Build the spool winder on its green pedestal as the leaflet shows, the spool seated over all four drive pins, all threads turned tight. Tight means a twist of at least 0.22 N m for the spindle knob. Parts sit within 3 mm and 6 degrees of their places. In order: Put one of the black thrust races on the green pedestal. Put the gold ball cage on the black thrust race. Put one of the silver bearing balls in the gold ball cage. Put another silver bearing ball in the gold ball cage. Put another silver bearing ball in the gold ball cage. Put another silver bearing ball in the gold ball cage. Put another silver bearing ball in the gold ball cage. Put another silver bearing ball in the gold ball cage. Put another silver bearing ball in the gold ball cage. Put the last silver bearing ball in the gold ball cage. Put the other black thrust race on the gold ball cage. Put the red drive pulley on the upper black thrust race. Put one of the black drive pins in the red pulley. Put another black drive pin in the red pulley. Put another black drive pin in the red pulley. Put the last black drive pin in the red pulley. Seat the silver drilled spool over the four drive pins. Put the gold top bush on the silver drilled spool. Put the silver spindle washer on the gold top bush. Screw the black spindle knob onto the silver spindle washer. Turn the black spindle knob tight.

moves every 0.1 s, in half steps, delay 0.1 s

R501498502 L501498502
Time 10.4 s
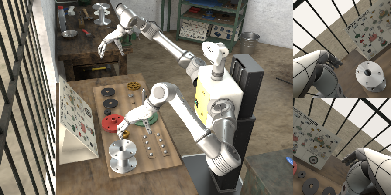C535 R451693627500600500401500485104t509490633i525612635m507613635r489613631e508685699 L488710481500600500599500515104t509510633i525388635m506387635r489387631e574710443

B496498502
B485491508
R508498504 B471483516
L514490509 B460477521
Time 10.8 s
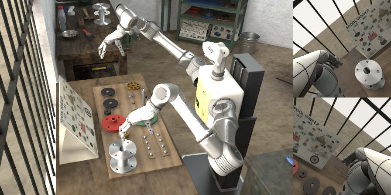C535 R454694626501600500402501482104t509490633i525612635m507613635r489613631e511685701 L495711481501600501598499518104t509510633i525388635m506387635r489387631e583709447

B456475523
B458476522
B465481519
B477487512
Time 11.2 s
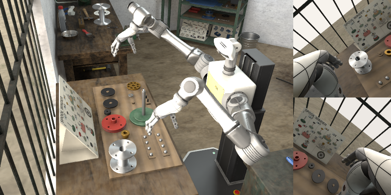C535 R471693631500600500403500476104t509490633i525612635m507613635r489613631e520685707 L520709489500600500597500524104t509510633i525388635m506387635r489387631e608710458

hold
hold
hold
hold
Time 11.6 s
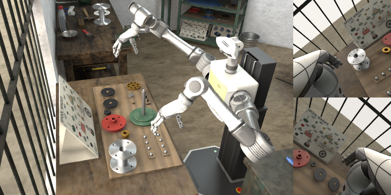C535 R470694630501600500403501475104t509490633i525612635m507613635r489613631e521686708 L521710489501600500597499525104t509510633i525388635m506387635r489387631e611710460

hold
hold
hold
hold
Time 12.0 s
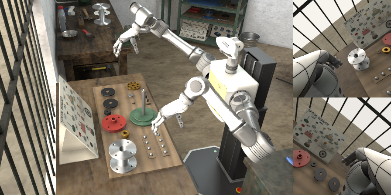C535 R472693631500600500403500475104t509490633i525612635m507613635r489613631e521685708 L523710489500600500597500525104t509510633i525388635m506387635r489387631e612710460

hold
hold
hold
Ri498500500m499490500r500496501
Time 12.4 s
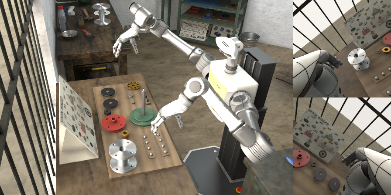C535 R471693631500600500403500475104t509490633i525612635m507613635r489613631e521685708 L522710489500600500597500525104t509510633i525388635m506387635r489387631e612710460

Ri495500500m498463491r499475498
Ri493500500m499441467r499439478
Ri494500499m501449450r500437450
Rm501472459r502460445
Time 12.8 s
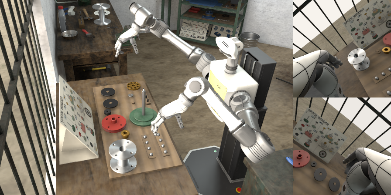C535 R471693631500600500403500475076t509490633i518611635m505555605r487554610e521685708 L522710489500600500597500525104t509510633i525388635m506387635r489387631e612710460

Rm501493480r502489462
Rm501498493r501501487
Rm501500495r500500495
Rm500500496r500500498
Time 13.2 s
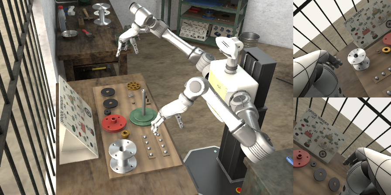C535 R471693631500600500403500475071t509490633i517608636m507547582r489544573e521685708 L522710489500600500597500525104t509510633i525388635m506387635r489387631e612710460

Li498500500m499510500r500504501
Li495500500m498537491r499525499
Li493500500m499559467r499561478
Li494500500m501551450r500564450
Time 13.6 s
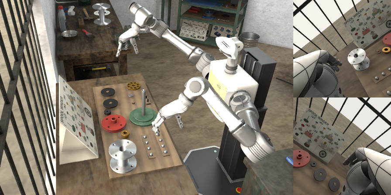C535 R471693631500600500403500475071t509490633i517608636m506547580r489544571e521685708 L522710489500600500597500525087t509510633i520388635m505425625r487417629e612710460

Li496500500m501528460r502540444
Lm501507480r502511462
Lm501502492r501501488
Lm501500494r500500496
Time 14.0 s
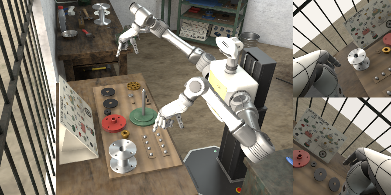C535 R471693631500600500403500475071t509490633i517608636m506547580r489544571e521685708 L522710489500600500597500525073t509510633i516389635m506453584r489457573e612710460

Lm500500496
L500498503498502501500
L494496505495506506500
L484494509491510512500e497502500
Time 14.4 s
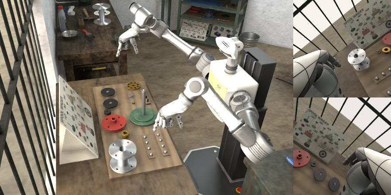C535 R471693631500600500403500475071t509490633i517608636m506547580r489544571e521685708 L521709489498600498597502523073t509510633i516390635m506453580r489457572e611710460

L477492513486516515500e496500501
L471488517482522519500e497502500
L466486521478528524500e502504499
L459480526470534530500e502504499
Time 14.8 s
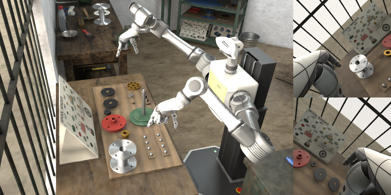C535 R471693631500600500403500475071t509490633i517608636m506547580r489544571e521685708 L514707492484598487598517506073t509510633i516390635m506453580r489457572e611710460

L456474528464538535500e502504499
L455468529457542540500e507500500
L454460525447542543500e509502498
L452450516435542547500e509502498
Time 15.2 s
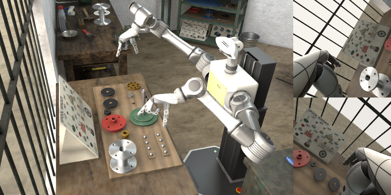C535 R471693631500600500403500475071t509490633i517608636m506547580r489544571e521685708 L502700496452581466587538468073t509510633i516390635m506453580r489457572e613709460

L453440508423542551500e513502498
L458436504412540552500e516500498
L466438511402540552500e514498499
L475446524393540551500e512502499
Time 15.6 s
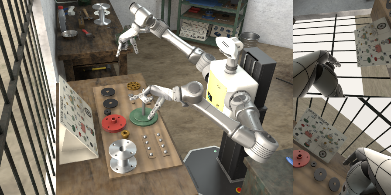C535 R471693631500600500403500475071t509490633i517608636m506547580r489544571e521685708 L492687497422537450561532427073t509510633i516390635m506453580r489457572e615709460

L485462539388540550500e509502498
L494484555381540548500e506504498
L505504569373542548500e500502500
L517512588364546553500
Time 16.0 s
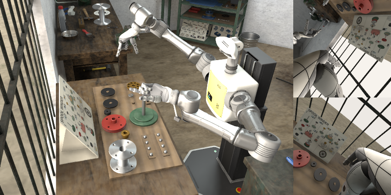C535 R471693631500600500403500475071t509490633i517608636m506547580r489544571e521685708 L489678510409462483532464412073t509510633i516390635m506453580r489457572e618708460

L530510605358550560500
L537506612356552572500
L540512605360550576500e455496507
L539526588364548576500e457484510
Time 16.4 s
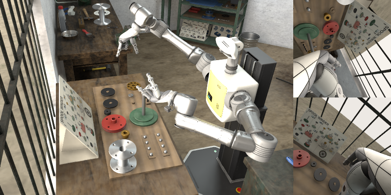C535 R471693631500600500403500475071t509490633i517608636m506547580r489544571e521685708 L497680536444449565544415471073t509510633i516390635m506453580r489457572e613707460

L538546567368548570500
L531566537373546561500
L522576509378544555500
L513576480384542546500
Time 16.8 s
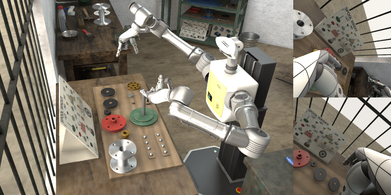C535 R471693631500600500403500475071t509490633i517608636m506547580r489544571e521685708 L505697546485517597580445523073t509510633i516390635m506453580r489457572e606704462

L506570458391538535500
L502560440398532527500
L498546431407528520500
L497532427417524513500
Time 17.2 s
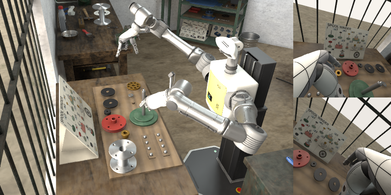C535 R471693631500600500403500475071t509490633i517608636m506547580r489544571e521685708 L506712535495574567594481528073t509510633i516390635m506453580r489457572e603701464

L498520428428520507500e482488509
L499510433440516503500e483492508
L499502443450512500500e483492508
L501498454460508500500
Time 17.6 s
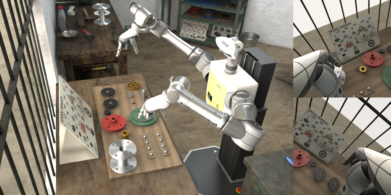C535 R471693631500600500403500475071t509490633i517608636m506547580r489544571e521685708 L506717515498598520598498518073t509510633i516390635m506453580r489457572e601697466

L502496466472504499500
L503496480482502499500
L502498493
L503498500497502500500
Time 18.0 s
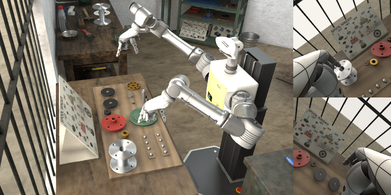C535 R471693631500600500403500475071t509490633i517608636m506547580r489544571e521685708 L506717509499600506599500516073t509510633i516390635m506453580r489457572e600696466

L501498502
hold
hold
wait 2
L505496504
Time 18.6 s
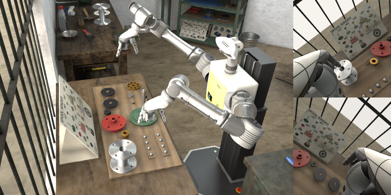C535 R471693631500600500403500475071t509490633i517608636m506547580r489544571e521685708 L505717509499600505599500515073t509510633i516390635m506453580r489457572e600696466

hold
hold
hold
R496514498497502500500 L501516504t501496501i500502501
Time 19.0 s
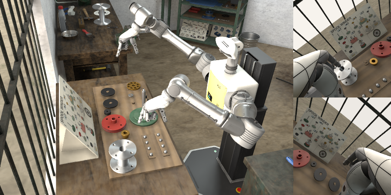C535 R471693631500600500403500475071t509490633i517608636m506547580r489544571e521685708 L506717510499600505599500515073t509510633i516390635m506453580r489457572e600696466

R489534496494504499500 L502538509500498500500t501493501i500505501
R474566492487508500500 L503572510500496500500t502490500i500508500
R463590488480514500500 L504600512500494500500t502489500i500510500
R455608484472522499500 L506620508500492500500t502490500i500510500
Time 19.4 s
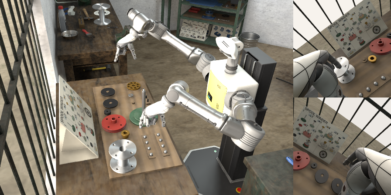C535 R467704629501600493402499480071t509490633i517608636m506547580r489544571e520690710 L506729511499600505599500517060t510501634i516397636m506453580r489457572e601698465

R451616482464528499500 L508624501500490500500t502490497i500510496
R453620481457532500500 L505612494501492502500t502490494i500511493
R453620481453534498500 L501596492501494502500t503490490i500510490
R457620480456530498500 L497566492t502490491i500509491
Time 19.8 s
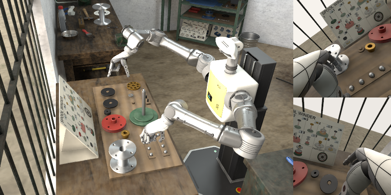C535 R455732623497593463400499505071t509490633i517608636m506547580r489544571e517709717 L506757511499600506597500524037t513486628i517413629m506453580r489457572e603708462

R460620480464526499500 L496538495t502490494i500509495
R465608481476518501500 L498516497t502491498i501510498
R473592481486510501500 Lt501494499i501505500
R480562487 L503498500i501505500
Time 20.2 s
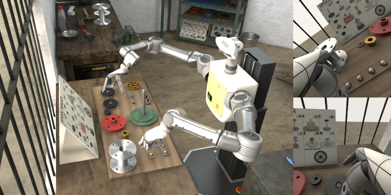C535 R447755618492584447402502519071t509490633i517608636m506547580r489544571e515723717 L505762510498600506597500524021t515475622i517424624m506453580r489457572e602710462

R488536491 Lt500497500i500504500
R496516498 Lt500496500i500504500
R500504500
Li500503499r500500499
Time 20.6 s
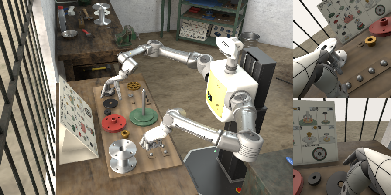C535 R445760617491584446402502519071t509490633i517608636m506547580r489544571e514726716 L506762510498600506597500524015t516471622i518428624m506453580r489457572e602710462

Lt500496499i501506498m500500498r500499498
Lt500499500i500501500m501500500r500499500
Lm500500501
R504496502 Lr500500501
Li500499500
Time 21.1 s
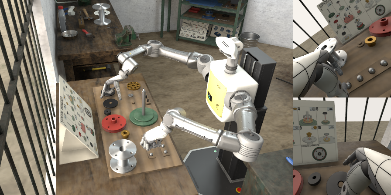C535 R445760616491584447402502519071t509490633i517608636m506547580r489544571e514725716 L506762510498600506597500524012t516470622i518429624m507453580r489456571e602710462

hold
hold
R500508500
R502520499
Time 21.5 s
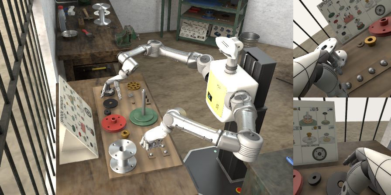C535 R445761616491584447402502519071t509490633i517608636m506547580r489544571e514726716 L506762510498600506597500524013t516470622i518429623m507453580r489456571e602710462

R502532499499502498500
R500538500
R501532502
R501520502
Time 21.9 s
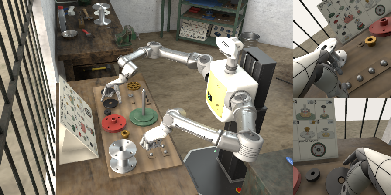C535 R445768616491584446402503520071t509490633i517608636m506547580r489544571e514729716 L506762510499600506597500524013t516470622i518429623m507453580r489456571e602710462

hold
R503500500
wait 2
R501500502t500504501i499501500
Rt501507501i499498500
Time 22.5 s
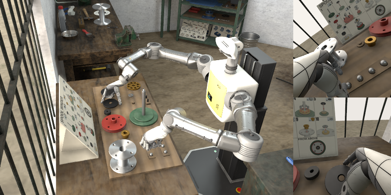C535 R445770616491584446402502520071t509490633i517608636m506547580r489544571e514730716 L506762510498600506597500524013t516470622i518429623m507453580r489456571e602710462

R501500502
Rt501504500i500496500
Rt500503500i500496500
Rt500503500i500501500
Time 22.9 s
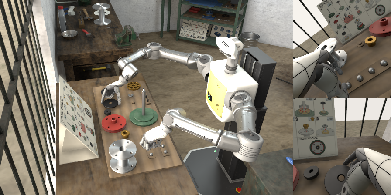C535 R444770616491584446402503520063t510497634i516605636m506547580r489544571e514730716 L506762510499600506597500524013t516470622i518429623m507453580r489456571e602710462

Rt500501500i500499500
Rt500512501i500486502m500500498r500500498
Rt500525501i501473502m500500496r500500497
Rt501534499i502466500r500500497
Rt501534499m500500497r500500497
Rt501534499i502467499m500500497r500500497
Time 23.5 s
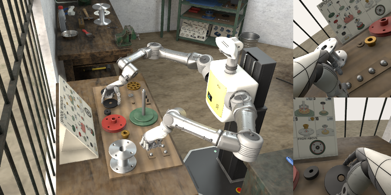C535 R444770616491584446402502520060t510499634i516603636m506547577r489544569e514730716 L506762510499600506597500524013t516470622i518429623m507453580r489456571e602710462

Rt501534499m500500497r500500497
Rt501534499m500500497r500500497
Rt501534499m500500497r500501497
R501496502t501534499m500500497r500501497
R501486502t501534499m500500497r500501497
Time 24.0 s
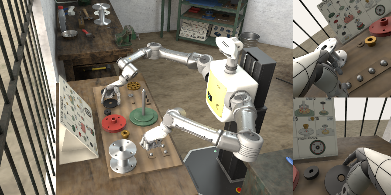C535 R444770616491584446402503520059t510499634i517603636m506547572r489544563e514730716 L506762510499600506597500524013t516470622i518429623m507453580r489456571e602710462

R503472500t501534499m501500497r500501498
R507448500t501534499
R516424498t502534499m500501498r500502499
R534404489t502534499
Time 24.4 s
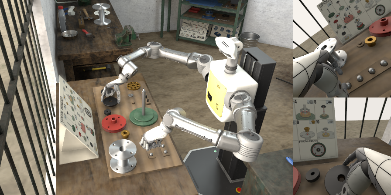C535 R445765616491584446402503520059t510499634i517602636m507548569r489545561e514728716 L505762510499600506597500524013t516470622i518429623m507453580r489456571e602710462

R553394480t502534499
R564392472t502534499
R573398467t502534499
R579404462500498500500t502534499
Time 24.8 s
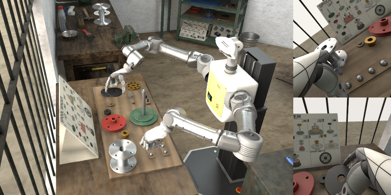C535 R456741611491584446402502520060t510499634i517602636m507548568r489547560e514714714 L506762510499600506597500524013t516470622i518429623m507453580r489456571e602710462

R584410459t502534499
R588418453t502534499
R591424448t502534499
R595438443t502534499
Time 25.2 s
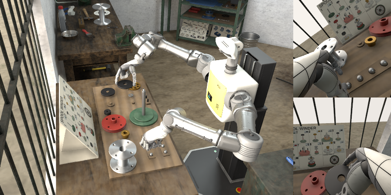C535 R474723602491584446402502520060t510499634i517602636m507548568r489547560e513703706 L506762510499600506597500524013t516470622i518429623m507453580r489456571e602710462

R596456437t502534499
R585480440t502534499
R568502448t502534499
R542518466t502534499
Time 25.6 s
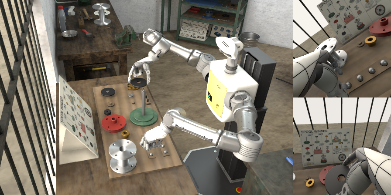C535 R493716589491584446402502520060t510499634i517602636m507548568r489547560e510696693 L506762510499600506597500524013t516470622i518429623m507453580r489456571e602710462

R519524485t502534499
R509522498t502534499
R504516502t502534499e498506501
R502508503t502534499
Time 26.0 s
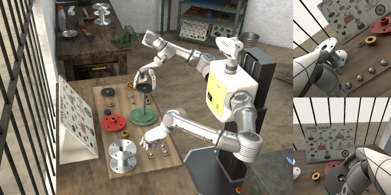C535 R497722586491584446402502520060t510499634i517602636m507548568r489547560e509697690 L506762510499600506597500524013t516470622i518429623m507453580r489456571e602710462

Rt503534499
Rt503534499
Rt503534499
Rt503534499
Rt503534499
Rt503534499
Rt503534499
R502496506t503534499
Rt503534499
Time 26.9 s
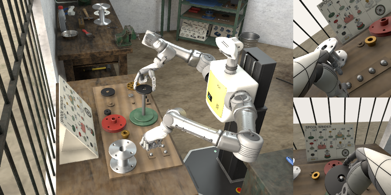C535 R497723586491584446402502519060t510499634i517602636m507548568r489547560e509697691 L506762510498600506597500524013t516470622i518429623m507453580r489456571e602710462

R502496503t503534499
Rt503534499
R501498502t503534499
R499498498502500499500t503534499
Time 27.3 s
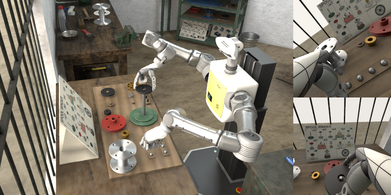C535 R497723586491584446402502519060t510499634i517602636m507548568r489547560e509697691 L506762510498600506597500524013t516470622i518429623m507453580r489456571e602710462

R499502498t503534499
R501508502t503534499
R502518503t503534499
R502526503t503534499
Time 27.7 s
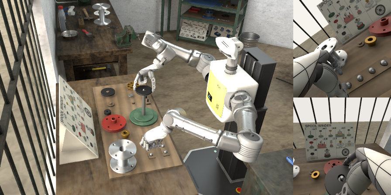C535 R496725585492584447402503519060t510499634i517602636m507548568r489547560e508698690 L506762510499600506597500524013t516470622i518429623m507453580r489456571e602710462

R502546503t503534499
R502568503t504534499
R501584502t504534499i501468500
R501588502t504534499
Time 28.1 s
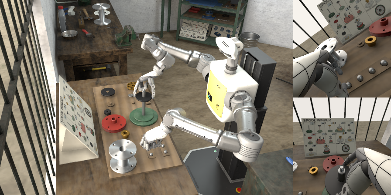C535 R496740585492584447402503519060t510499634i517602636m507548568r489547560e506706691 L506762510498600506597500524013t516470622i518429623m507453580r489456571e602710462

R502588503t504534499
R502586503t503534499
R502572503t503534499
R502552503t503534499
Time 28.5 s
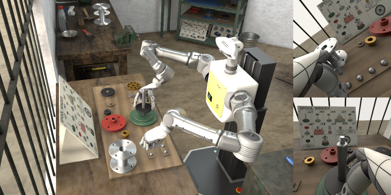C535 R496759585492584447402503519060t510499634i516603636m507548568r489547560e504716691 L506762510499600506597500524013t516470622i518429623m507453580r489456571e602710462

R502534503t503534499
R502524503t503534499
R502514503t503534499
Rt503534499
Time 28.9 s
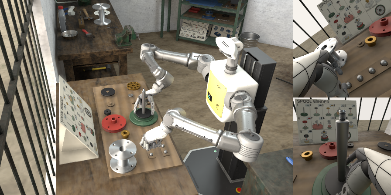C535 R496765585492584447402503519060t510499634i516603636m507548568r489547560e504720690 L506762510498600506597500524013t516470622i518429623m507453580r489456571e602710462

Rt503534499
Rt503534499
Rt503534499
R502498503t501517501i500483501
R502496503t500499500i500499500
Ri500501500
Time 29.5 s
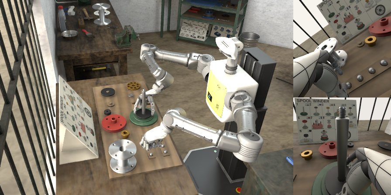C535 R496766585492584447402503519060t510499634i516603636m507548568r489547560e504720690 L506762510498600506597500524013t516470622i518429623m507453580r489456571e602710462

hold
Rt500500501i500501500
Rt500499500i500501500
R500492507t499496500i500504500m500500501
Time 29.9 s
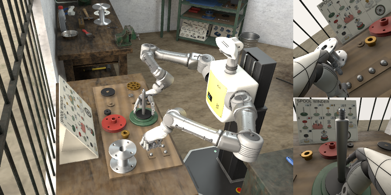C535 R496765585492584447402503519063t510497634i516605635m507548568r489547560e504720691 L506762510498600506597500524013t516470622i518429623m507453580r489456571e602710462

R504478515t499493499i500507499m500499506r500498505
R505460529m500498508
R505444546m500498508r500499506
R502444569500502500500m500500506r500499506
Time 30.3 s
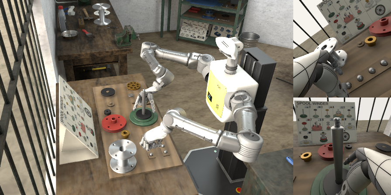C535 R496759590492584447402503520072t509491633i516611634m507547574r489545565e506715697 L506762510499600506597500524013t516470622i518429623m507453580r489456571e602710462

R493456593499504498500t500499500m500501504r500499505
R483472613500506497500m500501503r500499504
R476486624500506500500
R474496628500506500500
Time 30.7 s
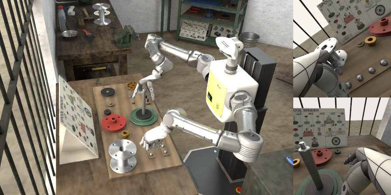C535 R494751610490584447403503523073t509490633i516612634m507547580r489544571e519711721 L506762510498600506597500524013t516470622i518429623m507453580r489456571e602710462

R472502629500508500500
R473502626500508500500e611480599
R473502626500508500500
R472504625501510502500
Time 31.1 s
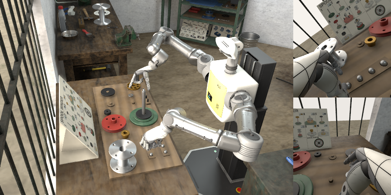C535 R488751634487584447404503528073t509490633i516612634m507547580r489544571e537709739 L506762510498600506597500524013t516470622i518429623m507453580r489456571e602710462

R473512623501510502500
R476524611500508500500
R479536591498508501500
R486538564
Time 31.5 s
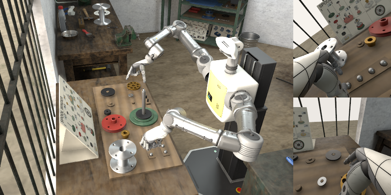C535 R481755663483584448406502534073t509490633i516612634m507547580r489544571e563703753 L506762510498600506597500524013t516470622i518429623m507453580r489456571e602710462

R493532538
R496520518500502500500
R499506506
hold
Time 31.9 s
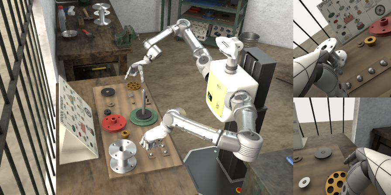C535 R479762670482584448407502536073t509490633i516612634m507547580r489544571e566702754 L506762510499600506597500524013t516470622i518429623m507453580r489456571e602710462

hold
hold
hold
R502498496
hold
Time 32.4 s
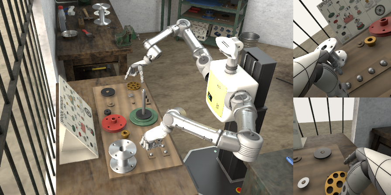C535 R479762670482584448407502536073t509490633i516612634m507547580r489544571e566703754 L506762510499600505597500524013t516470622i518429623m507453580r489456571e602710462

hold
hold
R502510499
R500522497
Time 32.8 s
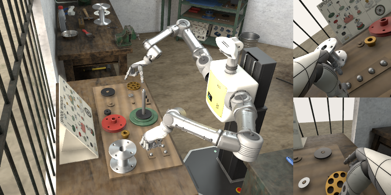C535 R479762670482584448407502536073t509490633i516612634m507547580r489544571e565703753 L506762510498600505597500524013t516470622i518429623m507453580r489456571e602710462

R500532497
R502536496
R503532498
R502520499
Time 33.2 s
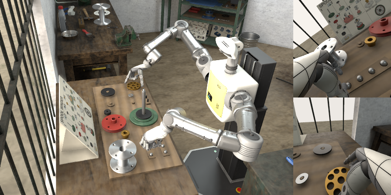C535 R479770669482584448407502536073t509490633i516612634m507547580r489544571e563705753 L506762510499600505597500524013t516470622i518429623m507453580r489456571e602710462

R502508499
hold
hold
R503500500t500504501i500498501 L504510499e497496502
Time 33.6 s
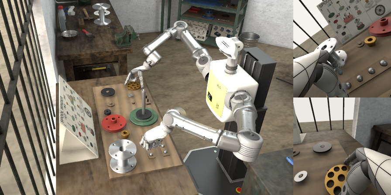C535 R479771669482584448407502536073t509490633i516612634m507547580r489544571e562706753 L506762510499600505597500524013t516470622i518429623m507453580r489456571e602710462

R503502500501500502500t501507501i500495501 L504524499
L503536500498500501500
R501500502i500494500 L502542499
Rt501507500i500499500 L500534500
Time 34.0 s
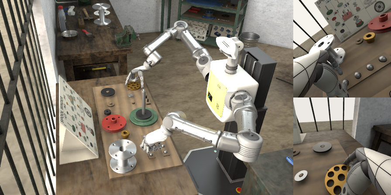C535 R479771669482584448407502536068t509492633i516607635m507547580r489544571e562706753 L506769510498600505597500524013t516470622i518429623m507453580r489456571e602711462

L500522500
Rt501508501 L503510500
Rt501508501 L503502500
Rt501508501
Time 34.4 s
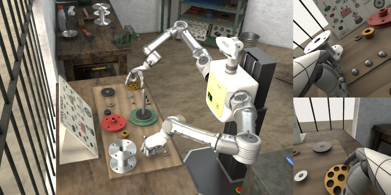C535 R479771669482584448407502536063t510498633i516607635m507547580r489544571e562706753 L506773510498600505597501524013t516470622i518429623m507453580r489456571e602713461

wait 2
Rt501507500
hold
Rt500503501i500498501
Rt500513501i500486502m500500499r500500499
Rt501526500i501472502m500500496r500500497
Rt502537498i502465501
Rt502538497m500500497r500500497
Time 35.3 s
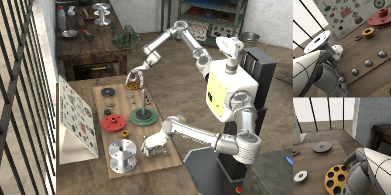C535 R479771669482584448407502536060t510499634i516603636m507547578r489544569e562706753 L506773510498600505597501524013t516470622i518429623m507453580r489456571e601713461

R501490502501500502500t502537497m500500497r500500497
R502476499t502536498m500500497r500500497
R503448490t502535497i501466500m500500497r500500497
R507422477501502502500t501534497m500500497r500501497
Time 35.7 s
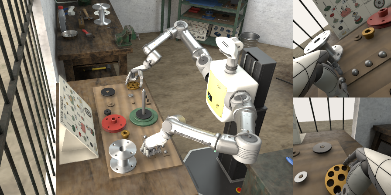C535 R479768669482584449407503536058t511502634i517604636m507547574r489544566e563705753 L506773510498600505597500524013t516470622i518429623m507453580r489456571e602713461

R512406450t502534497m500500497r500501497
R517402427500504500500t502534497m500500497r500501497e445498477
R521402411500504500500t502535497m500500497
R522408403500504500500t502534497m500501497r500501498
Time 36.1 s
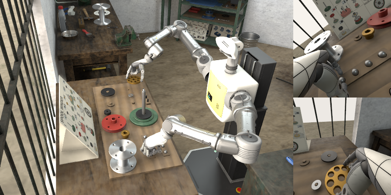C535 R481749657481584449408502539058t511502634i516604636m507547570r489545562e553704748 L506772510498600505597501524013t516470622i518429623m507453580r489456571e602712461

R523418397500504500500t502532494i502474495
R523428392500504500500t503531490i503471487r500501499
R523436392500504500500t498490503i499499500m500499512r500498511e394478397
R517460429t497486505i499506503
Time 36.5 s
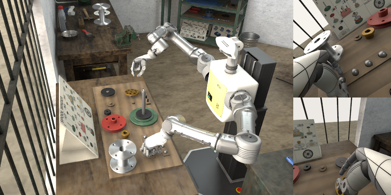C535 R486732635479584450409502542000t519547628i518558631m507548568r489546561e531701731 L506773510498600505597500524013t516470622i518429623m507453580r489456571e601712461

R509486476t497487505i498507504r500498509
Ri500500501
R501498504i500497501m500500501
Ri500496500
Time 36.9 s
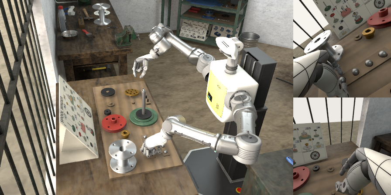C535 R488728629478584450409502542008t516532634i517566635m507547580r489543571e528700728 L506772510498600505597501524013t516470622i518429623m507453580r489456571e602712461

Rt501504500i501495500
Ri501494500
Rt501504500
Rt500504500i500495500
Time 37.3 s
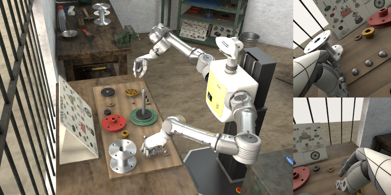C535 R487728629479584450409502542001t516536634i518560636m507547580r489543571e528700728 L506773509498600505597500524013t516470622i518429623m507453580r489456571e602712461

Rt500504500i500496499
Rt500504500
R501504504t500499500i499507500
R496514511498502501500t499494500i498513501
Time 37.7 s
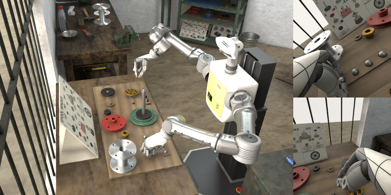C535 R487729629479584450409502542000t517540634i518555635m507547580r489543571e528701728 L506773510498600505597501524013t516470622i518429623m507453580r489456571e602712461

R489534521496506501500t498491500i498514500
R482558536490514500500t498489500i499512500
R476576548486522501500t498489500i499511500
R474588555481530502500t498489500i500512500
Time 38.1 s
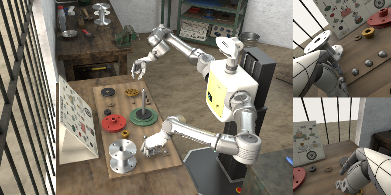C535 R484736633476582448412503547010t515532634i516569635m507547580r489543571e531704732 L506773509498600505597501524013t516470622i518429623m507453580r489456571e602712461

R477586553481530502500t498489500i500512500
R481574545487522502500t498489500i500512500
R487558535493514500500t498489500i500511500
R494538525497508500500t498489500i500511500
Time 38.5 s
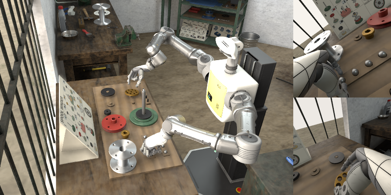C535 R478756644464575444423510563034t513517634i516586636m507547580r489543571e537712740 L506772510498600505597501524013t516470622i518429623m507453580r489456571e602712461

R499520516498504501500t498489500i500511500
R502508506t498488500i500511500
Rt498489500i500511500
Rt498489499i500509500
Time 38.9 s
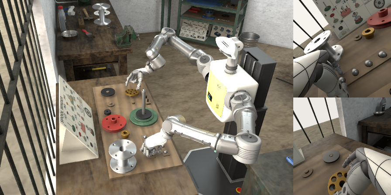C535 R477760647462574444425511565055t511502634i516600636m507547580r489543571e538713741 L506772510498600505597501524013t516470622i518429623m507453580r489456571e602712461

Rt498490499i500510499
Rt499493499
hold
hold
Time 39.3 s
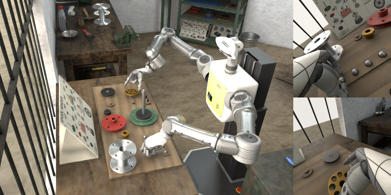C535 R477760647462574444425510565072t509490633i516610635m507547580r489543571e538713741 L506773510498600505597501524013t516470622i518429623m507453580r489456571e602712461

R500504500
R499514498
R499528498
R502538499
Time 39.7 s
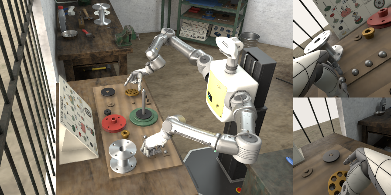C535 R477762647462574444425510565072t509490633i516610635m507547580r489543571e537715741 L506772510498600505597501524013t516470622i518429623m507453580r489456571e602712461

R503536500
R503524500
R503512500
hold
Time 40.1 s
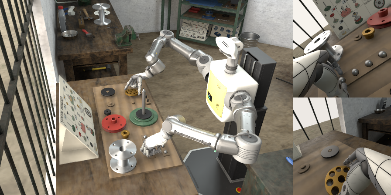C535 R477769646462574444425511565072t509490633i516610635m507547580r489543571e536718740 L506773510498600505597501524013t516470622i518429623m507453580r489456571e602712461

hold
Rt500502501i500501500 L503496500
R503500500t501505501i500497501 L503488500
R503502500i500495501 L504476499
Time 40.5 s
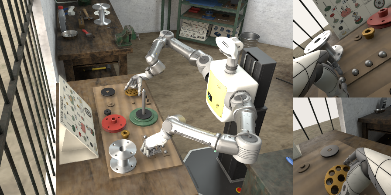C535 R477769646462574444425511565070t509492634i516610635m507547580r489543571e536718740 L506772510498600505597501524013t516470622i518429623m507453580r489456571e602712461

Rt500503500 L504462499
Ri500496500 L503452500
Ri500502500 L501458502
L498474501
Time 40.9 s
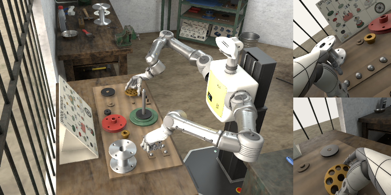C535 R477770647462574444425510565065t510496634i516606636m507547580r489543571e536718740 L506763510498600505597501524013t516470622i518429623m507453580r489456571e603709462

Rt499506502i500489502m500500499r500500499 L498486501
Rt500521503i501473502m500500496r500500497
Rt501532502i502464499
Rt501534502i502469499m500500497r500500497
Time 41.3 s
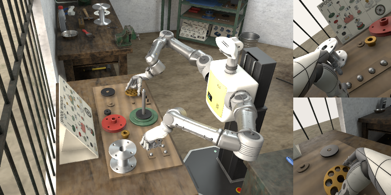C535 R477770647462574444425510565062t510496635i517600637m507547577r489543569e536718740 L506762510498600505597501524013t516470622i518429623m507453580r489456571e603709462

Rt500534502i501471499m500500497r500500497
Rt501533502m500500497r500500497
Rt501533502m500500497r500500497
Rt501532502i501470499m500500497r500501497
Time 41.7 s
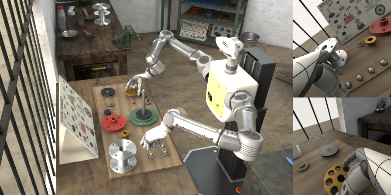C535 R477770646462574444425511565061t510497635i517600636m507547574r489543565e536718740 L506762510498600505597501524013t516470622i518429623m507453580r489456571e603709462

Rt500532502m500500497r500501497
Rt500532502m500500497r500501497
Rt500532502m500500497
R501496502t501533502m500501497r500501498
R502486503t501533502
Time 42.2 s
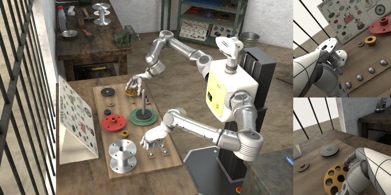C535 R477770647462574444425511565061t510496635i517600636m507547569r489545561e536718740 L506762510498600505597501524013t516470622i518429623m507453580r489456571e603709462

R502472503501500502500t501533502m500501499r500502499e504482502
R507450500503496500500t501532502e506470498
R511430492504492499500t501532502
R514410469506488501500t501531502
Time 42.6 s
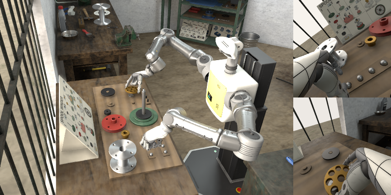C535 R478761646464575445423509563061t510497635i516601636m507548568r489547560e538713741 L506762510498600505597500524013t516470622i518429623m507453580r489456571e603709462

R519398445507484500500t501532502
R524398426509482498500t501531502
R527400417507482500500t501532502
R528404411507484500500t501531502
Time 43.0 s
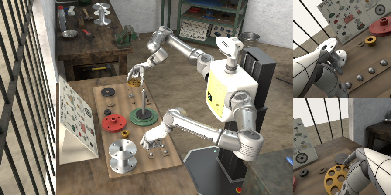C535 R483740632471578445416506554061t510497635i516601636m507548568r489547560e529706731 L506762510498600505597500524013t516470622i518429623m507453580r489456571e602709462

R530410407507484500500t501531502
R531418401507484500500t500531502e445456404
R533426397506484501500t500531502e451454396
R533436392506484501500t500531502e455458388
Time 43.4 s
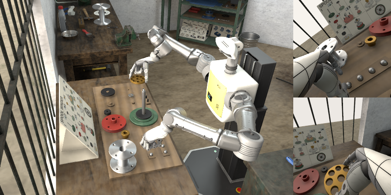C535 R489723611477582447410504544061t510497635i516601636m507548568r489547560e517697710 L506762510498600505597500524013t516470622i518429623m507453580r489456571e602709462

R532450390506486501500t500532502e462464383
R528474398506488501500t500532502e470474395
R524496416503492500500t500532502
R516514448500496500500t500531502
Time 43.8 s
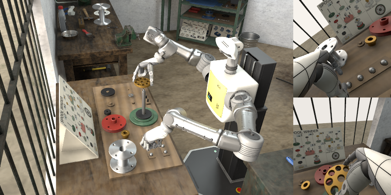C535 R495717588482584449407502536061t510497635i516601636m507548568r489547560e510690687 L506762509498600505597500524013t516470622i518429623m507453580r489456571e603709462

R509524478t500531502
R503524498498498501500t500531502
R502518503t500531502
R504508505t500531502 L501498502
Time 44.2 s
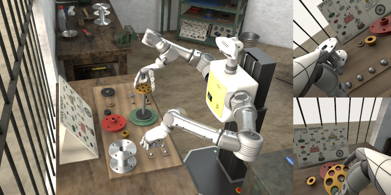C535 R496722585482584449406502535062t510497635i516601636m507548568r489547560e509693684 L506762510498600505597501524013t516470622i518429623m507453580r489456571e603709462

R502500503t500531502
Rt500531502
Rt500531502
Rt500531502
Rt500531502
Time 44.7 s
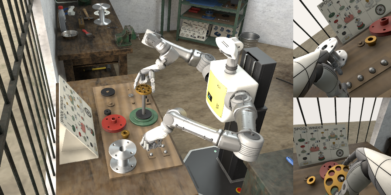C535 R496723585483584449406502535062t510497635i516601636m507548568r489547560e509693684 L506762509498600505597500524013t516470622i518429623m507453580r489456571e603709462

R502496506t500531502
Rt500531502
Rt500531502
Rt500531502
Rt500531502
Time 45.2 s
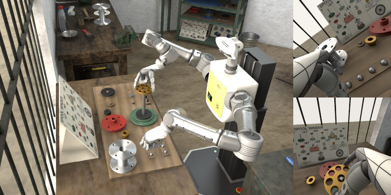C535 R496723585483584449406502535062t510497635i516601636m507548568r489547560e509693685 L506762509498600505597501524013t516470622i518429623m507453580r489456571e603709462

Rt500531502
R501498504500500497500t500531502 L502504503
R501498504501500494500t500531502 L504516505502500499500
R501502504500500493500t500531502 L502528503
R500508503t500531502 L501540502
R500516503t500531502 L501540502
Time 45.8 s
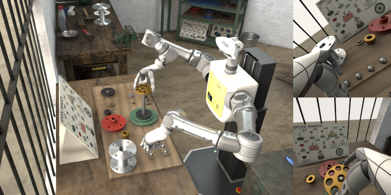C535 R496724586486585449406505535062t510497635i516601636m507548568r489547560e508694685 L506767510499600506597500524013t516470622i518429623m507453580r489456571e602711461

R502526503t500531502 L501528502
R504542505t500531502 L502514503
R504566505t500531502 L502504503
R502582503t500531502
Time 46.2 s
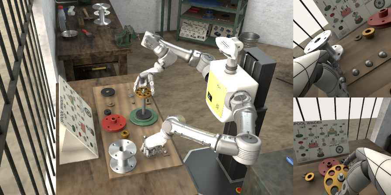C535 R496732586486585449406505535061t510497635i516601636m507548568r489547560e507699685 L506773510499600506597500524013t516470622i518429623m507453580r489456571e602713461

R502588503t500531502
R502586503t500531502
R502580503t500531502
R502566503t500531502
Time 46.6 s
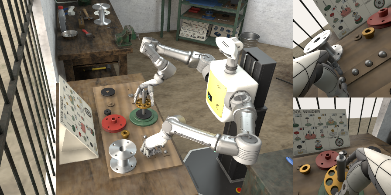C535 R496752586486585449406505535061t510497635i516601636m507548568r489547560e504710685 L506773510499600506597500524013t516470622i518429623m507453580r489456571e602713461

R502548503t500531502
R504532505t500531502
R502522503t500531502
R502514503t500531502
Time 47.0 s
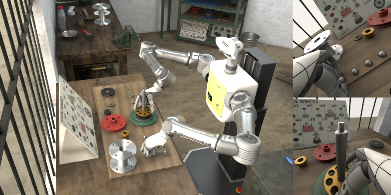C535 R496762586486585449406505535061t510497635i517601636m507548568r489547560e503715685 L506773510499600506597500524013t516470622i518429623m507453580r489456571e602713461

Rt500531502
Rt500531502i502469500
Rt500531502
Rt500531502
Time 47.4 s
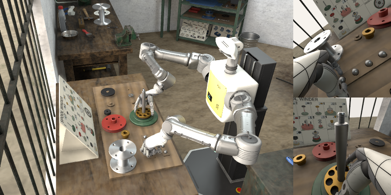C535 R496764586486585449406506535061t510497635i517601636m507548568r489547560e503716684 L506773510499600506597500524013t516470622i518429623m507453580r489456571e602713461

R502496503t500515502i500484501 Lt500497500i500503500
R501496504t500499500i499500500 L500500503t501495500i500505500
Ri499500500 L500500503497500500500
Ri500501500 Lt501495500i501505500
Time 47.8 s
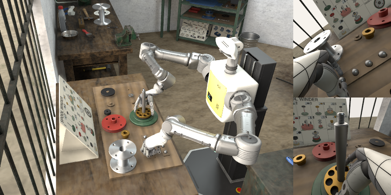C535 R496764586486585449406505535064t509495634i517602636m507548568r489547560e503716685 L506773509499600505597500524007t517466622i518432623m507453580r489456571e601713461

R502496503t500501500 L502498503500500500500t501495500i501504500
Rt500501500i500501500 Lt501495500i501505500
R503490508t500499500i500503500 Lt500499500i499500500
R505478516t500499500i500503500 L501500502t500496498i500504498m500500499r500500499
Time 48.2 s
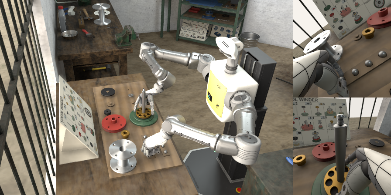C535 R496763586486585449406505535065t509495634i517605636m507548568r489547560e503715685 L506773510499600505597500524003t517463623i519435624m507453580r489456571e601713461

R506462528m500500501 Lt501492497i501508496m500500496r500500497
R506448538500502500500t500498500i500504499m500499506r500498505 Lt501488496i502511495
R491450554500504500500t500497499i500505498m500498508r500497507 Lt501488496m500500496r500500497
R466464574501508502500m500498508r500498508 Lt501488495i502511495m500500497r500500497
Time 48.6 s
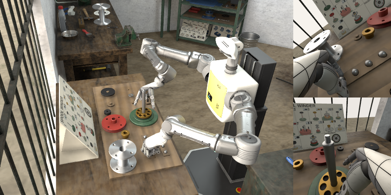C535 R496753594485585449407505536069t509493634i517609635m507547573r489545564e506709694 L506773510499600505597500524002t517463622i519435623m507453576r489456568e601713461

R441480588501512502500t500497499m500500506r500499506 L501492502t501489496i502510496m500500497r500500497
R423492594500516500500m500501504 L501482502t501490496i502509496m500500497r500500497
R410502593501518502500m500501503r500500502 L503468510496504501500t500494498i500506498m500500497r500499497
R406506591500518503500r500500501 L508458527487510500500t500495498i500505498m500500497r500499497
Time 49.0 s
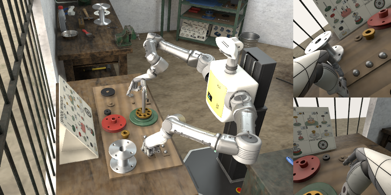C535 R479751613479585451411504546071t509490633i517607636m507547579r489544570e514709712 L506769510499600504597500523002t517463622i519435623m507453572r489456565e601712462

R405508587500518503500 L517456555482516499500t500495498m500500497r500499497
R401512585500520503500i499505498 L526460591477520500500t500494498i501506498m500499497
R400514583501520504500 L533468616476520498500t500493497i501507497r500499498e419470536
R399518582501520504500 L532476629476520498500t501492497i502508497m500499498
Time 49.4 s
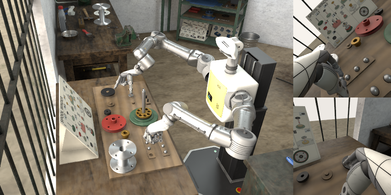C535 R457754632471584455418503558071t509490633i516607636m507547580r489544571e520712722 L511761527499599489600503509003t517463622i519435624m507452569r489455562e591707466

R410522576500516503500 L530482633479518499500t501490497i502509496r500499499
R422524566500512503500 L528486632482516499500t501489496i502510495
R443522551500508503500 L526490633482516499500t501488496i502511495
R466516531500506503500 L520494633483516498500t501488495
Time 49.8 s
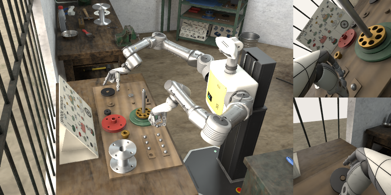C535 R439759646467584457424503565071t509490633i516607636m507547580r489544571e522716725 L516758555496597474600503496003t517463623i519435624m507452568r489454561e565701483

R484510515 L513496633483514498500t501488495
R495502504 L503496633484514499500t501488495
R502498499501500502500 L488496627486514501500t501488495
L473498613487514500500t501488495
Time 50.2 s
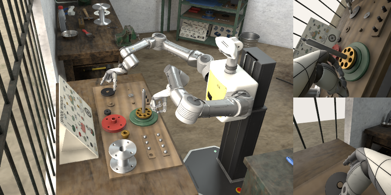C535 R437761649466584458425502566071t509490633i516607636m507547580r489544571e522717726 L516758583494593463599501486003t518462622i520435624m507452568r489454561e544696512

L454498588490510500500t501488495
L436498554496506501500t501488495
L427500520t501488496
L427500493501502502500
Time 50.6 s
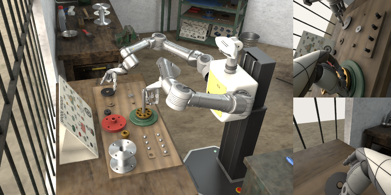C535 R437761649465584458425502566071t509490633i516607636m507547580r489544571e522717725 L503758597493590458598499481003t518462622i520435624m507452568r489454561e538697527

L443506481
L467518483
L487524490
L498522494t501490496i500510495
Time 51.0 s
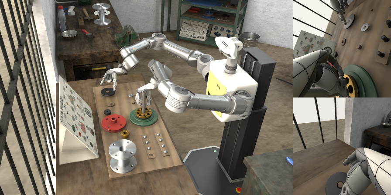C535 R437761649465584458425502566071t509490633i516607636m507547580r489544571e522717726 L494761594493590458598499481002t518462623i520435624m507452568r489454561e537700526

L502514496t501494497i499506497
L502506496t501495498i499505498
hold
Lm500500501
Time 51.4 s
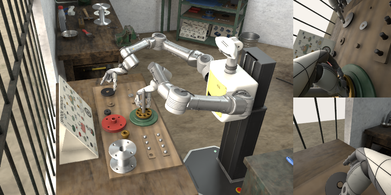C535 R437761649465584458425502566071t509490633i516607636m507547580r489544571e522717726 L494763594492591458598500481003t517463623i519436624m507452568r489454561e537701525

Lt501493497i501506497
Lt501492497i501507497
Lt501491496i501508496m500500499
R504496495 Lt501494498i501505498
R502496493 Lt501493498i501506498
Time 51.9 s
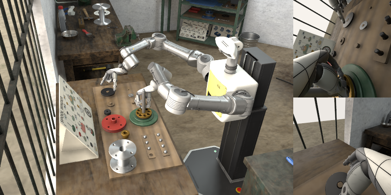C535 R437761649465584458425502566071t509490633i516607636m507547580r489544571e522717725 L494763594492591458598500481003t517463622i519436623m507452568r489454561e537701525

Lt501494498i501504498
Lt501493497i501505498
Lt501492497i501506498
Lt501494498i500504499
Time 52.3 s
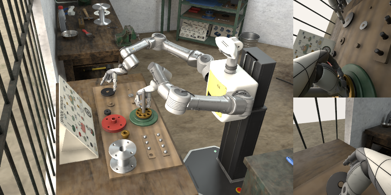C535 R437760648465584458425502566071t509490633i516607636m507547580r489544571e521717725 L494763594492591458598500481003t517463622i519435623m507452567r489454561e537701525

Lt500497499i500502499
L502498499t500501500i500500499
Li500499500
Lt500501500
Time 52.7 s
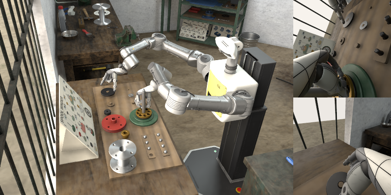C535 R437760648465584458425502566071t509490633i516607636m507547580r489544571e521717725 L494763594492591458598499481004t517463622i519435623m507452567r489454561e537701525

Lt500503500i500497501m500501503r500501503
Lt499506500i499494500m500501506r500502505
L503488498i499494500m500502508r500501506
L503474498m500501507r500501506
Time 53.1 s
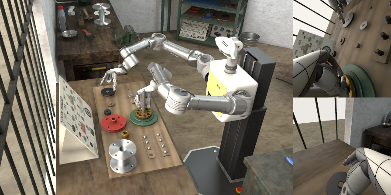C535 R437760648465584458425502566071t509490633i516607636m507547580r489544571e521717725 L494763594492591458598499481009t517467622i518431623m507453572r489455564e537700525

L510468503m500500506r500501505
L519472508m500499504r500501504
L543480507501498502500m500499503
L571488501503494500500
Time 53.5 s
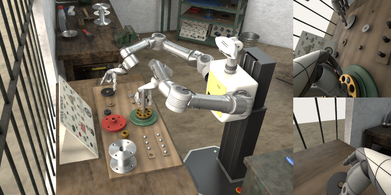C535 R437760648465584458425502566071t509490633i516607636m507547580r489544571e521717725 L496758595492591458598500480013t516470622i518428623m507453578r489456570e538697526

L585492480507490500500
L588494453511486502500
L578496421513482500500e540476427
L564498396513478500500e555478403
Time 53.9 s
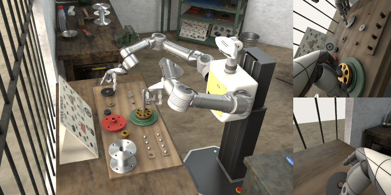C535 R437760648465584458425502566071t509490633i516607636m507547580r489544571e521717725 L514756589493593464599503489013t516470622i518428623m507453580r489456571e544692516

L548498381516476501500e567500384
L536500375517476499500
L526504369517474499500
L518506368516474501500
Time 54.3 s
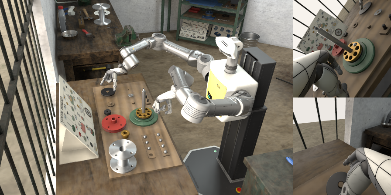C535 R437760648465584458425502566071t509490633i516607636m507547580r489544571e521716725 L524756564497597475600504506013t516470622i518428623m507453580r489456571e562694489

L509506370517474502500
L505508371517474502500
L500514372517474502500
L497518374518472504500
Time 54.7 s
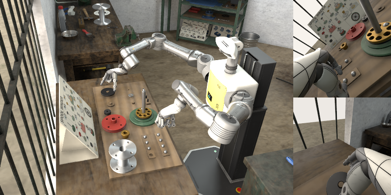C535 R437760648465584458425502566071t509490633i516607636m507547580r489544571e521716725 L525759537500599488597503526013t516470622i518428623m507453580r489456571e590700468

L495526391518472504500
L496532415518474504500
L496536448514480502500
L499538476508488501500
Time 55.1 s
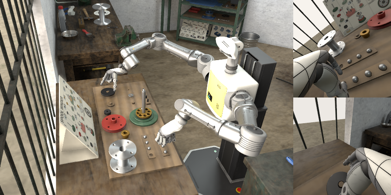C535 R437760648465584458425502566071t509490633i516607636m507547580r489544571e521717725 L524765516499600502590500545013t516470622i518428623m507453580r489456571e607705462

L501536494504494502500
L503528500
R503498500 L504516502
hold
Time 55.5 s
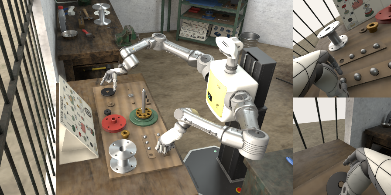C535 R437760648465584458425502566071t509490633i516607636m507547580r489544571e521717725 L524772514498600505588500548013t516470622i518428623m507453580r489456571e607707461

hold
Lt500499500
L500500500t501495500i501504500
hold
Lt501495500i500505500
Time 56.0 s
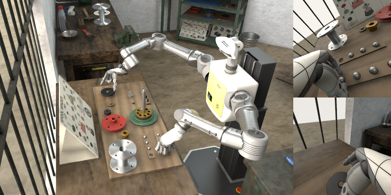C535 R437760648465584458425502566071t509490633i516607636m507547580r489544571e521717725 L524773514498600505588500548010t517467622i518430623m507453580r489456571e607707461

Lt501495500i500504501
Lt501495500i500504501
Lt501495500i501505500
Lt500499500i501506500
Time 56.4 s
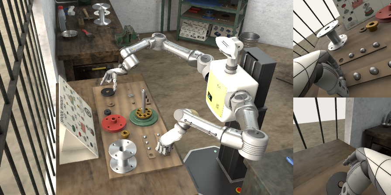C535 R437760648465584458425502566071t509490633i516607636m507547580r489544571e521717725 L524773514498600505588500548003t517462623i518434624m507453580r489456571e607707461

Lt500496498i500503498
Lt501491496i501508496m500500497r500500498
Lt502487495i502511494r500500497
Lt501488496i502510496m500500496r500500497
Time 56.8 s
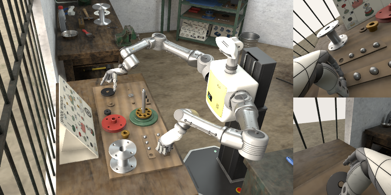C535 R437760648465584458425502566071t509490633i516607636m507547580r489544571e521717725 L524773514498600505588500548002t517462623i518435624m507453578r489456570e607707461

Lt501488496m500500497r500500497
Lt501488495m500500497r500500497
L503490500t502487495i502511495m500500497r500500497
L500478503t502487495m500500497r500499497
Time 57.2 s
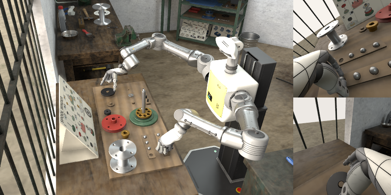C535 R437760648465584458425502566071t509490633i516607636m507547580r489544571e521717725 L524773514498600505588500548002t518462623i519435624m507453574r489456566e607707461

L490458510494502499500t501487495m500500497r500499497
L477442523490506497500t501487495i501512494m500500497r500499497
L455436547486510495500
L434436565484512495500t501487495m500499497r500499498
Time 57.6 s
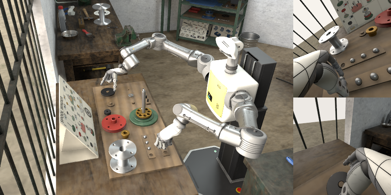C535 R437760648465584458425502566071t509490633i516607636m507547580r489544571e521717725 L520763517499600500589501545002t518462623i519435624m507453571r489455562e598704464

L425444580484512495500
L423452584484512495500
L423460586484510495500e382474582
L425466590485510496500
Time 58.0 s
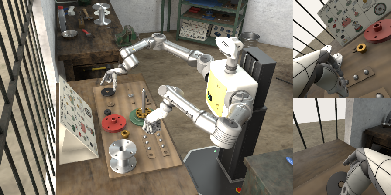C535 R437761648465584458425502566071t509490633i516607636m507547580r489544571e521717725 L503752533504599488593501537002t518462623i518435624m507452568r489454561e572699479

L426470594486512498500
L427476596486512498500
L431482598486510498500
L435488602486510498500
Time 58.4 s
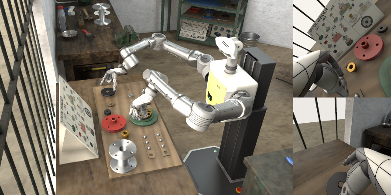C535 R437760648465584458425502566071t509490633i516607636m507547580r489544571e521717725 L489746551506597478595501530002t518462623i518435624m507452568r489454561e556696495

L444496608486512498500
L457506608486512498500
L479518599486512498500
L504526585489510498500
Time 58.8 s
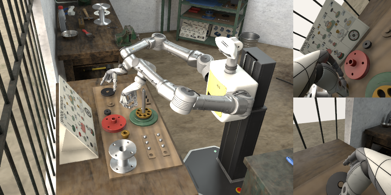C535 R437761648465584458425502566071t509490633i516607636m507547580r489544571e521717725 L475746577508594466598500522002t518462623i518435624m507452568r489454561e539694526

L531538564492508499500
L553544547493506500500
L559542528496504501500
L552536513
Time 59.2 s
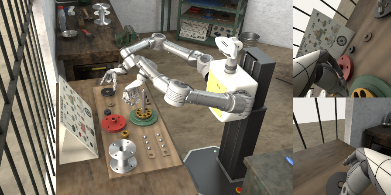C535 R437761648465584458425502566071t509490633i516607636m507547580r489544571e521717725 L483755590506591459599500516002t518462623i518435624m507452568r489454561e536696534

L535532503
L517528499
L506524498500502497500
L503518498
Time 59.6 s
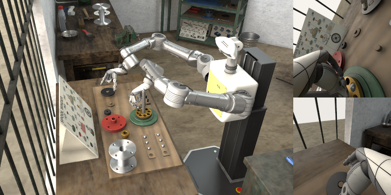C535 R437760648465584458425502566071t509490633i516607636m507547580r489544571e521717725 L489762591506591458599500516002t518462623i518435624m507452568r489454561e535699533

L503510498500500500500
hold
hold
hold
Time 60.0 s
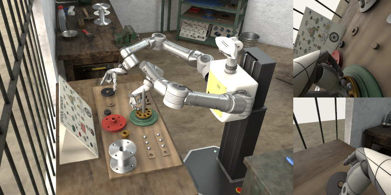C535 R437760648465584458425502566071t509490633i516607636m507547580r489544571e521717725 L489763590507591458599500515002t518462623i518435624m507452568r489454561e535699533

L502502499t501493498i501506498
L502500499t500499500i500501500
Lt500501500i500499500
hold
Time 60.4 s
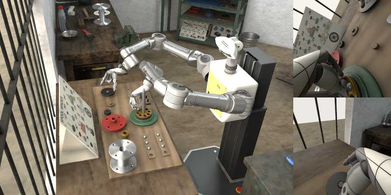C535 R437761648465584458425502566071t509490633i516607636m507547580r489544571e521717725 L489763591507591458599499515002t518462623i518434624m507452568r489454561e535699533

Lt500502500i500498500
L504498499t500503500
L504486499t499507500i499495500m500500501r500500501
L502472499t498511500i499495500m500501506r500502505e502496499
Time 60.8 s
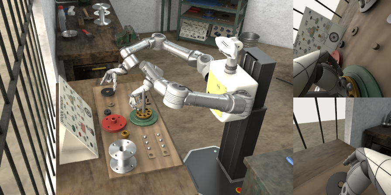C535 R437761648465584458425502566071t509490633i516607636m507547580r489544571e521717725 L489763591507591458599499515004t518463622i518432624m507452568r489454561e535699534

L493464498501498502500t499508500i500497500r500501506
L480462493504494502500t500503500m500500507r500501506
L457452483506488505500t500499500m500500506r500501506
L443442471509484506500i500500499m500500505
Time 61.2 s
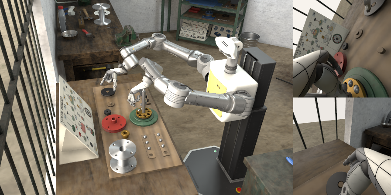C535 R437760648465584458425502566071t509490633i516607636m507547580r489544571e521717725 L485755590507591460598500518015t516471622i518429624m507453575r489456567e536696533

L448440452513480508500m500500504
L465446434516476511500r500500501
L493462415517474512500
L521478401518474511500
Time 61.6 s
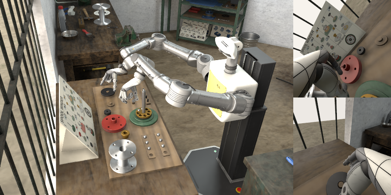C535 R437761648465584458425502566071t509490633i516607636m507547580r489544571e521717725 L475744579507595471594503535014t516470622i518428623m507453580r489457571e540693524

L546494395517472509500
L565508393516472508500
L578520398515476506500e558524391
L585530403515478506500
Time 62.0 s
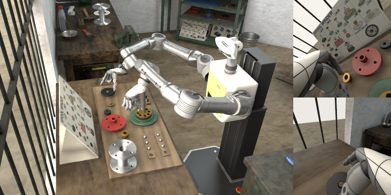C535 R437760648465584458425502566071t509490633i516607636m507547580r489544571e521717725 L485744557504599485585505553014t516470622i518428623m507453580r489457571e552695500

L588538408512480506500
L590542414511480504500
L591548421510480503500
L590554424510482503500
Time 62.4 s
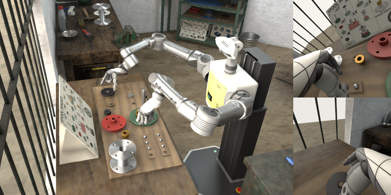C535 R437760648465584458425502566071t509490633i516607636m507547580r489544571e521717725 L504752538500600495576504565014t516470622i518428623m507453580r489457571e569700480

L580558434510484503500
L568558448510486503500
L544556469508488501500
L522550486
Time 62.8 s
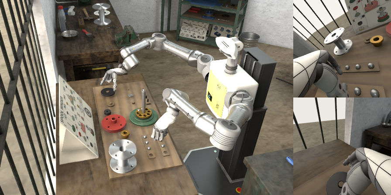C535 R437760648465584458425502566071t509490633i516607636m507547580r489544571e521717725 L520765526496600502567501574014t516470622i518428623m507453580r489457571e584706469

L508538497502498499500
L504526499500498500500
L503512500
hold
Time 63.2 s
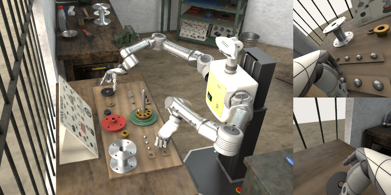C535 R437761648465584458425502566071t509490633i516607636m507547580r489544571e521717725 L521773525496600503566500575014t516470622i518428623m507453580r489457571e584709469

hold
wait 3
L502500499
L500500497
hold
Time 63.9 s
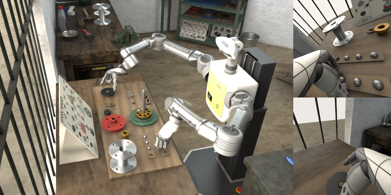C535 R437760648465584458425502566071t509490633i516607636m507547580r489544571e521717725 L521773525496600503566500575014t516470622i518428623m507453580r489457571e584709469

hold
L503498500
Lt500498500i500501500
Lt501495500i500504500
L506500501t501495500
Lt501495500i500504500
L503500500t501495500i501504501
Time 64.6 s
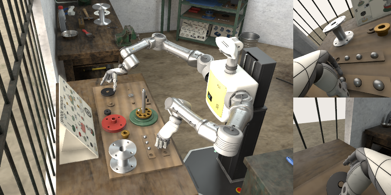C535 R437760648465584458425502566071t509490633i516607636m507547580r489544571e521717725 L521773525496600503566500575008t517466622i518432623m507453580r489457571e584709468

Lt501495500i501504501
Lt501495500i501504500
Lt500498499i500502499
Lt501494498i501506497m500500497r500500498
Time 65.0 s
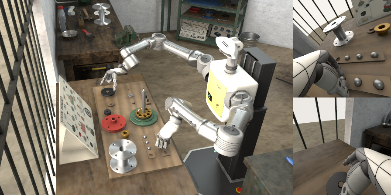C535 R437760648465584458425502566071t509490633i516607636m507547580r489544571e521717725 L521773524496600503566500575003t518462623i519434624m507453580r489457571e584709468

Lt501490496i501510495r500500497
Lt501488495i502511495m500500496r500500497
Lt501488495m500500497r500500497
Lt501488495m500500497r500500497
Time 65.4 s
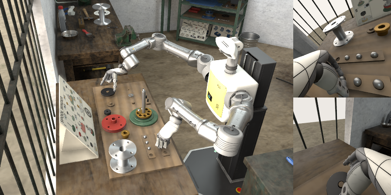C535 R437761648465584458425502566071t509490633i516607636m507547580r489544571e521717725 L521773525496600503566500575002t518462622i519435623m507453577r489457568e584709468

Lt501488496m500500497r500500497
L502496499t501488496m500500497r500499497
L503488500
L498476501499500498500t501488495m500500497r500499497
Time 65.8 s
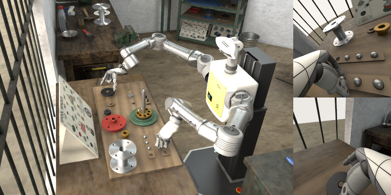C535 R437760648465584458425502566071t509490633i516607636m507547580r489544571e521717725 L521772524496600503566500575002t518461622i519435623m507452573r489456564e584709468

L486462505495500494500t501489495m500500497r500499497
L468452511488500487500
L436450521483500481500t501489496m500499497r500499498
L407452536481500479500e402450582
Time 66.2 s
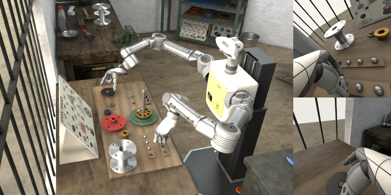C535 R437760648465584458425502566071t509490633i516607636m507547580r489544571e521717725 L516764526503600497566500575001t518461622i519435623m507452570r489455561e574705475

L392460547481502479500e398430607
L390466553481502482500e405432623
L393474564484500485500e408452633
L398478575483500488500e415468643
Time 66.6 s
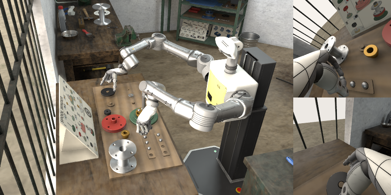C535 R437761648465584458425502566071t509490633i516607636m507547580r489544571e521717725 L493756535520597484566498575002t518461622i519435623m507451568r489454560e553691500

L414486588484500489500e422490645
L432494599487502490500e435496650
L461502607490502493500e451502640
L490506613492502496500e468500627
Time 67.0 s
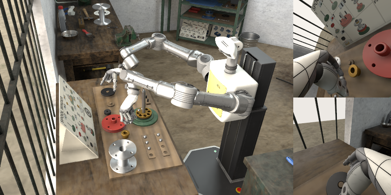C535 R437761648465584458425502566071t509490633i516607636m507547580r489544571e521717725 L476754555530592475566499576002t518461622i519435623m507451568r489454560e540689532

L525512609496502498500e485492602
L548514599e496484581
L555514579500500500500e502484559
L550514555e505484546
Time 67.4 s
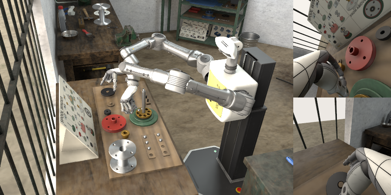C535 R437760648465584458425502566071t509490633i516607636m507547580r489544571e521716725 L482757578532590472566500575002t518461623i519435623m507451568r489454560e538685549

L533520530e502494529
L517522512
L507522502
L504520499
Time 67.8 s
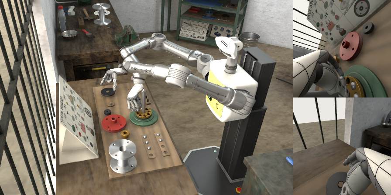C535 R437760648465584458425502566071t509490633i516607636m507547580r489544571e521716725 L488761584532590472566500575002t518462623i519435623m507451568r489454560e538685553

L503510498
hold
hold
L502502499
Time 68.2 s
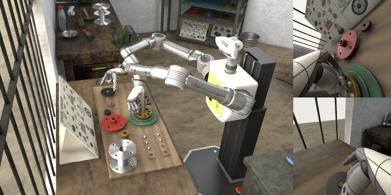C535 R437760648465584458425502566071t509490633i516607636m507547580r489544571e521716725 L488763584532590472566500575002t518462622i519435623m507451568r489454560e538685553

hold
hold
Lt501492497i500508497r500499500
L503500500t500498499i500502499r500499500
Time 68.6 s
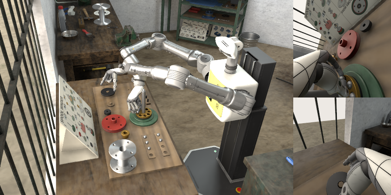C535 R437760648465584458425502566071t509490633i516607636m507547580r489544571e521716725 L488763584532590472566500575002t518462622i519435623m507451568r489454560e538685553

Lt500501500i500499500r500501500
Lr500501500
Lt500502500
L503496498i500499500
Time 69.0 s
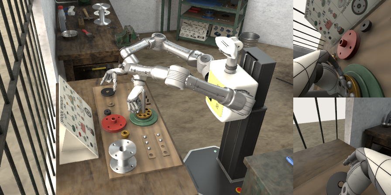C535 R437761648465584458425502566071t509490633i516607636m507547580r489544571e521716725 L488763584532590472566500575003t518461622i519433624m507451568r489455560e538685553

L503484498t499505501i500496500
L500470497t498509500i499495500m500501504r500501504
L494464492t499507500m500502507r500501506
L485462484501500502500i499499500m500502508r500502507
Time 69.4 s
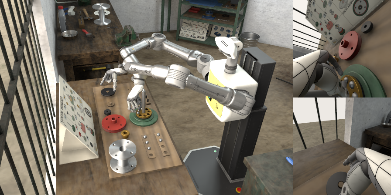C535 R437761648465584458425502566071t509490633i516607636m507547580r489544571e521716725 L487760584532590472566500575009t517466623i519430624m507452568r489455561e539684553

L469454459502502503500t500501500m500500507r500501506
L459446433506506505500m500500505r500501505
L467450404510508507500m500499504
L486462385513512510500r500500502
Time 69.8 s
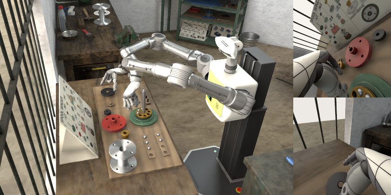C535 R437761648465584458425502566071t509490633i516607636m507547580r489544571e521716725 L480749574529592474568499573013t516470622i518429624m507453578r489457570e543678541

L512482378515514514500
L534500376518516517500
L552518380519516515500
L563530387518516514500e589508359
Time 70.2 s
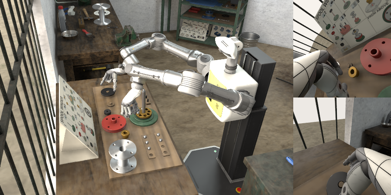C535 R437760648465584458425502566071t509490633i516607636m507547580r489544571e521716725 L483747547517597483576498565013t516470622i518429624m507453580r489457571e557675509

L569544395519516515500e598520368
L571552406519516515500e601534375
L568560421520516513500e595544393
L557562439518514511500e580548417
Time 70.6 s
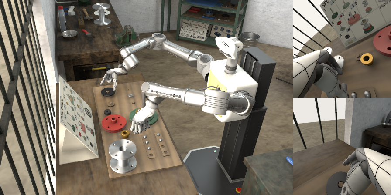C535 R437760648465584458425502566071t509490633i516607636m507547580r489544571e522717725 L497758527504600495584499555013t516470622i518429624m507453580r489457571e579681483

L535558463514510509500e550540447
L518550484508506507500e519528475
L508538497504504502500
L503526500
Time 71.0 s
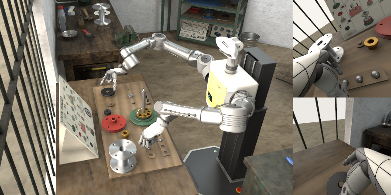C535 R437761648465584458425502566071t509490633i516607636m507547580r489544571e521717725 L503770520498600504588500548013t516470622i518429624m507453580r489457571e587687475

L502512499
hold
L503498500
hold
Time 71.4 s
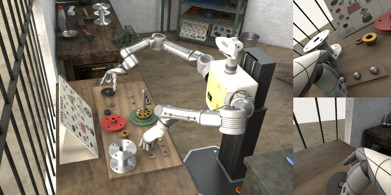C535 R437760648465584458425502566071t509490633i516607636m507547580r489544571e521717725 L503773520498600505588499548013t516470622i518429624m507453580r489457571e586688475

Lt500498500i500502500
L501500502t501495500i501505500
hold
L503502500t501495500i501505500
Lt501495500i500505500
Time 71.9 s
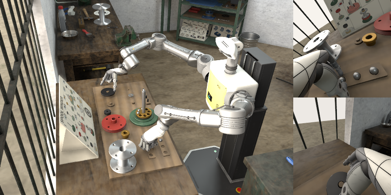C535 R437760648465584458425502566071t509490633i516607636m507547580r489544571e521717725 L503773520498600505588500548007t517466622i519433624m507453580r489457571e586688475

Lt501495500i499500500
Lt501495500
Lt500498499i500502499
Lt500495498i501508498m500500498r500499498
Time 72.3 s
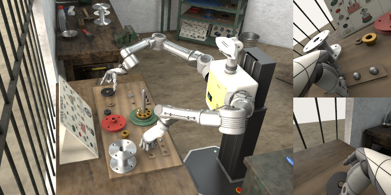C535 R437760648465584458425502566071t509490633i516607636m507547580r489544571e521717725 L503773520498600505588500548003t518462623i518434623m507453580r489457571e586688475

Lt501491496i502512495m500500496r500500497
Lt501489496i502513495r500500497
L503500500t501490496i502510496m500500497r500500497
Lt501488495i502511495m500500497r500500497
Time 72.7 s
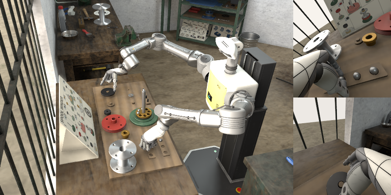C535 R437760648465584458425502566071t509490633i516607636m507547580r489544571e521717725 L503773520498600505588500548003t518462622i519435623m507453576r489457568e586688475

Lt501488495m500500497r500500497
L503498500t501488495m500500497r500499497
L503490500t501488495m500500497r500499497
L502478503t501490496i502510496m500500497r500499497
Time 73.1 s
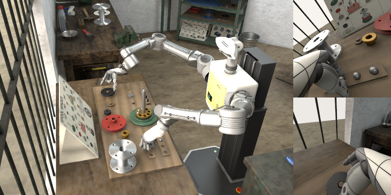C535 R437761648465584458425502566071t509490633i516607636m507547580r489544571e521717725 L503773520498600505588499548003t518462622i519435623m507452573r489456564e586688475

L498460514501504502500t500494498i501506498m500500497r500499497
L494446532502508503500t500495498i501505498m500500497
L490442563505512504500t500495498m500499498r500499499
L485446589507514502500t500495498e464474532
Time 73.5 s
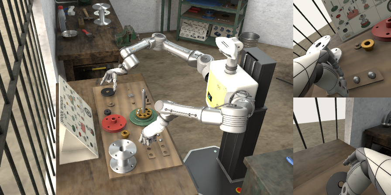C535 R437760648465584458425502566071t509490633i516607636m507547580r489544571e521717725 L502764525497600506589500545003t518462622i519435624m507452569r489455561e586684477

L481458607508516501500t500495498e449476542
L479470614510518503500t500493498i500506498r500499500e442484546
L478482617511520504500t501492497i501507497e438492550
L480492616510518503500t500491497i501508497
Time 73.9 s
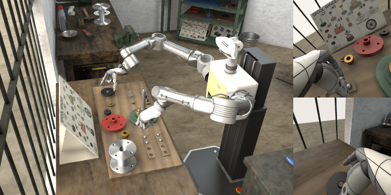C535 R437761648465584458425502566071t509490633i516607636m507547580r489544571e521717725 L497756549496599513594499533003t517462622i518435624m507451568r489454561e574680487

L482500612510518503500t501490496i502509496
L483508603511518504500t501489495i502511495m500500499r500500499
L486512584508514504500t501488495
L490514560507512502500t501487496i502512495
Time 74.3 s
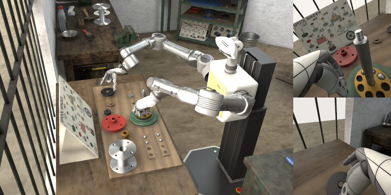C535 R437761648465584458425502566071t509490633i516607636m507547580r489544571e521716725 L493757573497598519598499520003t518462622i519435624m507451568r489453560e562681498

L496520531505508504500t501487496
L500524510t501487495e486514505
L503524500t501489495i501510495e491510504
L502518499t500493497i500507497
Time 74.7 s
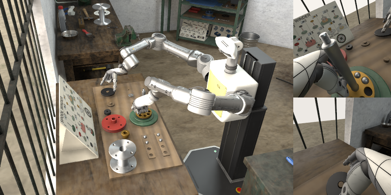C535 R437761648465584458425502566071t509490633i516607636m507547580r489544571e521717725 L491761579497598521599500515003t518462623i519435624m507452567r489453560e558683500

L502510499t500494498i500505498
Lt500494498m500500501r500500501
hold
Lt500494497
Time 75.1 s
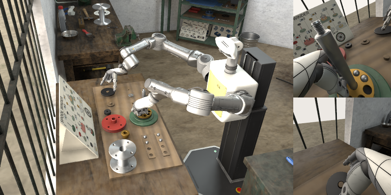C535 R437760648465584458425502566071t509490633i516607636m507547580r489544571e521717725 L491763579496598522599500516003t517462623i518435624m507452568r489453560e558684500

hold
hold
hold
L503498498
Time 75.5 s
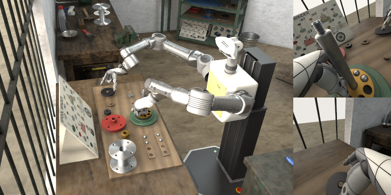C535 R437761648465584458425502566071t509490633i516607636m507547580r489544571e521717725 L491763579496598522599500516003t517463622i518435624m507451568r489453561e558684500

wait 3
L503496498t500497499i500503499
Lt500500501i500501500
L503496500t500501500i500499500
hold
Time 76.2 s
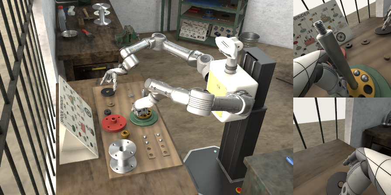C535 R437761648465584458425502566071t509490633i516607636m507547580r489544571e521717725 L491763579496598522599500516003t517463623i518435624m507451568r489453561e558684500

Lt500502499i500498500
L503496498t500503500i500497500m500501503r500501503
L503484498t499506500i499494500m500501507r500502506
L503472498m500502508r500503507
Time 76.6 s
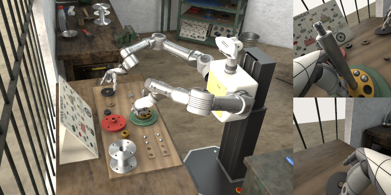C535 R437761648465584458425502566071t509490633i516607636m507547580r489544571e521717725 L491762579496598522599500516007t517465622i518433624m507452570r489454562e558683500

L507468490500496500500m499500507r500502506
L517470477496492498500m499500505r500501504
L532474450493486498500r500500503
L550480424492482496500m500500502
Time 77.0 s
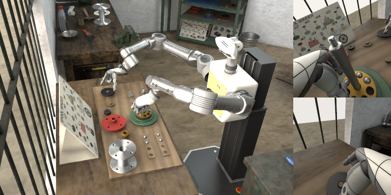C535 R437761648465584458425502566071t509490633i516607636m507547580r489544571e521717725 L494756576496598520598500520013t516469622i518428624m506453579r489457570e564679497

L563490404489480496500e563480454
L567498396489478496500e568484451
L567512396489478496500e567498449
L565526398489480496500e562510453
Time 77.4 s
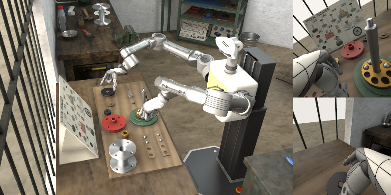C535 R437760648465584458425502566071t509490633i516607636m507547580r489544571e521717725 L507755555495599513594500535013t516470622i517428624m507453580r489456571e579677486

L558542408489482496500e549518458
L548552424491484494500e530522470
L529556453494488495500e504522485
L516554478e483522498
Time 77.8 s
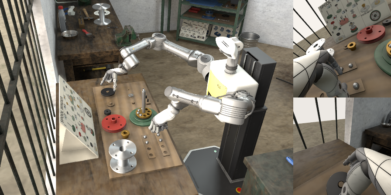C535 R437760648465584458425502566071t509490633i516607636m507547580r489544571e521717725 L518764537497600506589500546013t516470622i517428624m507453580r489456571e587681479

L507542492497498500500
L503528498
L503514500
hold
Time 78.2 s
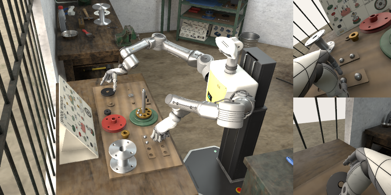C535 R437761648465584458425502566071t509490633i516607636m507547580r489544571e521717725 L519773535497600505588500548013t516470622i518428624m507453580r489456571e584683478

hold
hold
Li500501499
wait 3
L501500502t500496500i500503501
Lt501495500i501504501
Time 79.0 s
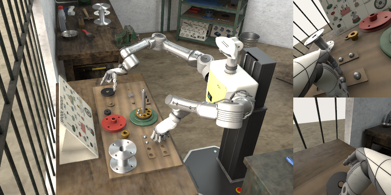C535 R437760648465584458425502566071t509490633i516607636m507547580r489544571e521717725 L519773535497600505588500548013t516470622i518429623m507453580r489456571e584683479

L501500502t501495500i501505500
Lt501495500i501505500
Lt501495500i500505500
Lt501495500i500502500
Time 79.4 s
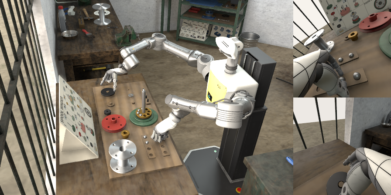C535 R437760648465584458425502566071t509490633i516607636m507547580r489544571e521717725 L518773535497600505588500548004t517463622i519433624m507453580r489456571e583683479

Lt500499500i500501500
Lt501495498i501505498m500500499r500500499
Lt501491496i502510496m500500497r500500497
Lt501488495i502512494
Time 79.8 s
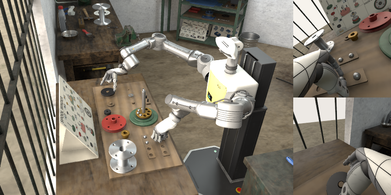C535 R437760648465584458425502566071t509490633i516607636m507547580r489544571e521717725 L518773535497600505588500548002t518462623i519434624m507453579r489456570e583683479

Lt501489496i501510496m500500497r500500497
Lt501488495i501511495m500500497r500500497
Lt501489496i501509496m500500497r500500497
Lt501488495i502511495m500500497r500500497
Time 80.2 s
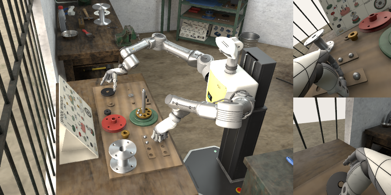C535 R437760648465584458425502566071t509490633i516607636m507547580r489544571e521717725 L518773536497600505588500548002t518462623i518435623m507453576r489456567e583683479

L502490499t500492497i501507497m500500497r500499497
L501478502t501490496i502508496m500500497r500499497
L496460508t500494498i501505498m500500497r500499497
L489446521504500502500t500495498m500500497r500499498
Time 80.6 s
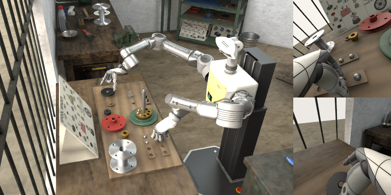C535 R437761648465584458425502566071t509490633i516607636m507547580r489544571e521717725 L518770536497600505588500548002t518462623i519435623m507453571r489455563e585682479

L472442549507500502500t500495498i500504498m500499498r500499499
L460444576508500504500t500495498r500499499e452470549
L453460596509500506500t500494498m500499499e433474564
L451474608509500506500t500493497i501506497e423484571
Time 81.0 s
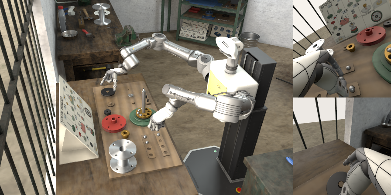C535 R437760648465584458425502566071t509490633i516607636m507547580r489544571e521717725 L511758548495599510588500548002t518462622i518435623m507452569r489454561e576676488

L453490606509500506500t500492497i501507497r500499500e421496575
L458498600510500507500t501490497i502508497e429504572
L467506583510500507500t501489496i502510496e441510558
L476512561509500506500t501488495i502511495e454512545
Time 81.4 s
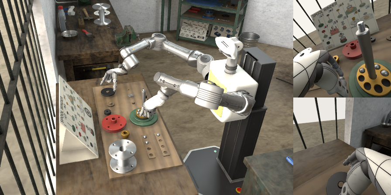C535 R437761648465584458425502566071t509490633i516607636m507547580r489544571e521717725 L500756571491598516588500548002t518462623i519434623m507452568r489453561e561675503

L488520534t501489495
L497526512504500502500t501488495i502512495
L501524502t501489496i502510496m500499499
L502520499t500493498i500507498r500500499
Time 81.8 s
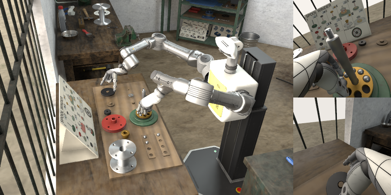C535 R437761648465584458425502566071t509490633i516607636m507547580r489544571e521716725 L497761578490598519587499548002t518461622i519434624m507452568r489453561e556678507

Lt500494498i500506498
Lt500494498m500500501r500501500
Lt500494498
L503500498t500494498r500500501
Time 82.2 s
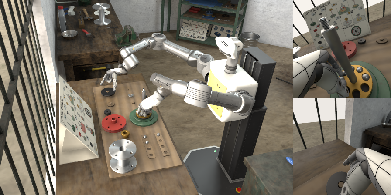C535 R437761648465584458425502566071t509490633i516607636m507547580r489544571e521716725 L497763578490597520588500548003t518462623i518435624m507451568r489454560e556679507

Lt500495498i501504498
L502498499t500498499i500501499
L502496499t500501500i500499500r500500499
hold
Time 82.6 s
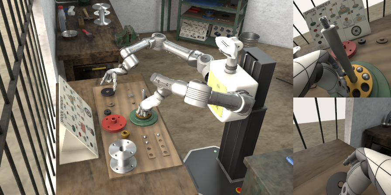C535 R437761648465584458425502566071t509490633i516607636m507547580r489544571e521716725 L497763578490597520588500548003t518462623i518434624m507451568r489453561e556679507

Lt500501500i500499500
Lt500502500i500498500
L503496498t499503500i499496500
L503484498t499508500i499494500m500501503r500501503
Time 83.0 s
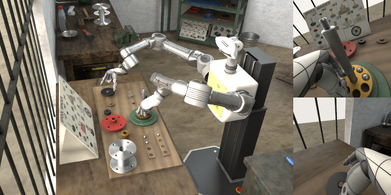C535 R437761648465584458425502566071t509490633i516607636m507547580r489544571e521716725 L497763578490597520588500548006t517464623i518433624m507451568r489454560e556679507

L503472498t499506499i499496500m500502507r500501506
L504470492i500499500m500502508r500501506
L504474479498500501500m500501507r500501506
L505478451496498498500m500500505r500501505
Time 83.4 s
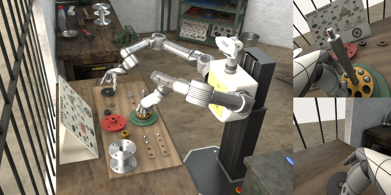C535 R437761648465584458425502566071t509490633i516607636m507547580r489544571e521716725 L497759577490597520588500548013t516470622i518428624m507453575r489455565e558677506

L507484420495496496500r500501505
L509492396495496496500r500501503
L509500383492496496500e559510435
L509512380491494494500m500500501e555512443
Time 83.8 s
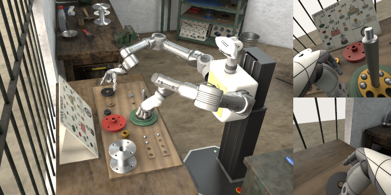C535 R437761648465584458425502566071t509490633i516607636m507547580r489544571e521717725 L499756558491598515586500551013t516470622i518429624m507453579r489456571e571677492

L510522387490494493500
L506536402488494494500
L504548422488494494500
L502552453492496496500
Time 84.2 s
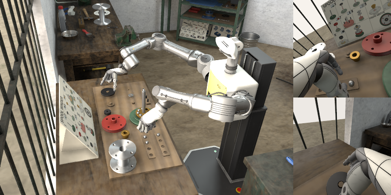C535 R437760648465584458425502566071t509490633i516607636m507547580r489544571e521717725 L500762535495600508584500554013t516470622i518429624m507453580r489457571e578682483

L501548482496498498500
L502536496497498500500
L502524499
L502512499
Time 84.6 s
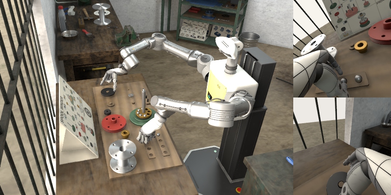C535 R437761648465584458425502566071t509490633i516607636m507547580r489544571e521717725 L500772531497600505583500555013t516470622i518429624m507453580r489457571e576686482

hold
hold
L504500502t500499500i500502500
Lt501496500i501505500
hold
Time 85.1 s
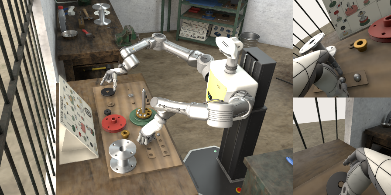C535 R437760648465584458425502566071t509490633i516607636m507547580r489544571e521717725 L500773531497600505583500556012t516470622i518429624m507453580r489457571e575686482

Lt501495500i501505500
Lt501496500i500505500
Lt501496500i500505500
Lt501496500i499500500
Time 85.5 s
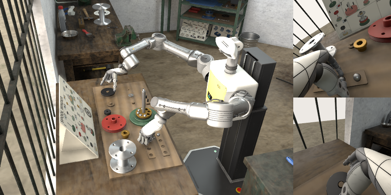C535 R437760648465584458425502566071t509490633i516607636m507547580r489544571e521717725 L500773531497600504583500556004t517464622i519435624m507453580r489457571e575686482

Lt499500500i500501500
L504502499t500496499i501505498m500500499r500500499
Lt501492497i502510496m500500497r500500497
Lt501489496i502512494m500500496
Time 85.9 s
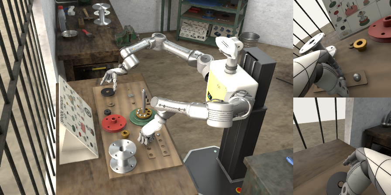C535 R437760648465584458425502566071t509490633i516607636m507547580r489544571e521717725 L500773531497600504583500556003t517463622i519435624m507453580r489457571e575686482

Lt501489496r500500497
Lt501489496i502512495m500500497r500500497
L503498500t501489496m500500497r500500497
L503490500t501489496m500500497r500500497
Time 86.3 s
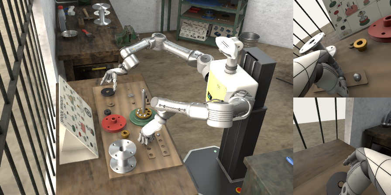C535 R437760648465584458425502566071t509490633i516607636m507547580r489544571e521717725 L500773531497600504583500556002t517463622i519435623m507453575r489456567e575686482

L502476503t501490497i502510496m500500497r500499497e504486505
L506454515504502502500t501494498i501507497m500500497r500499497
L509436536505504504500t500495498i500505498m500500497r500499497
L512434566509506506500t500495498m500499497r500499498
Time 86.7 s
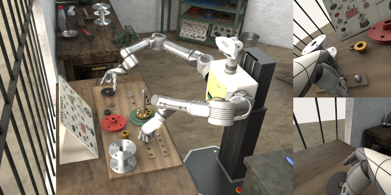C535 R437761648465584458425502566071t509490633i516607636m507547580r489544571e521717725 L501766533496600506584500555002t517463623i519436624m507453571r489456563e578682483

L514442595510506507500
L512458612509506506500t500494498r500498499e460472550
L509476621511506504500t500493497i501507497m500499499e447474566
L505492622509504506500t501491497i502508497
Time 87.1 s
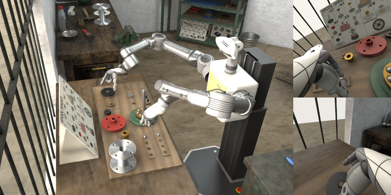C535 R437760648465584458425502566071t509490633i516607636m507547580r489544571e521717725 L503755555492599513586500551003t517463623i519436624m507452569r489454561e571675493

L503506613508504504500t501490496i502509496
L501512594507504502500t501489496i502510495m500500499
L500518570505504504500t501488495i501511494
L502522539504502502500t501488495
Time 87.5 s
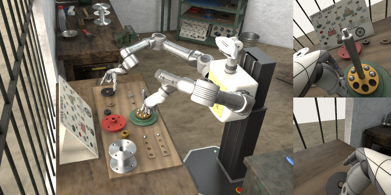C535 R437761648465584458425502566071t509490633i516607636m507547580r489544571e521717725 L503757578490598518587500549003t517463622i519436624m507451568r489453561e559675507

L504526515t501490496i502510495
L502524503t500493497i501506497r500500499
L503520500t501494498i501505498
L502510499t500494498m500500501r499500500
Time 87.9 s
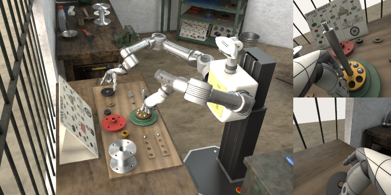C535 R437760648465584458425502566071t509490633i516607636m507547580r489544571e521717725 L503762582490598519588500548003t517463622i519436624m507452568r489453560e555677510

L503502498501500502500r500500501e500500503
hold
hold
hold
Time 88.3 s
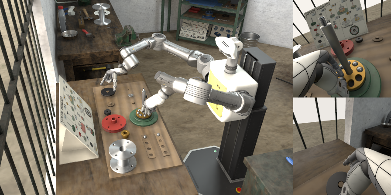C535 R437760648465584458425502566071t509490633i516607636m507547580r489544571e521717725 L503763582489597520588500548004t517463622i519436624m507452568r489453561e556677510

hold
hold
hold
L503498498
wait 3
L502496499t500497499i500502499
Lt500501500i500501500
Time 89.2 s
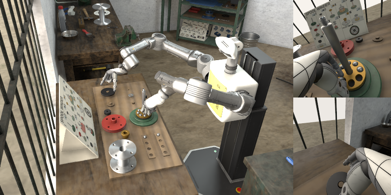C535 R437761648465584458425502566071t509490633i516607636m507547580r489544571e521717725 L503763582489597520588500548004t517463622i519436624m507452568r489453561e556677510

Li500499500
Lt500501500
Lt500503500i500496500m500501503r500501502
L503496498t499506500i499494500m500501506r500502506
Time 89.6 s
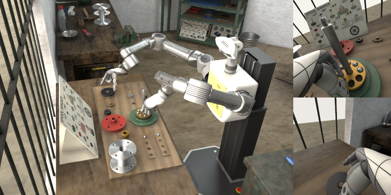C535 R437761648465584458425502566071t509490633i516607636m507547580r489544571e521717725 L503763582489597520588500548005t517464622i519435624m507452569r489453561e556677510

L503484498t499505500i499494500m500500506r500503507
L503474498m500500507r500502507
L505470494499498498500m500500506
L508472484499496498500r500500503
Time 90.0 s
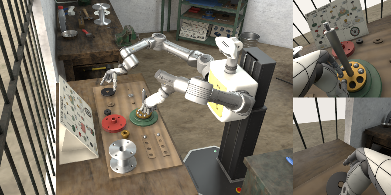C535 R437761648465584458425502566071t509490633i516607636m507547580r489544571e521717725 L503760581489597520588500548013t516470622i518429624m507452575r489456568e557676509

L517480462498492497500
L526488435495486496500
L536500412494478495500m500500501
L539510400492472493500e539498458
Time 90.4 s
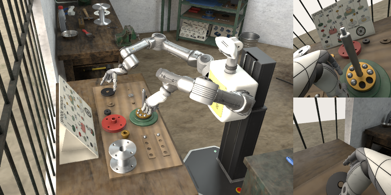C535 R437761648465584458425502566071t509490633i516607636m507547580r489544571e521717725 L507756571490598516583499556013t516470622i518429624m507453579r489456571e565673501

L538524401490468490500e529502468
L532534410488466491500e513510478
L524540429488470491500e496514491
L517540452491474492500
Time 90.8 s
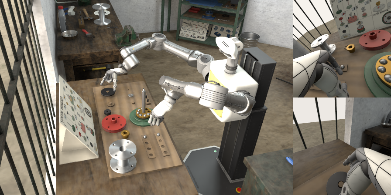C535 R437760648465584458425502566071t509490633i516607636m507547580r489544571e521717725 L514762550493599508568499573013t516470622i518429624m507453580r489456571e569674495

L509540476492482493500
L504538492495490496500
L503530498
L502522499
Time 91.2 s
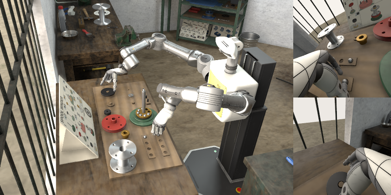C535 R437761648465584458425502566071t509490633i516607636m507547580r489544571e521717725 L516769546496600503559500580013t516470622i518429624m507453580r489456571e566677497

L502510499
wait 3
L503502500t500498500i500502500
Lt501495500i501506500
L504502499t501495500i501505500
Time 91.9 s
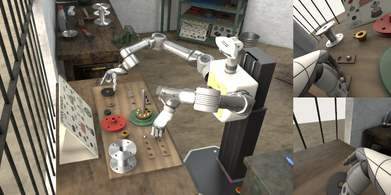C535 R437760648465584458425502566071t509490633i516607636m507547580r489544571e521716725 L516773546496600503559500581012t516469622i518429624m507453580r489456571e564679497

Lt501495500i501505500
Lt501495500i500505500
Lt501495500
Lt500499500i499500500
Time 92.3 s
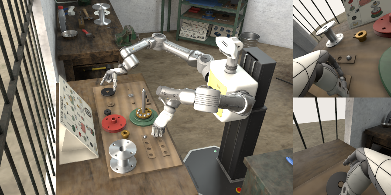C535 R437761648465584458425502566071t509490633i516607636m507547580r489544571e521716725 L516773546496600503559500581003t517463623i519435624m507453580r489456571e564679497

L503502500t501495498i501504498m500500499r500500499
Lt501491496i502508496m500500496r500500497
Lt501488495i502511495
Lt501488495m500500497r500500497
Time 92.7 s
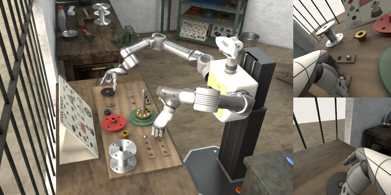C535 R437761648465584458425502566071t509490633i516607636m507547580r489544571e521717725 L516773546496600503559500581003t517463622i519435623m507453578r489456569e564679497

L503498500t501488496m500500497r500500497
L503490500t501488496m500500497r500500497
L503480500t501488496i502511495m500500497r500500497
L502464509502496503500t501488495m500500497r500499497
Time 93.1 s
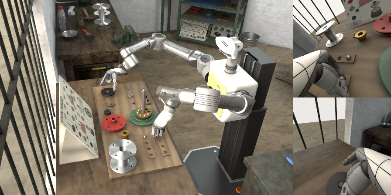C535 R437761648465584458425502566071t509490633i516607636m507547580r489544571e521717725 L516772546496600503559500581002t518462623i519435623m507453574r489456565e564678497

L501452524503492508500t501488495m500500497r500499497
L496444554504490509500t501488495m500500497r500499497
L489444581507488510500t501488496m500500497e473470563
L479456599507488510500t501488496m500499497r500499498e460474583
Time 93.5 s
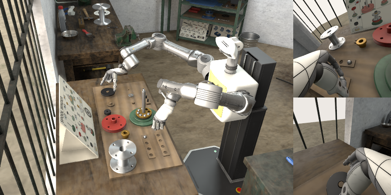C535 R437760648465584458425502566071t509490633i516607636m507547580r489544571e521716725 L515763552491599505555501583002t518462622i519435623m507453571r489455562e564674501

L473470606506488511500t501488495
L469488604504490509500t501489495r500498499
L470498596506492508500t501489495
L474508575505494506500t501489495
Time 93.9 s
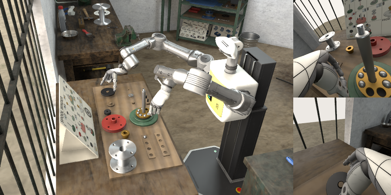C535 R437761648465584458425502566071t509490633i516607636m507547580r489544571e521717725 L508756577483598508547501588003t518462622i519435623m507452568r489453560e552671525

L480512553504496505500t501488496
L491520527t501488496
L497524510502500503500t501488496
L501524502t501488495
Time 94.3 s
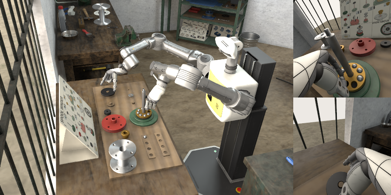C535 R437761648465584458425502566071t509490633i516607636m507547580r489544571e521716725 L504760588481598509544500590003t518462623i519435623m507452568r489453560e547674533

L503518498t501488495
L503510498t501488495
Lt501489495
Lt501489495
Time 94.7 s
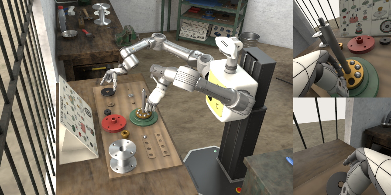C535 R437761648465584458425502566071t509490633i516607636m507547580r489544571e521716725 L503763588480597510544500590003t518462623i519435623m507452568r489453560e546676533

Lt501488495
Lt500491497i501509497
L502496499t500497499i500503499
Lt500501500i500499500
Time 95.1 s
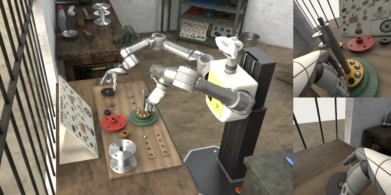C535 R437761648465584458425502566071t509490633i516607636m507547580r489544571e521716725 L504763588480597510544500590003t518462623i519435624m507452568r489453560e546675533

L503496498
Lt500501500i500498500
Lt499505500i499496500m500501504r500502504
L502496499t499507500i499494500m500502507r500501505
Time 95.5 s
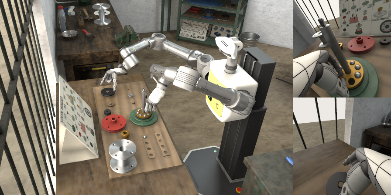C535 R437761648465584458425502566071t509490633i516607636m507547580r489544571e521716725 L504763588480597510544500590005t517463622i519433623m507452568r489453560e546675533

L502484499i499496500m500501509r500501506
L503470498m500500507r500501506
L506462488500496497500m499500505r500501505e517480492
L507458472500490497500r500502504e519480483
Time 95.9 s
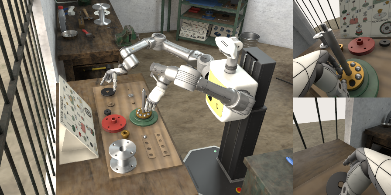C535 R437761648465584458425502566071t509490633i516607636m507547580r489544571e521717725 L504759587480597510544500590013t516470622i518429623m507453578r489455568e549672532

L506456442498482494500m500500502e524484462
L505460411498474491500r500501502
L501474389498470491500
L494490379497466490500
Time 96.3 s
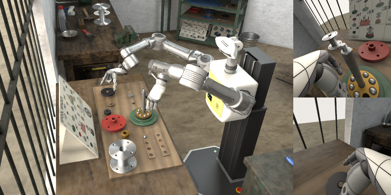C535 R437761648465584458425502566071t509490633i516607636m507547580r489544571e521717725 L505750573483598506530499595013t516470622i518429624m507453580r489457571e555670520

L485516381498464487500
L477540390498466487500
L474562409496470491500e482544476
L475572434497474492500e472546493
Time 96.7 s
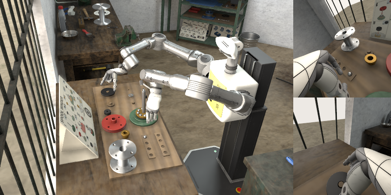C535 R437761648465584458425502566071t509490633i516607636m507547580r489544571e521717725 L501756548492600502505498600013t516470622i518429624m507453580r489457572e556677510

L482568463496482495500
L492558483
L498542494498498501500
L503526498500498500500
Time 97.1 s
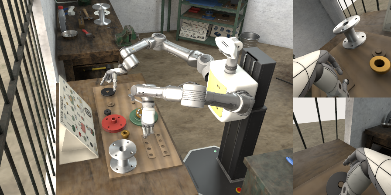C535 R437761648465584458425502566071t509490633i516607636m507547580r489544571e521717725 L497770541495600499494500600013t516470622i518429624m507453580r489457572e551684510

L502512499
hold
hold
L504498499
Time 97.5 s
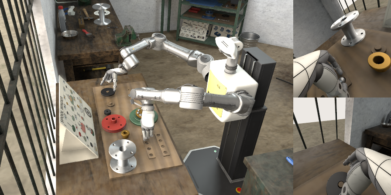C535 R437761648465584458425502566071t509490633i516607636m507547580r489544571e521717725 L497773541495600499493500600013t516470622i518429624m507453580r489457572e550685510

R503500498 Lt500498500i500502500
R503508498 L504500499t501495500i501505500
R502518499 L504502499t501495500
R503530500 Lt501495500i501505500
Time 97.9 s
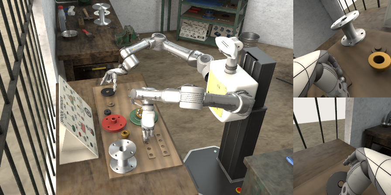C535 R437761648465584458425502566071t509490633i516607636m507547580r489544571e521717725 L498773541495600499493500600010t517468622i518430624m507453580r489457572e550685510

R503536500 Lt501495500i500504500
R502530499 Lt501495500i500504501
R502518499 Lt500499500i500501500
Lt501495498i501505498m500500499r500500498
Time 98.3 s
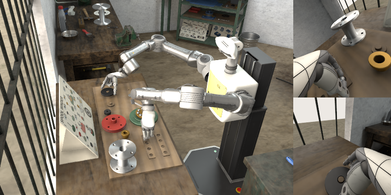C535 R437769648465584458425502566071t509490633i516607636m507547580r489544571e521720725 L498773541495600499493500600003t517463623i518435624m507453580r489457572e550685510

Lt501491496i502509495m500500496r500500497
Lt501488495i502511494r500500497
Lt501489496i502510495m500500496r500500497
Lt501488496i501511496m500500497r500500497
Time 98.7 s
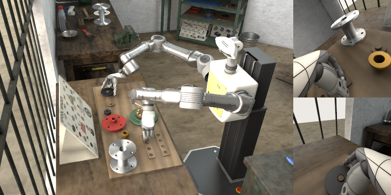C535 R437770648465584458425502566071t509490633i516607636m507547580r489544571e521720725 L498773541495600499493500600002t517463622i519435623m507453577r489457569e550685510

Lt501488496m500500497r500500497
Lt501488496m500500497r500500497
L502498499t501488495i502511495m500500497r500499497
L502490499t501488495m500500497r500499497
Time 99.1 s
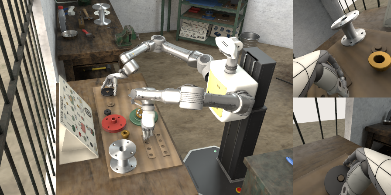C535 R437770648465584458425502566071t509490633i516607636m507547580r489544571e521720725 L498773541495600499493500600002t517463623i519436623m507453573r489457565e550685510

L504478502t501489496i502509496m500500497r500499497
L512456509501496504500t500493498i501506498m500499497
L523436520499490508500t500494498i501505498r500499498
L537428545497486510500t500494498m500499499r500498499
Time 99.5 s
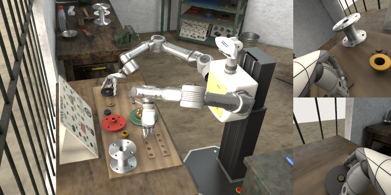C535 R437770648465584458425502566071t509490633i516607636m507547580r489544571e521720725 L499766542493600499491500600003t517463623i519436624m507452569r489455562e553681510

L546430571497482510500t500493497i501506497
L542444591498482511500t500492497i501507497e493456570
L533462606498484511500t500491496i501508496e489452598
L517482612499484508500t501490496i502509495e477476608
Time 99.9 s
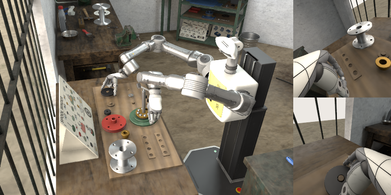C535 R437769648465584458425502566071t509490633i516607636m507547580r489544571e521720725 L507753559484599496479500598003t517463623i519436624m507452568r489453561e553670525

L500498616498486507500t501488496i502510495e467504608
Re496496495 L484514608499490506500t501488496i502511495e460524603
L473524596501492504500t501488496e463534593
L471526575t501488495
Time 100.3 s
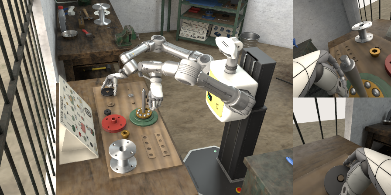C535 R437770648465584458425502566071t509490633i516607636m507547580r489544571e521720725 L505754583480598493470501595003t517463623i519436623m507452568r489453561e545673547

L477528553502498503500t501488495
L488528527t501488495
R503498498 L494528509t501488496
L498524501501500502500t501490496i502509496m500499499
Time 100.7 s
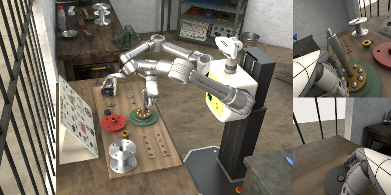C535 R437770648465584458425502566071t509490633i516607636m507547580r489544571e521720725 L500760592479598493468500595003t517463623i519436623m507452568r489453561e542679554

L503518500t500493497i501506497r500500499
L504510499t500495498i500505498
Lt500495498i500505498m500500501r499500500
Lt500494498
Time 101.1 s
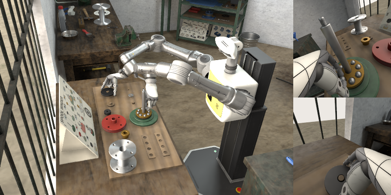C535 R437770648465584458425502566071t509490633i516607636m507547580r489544571e521720725 L500763593479597493468500595003t517463622i519436623m507451567r489453560e541680555

Lt500494498r500500501
Rt501505501i500502500 Lt500495498i501504498
Rt501508501i500498500 L502496499t500498499i500501499
R503500498i500498500 Lt500501500i500499500r500500499
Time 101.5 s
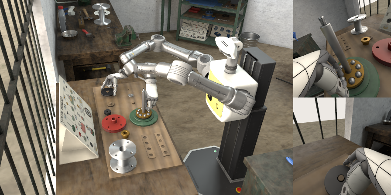C535 R437770648465584458425502566067t509494634i516608636m507547580r489544571e521720725 L500763592479597493468500595004t517463622i519435623m507451568r489453561e541680555

Rt501505500i500496500
Rt501504500i500496500 Lt500502500i500499500
Rt500501500 Lt499505500i499496500m500501505r500502505
Rt500507501i500495501 L502496499t499506500i499494500m500502508
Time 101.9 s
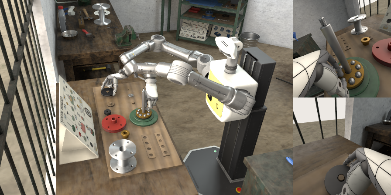C535 R437770648465584458425502566061t510498634i516604635m507547580r489544571e521720725 L500763592479597493468500595006t517465622i518434623m507451569r489454561e541680555

Rt501520501i501482502m500500497r500500498 L503484498m500502508r500500507
Rt501532500i501470501r500500497 L505470496500502500500m500500506r500501506
Rt502535499i502467500m500500496r500500497 L508464491500508500500m500500504r500501505
Rt502535498i502466499m500500497r500500497 L515464481500516500500r500502504
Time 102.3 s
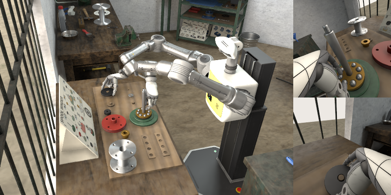C535 R437770648465584458425502566058t510500634i516602636m507547577r489544568e521720725 L500758592479597494470500596013t516470622i518429623m507453578r489456569e543677553

Rt502534498m500500497r500500497 L528462454500530503500
Rt501534498m500500497r500500497 L537462427500544503500
Rt501534498i501467499m500500497r500500497 L538464401501552502500
Rt501534498m500500497r500501497 L533468387500556500500m499500501e570462364
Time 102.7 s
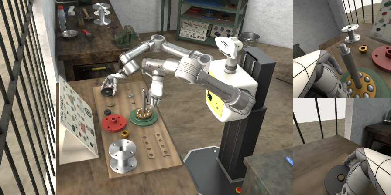C535 R437770648466584458425502566058t510501634i517602636m507547573r489544565e521720725 L507750578476597501501499600013t516470622i518428623m507453579r489457571e552667534

Rt501534498m500500497r500501497 L519472380500558500500e582476357
R502494499t501534498m500500497 L508474378498558501500m500500501
R502484499t501534498m500500497r500501498 L495478381500554503500
R503470498t502534498m500501498 L484480389500548503500
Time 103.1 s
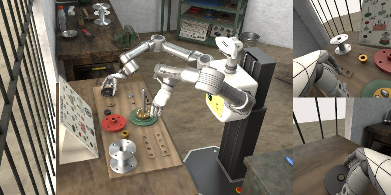C535 R437769648466584458425502566058t510501634i516602636m507547569r489545562e521720725 L508745552477597512543499590013t516470622i518428623m507453580r489457571e572665501

R508448494500494500500t502534498m500501498r499501499 L480482407498540501500
R517428489500488500500t502534498r499501499 L480484430498532501500
R537410472500484500500t502534498 L485488454500522503500
R554402452500482500500t502534498 L491490474501512502500
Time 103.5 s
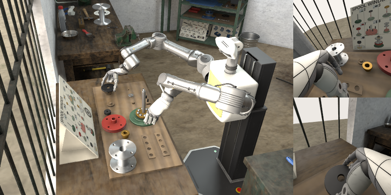C535 R441756644469584456420502560058t510501634i516602636m507548567r489546560e523714726 L504742537480597516564500577013t516470622i518428623m507453580r489457571e586672485

R567406439500482500500t502534498 L496492488
R572410433500482500500t501534498
R576416428500484500500t501534498 L503500500498500501500
R579420422500486500500t501534498
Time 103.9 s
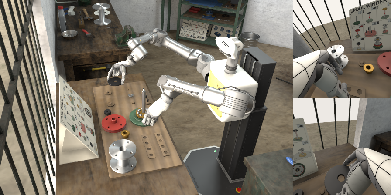C535 R456737630474584452413502550058t510501634i516602636m507548567r488546560e522706722 L503742535481597517566500575013t516470622i518428623m507453580r489457571e588672484

R582426420500486500500t501534498
R583430417499486498500t501534498
R585438413499488498500t501534498e476460438
R585444410500490500500t501534498e473456425 Le500496503
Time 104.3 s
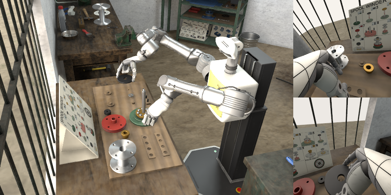C535 R473723613479584450409502542058t510501634i516602636m507548567r488546560e517698712 L503742535480597516566500575013t516470622i518428623m507453580r489457571e587672484

R586454405502490499500t501534498e473458415
R583464404502492499500t501534498
R573484412t501534498
R560502424t501534498
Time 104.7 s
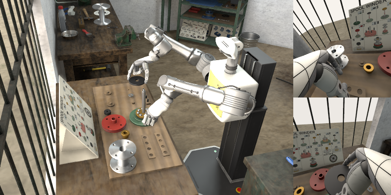C535 R490716593481584450407502537058t510501634i516602636m507548567r488546560e512689692 L503742535480597517566500575013t516470622i518428623m507453580r489457571e588672484

R540518450t501534498
R520524477497498500500t501534498
R508524494t501534498
R504520502t501534498
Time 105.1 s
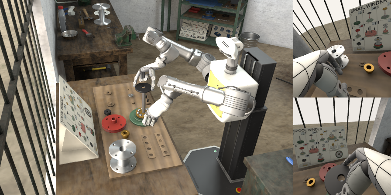C535 R496721585482584449407502536058t510501634i516602636m507548567r488546560e510690684 L503742535480597517566500575013t516470622i518428623m507453580r489457571e588672484

Rt501534498
R502500503t501534498
Rt501534498
Rt501534498
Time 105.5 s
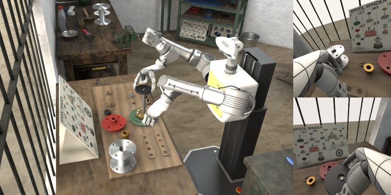C535 R496723585482584448407502536058t510501634i516602636m507548567r488546560e510691684 L503742535480597517566500575013t516470622i518428623m507453580r489457571e588672484

Rt501534498
Rt501534498
R502496503t501534498 L502498503
R502496506t501534498 L502498506
Rt501534498
Rt501534498
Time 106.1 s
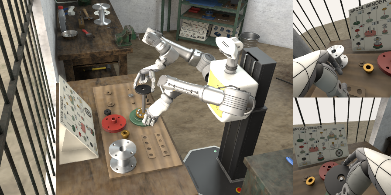C535 R496723586482584448407502536058t510501634i516602636m507548567r488546560e510691685 L503742536480597517566500575013t516470622i518428623m507453580r489457571e587671485

Rt501534498
Rt500534498
Rt500534498 Li500499501
Rt500534498 Lt499505505i500492507m499499508
Rt500534498 Lt496518511i501479512m498492529
Rt500534498 Lt494532511i504467510m497464549
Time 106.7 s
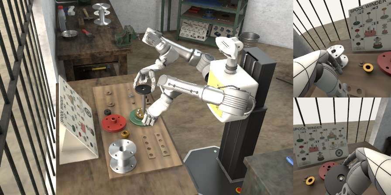C535 R496723586482584448407502536058t510501634i516602636m507548567r488546560e510691685 L503742536480597517566500575018t516472625i517423628m507453585r489457571e587671485

Rt500534498 Lt494533505i507470504m500441544
Rt500534498 Lm500451525
Rt500534498 Li505493499m503469505
Rt500534498 Lm502485500
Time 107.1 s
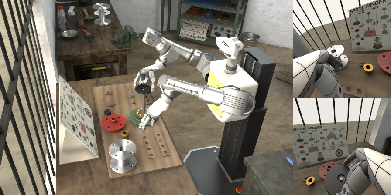C535 R496723586482584448407502536058t510501634i516602636m507548567r488546560e510691685 L503742536480597517566500575099t509507633i525388635m505396635r489457571e587671485

Rt500534498 Lt500503500i501499500
Rt500534498
Rt500534498 Lm500499500
Rt500534498 L496498505t501494501i500502500m500504500
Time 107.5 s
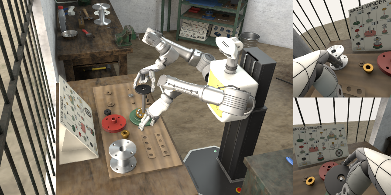C535 R496723586482584448407502536058t510501634i516602636m507548567r488546560e510691685 L503742536480597517566500575104t509510633i526388635m507387635r489457571e587671485

R506498501t500534498 L481500512t502490501i500506500m500507500
R506502501502500499500t500534498 L461504525501500502500t502488500i500508500m500510500
R504508502t500534498 L431510542504500505500t502489500i500508499m500511500
R502518503t500534498 L407514556509500508500t502490500i500508499m500511500
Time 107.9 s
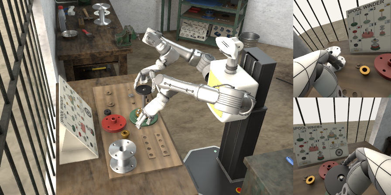C535 R496724585482584449407502536058t510501634i516602636m507548567r488546560e509691684 L494743541479596518566500575084t511497634i525397635m507397635r489457571e579672490

R501532504t500534498 L394518563512500513500t502490500i500509500m500511500e417522553
R502550503t500534498 L392522562513500518500t502489500i500510500m500511500e420528553
R504572502t500534498 L394524565516500521500t502490500i500511500m500511500e423536554
R503590500t500534498 L404524568515500519500t501496500i500511500m500505500
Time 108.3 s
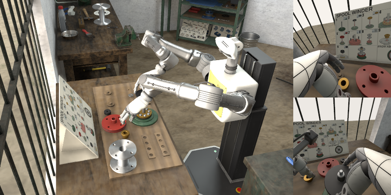C535 R496736586482584449407502536058t510501634i516602636m507548567r488546560e507697684 L470748554470591527566499575058t513485634i525410635m507411635r489457571e561678501

R503594500t500534498 L421524568512500516500t500498500i500505500m500505500
R504582502t500534498 L442522559508500511500t500502500i500501500m500501500
R504562502t500534498 L465514544504500509500t500495500i500501500m500503500r500500499
R504544502t500534498 L483506528t500501500i500501500m500501500r500499500
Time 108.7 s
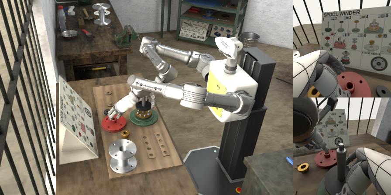C535 R496753586483584449407503536058t510500634i516602636m507548567r488546560e505705683 L457752566464588532566499575053t513484634i525415635m507415635r489457571e552683509

R506530501t500534498 L497500512t500498500i500503500m500502500
R503518500t500534498 L501498502501500502500t500494500i500504500m500504500r500500499
R503506500t500534498 Lt500500501i500501500m500501500r500501500
Rt500534498 Lt500500501
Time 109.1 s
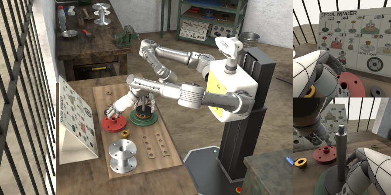C535 R496760586483584449407503536058t510500634i516602636m507548567r488546560e504710683 L455753569463587533566500575045t514479634i525418635m507418635r489456571e550684512

Rt500534498 Lt500502500i500499500r500500501
Rt499534498
Rt499534498
Rt499534498
Rt499534498 L504498499
Rt499534498 L503498498
Rt499534498
Rt499534498
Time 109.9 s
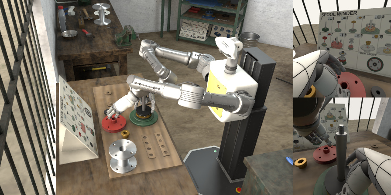C535 R496760586483584449407503536058t510501634i516602636m507548567r488546560e504710683 L455753568462587533566500575047t513481634i525417635m507417635r489457571e550684512

R503496500t499534498
Rt499529499i502471500
Rt500512500i501488501 L502508499
R503494500t500499500i500501500 L499520498
L499534498
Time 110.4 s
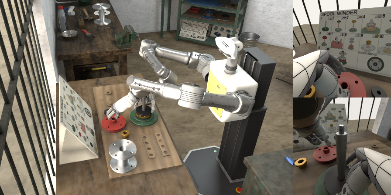C535 R496760586483584449407503536060t510500634i517603636m507548567r488546560e504710683 L455755568463587533566500575047t513481634i525417635m507417635r489457571e549685512

L500544500
Rt500500501i500500501 L501538502
Rt500498500i500502500 L503526500
R505490506t499495500i500505499m500499503r500499502 L502512499
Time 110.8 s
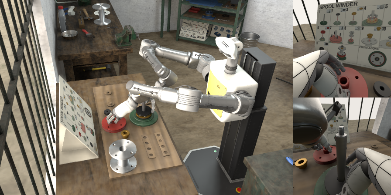C535 R496759586482584449407503536063t510498634i516605636m507548567r488546560e504709683 L454763568463587533566500575047t513481634i525417635m507417635r489457571e547689512

R508476514t499492499i500506498m500499506r500499506
R512460526503500500500m500499506
R512448536506498498500i500503499m500500507r501499506
R507448555515494496500m500500506r501499505
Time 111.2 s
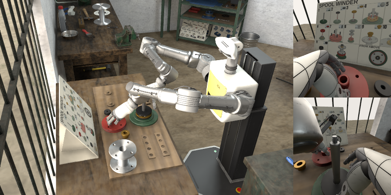C535 R498751591483585451407502536073t509490633i516611634m507547574r489545566e506704688 L454764568462587533566500575047t513481634i525417635m507417635r489457571e547690512

R502458579528490494500m500500506r501499505
R495474596541486491500r500499503 L503498500
R490494606550482490500
R486510611553482487500
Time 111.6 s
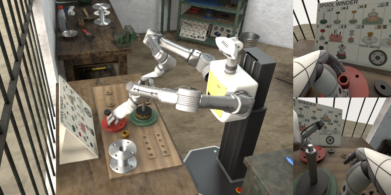C535 R498746608490595470404499528073t509490633i516612634m507547580r489544571e511698699 L454764568462587533566500575047t513481634i525417635m507417635r489457571e547690512

R487524608553482487500
R488532607547484489500
R493534606540488493500
R500526596528492494500
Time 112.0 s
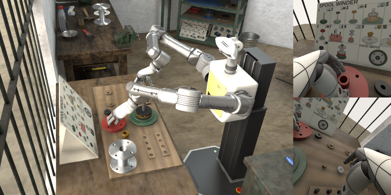C535 R495753637500600508401499514073t509490633i516612634m507547580r489544571e520698716 L454764568462587533566500575047t513481634i525417635m507417635r489457571e547690512

R504518578519494495500
R505512556
R505506536504500499500
R503500518503500500500
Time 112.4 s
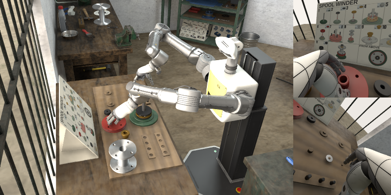C535 R495756650502599516401500511073t509490633i516612634m507547580r489544571e527699725 L454764568462587533566500575047t513481634i525417635m507417635r489457571e547690512

hold
hold
hold
hold
hold
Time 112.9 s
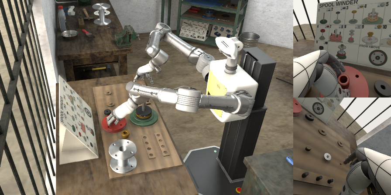C535 R495756651502599517401500511073t509490633i516612634m507547580r489544571e527699726 L454764568462587533566500575047t513481634i525417635m507417635r489457571e547690512

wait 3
L502500499t500498500i500501500m500501500
L502502499t501495500i500505500m500505500
Lt501495500
Lt501495500i500505500m500505500
L503498498t501496500i500505500m500505500
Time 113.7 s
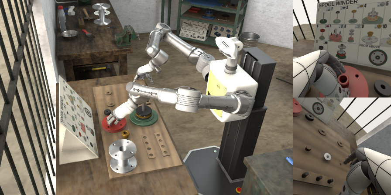C535 R495756651502599517401500511073t509490633i516612634m507547580r489544571e527699726 L454764568463587533566500575039t514476634i525422635m507422635r489457571e547690512

Lt501496500i500505500m500505500
L503500498t501496500i500505500m500505500
Lt501496500i500505500m500505500
L502502499t500501500i500505500m499500500
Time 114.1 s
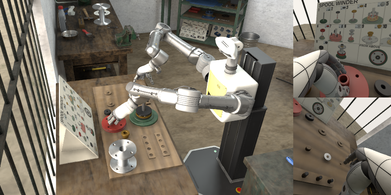C535 R495756651502599517401500511073t509490633i516612634m507547580r489544571e527699726 L454764568462587533566500575030t515473634i525428635m507427635r489457571e547690512

Lt500499500i500501500m500501500
Lt501487497i499505498m500505498r500500498
Lt503474493i499510497m500510497r500500497
L502504499t504467488i498514495m499514494r500500497
Lt503469489m499514495r500500497
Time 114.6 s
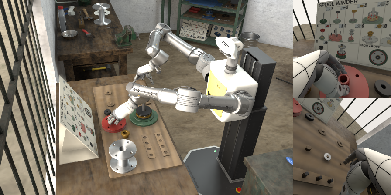C535 R495756651502599517401500511073t509490633i516612634m507547580r489544571e527699726 L454765568462587533566500575025t515471634i526430635m507429634r489457568e546690512

Lt503469489i498515496m499515495r500500497
Lt503469489r500500497
Lt503469488r500499497
Lt503469488i497514495r500499497
L502504499t503469488r500499497
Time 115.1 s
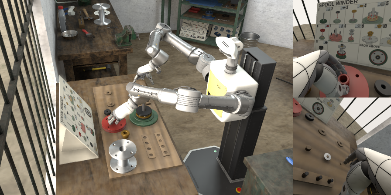C535 R495756651502599517401500511073t509490633i516612634m507547580r489544571e527699726 L454765568462587533566500575025t515471634i526431635m507429635r489456565e546690512

Lt503469489r500499497
Lt503469489m499514495
Lt503469489r500499498
Lt503468488r500499499
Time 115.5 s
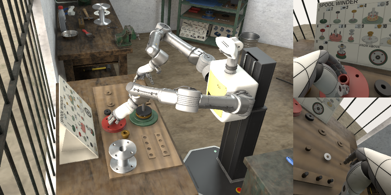C535 R495756651502599517401500511073t509490633i516612634m507547580r489544571e527699726 L454765568462587533566500575025t515471634i525430635m507429635r489454560e546690512

Lt503468488r500499499
Lt503469488
Lt503469488
Lt503469489
Lt503469489
Lt503469489
Lt503469489
Lt503469489
Lt502469489
Lt502469489
Lt502469488
Lt502469488
Lt502469489
Lt502469489
Lt502469489
Lt502469488
Lt502469488
Lt502469489
Lt502469489
Lt502469489m500513496
Lt502469489
Lt502469489
Lt502469489
Lt502469489
Lt502469489
Lt501469489
Lt501469489
Lt501469489
Lt501469489
Lt501469489
Lt501469489
Lt501469489
Lt501469489
Lt501469489
Lt501469489
Rt500502501i500499501 Lt501469489
R502500499t501506501i500491502 L502498499t501469489
R502502499t502509500i500488501 L502490499t501469489
Rt502510500i500487500e499494496 L502472499t501469489i498515495
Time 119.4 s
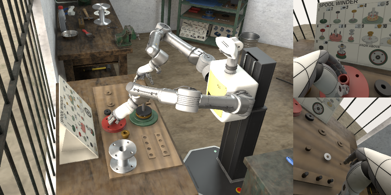C535 R495757651502599517401500511068t509493634i516607636m507547580r489544571e527699726 L454765568463587533566500575025t515471634i525430635m507429635r489454560e547690512

Rt501507500i500490499 L503450498t501472491i498513496m499512496
R506496498500500500500i500490500 L510428503501506502500t501469489i498515495m499514495
Rt501502498i500490500 L518412507501516502500t501469489
Rt501505500i500489501 L524402512501524502500t501469489e531466479
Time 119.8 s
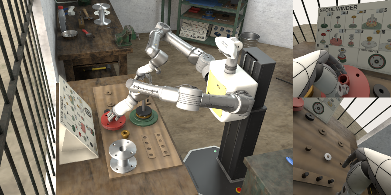C535 R495757651502599517401500511052t511502634i517592635m507547580r489544571e527698726 L455755569464587534568500573025t515471634i525430635m507429636r489454560e551685510

Rt502509500i500489500 L527398512500526500500t501469489m500514494
Rt502510500i500489500 L532398516500528500500t501469489
R503498500t502511500i500489500 L536400515500530500500t501469489
Rt502511500i500490500 L541400514501532502500t501469489
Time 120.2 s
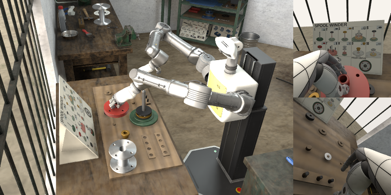C535 R495757651502599517401500511037t512510634i517580635m507547580r489544571e527698726 L460737571470587539580500561025t515471634i525430635m507429636r489454560e557679506

Rt502510500i500495500 L545404513503534500500t501469489
Rt501508501i499496500 L552408516502534499500t501469489
Rt501508501 L559416515502534499500t501469489
Rt502509500i500498500 L572432518501534502500t501469489e530496470
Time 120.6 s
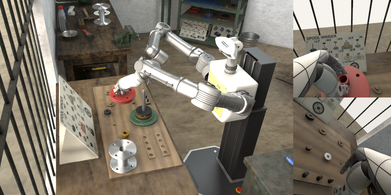C535 R495757651502599517401500511020t514523634i516571636m507547580r489544571e528698726 L471715576482587546593500537025t515471634i526430635m507429636r489454560e565676498

Rt500505499i501494499 L585452523501532502500t501469489e533498470
Rt501510497i502489497m500500497r500500497 L589476528502524499500t500469489e528500474
Rt501502500i500501500m499500500r500500501 L585500529502516499500t500469489e521502479
Rm500500501r500500501 L568512524502510499500t500469489e516500485
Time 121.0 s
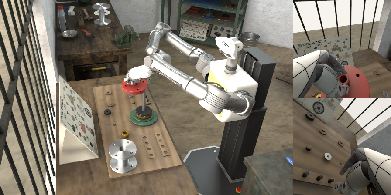C535 R495757651502598517401500511009t515531634i517565635m507547580r489544570e528698726 L486708581490587549598501519025t515471634i526430635m507429636r489454560e571675493

Rm500500502 L545514516502506499500t500469489e508502491
L523506507t500469489e500504497
L511500502t500469489e497504500
Lt500469489e496504501
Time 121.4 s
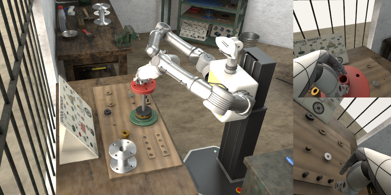C535 R495757651502598517401500511011t515531634i517569636m507547580r489544571e527698726 L496711585492586550599501514025t515471634i526430635m507429636r489454560e574674491

Lt500469489
Lt500469489
R502504499 L504500499497502500500t500469489
R502516499 L504508502493500500500t500469489
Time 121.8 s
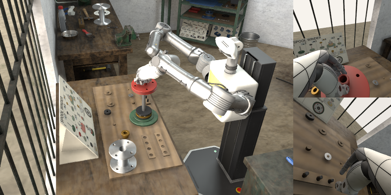C535 R495757651502598517401500511011t515531634i517569636m507547580r489544571e527698726 L496711585493587549599500514025t515471634i526430635m507429636r489454560e574675491

R503528498 L502514503491500502500t500469489
R504538499 L504518502491500502500t500469489
R504534499 L504520499t500469489
R502524499 L504516499t500469489
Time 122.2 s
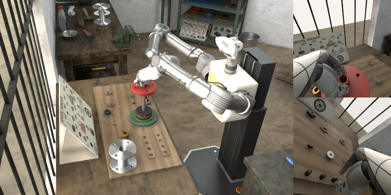C535 R495764651502598517401500511011t515531634i517570636m507547580r489544571e525701725 L497716585493589544599502514025t515471634i526430635m507429636r489454560e573674492

R503512498 L504522499t500469489
L504538499t500470489e492510499
L504558499t500470489m499515494e487516500
L504574499t500470489e482524499
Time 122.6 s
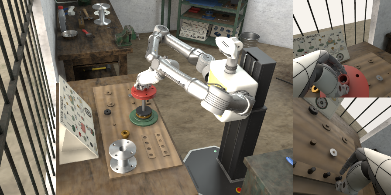C535 R495767651502598517401500511011t515531634i517570636m507547580r489544571e525702725 L496724585492589544599502514025t515471634i526430635m507429635r489454560e571676492

L506582501t500470489e479528499
L506582501t500470489e476530501
L506570501t500470489e477528503
L506554501t500470489e481522505
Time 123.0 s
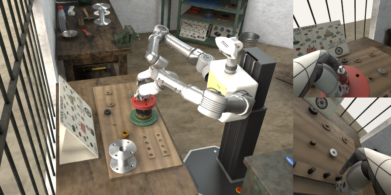C535 R495767651502598517401500511011t515531634i517570636m507547580r489544571e525702725 L496742585492589544599502514025t515471634i526430635m507429635r489454560e567682492

R503498500 L506536501t500470489
L506524501t500470489
L506512501t500470489
Lt500470489
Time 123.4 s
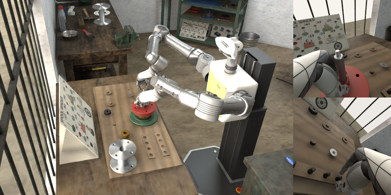C535 R495767651502598517401500511011t515531634i517570636m507547580r489544571e525702725 L496750585492589544599502514025t515471634i526430635m507429635r489454560e565684492

Lt500470489
Lt500470489
Ri500499500 Lt500472490i498514495m499514494
Rt501504500i500496500 L503498500t499486496i499507498m500507497
R504500499t501505500i500495500 L504496499t500501500i500500501m501500500
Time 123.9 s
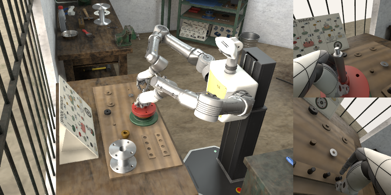C535 R495767651502598517401500511009t515532634i517568636m507547580r489544571e525702725 L496751585492589544599502514026t515471634i526430635m507429635r489454560e565684492

Ri500495500 Li500499500m500499500
Rt501504500i501495500
Rt501504500i501495500 Lt500501500i500500499m500500499
Ri501494500 Lt500501500i500499500m500499500
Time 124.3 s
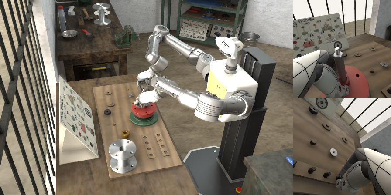C535 R495767651502598517401500511002t516537634i517563636m507547580r489544571e525702725 L497750585492589544599502514029t515472634i526427636m507426636r489454560e565684492

Ri500497500 L504490495t499505500i500495500m500496500r500501501
Rt500503499i500495498m500500499 L504476489t499507500i499491500m500492500r500502505
Rt501508497i501492496m500500497r500500497 L506458475500498500500t499508500i499490500m500491500r500503507
Rt501510497i502490496m500500496 L508442461500494500500i500494500m500495500r500502508
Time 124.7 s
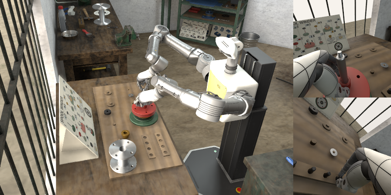C535 R495767651502599517401500511000t516538634i517560635m507547579r489544571e525702725 L497745583492589544599502514044t514479634i525419636m507419636r489456564e569683490

R502492499t501510497r500500497 L511438439499488498500r500501506
R502480499t501510497m500500497r500500497 L512446413499484498500r500500504e565486460
R498464494500498500500t500509497m500500497r500500497 L513462392499480498500i500501500
R492452486500496500500t500509497i501490497m500500497r500500497 L514474379499480498500
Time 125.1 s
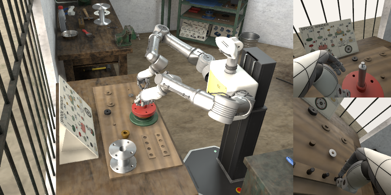C535 R495763650502599517401500511000t517539634i518560635m507547575r489544566e526701725 L499734565487590542597501526048t513482634i526417636m507417636r489457571e583680481

R473446465500494500500t500509498m500500497r500501497 L513486375499480498500
R451444439500492500500t500509498m500500497r500501497 L512494373499480498500
R438446419500490500500t501509497m500500497r500501497 L512500373499480498500e572522463
R436452406501490502500t501510497m500500497r500501497 L510504374499480498500e570518470
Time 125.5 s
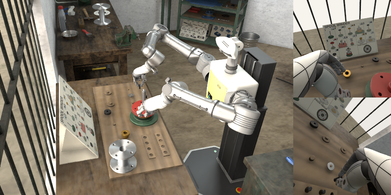C535 R485752638502598517400501505000t517539634i517560636m507548572r489545563e520698715 L501733537482590540592500540048t513482634i526418636m507417636r489457571e600685471

R438456399501490502500t501509497m500500497 L511504376497480500500e563520474
R445460394500490503500t501509497m500501497r500501499 L512504378497482500500e559522478
R453464388498490504500t501509497r500501499 L511504379499484498500e554524482
R462468383498490504500t501509497 L511504379499486498500e549522485
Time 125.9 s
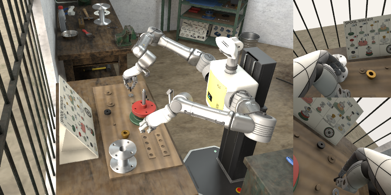C535 R473743615501598518400501498000t517539634i517560636m507548568r489546561e510695693 L503734510478590537585500552048t513482634i526418636m507417636r489457571e615690466

R476472380498490501500t501509497 L510506387
R495478378498490501500t500509497 L509504403498496501500
R520484381498490504500t500509497 L507502430
R545492388498490504500t500509497 L506500458
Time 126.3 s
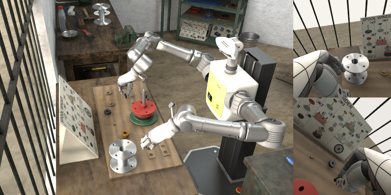C535 R471739589499598518400501490000t517539634i517560636m507549568r489546560e507693669 L505736488477590535583500555048t513482634i526418636m507417636r489457571e623694463

R571500406498492501500t500509497 L503498480
R594510426498494501500t500509497 L502498496
R602518455498496501500t500509497
R595520483498496501500t500509497
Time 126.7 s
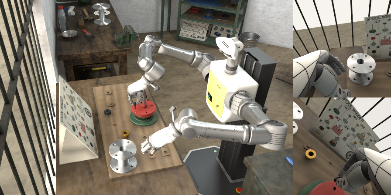C535 R489741572497598518401500486000t517539634i517560636m507549568r489546560e508691654 L505736485476591535583500555048t513482634i526418636m507417636r489457571e624695463

R571518504t500509497e508482491
R541516517t500509497e508478504
R518508517t500509497
R507502510t500509497
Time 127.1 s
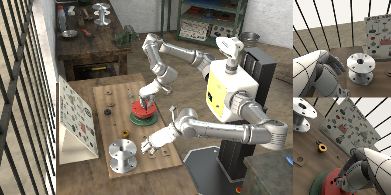C535 R500744573496598517401499485000t517539634i517560636m507549568r489546560e510688654 L505736486476591535583500555048t513482634i526418636m507417636r489457571e624694463

Rt500509497
Rt500509497
Rt500509497
Rt500509497
Rt500509497
R501500504t500509497 L501496504
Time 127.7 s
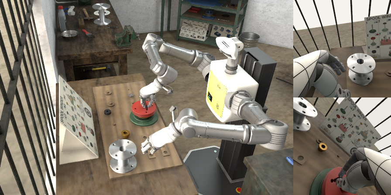C535 R500744573497598517401500485000t517539634i517560636m507549568r489546560e510688654 L505736486476591535583500555048t513482634i526418636m507417636r489457571e624695463

Rt500509497
Rt500509498
Rt500509498 L501498504
Rt500509497
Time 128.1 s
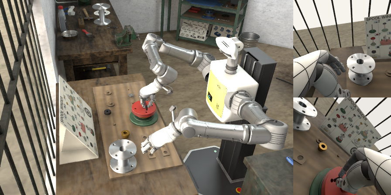C535 R500744574497598517401500485000t517539634i517560636m507549568r489546560e510688654 L505736486476591535583500555048t513482634i526418636m507417636r489457571e623694463

Rt500509497
R502502503500500503500t500509497
R502504503498500507500t500509497
R504504502496500508500t500509497
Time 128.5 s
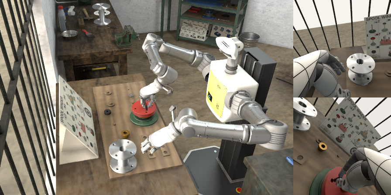C535 R500745574495598517401497485000t517539634i517560636m507549568r489546560e510688654 L505736486476591535583500555048t513482634i526418636m507417636r489457571e623694463

R504502502498500507500t500509497
R502506503t500509497
R501510502t500509497i502490496
R501514502t500509497
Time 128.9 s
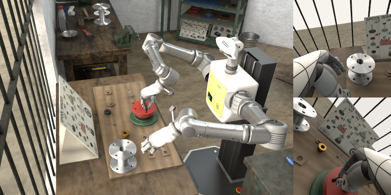C535 R500747574492598516401494485000t517539634i517560636m507549568r489546560e509688654 L505736486476591535583500555048t513482634i526418636m507417636r489457571e623694463

R502514503t500509497
R502514503t499509498
R502512503t499509498
R501506502t499509498
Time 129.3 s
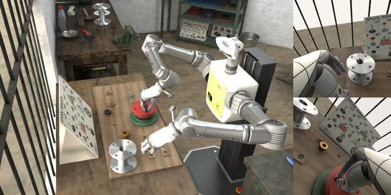C535 R500750574492598516401494485000t517538634i518560635m507549568r489546560e509690654 L505736486476591535583500555048t513482634i526418636m507417636r489457571e623694463

Rt499510497i501491497
Rt500510497
R502498503t499510497
Rt500507498i501493498
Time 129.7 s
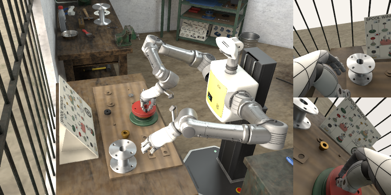C535 R500750574492598516401494485000t517539634i517560635m507549568r489546560e509690654 L505736486476591535583500555048t513482634i526418636m507417636r489457571e623694463

R502500503t500502499i501498499
Rt500499500i501500500
R501500502i500501500
Rt500499500
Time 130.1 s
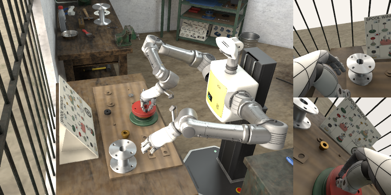C535 R500751574492598516401494485002t516537634i518561636m507549568r489546560e509690654 L505736486476591535583500555048t513482634i526418636m507417636r489457571e623694463

Rt500499500i499501500
Rt499496500i499503500
Rt499494500i499507500m500500502r500499504
R502496503t499495500i499507500m500499508r500499506
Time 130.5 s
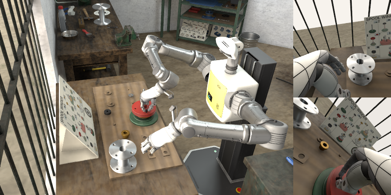C535 R500751574492598516401494485006t516534634i517564636m507549568r489546561e509690654 L505736486476591535583500555048t513482634i526418636m507417636r489457571e623694463

R502482503t500498500m500499505r500499506
R502468503m500497505r500499506
R508464501500502500500m500499504r500499505
R521464501500504500500m500499504r500499504
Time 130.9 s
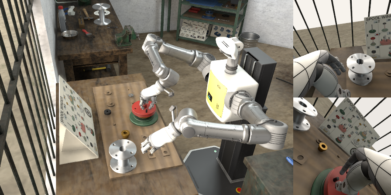C535 R501746574492598516401495485010t515532634i516569636m507546575r489544569e510687654 L505736486476591535583500555048t513482634i526418636m507417636r489457571e623694463

R546468505500508500500e524456485
R566472515500514500500m500500502e538432484
R566480538500520497500m499501502e542428499
R551492564500524497500e534440522
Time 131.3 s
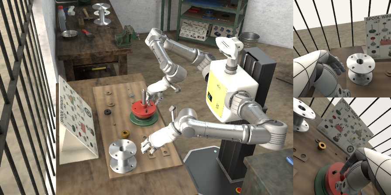C535 R512740577494599516400495495010t515532634i516570636m507546578r489544571e517675652 L505736486476591535583500555048t513482634i526418636m507417636r489457571e623695463

R527504595500526497500m500501502e514468552
R507512615501526494500e511476577
R488520622501526494500e509484588
R476524624502526496500e504502595
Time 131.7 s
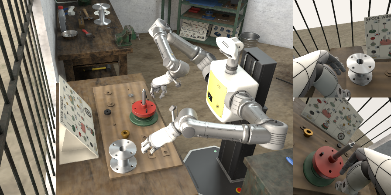C535 R515743599499599516401497514010t515532634i516570636m507547580r489544571e520668668 L505736486476591535583500555048t513482634i526418636m507417636r489457571e623694463

R466528621502524496500e498520600
R460532616500522497500
R453538613502522499500
R451544610503522498500
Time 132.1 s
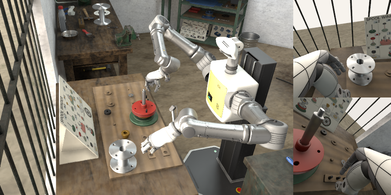C535 R506750624504599516405499530010t515532634i516570636m507547580r489544571e520673690 L505736486476591535583500555048t513482634i526418636m507417636r489457571e623695463

R455546597503520498500
R464550578502518499500
R478552550500514500500e495528526
R489548526500508500500e491520504
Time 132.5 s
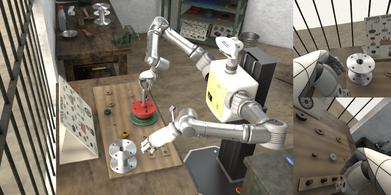C535 R498761640508599515410500543010t515532634i516570636m507547580r489544571e521681703 L505736486476591535583500555048t513482634i526418636m507417636r489457571e623695463

R497536510
R500524503501502502500
R501512502
hold
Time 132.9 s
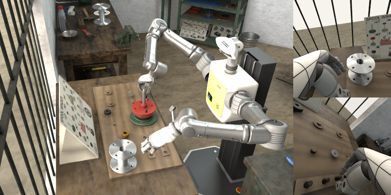C535 R498767641508598516410500544010t515532634i516570636m507547580r489544571e519683702 L505736486476591535583500555048t513482634i526418636m507417636r489457571e623695463

hold
Li500499500
Lt499503501i500495501m500498500r500500502
Lt498512502i500487502m500490501r500501517
Lt497520501i500478501m500480501r499486545
Lt497522499i499479499m500478501r498454557
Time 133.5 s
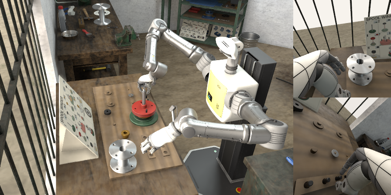C535 R498767641508598516410500544010t515532634i516570636m507547580r489544571e519683702 L505736486476591535583500555063t512489636i526408638m507411636r489459581e623695463

Lt497517497i499486498m500480499r499437543
Li499492497r501449516
hold
Lr501486498
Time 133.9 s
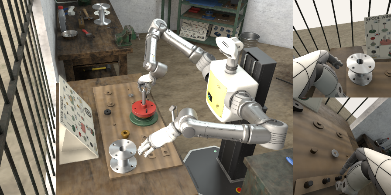C535 R498767641508598516410500544010t515532634i516570636m507547580r489544571e519683702 L505736486476591535583500555104t509509633i525391636m507388636r488397633e623695463

hold
L496498498501498502500r500494499
L480496487503492508500
L461496472504486515500
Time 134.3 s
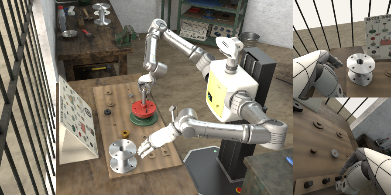C535 R498767641508598516410500544010t515532634i516570636m507547580r489544571e519683702 L504736486476590535583500556104t509510633i524392636m507387636r489387632e623695463

L443496458504480522500e474498502
L428494444507476530500e467498503
L419490436509474538500e461502502
L416490426511474544500e454508502
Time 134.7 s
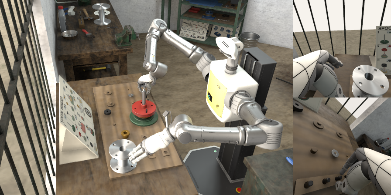C535 R498767641508598516410500544010t515532634i516570636m507547580r489544571e519683702 L489734475454582534572511569104t509510633i524392636m507387636r489387631e616695463

L416486426512478549500e450512503
L420486428513486553500e444512505
L430486438513496553500e440512508
L444490450513506550500e439518509
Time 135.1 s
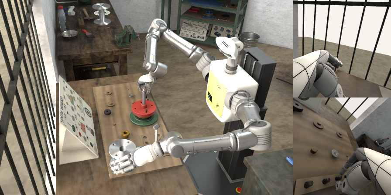C535 R498767641508598516410500544010t515532634i516570636m507547580r489544571e519683702 L470731459425557534556527578104t509510633i524392636m507387636r489386631e606697464

L456496465515518546500e437524510
L471504485515528536500e437530510
L488518504517538525500e440534510
L505534519518544514500e443536511
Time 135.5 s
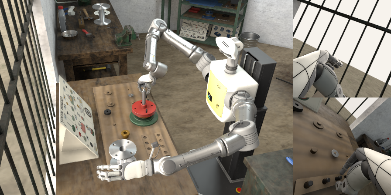C535 R498767641508598516410500544010t515532634i516570636m507547580r489544571e519683702 L461731454420529552559535572104t509510633i524392636m507387636r489387631e593702467

L519544528518548501500e447532513
L530550533517550492500e446532516
L538552534515548484500
L543552530515542476500
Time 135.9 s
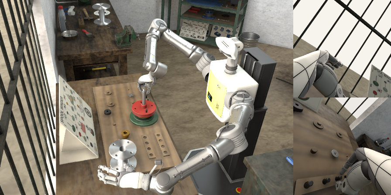C535 R498767641508598516410500544010t515532634i516570636m507547580r489544571e519683702 L467741461444520580582526551104t509510633i524392636m507387636r489386631e584708469

L543546523512536473500
L539538518508532474500
L532530516506524478500
L523520510504516485500
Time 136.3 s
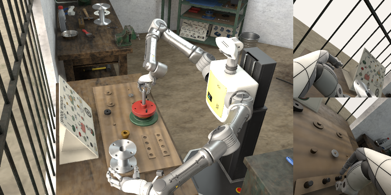C535 R498767641508598516410500544010t515532634i516570636m507547580r489544571e519683702 L476751465470521593596506529104t509510633i524392636m507387636r489386631e579711471

L515508506501508492500
hold
hold
hold
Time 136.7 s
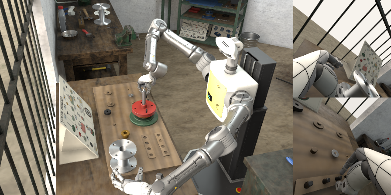C535 R498767641508598516410500544010t515532634i516570636m507547580r489544571e519683702 L479754466476521595597500524104t509510633i524392636m507387636r489386631e578712471

hold
R501500502t500502500i500496500
R501502502t501505500i501494500
Ri501494500
Rt501505500i501494500
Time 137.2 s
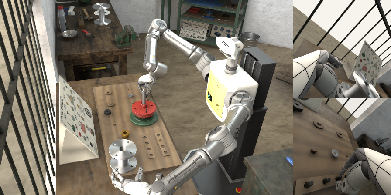C535 R498767641508598516410500544007t516533634i517567636m507547580r489544571e519683702 L479754466476521595597500524104t509510633i524392636m507387636r489386631e578712471

R501498502t501504500i501494500
Rt501504500i501494500
Rt500501500i500497499
Rt500505498i500494497m500500499
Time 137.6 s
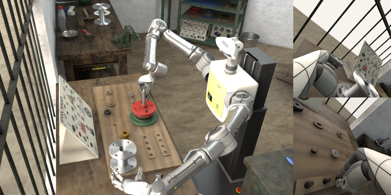C535 R497767641508598516410500544000t516538635i518561637m507547580r489544571e519683702 L479754466476521595597500524104t509510633i524392636m507387636r489386631e578712471

Rt501509497i501490496m500500496r500500497
R501498502t501511496
R501490502t501510497i502490497m500500496r500500497
R501478502t501510497m500500497r500500497
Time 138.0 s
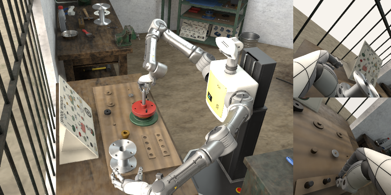C535 R497767641508598516410500544000t517539634i517560636m507547577r489544568e519683702 L479754466476521595597500524104t509510633i524392636m507387636r489386631e578712471

R497460500t501509497m500500497r500500497
R488442494t500509497m500500497r500500497
R466430475t500509497m500500497r500501497
R448428454
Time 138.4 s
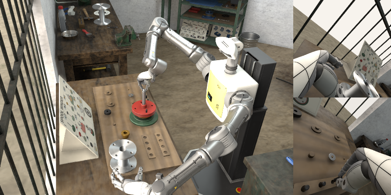C535 R495757639508598516410500544000t517539634i518560636m507547573r489544565e521679701 L479754466476521595597500524104t509510633i524392636m507387636r489386631e578712471

R439438433t500509497m500500497r500501497
R441450416
R447460404t500509497m500500497r500501498e476490403
R454470397e479494393
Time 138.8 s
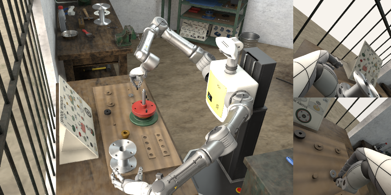C535 R482744623509598516410501545000t517539634i518560636m507547570r489545561e517676685 L478754466476521595597500524104t509510633i524392636m507387636r489386631e578712471

R466484393t501509497m500501498r500501499e481504389
R478494389e484512386
R494502389e490514387
R510508394
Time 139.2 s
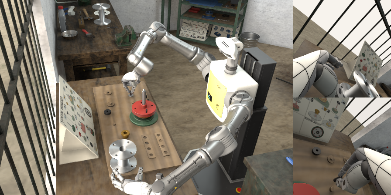C535 R475741599509598516411501545000t517539634i518560636m507548568r489546560e514677661 L478754466476521595597500524104t509510633i524392636m507387636r489386631e578711471

R530512414
R544514442
R540510470
R528506491
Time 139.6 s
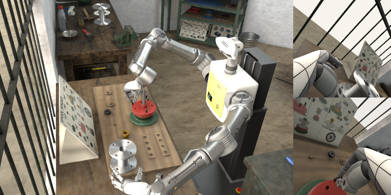C535 R482744583508598516410500544000t517539634i518560636m507548568r489546560e515678648 L479754466476521595597500524104t509510633i524392636m507387636r489386631e578711471

R516502501
hold
hold
R503500500501500504500
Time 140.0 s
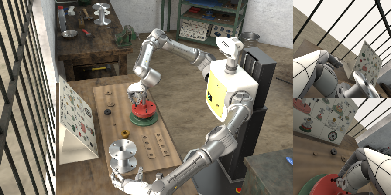C535 R484744582508598516410500544000t517539634i518560636m507548568r489546560e516678648 L479754466476521595597500524104t509510633i524392636m507387636r489386631e578711471

R503504500503500508500
R503504500504500509500
R504504502503500508500
R504508502501500504500
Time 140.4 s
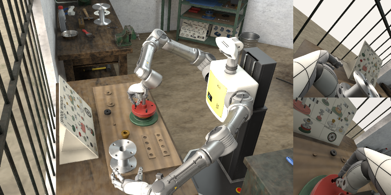C535 R484745581502598518411494544000t517539634i518560636m507548568r489546560e516678645 L479754466476521595597500524104t509510633i524392636m507387636r489386631e578711471

R502510503500500503500
R501512502
R501514502
R502514503
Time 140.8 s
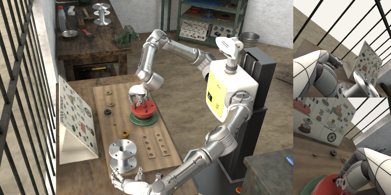C535 R484748581501598518411492544000t517539634i518560636m507548568r489546560e516679645 L479754466476521595597500524104t509510633i524392636m507387636r489386631e578711471

R502514503
hold
hold
hold
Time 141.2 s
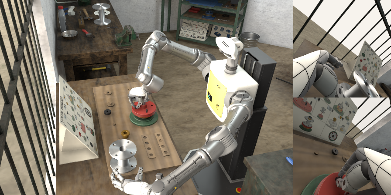C535 R484750581501598518411492544000t517539634i518560636m507548568r489546560e515680645 L479754466476521595597500524104t509510633i524392636m507387636r489386631e578711471

R502500503t501504499i501495498
Rt500501500i500499500
Rt500499500i500501500
R501500502
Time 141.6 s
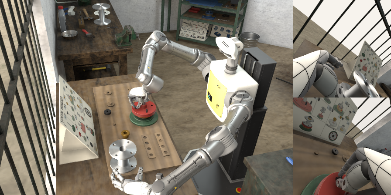C535 R484751582501598518411492544001t516538634i518561636m507548568r489546560e515680645 L479754466476521595597500524104t509510633i524392636m507387636r489386631e578711471

Rt500499500i500501500
Rt500499500i500501500
Rt499495500i499505500m500500501r500500501
R501496504t499493500i499508499m500500502r500498505
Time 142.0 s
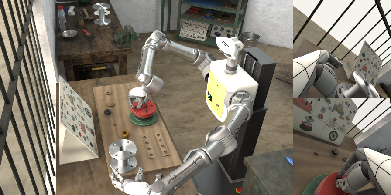C535 R484751581501598518411492544003t516536634i518562636m507548568r489546560e515680645 L479754466476521595597500524104t509510633i524392636m507387636r489386631e578711471

R501484504t499495500m500499508r500499506
R502470503m500499505r500499506
R497466502500498500500t500501500i499501500m500497505r500499506
R486468505497494500500m500498504
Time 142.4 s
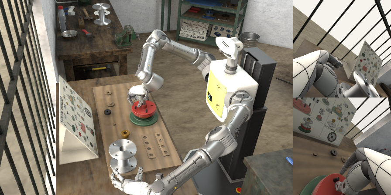C535 R484746582501598518410492544011t515531634i517570635m507547574r489544568e516678646 L479754466476521595597500524104t509510633i524392636m507387636r489386631e578711471

R466474515494488499500r500499503
R451478532494482499500
R456488554492476499500m499501502r500500501
R473498571490474497500
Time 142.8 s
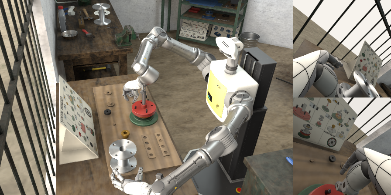C535 R475742587500599514405495532009t515532634i516570635m507545578r489543571e515677657 L478754466476521595597500524104t509510633i524392636m507387636r489386631e578711471

R503508590489472498500
R529516604489472498500m500501502
R551522607490474497500
R565528602493478498500
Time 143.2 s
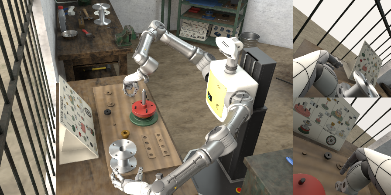C535 R478745605499600507401497514010t515532634i516570635m507546579r489544571e515677679 L479754466476521595597500524104t509510633i524392636m507387636r489386631e578711471

R573534596493480498500e536514616
R575540589495482496500e539518608
R571548577495484496500e535524589
R560552562496488495500
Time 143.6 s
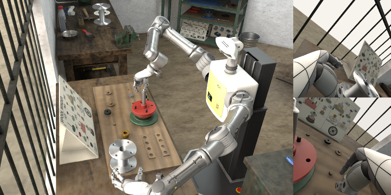C535 R493753625498600502400498499010t515532634i516570635m507546580r489544571e523680706 L479754466476521595597500524104t509510633i524392636m507387636r489386631e578712471

R540552540498492497500
R519550518498496497500
R506540505499498498500
R502526503
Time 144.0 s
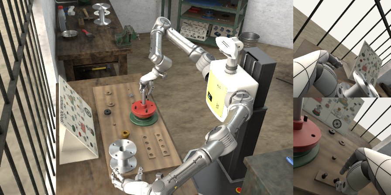C535 R500765631500600500400500493010t515532634i516570635m507546580r489544571e526687716 L478754466476521595597500524104t509510633i524392636m507387636r489386631e578712471

R502512503
hold
hold
hold
hold
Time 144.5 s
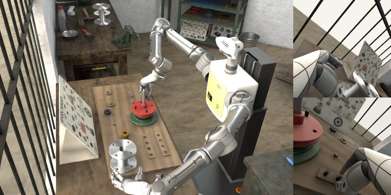C535 R500767632500600500400500493010t515532634i516570635m507546580r489544571e525687716 L479754466476521595597500524104t509510633i524392636m507387636r489386631e578712471

hold
R503500500t500502500i500497500
Rt500504500i500495500
R500500500
Rt501504500i501495500
R501500502t501503500i501495500
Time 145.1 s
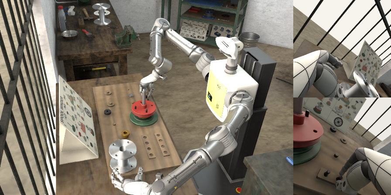C535 R500767631500600500400500493004t516535634i517565635m507547580r489544571e525687716 L479754466476521595597500524104t509510633i524392636m507387636r489386631e578712471

Rt501503500i501495500
Rt500503500i500495500
Rt500499500i500499500
Rt500503499i500496498m500500499r500500499
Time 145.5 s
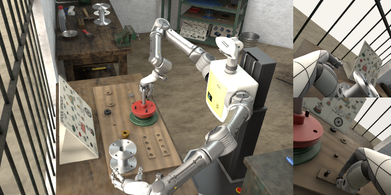C535 R500767631500600500400500493000t516538634i517561636m507547580r489544571e525687716 L479754466476521595597500524104t509510633i524392636m507387636r489386631e578712471

R502498503t501508497i502492496m500500497r500500497
R502488503t501510497i502491497m500500496
R501474502t500510497r500500497
R495460496t501509498m500500497r500500497
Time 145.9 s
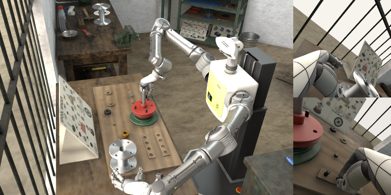C535 R500765631500600500400500494000t517539634i518560635m507547577r489544569e526686716 L478754466476521595597500524104t509510633i524392636m507387636r489386631e578712471

R488446487t501508498m500500497r500500497
R474432462t501508498m500500497r500500497e496472468
R466426435t501508498m500500497r500501497e482466441
R473432412e470468415
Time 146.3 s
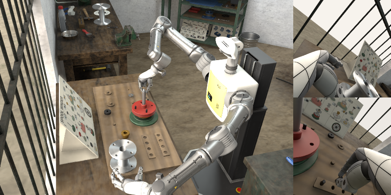C535 R496753625500600500400500494000t517539634i518560635m507547574r489544565e525681710 L479753467476521595597500524104t509510633i524392636m507387636r489386631e578712471

R487446400500500500500t501508498m500500497r500501497e465472401
R496468402e468482401
R500488417t501508497m500500497r500501498e473492412
R501500442
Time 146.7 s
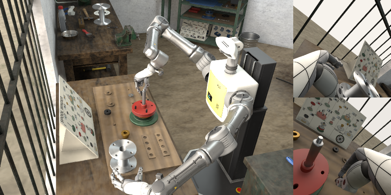C535 R493744607501600501400501494000t517539634i518560635m507547571r489545562e520676694 L479754466476521595597500524104t509510633i524392636m507387636r489386631e578712471

R500504467
R500502487t501508498m500501499r500501499
hold
hold
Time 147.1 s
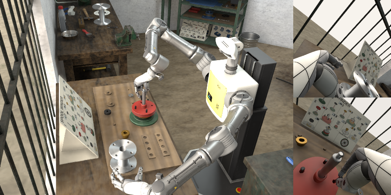C535 R492744597500600500400500494000t517539634i518560635m507548569r489546561e517676685 L478754466476521595597500524104t509510633i524392636m507387636r489386631e578711471

hold
R502504503499500506500
R503510500499500508500
R503512500500500507500
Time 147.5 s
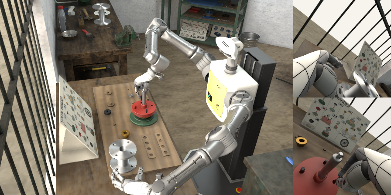C535 R492745597498600500400498494000t517539634i518560635m507548568r489547560e517676685 L479754466476521595597500524104t509510633i524392636m507387636r489386631e578712471

R502512503
R501512504
R502514503
R501516502
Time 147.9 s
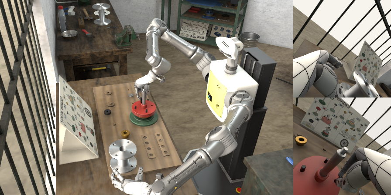C535 R492748597496600500400496494000t517539634i518560635m507548568r489547560e516677684 L479754466476521595597500524104t509510633i524392636m507387636r489386631e578712471

R501514502
hold
hold
hold
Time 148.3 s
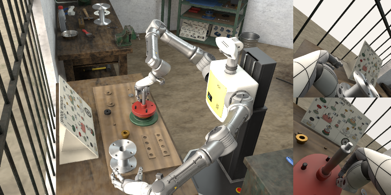C535 R492751597496600500400496494000t517539634i518560635m507548568r489547560e516678683 L479754466476521595597500524104t509510633i524392636m507387636r489386631e578712471

R502500503t500504499i500496499
R502502503t500499500i500499500
Ri500501500
R501500502t500499500
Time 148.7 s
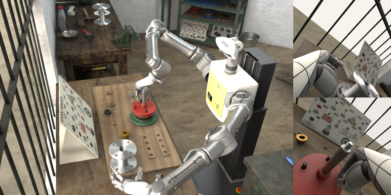C535 R492751597496600500400496494000t517539634i518561636m507548568r489547560e516678683 L479754466476521595597500524104t509510633i524392636m507387636r489386631e578712471

Ri500501500
Rt500499500i500501500
Rt499495500i499506500m500500501r500500501
R502496503t499493500i499507500m500499505r500498505
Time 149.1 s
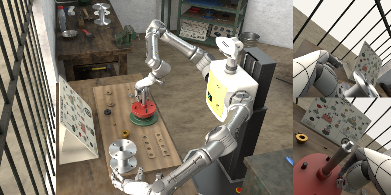C535 R492751597496600500400496494002t516537634i518562636m507548568r489547560e516678683 L479754466476521595597500524104t509510633i524392636m507387636r489386631e578712471

R502484503t499495500r500497507
R501472504t500498500i499503500m500499508r500497507
R502466506r500499506
R505466514500504500500m500500505
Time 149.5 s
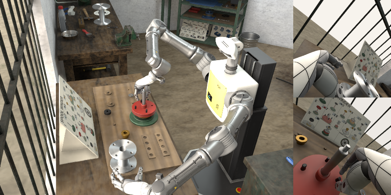C535 R492747598496600500400496494010t515531634i517569636m507546575r489543568e517676684 L479754466476521595597500524104t509510633i524392636m507387636r489386631e578712471

R513478538499510498500
R523496560499516496500m500500502r500500501
R530524580499520496500r500500501e515502546
R535548586500524497500
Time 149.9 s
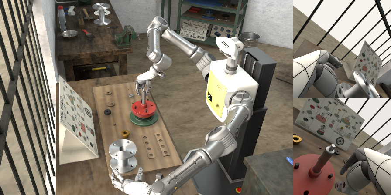C535 R495744605497600500400497500010t515531634i517569636m507547579r489543571e519675690 L479754466476521595597500524104t509510633i524392636m507387636r489386631e578712471

R534564575500522497500m500501501
R526572558502518496500
R517568535502512496500
R509556516500508497500
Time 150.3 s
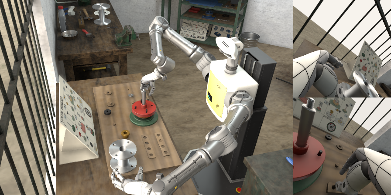C535 R502759621499600500401499517011t515531634i517569636m507547580r489543571e519680698 L479754466476521595597500524104t509510633i524392636m507387636r489386631e578712471

R505540506
R502524503
R502510503
hold
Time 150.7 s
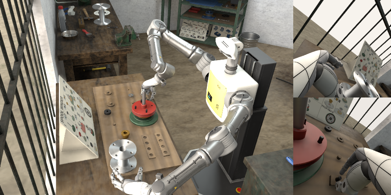C535 R502767622500600500402500519011t515531634i517569636m507547580r489543571e517683696 L479754466476521595597500524104t509510633i524392636m507387636r489386631e578712471

hold
hold
R500500500t500503500i500495500 L499498516t501495501i501499500m500503500r500504500
Rt501505500i501494500 L496500528t501491501i501502500m500507500r500507500
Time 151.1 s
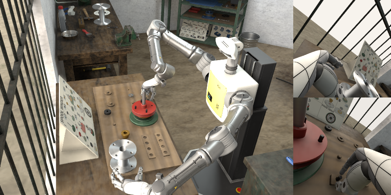C535 R502767622500600500402500519010t515532634i517569636m507547580r489543571e517683696 L478754467476521595597500524103t509509633i524392636m507388636r489387631e578711471

R501500502i501494500 L491508544t502489500i501506499m500510499r500510500
Rt501504500i501493500 L488516560t502490500i500508499m500511500r500510500
Rt500504500i500494500 L485520566500502500500t502490500i500508499m500511500r500511500
Ri500493499 L487520565t501496500i500504500m500505500r500505500
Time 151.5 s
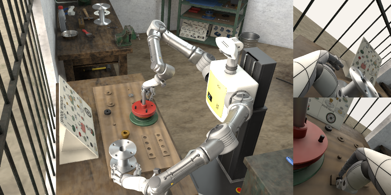C535 R502767622500600500402500519001t516537634i517561636m507547580r489543571e517683696 L475757478477520595597500524079t511496634i525401635m507401636r489400631e578709472

Rt500501500i500496499 L489518561t501496500i500505500m500505500r500505500
Rt500505498i501493497m500500498r500500499 L491514554t500498500i500502500m500501500r500503500
Rt501510497i502489496m500500496r500500497 L492508549t500493500i500504500m500502500
R501498502t501511496 L494504542t500499500i500501500m500502500
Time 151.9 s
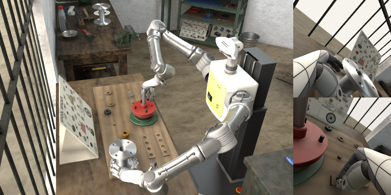C535 R502767622500600500402500519000t516537634i517559636m507547578r489544570e517683696 L473761490477520595597500523070t512491634i525405635m507405636r489405631e577708472

R501488502t501511497m500500497r500500497 L496500531t500498500i500502500
R501474502t501510497m500500497r500500497 L497498522t500503500
R498452497500502500500t501510497i502489496m500500497r500500497e514476499
R494434485500506500500t501510497m500500497r500500497
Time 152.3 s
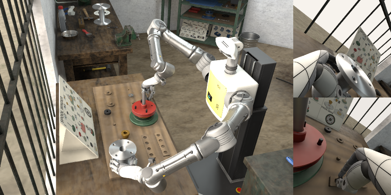C535 R502762621500600500402500520000t517538634i518559636m507547574r489544566e519680697 L472761495477521595597500523069t512491634i525407635m507406636r489405631e577708473

R494420459500512500500t501510497m500500497r500501497
R499416433500516500500t500510497m500500497r500501497
R513428415500516500500t500510497m500500497r500501497
R525450408500514500500t500510497m500500497 L501498502
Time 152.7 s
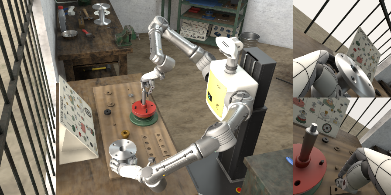C535 R502745608500600500405500530000t516538634i518559636m507548571r489545562e520672684 L472762495477521595597500523069t512492634i525407635m507406636r489405631e577708473

R531478411500510500500e497480394
R528502424500508500500t500510497m500501498r500501499
R520512450
R513512470
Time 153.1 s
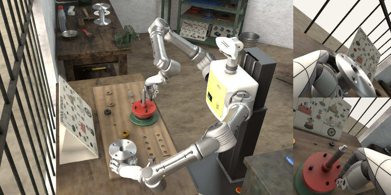C535 R507743591500600501407500536000t516538634i518559636m507548568r489546561e519669664 L472762495477521595597500523069t512492634i525407635m507406636r489405631e577707473

R507506490498500501500
hold
hold
hold
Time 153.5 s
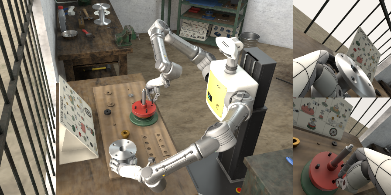C535 R508744590500600500407500536000t516538634i518559636m507549568r489546561e519670662 L472761495477521595597500523069t512492634i525407635m507406636r489405631e577707473

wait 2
R500504500502500499500
R497510500504500499500
R498512501
R501510502
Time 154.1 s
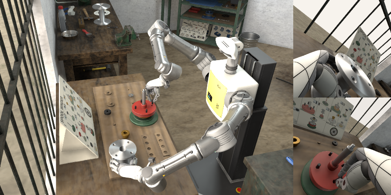C535 R508746589501600502407500536000t516538634i518559636m507549568r489546561e518671660 L472762495477521595597500523069t512492634i525407635m507406636r489405631e577707473

R502512503
R502514503
R501514502
R501512502
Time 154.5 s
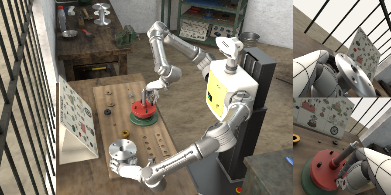C535 R508749589500600502407499536000t516538634i518559636m507549568r489546561e518672660 L472761495477521595597500523069t512492634i525407635m507406636r489405631e577707473

R501508502
hold
hold
hold
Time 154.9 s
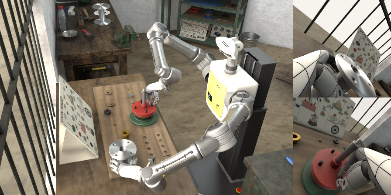C535 R508751589500600502407499536000t516538634i518559636m507549568r489546561e517673659 L472761495477521595597500523069t512492634i525407635m507406636r489405631e577707473

R502500503t500505499i500495499 L502498503t501497500i500503500m500504500r500504500
Rt500500499i500499500 Lt501495500i500505500m500505500r500505500
Rt500499500i500501500 L502498503m500505500r500505500
R501500502 Lt501495500i500505500m500505500r500505500
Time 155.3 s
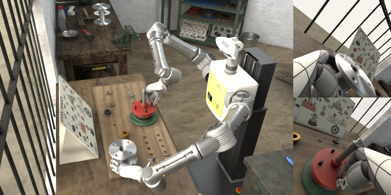C535 R508751589500600502407499536001t516536634i518560636m507549568r489546561e517673659 L472762495477521595597500523061t512488634i525411635m507411636r489410631e577707473

Rt500499500i500501499 Lt501496500i500505500m500505500r500505500
Ri500501500 Lt501496500i500505500m500505500r500505500
Rt499495500i499505500m500500501r500500501 Lt501496500i500505500m500506500r500505500
R502496503t499493500i499511499m500500502r500498505 Lt501496500i500505500m500506500r500505500
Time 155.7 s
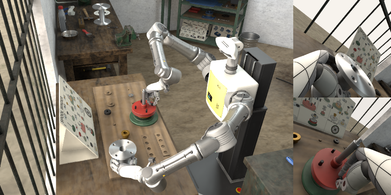C535 R508751589500600502407499536004t516535634i518562636m507549568r489546561e517673659 L472762495477521595597500523051t513483634i525416636m507416636r489416631e577707473

R502482503t499495500i498512499m500499507r500498507 Lt501496500i500505500m500501500r500505500
R501468504t500498500i499507499m500499505r500498507 Lt500495500i500503500m500502499r500505500
R498460511500496500500t500501500i499501500m499499508r500500505 L502498503498500501500t501483497i499508498m500505498r500502500
R494458525500492500500t500502500i500497500r500500503 Lt502471493i499515496m499510497r500504499
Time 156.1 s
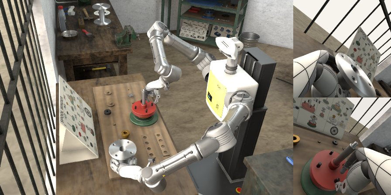C535 R507746590500600502406499535013t515530634i516572635m507547575r489543569e518671662 L472762495477521595597500523048t513482634i525419636m507418635r489419632e577707473

R482466556497486500500m500500505r500500502 Lt503468492i498517496m499510497r500505499
R469482584497482500500 Lt503468492i499518496m499512497
R453502603498482501500m500500502r500500501e508518622 Lt503469492
R444520605500484500500e510530623 Lt502469492
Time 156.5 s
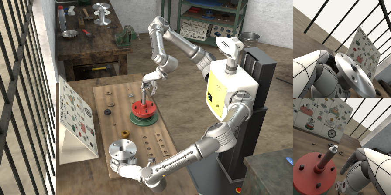C535 R500742606500600501403500524010t515532634i516570635m507547579r489543571e520671684 L472762495477521595597501523046t513481634i525419635m506418635r489419631e577708473

R438536600500486500500e510542613 Lt502468492
R434548595500488500500e510548603 L501496502t502468492
R432556589498490501500e511550590 L501486502t502468491
R435562582498492501500 L502474503t502468491
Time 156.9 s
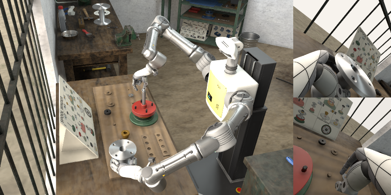C535 R486752626500600501401500514010t515532634i516570635m507547580r489544571e523681707 L472762495477521595597500523046t513481634i525420635m506419635r489420631e577707473

R445560570498494501500 L504452505t502468492m500511498
R456552558 L506436511t502468492
R474536542 L510426533t502468491
R488522527 L514426555t502467491m500510497
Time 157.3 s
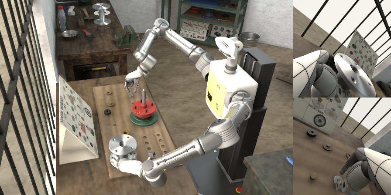C535 R476763638501600500401501511010t515532634i516570635m507547580r489544571e525689717 L472751498477521595597500524046t513481634i525420635m506419636r489420631e581699473

R498508514500498500500 L516430571500502500500t502467491
R501502504 L518438579500504500500t502468491
R501498502 L517442585500506500500t502468491e505458516
L519444584500508500500t502468491e502460519
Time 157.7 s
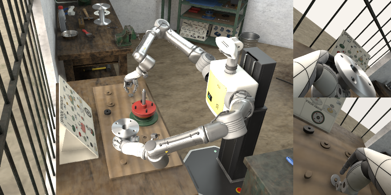C535 R475765640501600500401501510010t515532634i516570635m507547580r489544571e525690718 L475738514479521595598500522046t513481634i525420635m506419636r489420631e586689474

L519444584500510500500t502468491e497464520
L519444584500510500500t502468491e497466520
L519446584500512500500t502468491e493466523
L519446584500514500500t502468491
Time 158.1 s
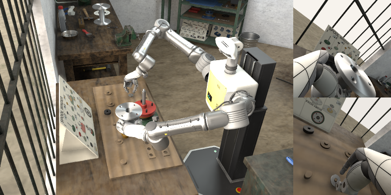C535 R475765640501600500401501510010t515532634i516570635m507547580r489544571e525690718 L479727532486521597599500515046t513481634i525420635m506419636r489420631e588681478

L517444585500518500500t502468491
L517444582500520500500t502468491
L517444582500522500500t502468491
L519444581500526500500t502468491
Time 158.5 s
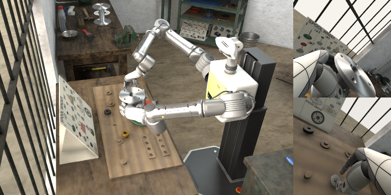C535 R475765640501600500401501510010t515532634i516570635m507547580r489544571e525690718 L483716551500521598600500500046t513481634i525420635m506419636r489420631e585673485

L520446583500532503500t502468492
L523450583501538502500t502468492
L528464587500542500500t501468492
L533478586500542500500t501467491
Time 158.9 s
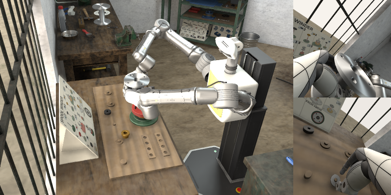C535 R475765640501600500401501510010t515532634i516570635m507547580r489544571e525690718 L488707569527521594596500473046t513481634i525420635m506419635r489420631e577669494

L534496577500534500500t501467491
L532506566500526500500t501467492i498516497
L525508546500516500500t501467492e471504525
L518506527503508500500t501467491e481504515
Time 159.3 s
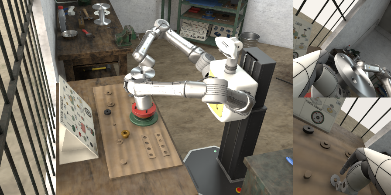C535 R475765640501600500401501510010t515532634i516570635m507547580r489544571e525690718 L495708583545522586589500454046t513481634i524420635m506419635r489420631e570669500

L510502513t501468491
L504498502500500500500t501468491i499517496
L503496498t501468491
Lt501468491
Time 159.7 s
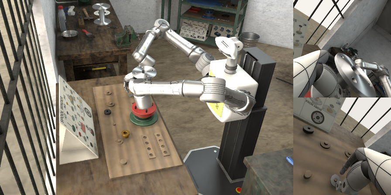C535 R475765640501600500401501510010t515532634i516570635m507547580r489544571e525690718 L496709585546521586588500453046t513481634i524420635m506419635r489420631e569669501

Lt501468491
Lt501468491
R503498498 L503496498t501468491
R502498496 L504496495t500468491
Lt500468491
R503496498 Lt500468491
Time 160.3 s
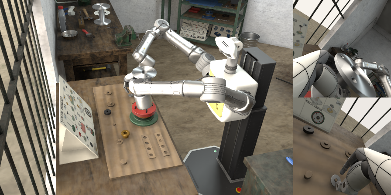C535 R475765640501600500401501511010t515532634i516570635m507547580r489544571e525690718 L496709584546521586588500453046t513481634i524420635m506419635r489420631e569669501

Lt500468491
Lt500468491
L503498500t500468491
L498504501500504503500t500468491
L498518501498504504500t500468491
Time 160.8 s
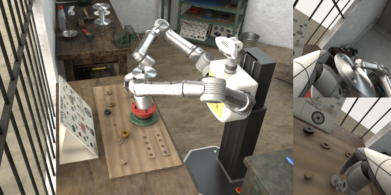C535 R475764639501600500401501510010t515532634i516570635m507547580r489544571e525690718 L496709585547522586588500452046t513481634i524420635m506419635r489420631e569669501

L501540502498502501500t500468491
L503556500t500468491
L503566500t500468491
L502568499t499468491
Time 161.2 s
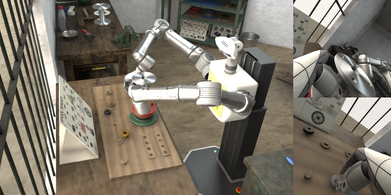C535 R475765639501600500401501510010t515532634i516570635m507547580r489544571e525690718 L495722585548523585587500451046t513481634i524420635m506419635r489420631e564675500

L503564498t499468491r500505499
L504550499t499468491
L504532499t499468491
L504518499t499468491
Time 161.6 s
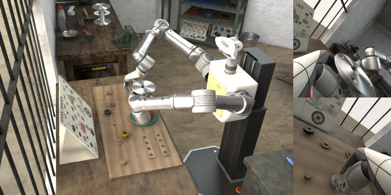C535 R475765639501600500401501510010t515532634i516570635m507547580r489544571e525690718 L495734585548522585587501451046t513481634i524420635m506419635r489420631e561682498

L503514500t499468491
L503512500t499467491
L502512499t499467492
L503512498t499468492
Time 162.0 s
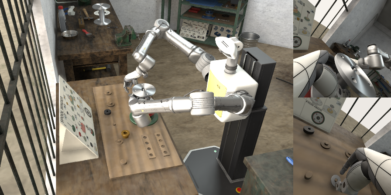C535 R475765639501600500401501510010t515532634i516570635m507547580r489544571e525690718 L495738585548523585587500451046t513481634i524420635m506419635r489420631e559684498

L504514499t499467491
L503514500t499467491i500516497
L503514500t498467491m501509498
L503510498t498467491
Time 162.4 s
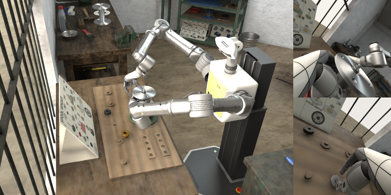C535 R475765639501600500401501510010t515532634i516570635m507547580r489544571e525690718 L495742585548523585587500451046t513482634i525420635m506419635r489420631e558687498

Lt498467491
Lt498467491
L503498500t498467491
Lt498467491
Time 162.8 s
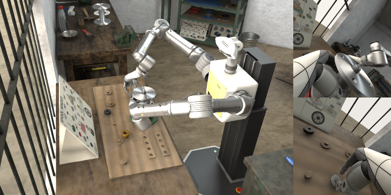C535 R475765640501600500401501510010t515532634i516570635m507547580r489544571e525690718 L495742585548523585587500451046t513482634i525420635m507419636r489420631e558687497

L503500500t498481497i499509499m500505499r500502500
L502498499t500498500i500501500m500501500r500501500
Lt500501500i500499500m500499500r500499500
hold
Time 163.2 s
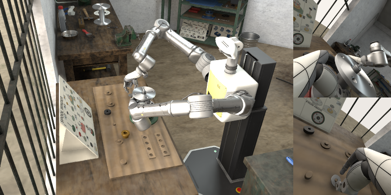C535 R475765640501600500401501510010t515532634i516570635m507547580r489544571e525690718 L495742585548523585587500451049t513484634i525419636m507418636r489420631e558687498

Lt500500499i500499500m500499500r500499500
Li500499500m500499500r500498500
L501496494t499503500i500495500m500495500r500495500
L497492490t499506500i500493500m500493500r500492500
L489488476t499508500i500490499m499491499r500490500
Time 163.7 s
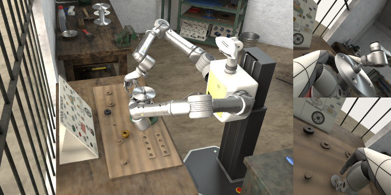C535 R475765640501600500401501510010t515532634i516570635m507547580r489544571e525690718 L495742584548523585587500451054t513485634i525416636m507415636r489416631e558687497

L477488457t499506500i500492500m499493500r500491500
L470488440m499496500
L465488434t500501500
L465488434500496500500i499500500e493512500
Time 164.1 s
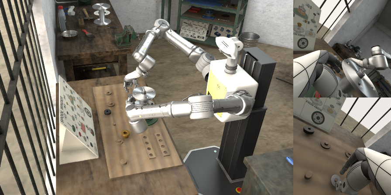C535 R475765639501600500401501510010t515532634i516570635m507547580r489544571e525690718 L489739574548523585587501451070t512493634i525406636m506407636r489406631e558689496

L471488442500486500500
L478488449501476502500
L485492454501470502500
L487494460500470500500
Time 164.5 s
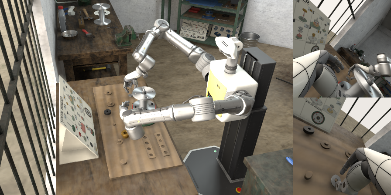C535 R475765640501600500401501510010t515532634i516570635m507547580r489544571e525690718 L482738562536523590593501462070t512492634i525406636m506407636r489406631e562688492

L491496472500480500500
L495496484500490500500
L498498494
hold
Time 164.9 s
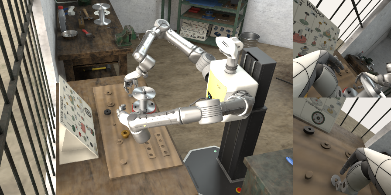C535 R475764639501600500401501510010t515532634i516570635m507547580r489544571e525690718 L480737556525522594597501475070t512492634i525406636m506407636r489406631e566687489

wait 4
L501498502
hold
hold
hold
Li500499500
Lt499503501i500495501m500497500r500506499
Lt498510501i501492501m500491500r499526491
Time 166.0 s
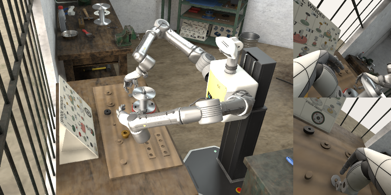C535 R475764639501600500401501510010t515532634i516570635m507547580r489544571e525690718 L480737556525522594597501475071t511493634i525405636m506406636r489407631e566687489

Lt498514500i501486500m500485500r499547467
Lt498514499i501487499m500484500r500543449
Lr501524455
Li500497499r501506475
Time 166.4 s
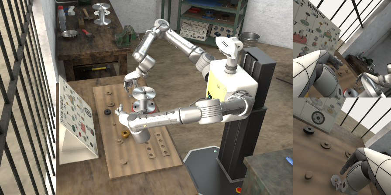C535 R475764639501600500401501510010t515532634i516570635m507547580r489544571e525690718 L480737556525522594597501475104t509509633i526389635m506389636r488457583e566687489

Lr501501491
Lr501499495
L504500502498500501500i500497499
L507508510498504504500r500499498
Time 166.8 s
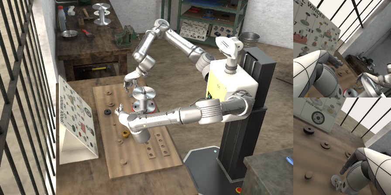C535 R475764639501600500401501510010t515532634i516570635m507547580r489544571e525690718 L480737556525523594597501475104t509510633i526391636m506387636r489457573e566687489

L514522525496512508500
L521540541495522514500e464524522
L528552554495528519500e453534528
L526560563495528526500e452542529
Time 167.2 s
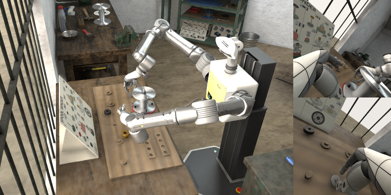C535 R475764639501600500401501511010t515532634i516570635m507547580r489544571e525690718 L484746564535529589592509461104t509510633i525389635m506387636r489456572e560691493

L506552568496518538500e455546527
L470530563495496546500e467538520
L433502544493470548500e483524508
L410484523488452544500
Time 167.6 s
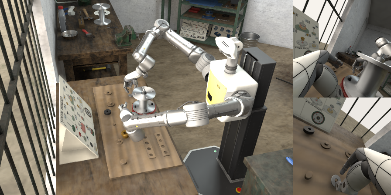C535 R475764639500600500401500510010t515532634i516570635m507547580r489544571e525689717 L477752576524543587585534460104t508519630i525389635m506387636r489456572e554697496

L400484511485442539500t501490504
L404482495480438533500t501490504
L415476471474438525500t500497501
L431478455469442516500t500501500
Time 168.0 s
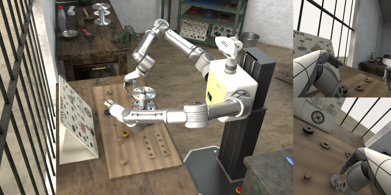C535 R475765640501600500401501511010t515532634i516570635m507547580r489544571e525690718 L454749575477558578586550488103t509508634i525389635m506387636r489456572e555698494

L449488446464446505500
L468498441458452494500e509504488
L491504442456460485500e509504488
L513510445457470477500e509506488
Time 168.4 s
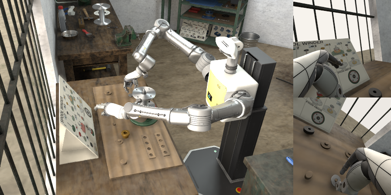C535 R475765640501600500401501510010t515532634i516570635m507547580r489544571e525690718 L446750562458578546589546503104t509510633i525389635m506387636r489456572e558699491

L531512449458478471500e508500491
L546512455460486467500e508496494
L555506460466492465500e510496493
L562504466472498466500e507502492
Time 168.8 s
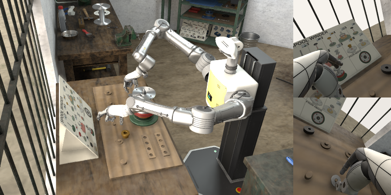C535 R475765639501600500401501510010t515532634i516570635m507547580r489544571e525690718 L455753551474595518596526504104t509510633i525389635m506387636r489457572e560698489

L562500473476502468500e505502494
L559498478478504471500e503500498
L549496482483504475500e502500499
L537494489488504481500e498500501
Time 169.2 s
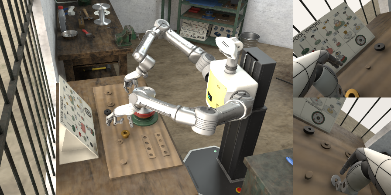C535 R475765639501600500401501510010t515532634i516570635m507547580r489544571e525690718 L467754546492600504600508499104t509510633i525389635m506387636r489457572e562698487

L525496493493502488500e497500502
Le495502504
L506498498
hold
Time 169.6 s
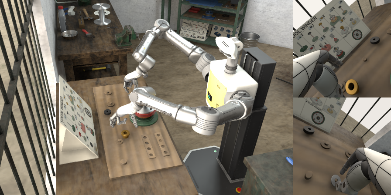C535 R475765639501600500401501510010t515532634i516570635m507547580r489544571e525690718 L471753544500600500600500498104t509510633i525389635m506387636r489456572e563698486

L502498499
Lt500498501
L503502500t501494501i500502500m500504500
L503506500t501491501i500506500m500507500
L503510500t502490501i500508500m500510500
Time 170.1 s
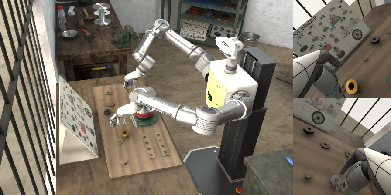C535 R475764639501600500401501510010t515532634i516570635m507547580r489544571e525690718 L471754544500600500600500498101t509507634i525392636m506389636r489457572e563698486

L503512500t501493500i500506499m500511500
L503512500i500507499m501511500
L502514499i500508500m501511500
L502516499t498513498i500510500m500510500
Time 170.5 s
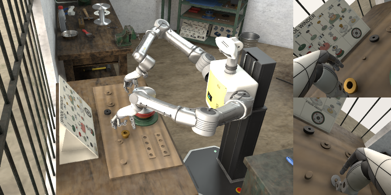C535 R475764639501600500401501510010t515532634i516570635m507547580r489544571e525690718 L471757544500600500600500498079t511498635i525401636m507403636r489456572e563699486

L502520499i500505500m500505500
L502522499i500504500m500503500
L502522499t500497501i500499500
L503520500t500487503i500503500m500505499r500500498
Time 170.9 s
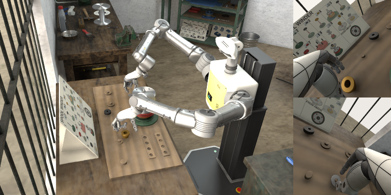C535 R475764639501600500401501510010t515532634i516570635m507547580r489544571e525690718 L471762544500600500600500498084t509510633i525409636m507410636r489456572e562701486

L503516500t500497501i500501500m500501500r500500499
L502510499t500498500i500503500
L502508499t500498498m500498500r500500501
L503506500t501493499
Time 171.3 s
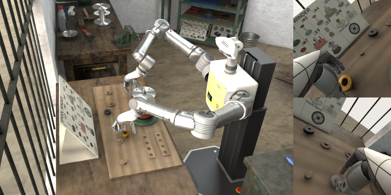C535 R475764639501600500401501510010t515532634i516570635m507547580r489544571e525690718 L471765544500600500600500498076t510503635i525411636m507412636r489456571e562703486

L503506500t501493499
L503504500t501492500
Lt501491500
Lt500493500i500503499m500503499r500500499
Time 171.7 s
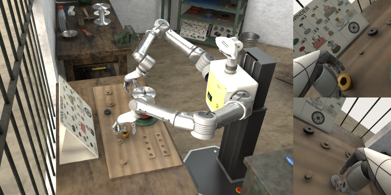C535 R475764639501600500401501510010t515532634i516570635m507547580r489544571e525690718 L471766544500600500600500498068t511495634i525411636m507411635r489456571e561703486

Lt501483499i500509499m500509498r500500497
Lt500499500i500499500m500499500r500501500
Rt500498500i500503501 Lt500498500i500498501m500498501r500500501
Rt498489502i499514503 Lt500491499i500501500m500501500r500499500
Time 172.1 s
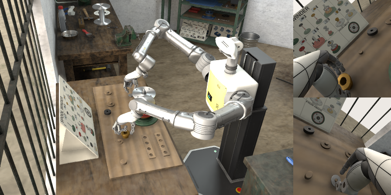C535 R475764639501600500401501510010t515532634i516570635m507547580r489544571e525690718 L471766544500600500600500498049t513482634i525417635m507417634r489457570e561703486

Rt495474502i499525502 Lt501478496i499510499m499510498r500500497
Rt495466500i500535499 Lt502475495i499512498m499512497r500500497
Rt496472498 Lt501481495i499514498m500512498r500500497
Rt497481497i501517497 Lt501481495i499515497m500515497r500500497
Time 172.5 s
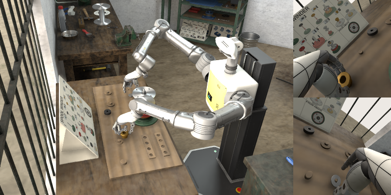C535 R475764639501600500401501510055t511503636i516602637m507547580r489544571e525690718 L471766544500600500600500498039t515474633i525419635m506418634r489457568e561703486

Lt501480495r500500497
Lt501479495i499514498m500514497r500499497
Lt501478494i499512498r500499497
Lt499505501i501496501m500497501r500501506
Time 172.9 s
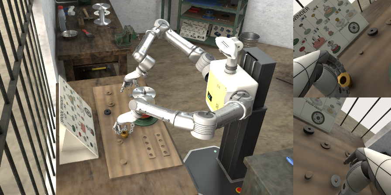C535 R475764639501600500401501510073t509490633i516612635m507547580r489544571e525690718 L471766544500600500600500498038t514475633i525422635m507421635r489456564e561703486

Lt498510501i500491500m500493501r500501506
Lt498515500i500486500m500488500r500501506
Li500490500m500490500r500500503
Lt499504500i500497500m500496500
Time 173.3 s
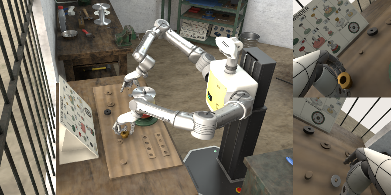C535 R475765639501600500401501510073t509490633i517612634m507547580r489544571e525690718 L471766544500600500600500498059t513486634i526411635m507412635r489457570e561703486

Rt500501500i500499500 Lt501497500i500500499
R503500500t501507501i500496501 L503500498t501492500i500504500m500505500
R503504500t502510501i500493501 L503502498499500498500i500505500m500505500
R502504499t502512501i500493500 Li500506500m500505500
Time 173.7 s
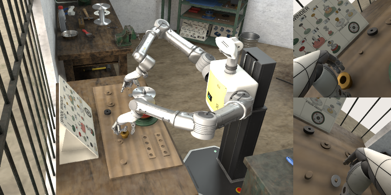C535 R475765640501600500401501510066t509494633i517606636m507547580r489544571e525690718 L471767544500600500600500498056t513484634i526412635m507412635r489457572e561703486

R502504499t502511500i500495499 Lt501497500i500505500m500505500
R503504500t502511497i500496498 Lt500497500i500505500m500505500
R504506499t502511494i499495499 Lt500497500i500504500m500505500
R504506499t503510490i500493496 Lt500497500i500505500m500505500
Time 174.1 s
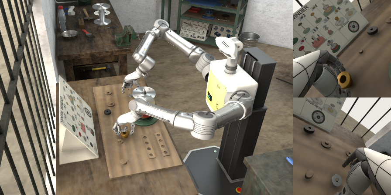C535 R475766639501600500401501511047t512509633i517598636m507547580r489544571e524690717 L471767544501600500600499498046t514480634i526418635m507418635r489457572e561703486

R503506500t503510491i500491493 L503498500t501497500i500505500m500500499
R502506499t501503495i500490490 Lt501497500i500504500m500499500
R502508499t500502497i500490491 Li500501500m500503500
R503510500t500500499i500496495 Lt501489498i499505499m500507499r500499497
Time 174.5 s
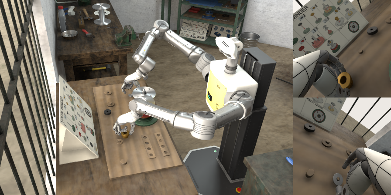C535 R475768639501600500401501510031t514519623i516585627m507547580r489544571e524691717 L471767544501600500600499498042t514479634i526421636m507419635r489457572e561703486

R503510500i500496498 Lt501482496i499508498m500511497r500500497
R502508499t500501500 Lt501481496i499509498r500500497
R502508499t500502500 Lt501480496i499510498m499511497r500500497
R503508500t500503500i500499500 L503490500t501480496i499510498r500500497
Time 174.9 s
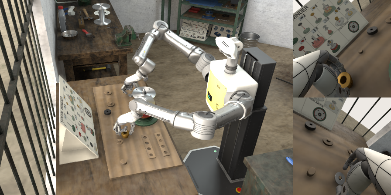C535 R475770639501600500401501510028t515519622i517580624m507547580r489544571e523692717 L471767544501600500600499498039t514477634i526422635m507422635r489457568e561703486

R503506500i501497499 L503478500t501480495r500500497
R503504500t500499500i500499500 L504458502t501487497i499507499m500507498r500499497
R503504500t500499500i500499500 L509436506t501487497r500499497
Rt500501500i499502500 L519412515t501486497r500499497
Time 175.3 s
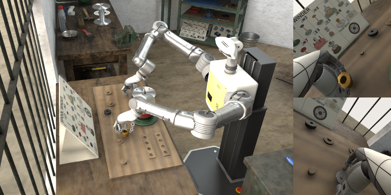C535 R475772639501600500401501510026t515521622i517578623m507547580r489544571e523693717 L472761544501600500600499498039t514477634i526422635m506422635r489456564e562700486

R503502500i500501500 L527392529t501483497i499508499m500508498r500499497
R501502502t500501500e497496492 L534380542t501481496i499509498m500509497
R501502502e497496492 L536378551t501480496i499510498m500510497r500499498
R503500500 L538384559t501480496r500498499
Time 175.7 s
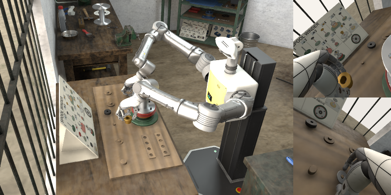C535 R475773639501600500401501511025t515522622i517580623m507547580r489544571e522692716 L478738551500600500600500498039t514477634i526422635m507422635r489455561e565688489

L539390571t501480496
L543406583t501480495e493442550
L549422594t501480495
L550450595t501480495
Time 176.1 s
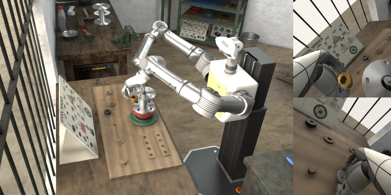C535 R475773639501600500401501511025t515522622i517580623m507547580r489544571e522692716 L485719565500600500600500498038t514477634i526423635m507422635r489453560e564679497

L548480589t501480495
L538500567t501480495
L527506539t501480495
L517506519t501480495
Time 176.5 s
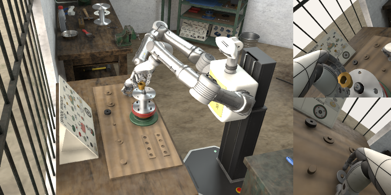C535 R475773640501600500401501510025t515522622i517580623m507547580r489544571e522692716 L494713584500600499600500498038t514477634i526422635m507422635r489453560e562671508

Lt501481495
Lt501481495
Lt501480495
Lt501480495
Lt500480495
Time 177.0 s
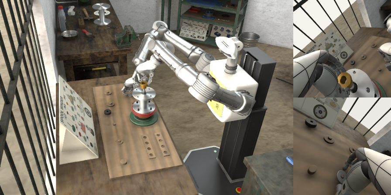C535 R475773639501600500401501510025t515522622i517580623m507547580r489544571e522692716 L496714586501600500600499498038t514477634i526423635m507422635r489453560e561671508

Lt500481495
L503496498t500481495
Lt500480495
Lt500480496
Lt500480496
Lt500481496
L503500498t500480495
L506504495503500500500t500480495
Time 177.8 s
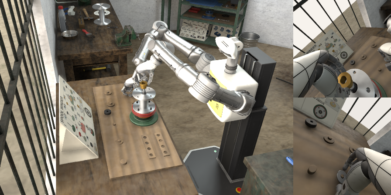C535 R475773639501600500401501510025t515522622i517580623m507547580r489544571e522692716 L496714586501600500600499498039t514477634i526423635m507422635r489453560e561671508

L509512496504500502500t500480495
L506520495t500480495
L505524496t500480495
L503522498t500480495
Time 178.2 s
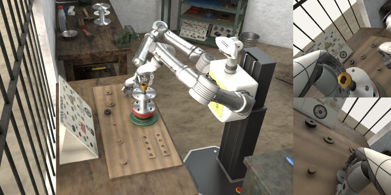C535 R475773639501600500401501510025t515522622i517580623m507547580r489544571e522692716 L496718585500600501600500498038t514477634i526423635m507422635r489453560e561673506

L504520499t500480495
L504522499502500499500t500480495
L503524498t500481495
L503522498t500481495
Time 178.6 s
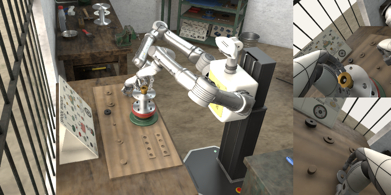C535 R475773639501600500401501510025t515522622i517580623m507547580r489544571e522692716 L497723585500600502600500498038t514477634i526422635m507422635r489453560e560675505

L504516499t500481495e497504500
L504508499t500481496
Lt500481496
Lt500481496
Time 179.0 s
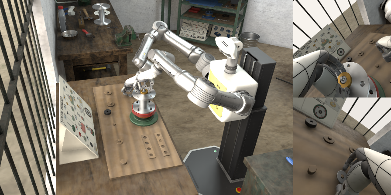C535 R475773639501600500401501510025t515522622i517580623m507547580r489544571e522692716 L497727585500600502600500498038t514477634i526422635m507422635r489453560e560675505

Lt500481496
Lt500481496
Lt500481496
Lt500481495
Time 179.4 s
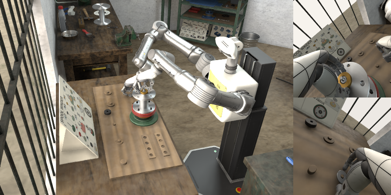C535 R475773639501600500401501510025t515522622i517580623m507547580r489544571e522692716 L497727585500600502600500498038t514477634i526422635m507422635r489453560e560675505

Rt500503500i500498500 L503500498t500488498i499506499m500506499
R503500498t501505500i501495500 L503498498t500498500i500501500m500501500
R503502498500500503500 Lt500501500i500499500m500499500
Rt501505500i501495500
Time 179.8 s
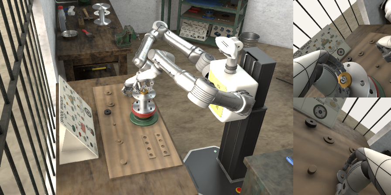C535 R475774639500600500401500511021t515525622i517576623m507547580r489544571e522692716 L497727585500600502600500498040t514478634i526421636m507421636r489453560e560675505

Rt501505500i500496500 Lt500501500i500499500m500499500
Ri500496500 Lm500499500
Rt500501499i500498499 L502492499t499504500i500496500m500496500
Rt500504499i501495498m500500498r500500498 L502480499t499507500i500492500m500491500r500502504
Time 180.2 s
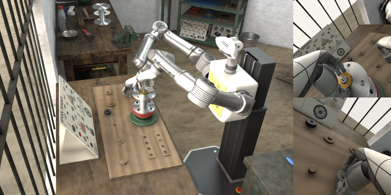C535 R475774639500600500401500510016t516528622i517574624m507547580r489544571e522693716 L497727585500600502600500498043t514479634i526420636m507420635r489453560e560675505

Rt500506498i501493497m500500496r500500497 L502468496503500500500t499508500i499491500m500491500r500501505
Rt500506499i501494498r500500497 L501462484508500501500t499505500i500495500m500495500r500501506
Rt500507498i501493498m500500497r500500497 L499462463513500500500r500501506
Rt500507499m500500497r500500497 L499470426520500500500r500501505
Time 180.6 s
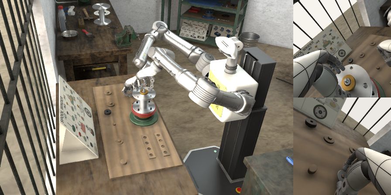C535 R475774639500600500401500510015t516528622i518573623m507547576r489544568e522693716 L496720583500600506600500498059t512487634i526411636m507411635r489454566e563675501

R503494498t500506499m500500497r500500497 L503482395524500499500r500502504
R502484496t500506499m500500497r500500497 L514498379522500499500
R504468495t500506498m500500497r500501497 L524510376516500501500e581548411
R506446491 L530520381510500500500r500500501e586542422
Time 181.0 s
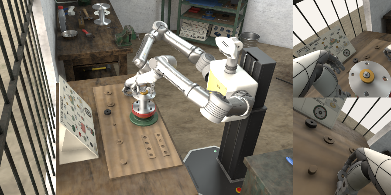C535 R475772639500600500401500510015t516528622i518573623m507547573r489544564e523691716 L497718561501598521600500498059t512487634i526411636m507411635r489457571e579685480

R510424480t500506498m500500497r500501497 L534524383507500500500
R517408462t500506499m500500497 L532526383
R520400447 L528526388502500499500
R524400439502500499500t500506499m500501498r500501499 L522524403
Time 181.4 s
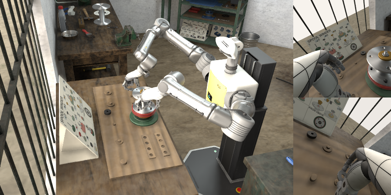C535 R478755633499600500401499511015t516528622i518573623m507547569r489545561e524684712 L504723536500597525600501498059t512487634i526411636m507411635r489456572e598694468

R527402437t500507498 L513516425
R530406434t500507498r500502499e498450438 L508510451
R532412430t500507498m500501500 L506504475
R536420422t500506499 L504500489
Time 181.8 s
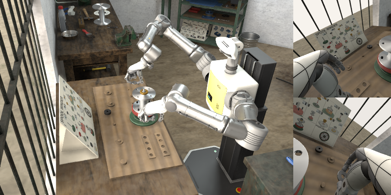C535 R484734618500600500401500511016t516528622i518573623m507548568r489546560e524673700 L507727521500597526600500498059t512487634i526411636m507411635r489456572e605697464

R537434414t500506499 L502498499
R539450405t500506499
R539472405t500507498
R534494416t500507498e496484412
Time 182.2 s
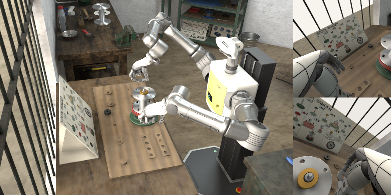C535 R492721599500600500401500511016t516528622i518573623m507549568r489547560e523666680 L507727520500597525600500498059t512487634i526411636m507411635r489456572e605697464

R524506436t500507498
R515510461t500506499
R510506480t500506499
R505504494t500506499
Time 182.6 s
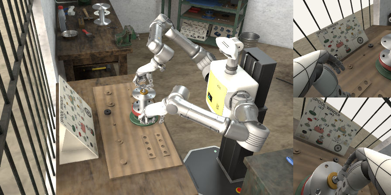C535 R496723586500600501401500511016t516528622i518573623m507549568r489547560e523665670 L507727520500597525600500498059t512487634i526411636m507411635r489456572e605697464

Rt500507498
Rt500507498
Rt500507498
Rt500506499
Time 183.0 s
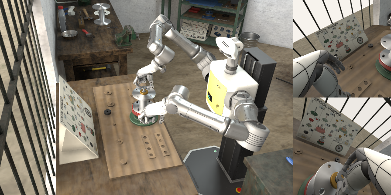C535 R496723585500600500401500511016t516528622i518573623m507549568r489547560e523665670 L507727520500597525600500498059t512487634i526411636m507411635r489456572e605697464

Rt500506499
R502498506t500506499 L502498506
R500498507t500507498 L500498507
Rt500507498
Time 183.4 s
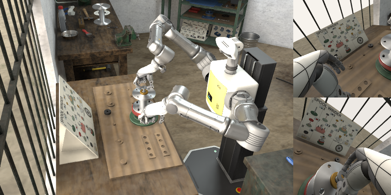C535 R496723586500600500401500511016t516528622i518573623m507549568r489547560e523665670 L507727521500597526600500498059t512487634i526411636m507411635r489456572e605697465

Rt500507498
Rt500506499
Rt500506499
R503502500501500502500t500506499
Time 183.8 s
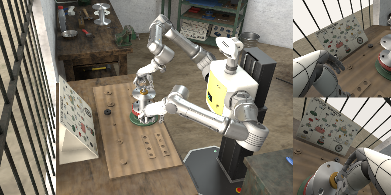C535 R496723586500600500401500511016t516528622i518573623m507549568r489547560e523665670 L507727521500597525600500498059t512487634i526411636m507411635r489456572e605697465

R503506500504500505500t500507499
R501508502505500506500t500507498
R501508502t500507498
R502508503t499507498
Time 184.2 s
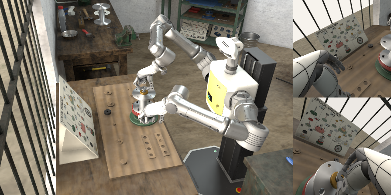C535 R496725585497600503401496510016t516528622i518573623m507549568r489547560e523665668 L507727521500597525600500498059t512487634i526411636m507411635r489456572e605697465

R502510503t499506499
R502510503t499506499
R501510502t499506499
Rt499507498
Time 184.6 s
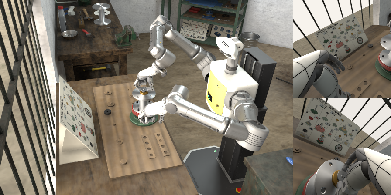C535 R496727585497600503401496511016t516528622i518573623m507549568r489547560e522666668 L507727521500597525600500498059t512487634i526411636m507411635r489456572e605697465

R502502503t499506498
Rt499506499
Rt499506499
Rt499505499i501494498
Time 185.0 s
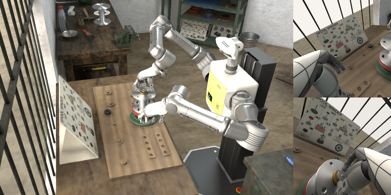C535 R496727585497600503401497510016t516528621i518573623m507549568r489547560e522666668 L507727521500597525600500498059t512487634i526411636m507411635r489456572e605697465

Rt500502500i501497500
R500498503t500499500i500500501
Ri500501500
hold
Rt500499500i500501499
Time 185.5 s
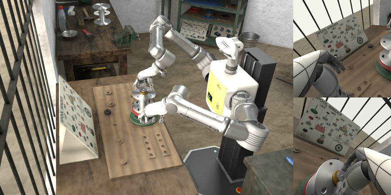C535 R496727585497600503401497510018t516527621i518574624m507549568r489547560e522666668 L507727521500597525600500498059t512487634i526411636m507411635r489456572e605697465

R502498503t500498500i500502500
R502488503t499495500i499505500
R502474503t499495500i499504500
R498462504500498500500t499497500i499503500m500499505r500498504
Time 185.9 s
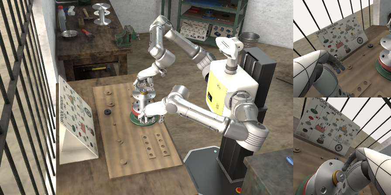C535 R496726586497600503401497510023t515524621i517577623m507549568r489547560e523665668 L507727521501597525600500498059t512487634i526411636m507411635r489456572e605697465

R491456504500494500500m500498508r500499505
R466462508499490498500i500501500m500498508r500499506
R434472515497484500500m500500506r500499506
R409492522497482500500m500500505r500499505
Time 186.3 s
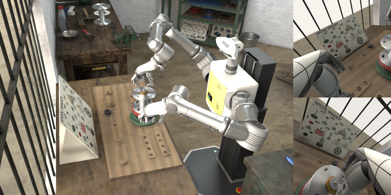C535 R493718586497600503400497506025t515522621i517579623m507547575r489546565e523665671 L507727521500597526600500498059t512487634i526411636m507411635r489456572e605697465

R395514524497480500500r500498504
R394540523497482500500t500500501r500499503e468548524
R403560521497486500500
R415578517497490502500
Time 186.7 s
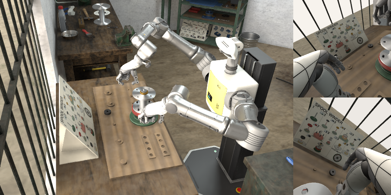C535 R468723590499600501400499491025t515522622i517580623m507547580r489543571e516675678 L507727521500597525600500498059t512487634i526411636m507411635r489456572e605697464

R425592514497492502500
R434600512498494501500
R442600509498496501500
R449592506
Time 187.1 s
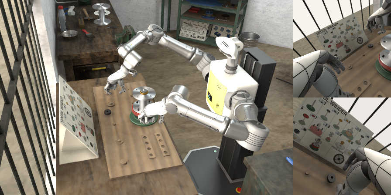C535 R452743593499600501401499485025t515522622i517580623m507547580r489544571e509688678 L507727521500597525600500498059t512487634i526411636m507411635r489456572e605697464

R457578503
R468554501
R481534502
R493518500
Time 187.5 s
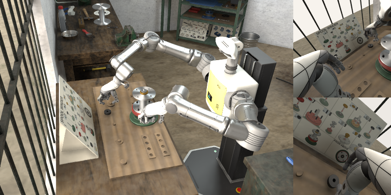C535 R443757593499600500401499485025t515522622i517580623m507547580r489544571e506696676 L507727521500597525600500498059t512487634i526411636m507411635r489456572e605697464

R500506503
hold
hold
hold
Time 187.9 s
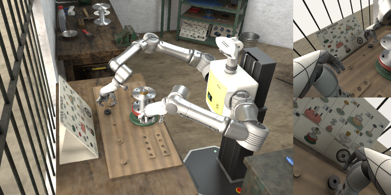C535 R443759593498600500401498485025t515522622i517580623m507547580r489544571e506697676 L507727521500597525600500498059t512487634i526411636m507411635r489456572e605697464

Rt500499502i500502503
Rt498493507i499511509
Rt496481512i499522512
Rt495474509i500526508
Rt496477503i501520501
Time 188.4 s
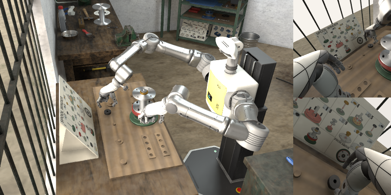C535 R443759593498600500401498485054t511505634i516603636m507547580r489544571e506697676 L507727521500597525600500498059t512487634i526411636m507411635r489456572e605697464

Rt498487499
Rt499494499
Rt500497499
Rt500501500i499502499
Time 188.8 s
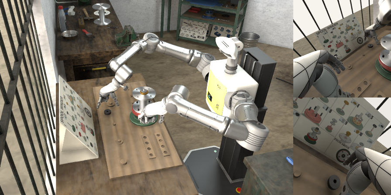C535 R443759593498600500401498485070t509491633i517608636m507547580r489544571e506697676 L507727521500597525600500498059t512487634i526411636m507411635r489456572e605697464

R501500502t501506501i500499500
R501504502t502509501i500496500
R501508502t502511500i500494499
R501510502t502510500
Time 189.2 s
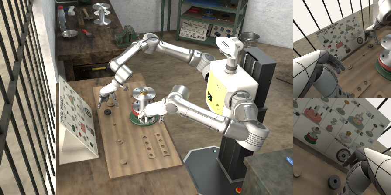C535 R443760593498600500401498485057t510500634i516601637m507547580r489544571e506697676 L507727521500597525600500498059t512487634i526411636m507411635r489456572e605697464

R501510502t502509500i500498498
R501510502t502510500i500497499
R502510503t502509500i500493500
R502514503t501503500i500490500
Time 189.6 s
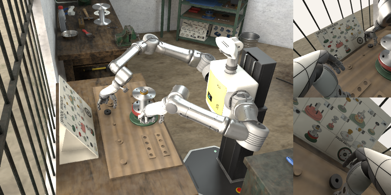C535 R443763593498600500401498485043t512512634i516595635m507547580r489544571e505698675 L507727521500597525600500498059t512487634i526411636m507411635r489456572e605697464

R501516502t501503500i500495500
R501516502i500496500
R501514502t500502500i500498500
R501512502t500497500i499500500
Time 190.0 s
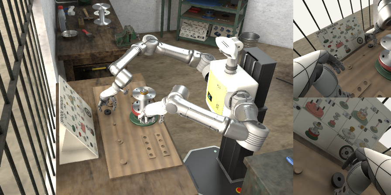C535 R442767593498600500401498485037t513514634i516589636m507547580r489544571e505700675 L507727521500597525600500498059t512487634i526411636m507411635r489456572e605697464

R502508503t500501500i500498500
R502504503t500501500i500496500r500500499
R501504502t500498500i501500500r499500500
R501504502t500501500i500499500r499500500
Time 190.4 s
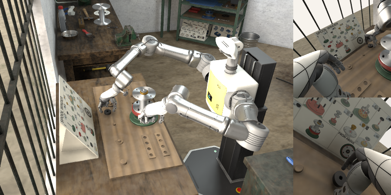C535 R442768593498600500401498485036t513514634i516586636m507547580r489544571e505701675 L507727521500597525600500498059t512487634i526411636m507411635r489456572e605697464

R501502502t500502500i500497500r500499500
Rt500498500i499500500r501500500
Rt500501500i500501500
hold
Rt500499500i500499500
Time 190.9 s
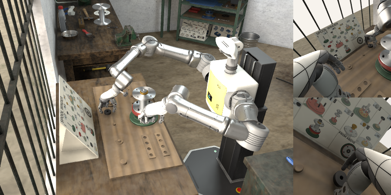C535 R442769593498600500401498485036t513515634i516587636m507547580r490543571e505701675 L507727521500597525600500498059t512487634i526411636m507411635r489456572e605697464

R502500503t500502500i500495500
R502502503t501503500
Ri500495500
Rt500503500i500494500
Rt500503500i500494500
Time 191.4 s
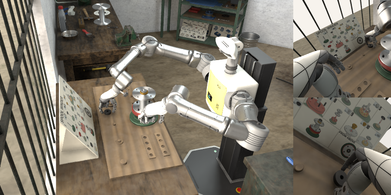C535 R442769593498600500401498485031t513517634i516582636m507547580r490543571e504701675 L507727521500597525600500498059t512487634i526411636m507411635r489456572e605697464

Rt500503500i500494500
Rt501504500i500494500
Rt501504500i500494500
Rt500501500i500497499
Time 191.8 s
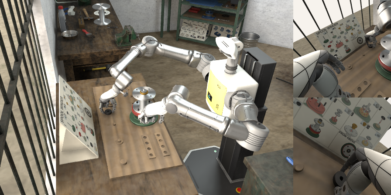C535 R442769593498600500401498485025t514520634i516575636m507547580r490543571e504701675 L507727521500597525600500498059t512487634i526411636m507411635r489456572e605697464

Rt500506499i501493498m500500499r500500499
Rt501511498i502489497m500500497r500500497
Rt501514498i502487497m500500496
R504492502t501513498r500500497
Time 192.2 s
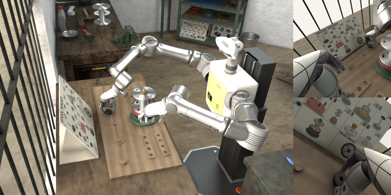C535 R442769593498600500401498485024t514520634i517574635m507547578r490544569e504701675 L507727521500597525600500498059t512487634i526411636m507411635r489456572e605697464

R504480502t501514498i501487497m500500497r500500497
R507458502498498501500t501514498m500500497r500500497
R513436500498496501500t501514498m500500497r500500497
R530414500500490500500t501513498m500500497r500500497e514458509
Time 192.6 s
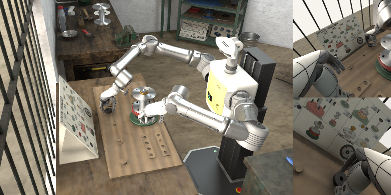C535 R443763592498600499401498484023t514521634i517574635m507547574r490544566e506697677 L507727521501597526600500498059t512487634i526411636m507411635r489456572e605697464

R546400498502486499500t501513498m500500497r500501497
R554394499500482500500t501513498m500500497r500501497
R557394499500480500500t501513498m500500497
R560394500500482497500t501513498m500501498r499501498
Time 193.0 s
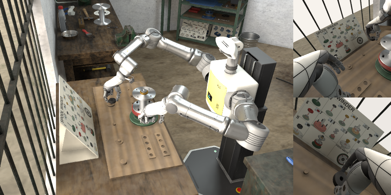C535 R453742592497600499404497473023t514521634i517574635m507547570r490545562e511686682 L507727521500597526600500498059t512487634i526411636m507411635r489456572e605697464

R563396497500482497500t501513498m500501498
R575406493500482500500t501513498m500501499r499502499
R587420492500482500500t501513498m500501499
R599440488500484497500t501513498
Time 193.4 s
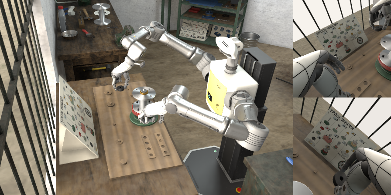C535 R468722590497600499408497461024t514521634i517574635m507548568r489546560e516678686 L507727521501597526600500498059t512487634i526411636m507411635r489456572e605697464

R609464485500488497500t501513498e521468501 L502498503500500500500
R602486483502492499500t501513498e519472498
R586502485502494499500t501513498e511482492
R564508489t501513498
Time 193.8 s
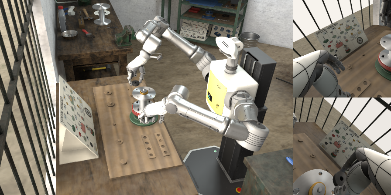C535 R487715587497600499411497454024t514521634i517574635m507549568r489547560e520672687 L507727521501597526600500498059t512487634i526411636m507411635r489456572e605697464

R541508494t501513498
R522504499499498498500t501513498
Rt501513498
Rt501513498
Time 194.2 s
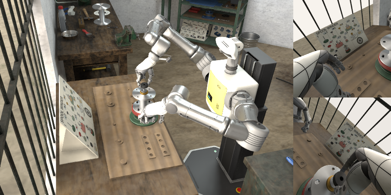C535 R497717585498600499412498452024t514521634i517574635m507549568r489547560e521671686 L507727521501597526600500498059t512487634i526411636m507411635r489456572e605697465

Rt501513498
Rt501513498
R500500500502500499500t501513498
R496502498502500496500t501513498
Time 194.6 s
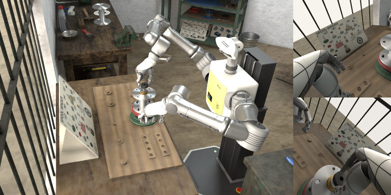C535 R497717585499600499412498452024t514521634i517574635m507549568r489547560e521671685 L507727521501597526600500498059t512487634i526411636m507411635r489456572e605697464

R497504500502500496500t501513498
R500508503t501513498
R501510504t501513498
R502508503t501513498
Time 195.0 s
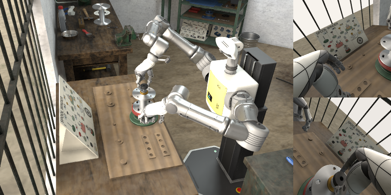C535 R496718585500600500412501452024t514521634i517574635m507549568r489547560e520671685 L507727521501597526600500498059t512487634i526411636m507411635r489456572e605697464

R501504502t501513498
R501502502t501513498
Rt501513498
Rt501511498i501490498
Rt500507499i500494499
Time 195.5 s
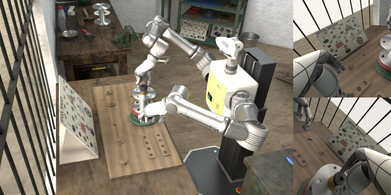C535 R496720585500600500412500452025t514520634i516574636m507549568r489547560e520672685 L507727521501597526600500498059t512487634i526411636m507411635r489456572e605697464

Rt500503500i500497500
R502496503t500500501i501500500
Rt500499500i501500500
hold
R516498511t500499499i500500499
R531498521t500498500i500502500
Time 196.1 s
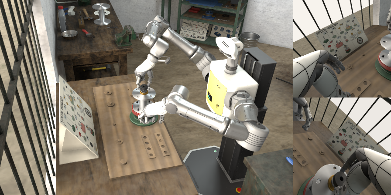C535 R497719585500600500412500452028t513519634i516578636m507549568r489547560e520672685 L507727521501597526600500498059t512487634i526411636m507411635r489456572e605697464

R531498534t499495500i500504499m500499502r500499502 L502496503
R518498544t499493500i500503499m500499506r500498505
R519500548t498491500i500500499m500498508r500499506
R531500541t499494500i500495500m500499508r501499506
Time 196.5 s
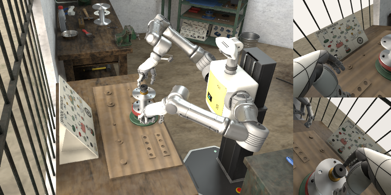C535 R501720593500600500412500452044t512512634i515598635m507547573r489545565e522672693 L507727521501597526600500498059t512487634i526411636m507411635r489456572e605697464

R543498523t500498500i502491500m500500506r501499505
R548498504t500501500i503488501m500500504r500498505e509486498
R544498482i504488501r500499503
R537498462i504492501
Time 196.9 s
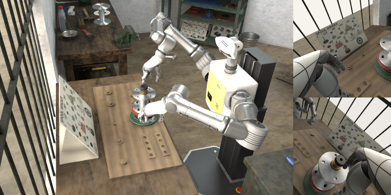C535 R509719595500600500412500453040t512510634i515587635m507547579r489543571e525669694 L507726522501597525600500498059t512487634i526411636m507411635r489456572e605697465

R515500456i503499500
R493500458i502501500
R475500471i500504500
R464500485i499506501
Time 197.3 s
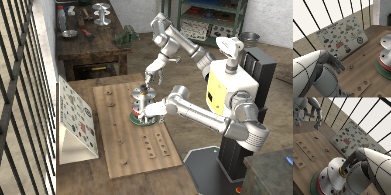C535 R509719586501600501412501452038t512511634i519583635m507547580r489543571e522669685 L507727521501597526600500498059t512487634i526411636m507411635r489456572e605697464

R460500503i498508501m500501501
R459500521i497508500
R469500539i497506499
R488500550i497500499
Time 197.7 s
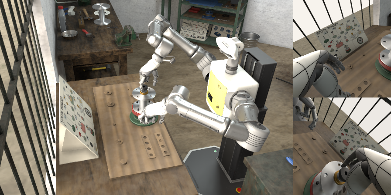C535 R501720588501600500413501451045t512511634i517596635m507547580r489543571e521672688 L507727521501597526600500498059t512487634i526411636m507411635r489456572e605697464

R511498547i497497500
R530498540i498494500e516494531
R541498521i499491501
R548498504i502488501
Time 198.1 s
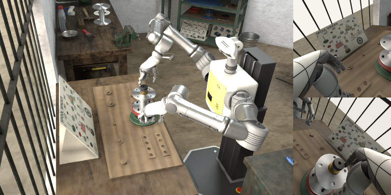C535 R504720596500600500412500452047t512511634i513600634m507547581r489543571e524671695 L507727521501597526600500498059t512487634i526411636m507411635r489456572e605697464

R545498483i503487501
R539498463i504487501
R519500453i503496500
R495500456i502500500
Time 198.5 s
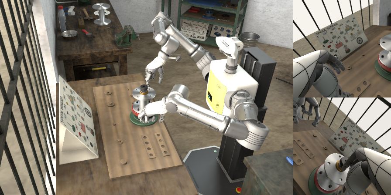C535 R511720590500600500412500452039t512511634i516584635m507547581r489543571e524668689 L507727521500597526600500498059t512487634i526411636m507411635r489456572e605697465

R475500471i500504500
R464500485i499506500
R460500503i498510500
R459500521i497511500
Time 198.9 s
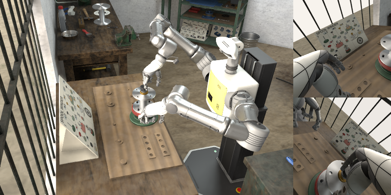C535 R505720584501600500413501451039t512511634i519585635m507547581r489543571e521670685 L507727521500597526600500498059t512487634i526411636m507411635r489456572e605697464

R467500540i497510500
R486500551i497502500
R511500547i498498500e513500538
R531498537i498494500
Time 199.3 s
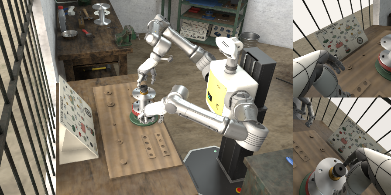C535 R501720593500600500413500452047t512511634i515599635m507547581r489543571e522672693 L506727521501597526600500498059t512487634i526411636m507411635r489456572e605697465

R541496521i499491500
R546496505i502489501
R545498483i503487501
R539498463i503489501
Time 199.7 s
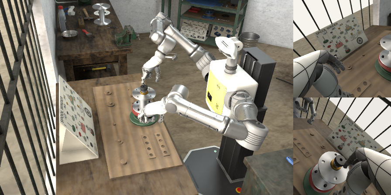C535 R508720596500600500412500453041t512510634i514589635m507547581r489543571e525670694 L506726522501597525600500498059t512487634i526411636m507411635r489456572e605697465

R518500451i503497500
R493500455i502500500
R474500469i501503500
R464500485i500505501
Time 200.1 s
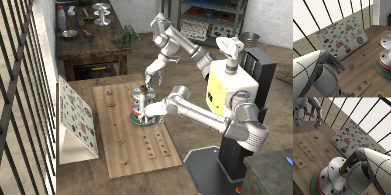C535 R509720586500600501412501452038t512511634i517583635m507547581r489543571e523669687 L507727520501597526600500498059t512487634i526411636m507411635r489456572e605697464

R460500503i499509501
R459500521i498510500
R468502527i498508500
Ri497501499
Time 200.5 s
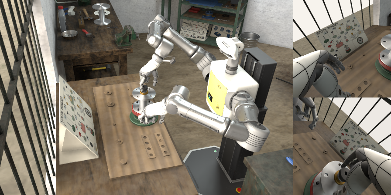C535 R501720587501600500413501451044t512511634i518595636m507547581r489543571e521672687 L507727521501597526600500498059t512487634i526411636m507411635r489456572e605697465

Ri497499500
Ri497497499
Ri498496500
R504498505i500495500
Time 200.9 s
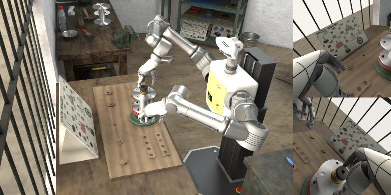C535 R500720587500600500413501452045t512511634i514596635m507547581r489543571e521672687 L507727521501597526600500498059t512487634i526411636m507411635r489456572e605697465

R502496519i501494500e507496512
R502496536i501493500
R515498544i500491500
R532498539i501489500
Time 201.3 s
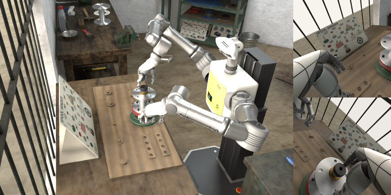C535 R501721593500600500412500452046t512511634i514598634m507547581r489543571e523672693 L507727521501597526600500498059t512487634i526411636m507411635r489456572e605697465

R544496522i502487501
R550496502i504486501
R544498479i504490501
R531500464
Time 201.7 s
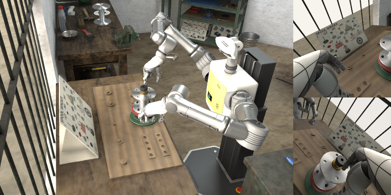C535 R510720594500600500412500452039t512511634i517584635m507547581r489543571e524670694 L507726521500597526600500498059t512487634i526411636m507411635r489456572e605697465

R508500461i500504500
R491500464500500500500i499507500
R475498474i499507500
R464498485i499509500
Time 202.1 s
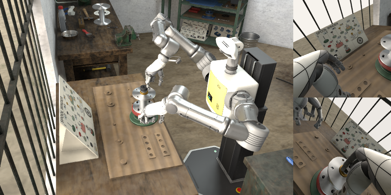C535 R509720586500600501412501452038t512511634i518582635m507547581r489543571e522669685 L507727521501597526600500498059t512487634i526411636m507411635r489456572e605697465

R457500503i498511500
R457500523i497511500
R469500541i497508499e503508533
R490500550i496502499
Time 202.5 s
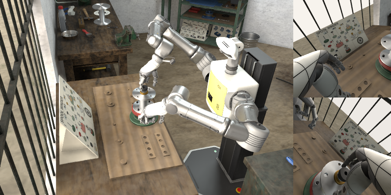C535 R500721588500600501413501451045t512511634i517597635m507547581r489543571e521671688 L506727521501597526600500498059t512487634i526411636m507411635r489456572e605697465

R515498546i497498500
R528498537i498494500
R513498523i500491501
R487500510i503489501
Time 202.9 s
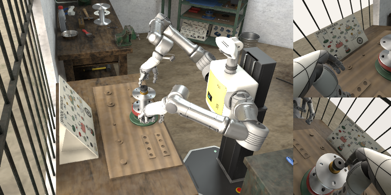C535 R503721596500600500412500452045t512511634i513597635m507547581r489543571e523672696 L507727521501597526600500498059t512487634i526411636m507411635r489456572e605697464

R470500470i503491501
R461500429i502496500
R473500435i502500500
R491500469
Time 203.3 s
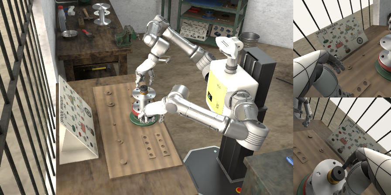C535 R496721585501600501412501452041t512511634i516589635m507547581r489543571e519673685 L506727521501597526600500498059t512487634i526411636m507411635r489456572e605697465

hold
Ri500501500
hold
hold
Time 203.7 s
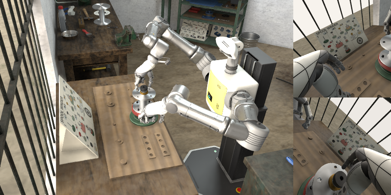C535 R496721585500600500412500452042t512511634i517590635m507547581r489543571e519673685 L507727521501597525600500498059t512487634i526411636m507411635r489456572e605697465

hold
R502498499
R501498502
hold
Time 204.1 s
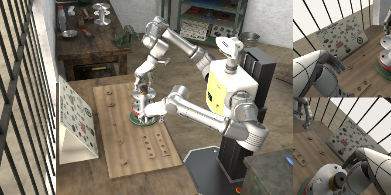C535 R496721584500600500412500452042t512511634i517590635m507547581r489543571e519673684 L507727521501597526600500498059t512487634i526411636m507411635r489456572e605697464

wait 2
Ri500501500
Rt499497500i501505501m499500508
Rt498490501i504511502m498507529
Rt497483500i506518500m499534549
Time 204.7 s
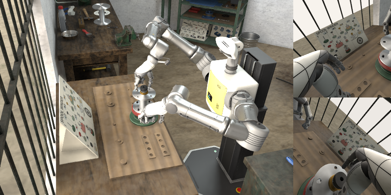C535 R496721584500600500412500452048t511507635i518596636m506547591r489543571e519673684 L507727521501597526600500498059t512487634i526411636m507411635r489456572e605697464

Rt497483498i506513499m500560544
Ri506510498m500551524
Rm501545511
Rm501521500
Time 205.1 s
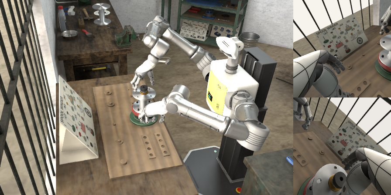C535 R496721584500600500412500452102t509490633i525612635m505605635r489543571e519673684 L507727521501597526600500498059t512487634i526411636m507411635r489456572e605697465

Rm501508500
hold
R506496505498484501500t501507501i500496501m501495500
R508494507497456502500t501508501i500495501m500494500
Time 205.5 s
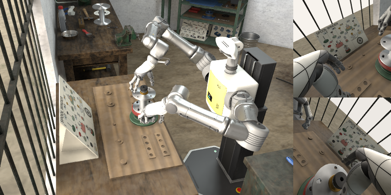C535 R496721584500600500415500448104t509491633i526612635m507612635r489543571e519673685 L507727521501597526600500498059t512487634i526411636m507411635r489456572e605697464

R506496511497438502500i500495500m500495500e485544544
R502498509498432501500t501505500i500496500m500494500
R501498504500446500500t501504500i500496500m500495500
R501500502499472498500t501505500i500496500m500495500
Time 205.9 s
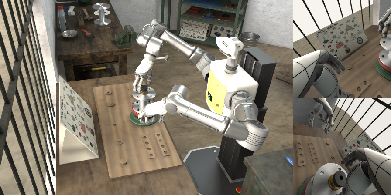C535 R496720585498600499445499416088t510500634i526605636m507604635r489543571e516683693 L507727521501597526600500498059t512487634i526411636m507411635r489456572e605697464

Rt501505500i500496500m500495500
Rt501505500i500496500m500495500
Rt501505500i500496500m500495500
R502500503t501505500i500496500m500495500
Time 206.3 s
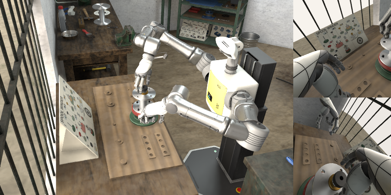C535 R497720585499600499448498414077t511506634i526600636m507599635r489543571e515684693 L507727521501597526600500498059t512487634i526411636m507411635r489456572e605697464

Rt501505500i500496500m500495500
Rt501505500i500496500m500495500
Rt501504500i500496500m500495500
Rt501504500i500496500m500495500
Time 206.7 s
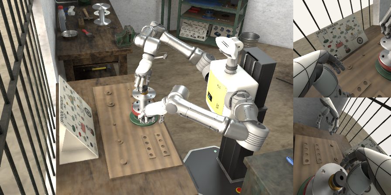C535 R497721585499600499448498414066t512512634i526595636m507592635r489543571e515684693 L507727521501597526600500498059t512487634i526411636m507411635r489456572e605697464

Rt501504500i500496500m500495500
Rt501504500i500496500m500495500
R501500502t501504500i500496500m500495500
Ri500496500m500495500
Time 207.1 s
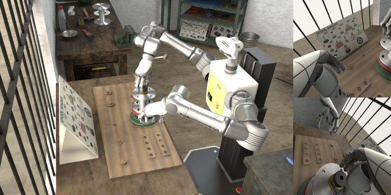C535 R497721585499600499448498414055t513516634i526590636m507586635r489543571e515684693 L507727521501597526600500498059t512487634i526411636m507411635r489456572e605697464

Rt501503500i500495500m500495500
Rt500503500i500495500m500495500
Rt500503500i500495499m500495500
Rt500503500i500495499m500495500
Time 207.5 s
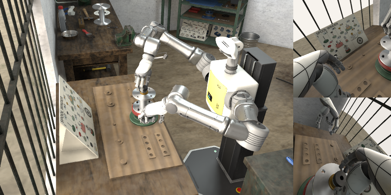C535 R497721585499600499448498414046t514520634i526584635m506580635r489543571e515684693 L507727521501597526600500498059t512487634i526411636m507411635r489456572e605697464

R502500503t500503500i500495500m500495500
Rt500503500m500495500
Rt500503500i500496500m500495500
Rt500499500i500495500m501500500
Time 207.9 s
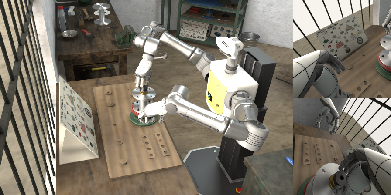C535 R497721585499600499448498414039t514522634i526579635m506576635r489543571e515684693 L507727521501597526600500498059t512487634i526411636m507411635r489456572e605697464

Ri500495500m500501500
Ri500496500
Ri500498500
Rt500506500m500496499
R502500503500510500500t501511499i499496499m500494498r500500497
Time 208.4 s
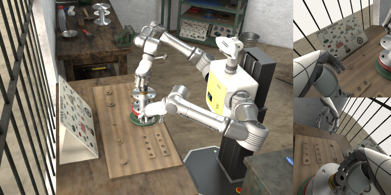C535 R497721585499600499448498414039t514521634i526575635m507577636r489543571e515684693 L507727521501597526600500498059t512487634i526411636m507411635r489456572e605697464

R502500503500530500500t500507499i499497499m500496499
R502498503500552500500t500507499i499496499m500496499r500500497
R503498500501574502500t500508499i499495499m500495499r500500497
R503500500501588502500t500510498i499494499m500494498r500500497e528430438
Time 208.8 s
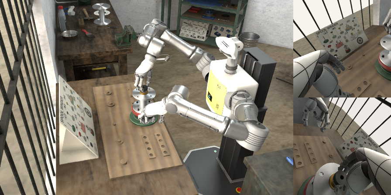C535 R497721585499600499421499439036t514523634i525575635m507576635r489544567e518676689 L507727521501597526600500498059t512487634i526411636m507411635r489456572e605697464

R503498500501594502500t500511498i499493499m500493498r500500497
R503498500501594502500t500513497m500492497r500501497
R503498500501594502500t500513497i499492498r500501497
R504498502501594502500t500513497r500501497
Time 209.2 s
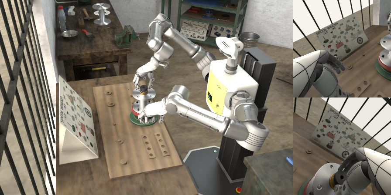C535 R496721585499600499400499504035t514524634i525575635m507576635r489544563e524664672 L507727521501597526600500498059t512487634i526411636m507411635r489456572e605697465

R504498502501594502500t500513497e518480401
R504498499503594500500t500513497r500501498e527476399 Le497496502
R504498499503592500500t500513497e543468397
R506498501503592500500t500512497r500502499e551468398
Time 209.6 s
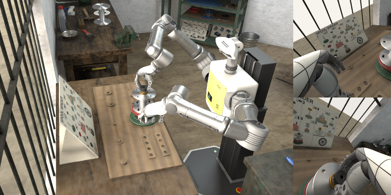C535 R496721585499600501426499567035t514525634i526575635m507576635r489545561e530658652 L507727521501597526600500498059t512487634i526411636m507411635r489456572e605697465

R504498502501594502500t500512498m499491498e546484405
R503498500500594500500t500512498i499491498e530504414
R503496500500594500500t500512498
R503498500500582500500t500512497e485536451
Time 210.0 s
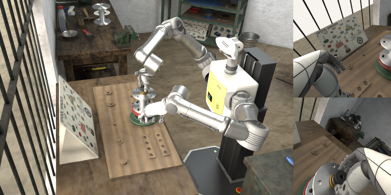C535 R496721585500600502487498599035t514525634i526575635m507576636r489547560e536658635 L507727521501597526600500498059t512487634i526411636m507411635r489456572e605697465

R503498500500564500500t499512497m500491497e494524462
R504496499498540501500t499512497e504512472
R504496499498516501500t499512497
Rt499512498
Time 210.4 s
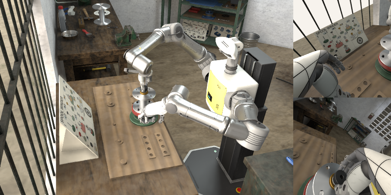C535 R496721585500600502519498598035t514525634i526575635m507576636r489547560e536660630 L507727521501597526600500498059t512487634i526411636m507411635r489456572e605697465

Rt499512498
Rt499512498
Rt500506499i499496499m500495499
R504496499t500500499i500499500m500499500
R504496499499500498500t500499500i500501500m500501500
hold
Rt500499500i500500499m500500499
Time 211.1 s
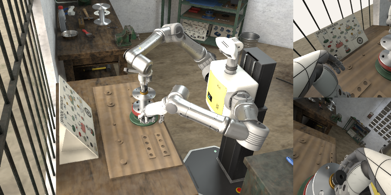C535 R496721585500600502519498598038t514524634i526577636m507578636r489547560e536660630 L507727521501597526600500498059t512487634i526411636m507411635r489456572e605697465

Rt500498500i499500500m500501500
Rt499495500i499504500m500505500
Rt499492500i499509500m500510499r500498505
Rt498489500i499514499m500511499r500497507
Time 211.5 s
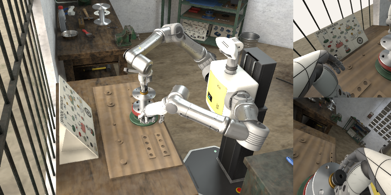C535 R496721585501600501519498598047t513519634i526582636m507583636r489546561e536660630 L507727521501597526600500498059t512487634i526411636m507411635r489456572e605697465

Rt498488500i500512500m500511500r500497507
Rr500499506
Rt499496500
Rr500500503
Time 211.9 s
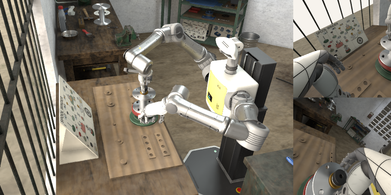C535 R496721585501600501519498598070t512508634i525594636m507594636r489544570e536660630 L507727521501597526600500498059t512487634i526411636m507411635r489456572e605697465

hold
R502498503
R504496505
hold
R504498505
hold
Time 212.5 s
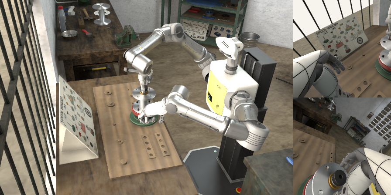C535 R497721585501600501519499598070t512508634i525594636m507594636r489543571e536660631 L507727521501597526600500498059t512487634i526411636m507411635r489456572e605697465

hold
R500498503500478500500t500502500i500499500m500498500e509492496
R498498504501452502500t501506500i500496500m500495500
R502498503501426502500i500495500
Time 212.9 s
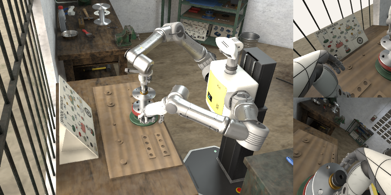C535 R496721585500600502502498600067t512510634i525593636m507592636r489543571e538657632 L507727521501597526600500498059t512487634i526411636m507411635r489456572e605697465

R502498503500406500500t501505500i500495500m500495500
R502496503500396500500t501504500i500495500m500494499e524460557
R502498503498394501500t501504500i500495500m500494499
R504498502498394501500t501504500i500495500m500495500
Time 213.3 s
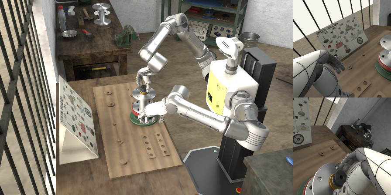C535 R496721585499600502434498575054t513516634i525586636m507585635r489543571e543649644 L507727521501597526600500498059t512487634i526411636m507411635r489456572e605697465

R504496502498394501500t501504500i500495500m500495500e493484596
R504498502500394500500i500495500m500495500
R504498502500394500500t501504500i500495500m500495500
R502498503497394500500i500495500m500495500e463536616
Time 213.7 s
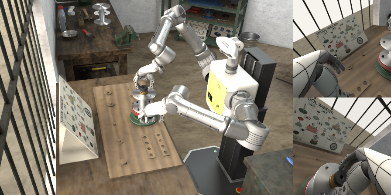C535 R497721585498600502400498505044t514520634i526580636m507579635r489543571e539648666 L507727521501597526600500498059t512487634i526411636m507411635r489456572e605697465

R504498505496394498500t501504500i500495500m499500500
R505498504497394500500i500494500m500501500
R504500505497398500500t501503501i500498500e442584589
R501500504497416500500t500503501i500500499
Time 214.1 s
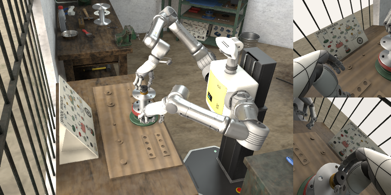C535 R497721585498600500426499433038t514523634i526576636m507579636r489543571e529662688 L507727521501597526600500498059t512487634i526411636m507411635r489456572e605697465

R499498506496442498500t501504501i500501500
R501498504498486497500t500504499i500496499m500497499
R501500502499530498500t501510497i499493499m500495498r500500498
R502498499499562498500t501515496i499489498m499492498r500500497e537440459
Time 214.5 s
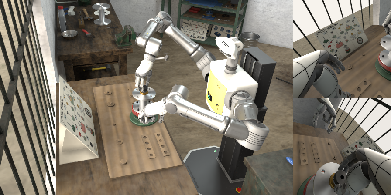C535 R497721585498600499436498423036t514525634i526576635m507578635r489543571e526666691 L507727521501597526600500498059t512487634i526411636m507411635r489456572e605697465

R503498500500582500500t501515496r500500497
R503496500500592500500t501516496r500500497
R501496502501596502500t501515497r500500497
R501496502501596502500t501515497i498490498r500500497e541452391
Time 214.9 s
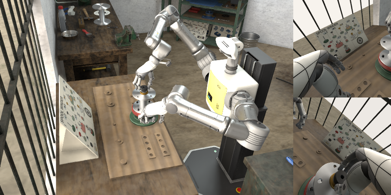C535 R497721585499600499403499478034t514526634i526575636m506577635r489544567e536652676 L507727521501597526600500498059t512487634i526411636m507411635r489456572e605697465

R501496502501594502500t501515497r500500497
R501496502501594502500t501515497r500501497
R500498503501594502500t501515496r500501497e519494393
R502498506503596500500t501514497m500493498r500501497
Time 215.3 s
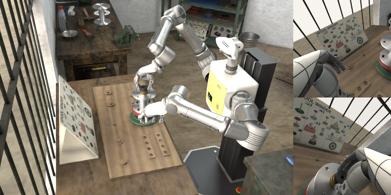C535 R496721584498600500411498545033t515526634i526573636m507578635r489544563e543647654 L507727521501597526600500498059t512487634i526411636m507411635r489456572e605697465

R503498508502596499500t501514497i498492498m500492498r500501498
R502500506502594499500t501514497e492532413
R504500509502594499500t500514497r500502499
R510498510502596499500t500514497i497495499
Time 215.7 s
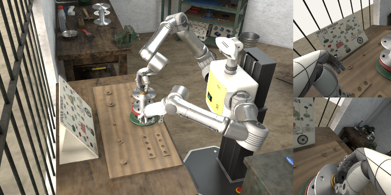C535 R495721585499600501461498592033t515526634i527572635m508578635r489546561e542652638 L506727521501597526600500498059t512487634i526411636m507411635r489456572e605697465

R510498507500592500500t501514496m499491497
R506500505500574500500t501515496i497492498m499493498e474542459
R504500505502554499500t501515496e479532473
R502500503500530497500t501516496
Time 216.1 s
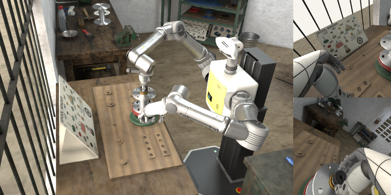C535 R496721586500600502515498599034t514525634i526574636m507576635r489547560e538659630 L507727521501597526600500498059t512487634i526411636m507411635r489456572e605697465

R502500503499512498500t501516497m500495499
Rt501516497
Rt501516497
Rt501512498i498493499m500496499
R504498502t500504499i499498499m500499499
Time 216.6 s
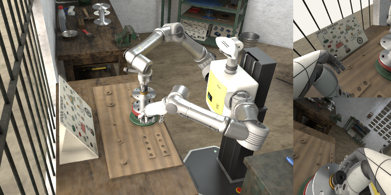C535 R496721586500600502519498598034t514525634i526574636m507576635r489547560e537659630 L507727521501597526600500498059t512487634i526411636m507411635r489456572e605697465

Rt500499500i500501500m500501500
R504498502
Rt500499500
Rt500499500i500501500m500501500
Rt500497500i499502500m500503500
Rt499494500i499508499m500506500r500499503
Rt499491500i499513499m500509500r500499505
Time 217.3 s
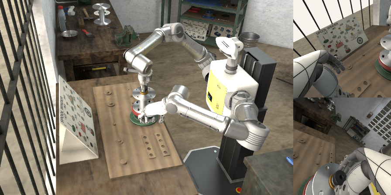C535 R496721585500600502520498598043t514521634i526579636m507580635r489547561e537659630 L507727521501597526600500498059t512487634i526411636m507411635r489456572e605697465

Rt498490500i499513499m500511500r500499506
Rt498489500i500511500m500512500r500499506
Rt499493500m500507500r500499505
Rr500498504
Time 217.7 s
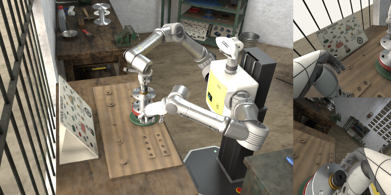C535 R496721585500600502520498598069t512508634i526594635m507594635r489545568e537659630 L507727521501597526600500498059t512487634i526411636m507411635r489456572e605697465

R502498503500494500500t501503500i500497500m500497500r500499503
R502498503500462500500t501505500i500495500m500495500r500499502
R502498503500430500500t501504500i500495500m500495500
R504496502500414500500t501503500i500495500m500495500e527464529
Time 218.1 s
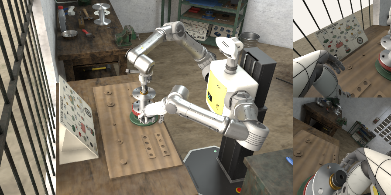C535 R496721585500600502493498600062t512512634i526590635m507590635r489543571e539656633 L507727521501597526600500498059t512487634i526411636m507411635r489456572e605697465

R504496502498416501500t501503500i500495500m500495500
R502496503500448503500t501503500i500495500m500495500
R500498503501482502500t501504500i500495500m500495500
Rt501504500i500495500m500495500
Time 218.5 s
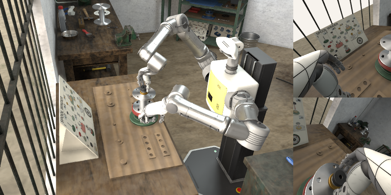C535 R496721586499600502455498589052t513515634i526584635m507584635r489543571e542651638 L507727521501597526600500498059t512487634i526411636m507411635r489456572e605697465

R501500502500500500500t501504500i500495500m500495500
Rt501504500i500495500m500495500
R504498505t501504500i500495500m500495500
R502500503t501504500i500495500m500495500
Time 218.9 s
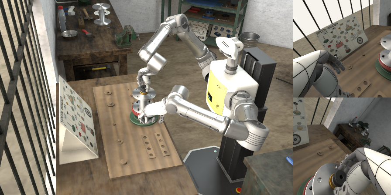C535 R496721585499600502455498589042t514520634i526578635m507578635r489543571e542651639 L507727521501597526600500498059t512487634i526411636m507411635r489456572e605697465

Rt501504500i500495500m500495500
Rt501504500i499500500m500500499
Rt501505500i500501500m500501500
Rt500505499i499497499m500496499
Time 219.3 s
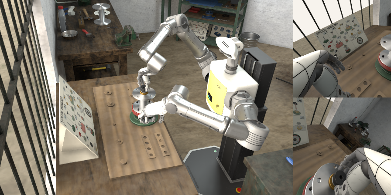C535 R496721585499600502455498589037t514523634i526577636m507577635r489543571e542651638 L507727521501597526600500498059t512487634i526411636m507411635r489456572e605697465

R501500502t501513497i499490498m500490497r500500497
R500500503498508501500t501522494i498485496m499485495
R501500502498516501500t502524493i498485496m499485495r500500497
R501500502500524500500t502524493r500500497
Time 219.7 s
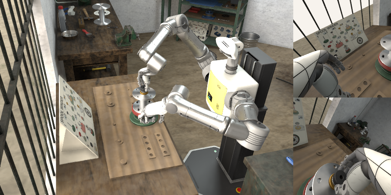C535 R496721586499600502460498592033t514525634i526574635m506575635r489543569e542652638 L507727521501597526600500498059t512487634i526411636m507411635r489456572e605697465

R501498502499532498500t502524493r500500497
R502498503499536498500t501524493r500500497
R502500503500538500500t501524494r500500497e492520473
R504500502500538500500t501524493r500501497
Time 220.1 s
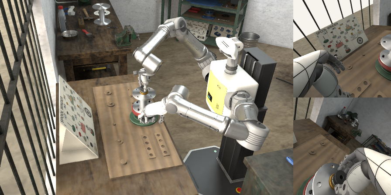C535 R496721586500600502482498598033t514525634i527574635m506575635r489543565e541655634 L507727521501597526600500498059t512487634i526411636m507411635r489456572e605697465

R504498502500538500500t501524493i497487497r500501497
R502500503500538500500t501524493r500501497
R501500502500538500500t501524493m500487496r500501498
R500500503500532500500t501525493
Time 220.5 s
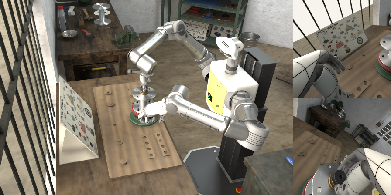C535 R497721585500600502508498600033t514525634i527575635m506574635r489545561e538658631 L507727521500597526600500498059t512487634i526411636m507411635r489456572e605697465

R497500502500524500500t501525493r499502499
R500500503500514500500t501525493
Rt501524493
Rt501524493
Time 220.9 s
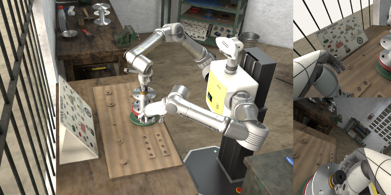C535 R496721586500600502518498598033t514525634i527574635m507574635r488547560e537660630 L507727521501597526600500498059t512487634i526411636m507411635r489456572e605697465

Rt501525493
Rt501519496i498490498m500490497
Rt500506499i499497499m500497499
Rt500499500i500501500m500501500
hold
Rt500499500i500501500
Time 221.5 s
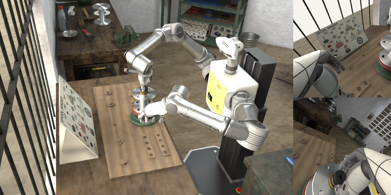C535 R496721586500600502518498598037t514523634i527576635m506576636r488547560e537660630 L507727521501597526600500498059t512487634i526411636m507411635r489456572e605697465

Rm500501500
Rt500497500i500503500m500503500
Rt499494500i499508500m500507500r500499503
Rt499494500i498510500m500508500r501497506
Rt499497500i499506500m500505500r501497507
Ri499501500r500498507
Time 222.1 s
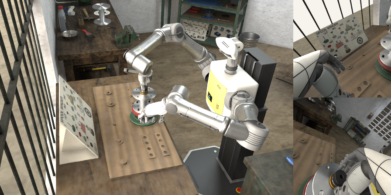C535 R496721585500600502519498598050t513518634i526584636m507584636r489544564e537660630 L507727521501597526600500498059t512487634i526411636m507411635r489456572e605697465

Rr500500505
hold
Rr500500502
hold
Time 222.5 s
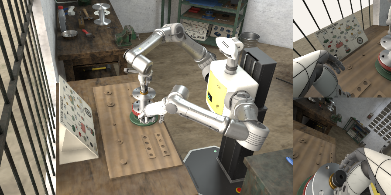C535 R496721585500600502519498598051t513517634i526584636m507585636r489544571e537660630 L507727521501597526600500498059t512487634i526411636m507411635r489456572e605697465

hold
R502484503t500498500i500503500m500502500e507496490
R502470503e521488484
R504464505498494501500e523486490
R502466509498484504500t500499500e518484504
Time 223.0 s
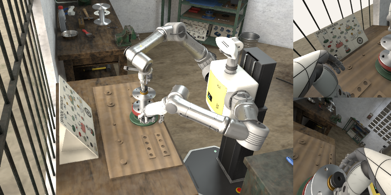C535 R496717586500600502517498599054t513516634i526587636m507586636r489543571e540657629 L507727521501597526600500498059t512487634i526411636m507411635r489456572e605697465

R495466519495468506500t500499500e521470524
R488468534494454509500
R485476549494446512500
R482486559494442512500
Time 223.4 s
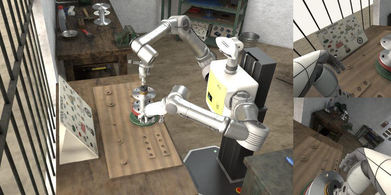C535 R493711592494600497486502599055t513515634i526587636m507587636r489543571e546648640 L507727521501597526600500498059t512487634i526411636m507411635r489456572e605697465

R478494564493442510500e504472605
R475502569493442510500e491488620
R473510573494442512500e480506633
R472516576494444512500e478520640
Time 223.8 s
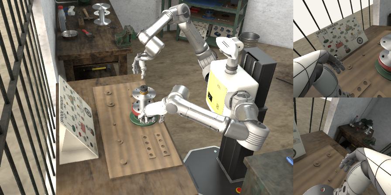C535 R488711605489599489444503583055t513515634i525587636m507587636r489543571e545644667 L507727521501597526600500498059t512487634i526411636m507411635r489456572e605697465

R474520578493444510500
R476526578493446510500
R482530569494454509500
R488530554496464508500
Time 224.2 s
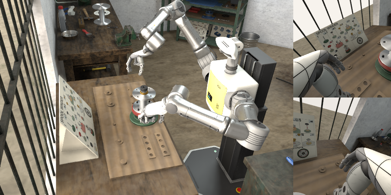C535 R482717621488597479416501555055t513515634i526587636m507587636r489543571e544651696 L507727521501597526600500498059t512487634i526411636m507411635r489456572e605697465

R497526535496478505500
R503518520500488503500
R504508509
hold
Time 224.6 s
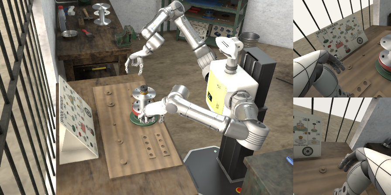C535 R481721626488597477410499544055t513515634i526587636m507587636r489543571e544655705 L507727521501597526600500498059t512487634i526411636m507411635r489456572e605697465

hold
hold
hold
hold
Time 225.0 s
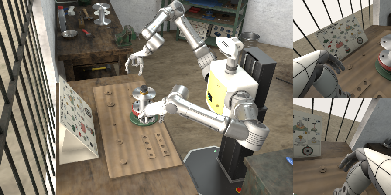C535 R481721626488597477410500544055t513515634i526587636m507587636r489543571e544655705 L507727521501597526600500498059t512487634i526411636m507411635r489456572e605697465

hold
hold
hold
hold
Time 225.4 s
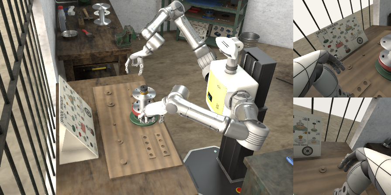C535 R481721626488597477410500545055t513515634i526587636m507587636r489543571e544655705 L507727521501597526600500498059t512487634i526411636m507411635r489456572e605697465

done
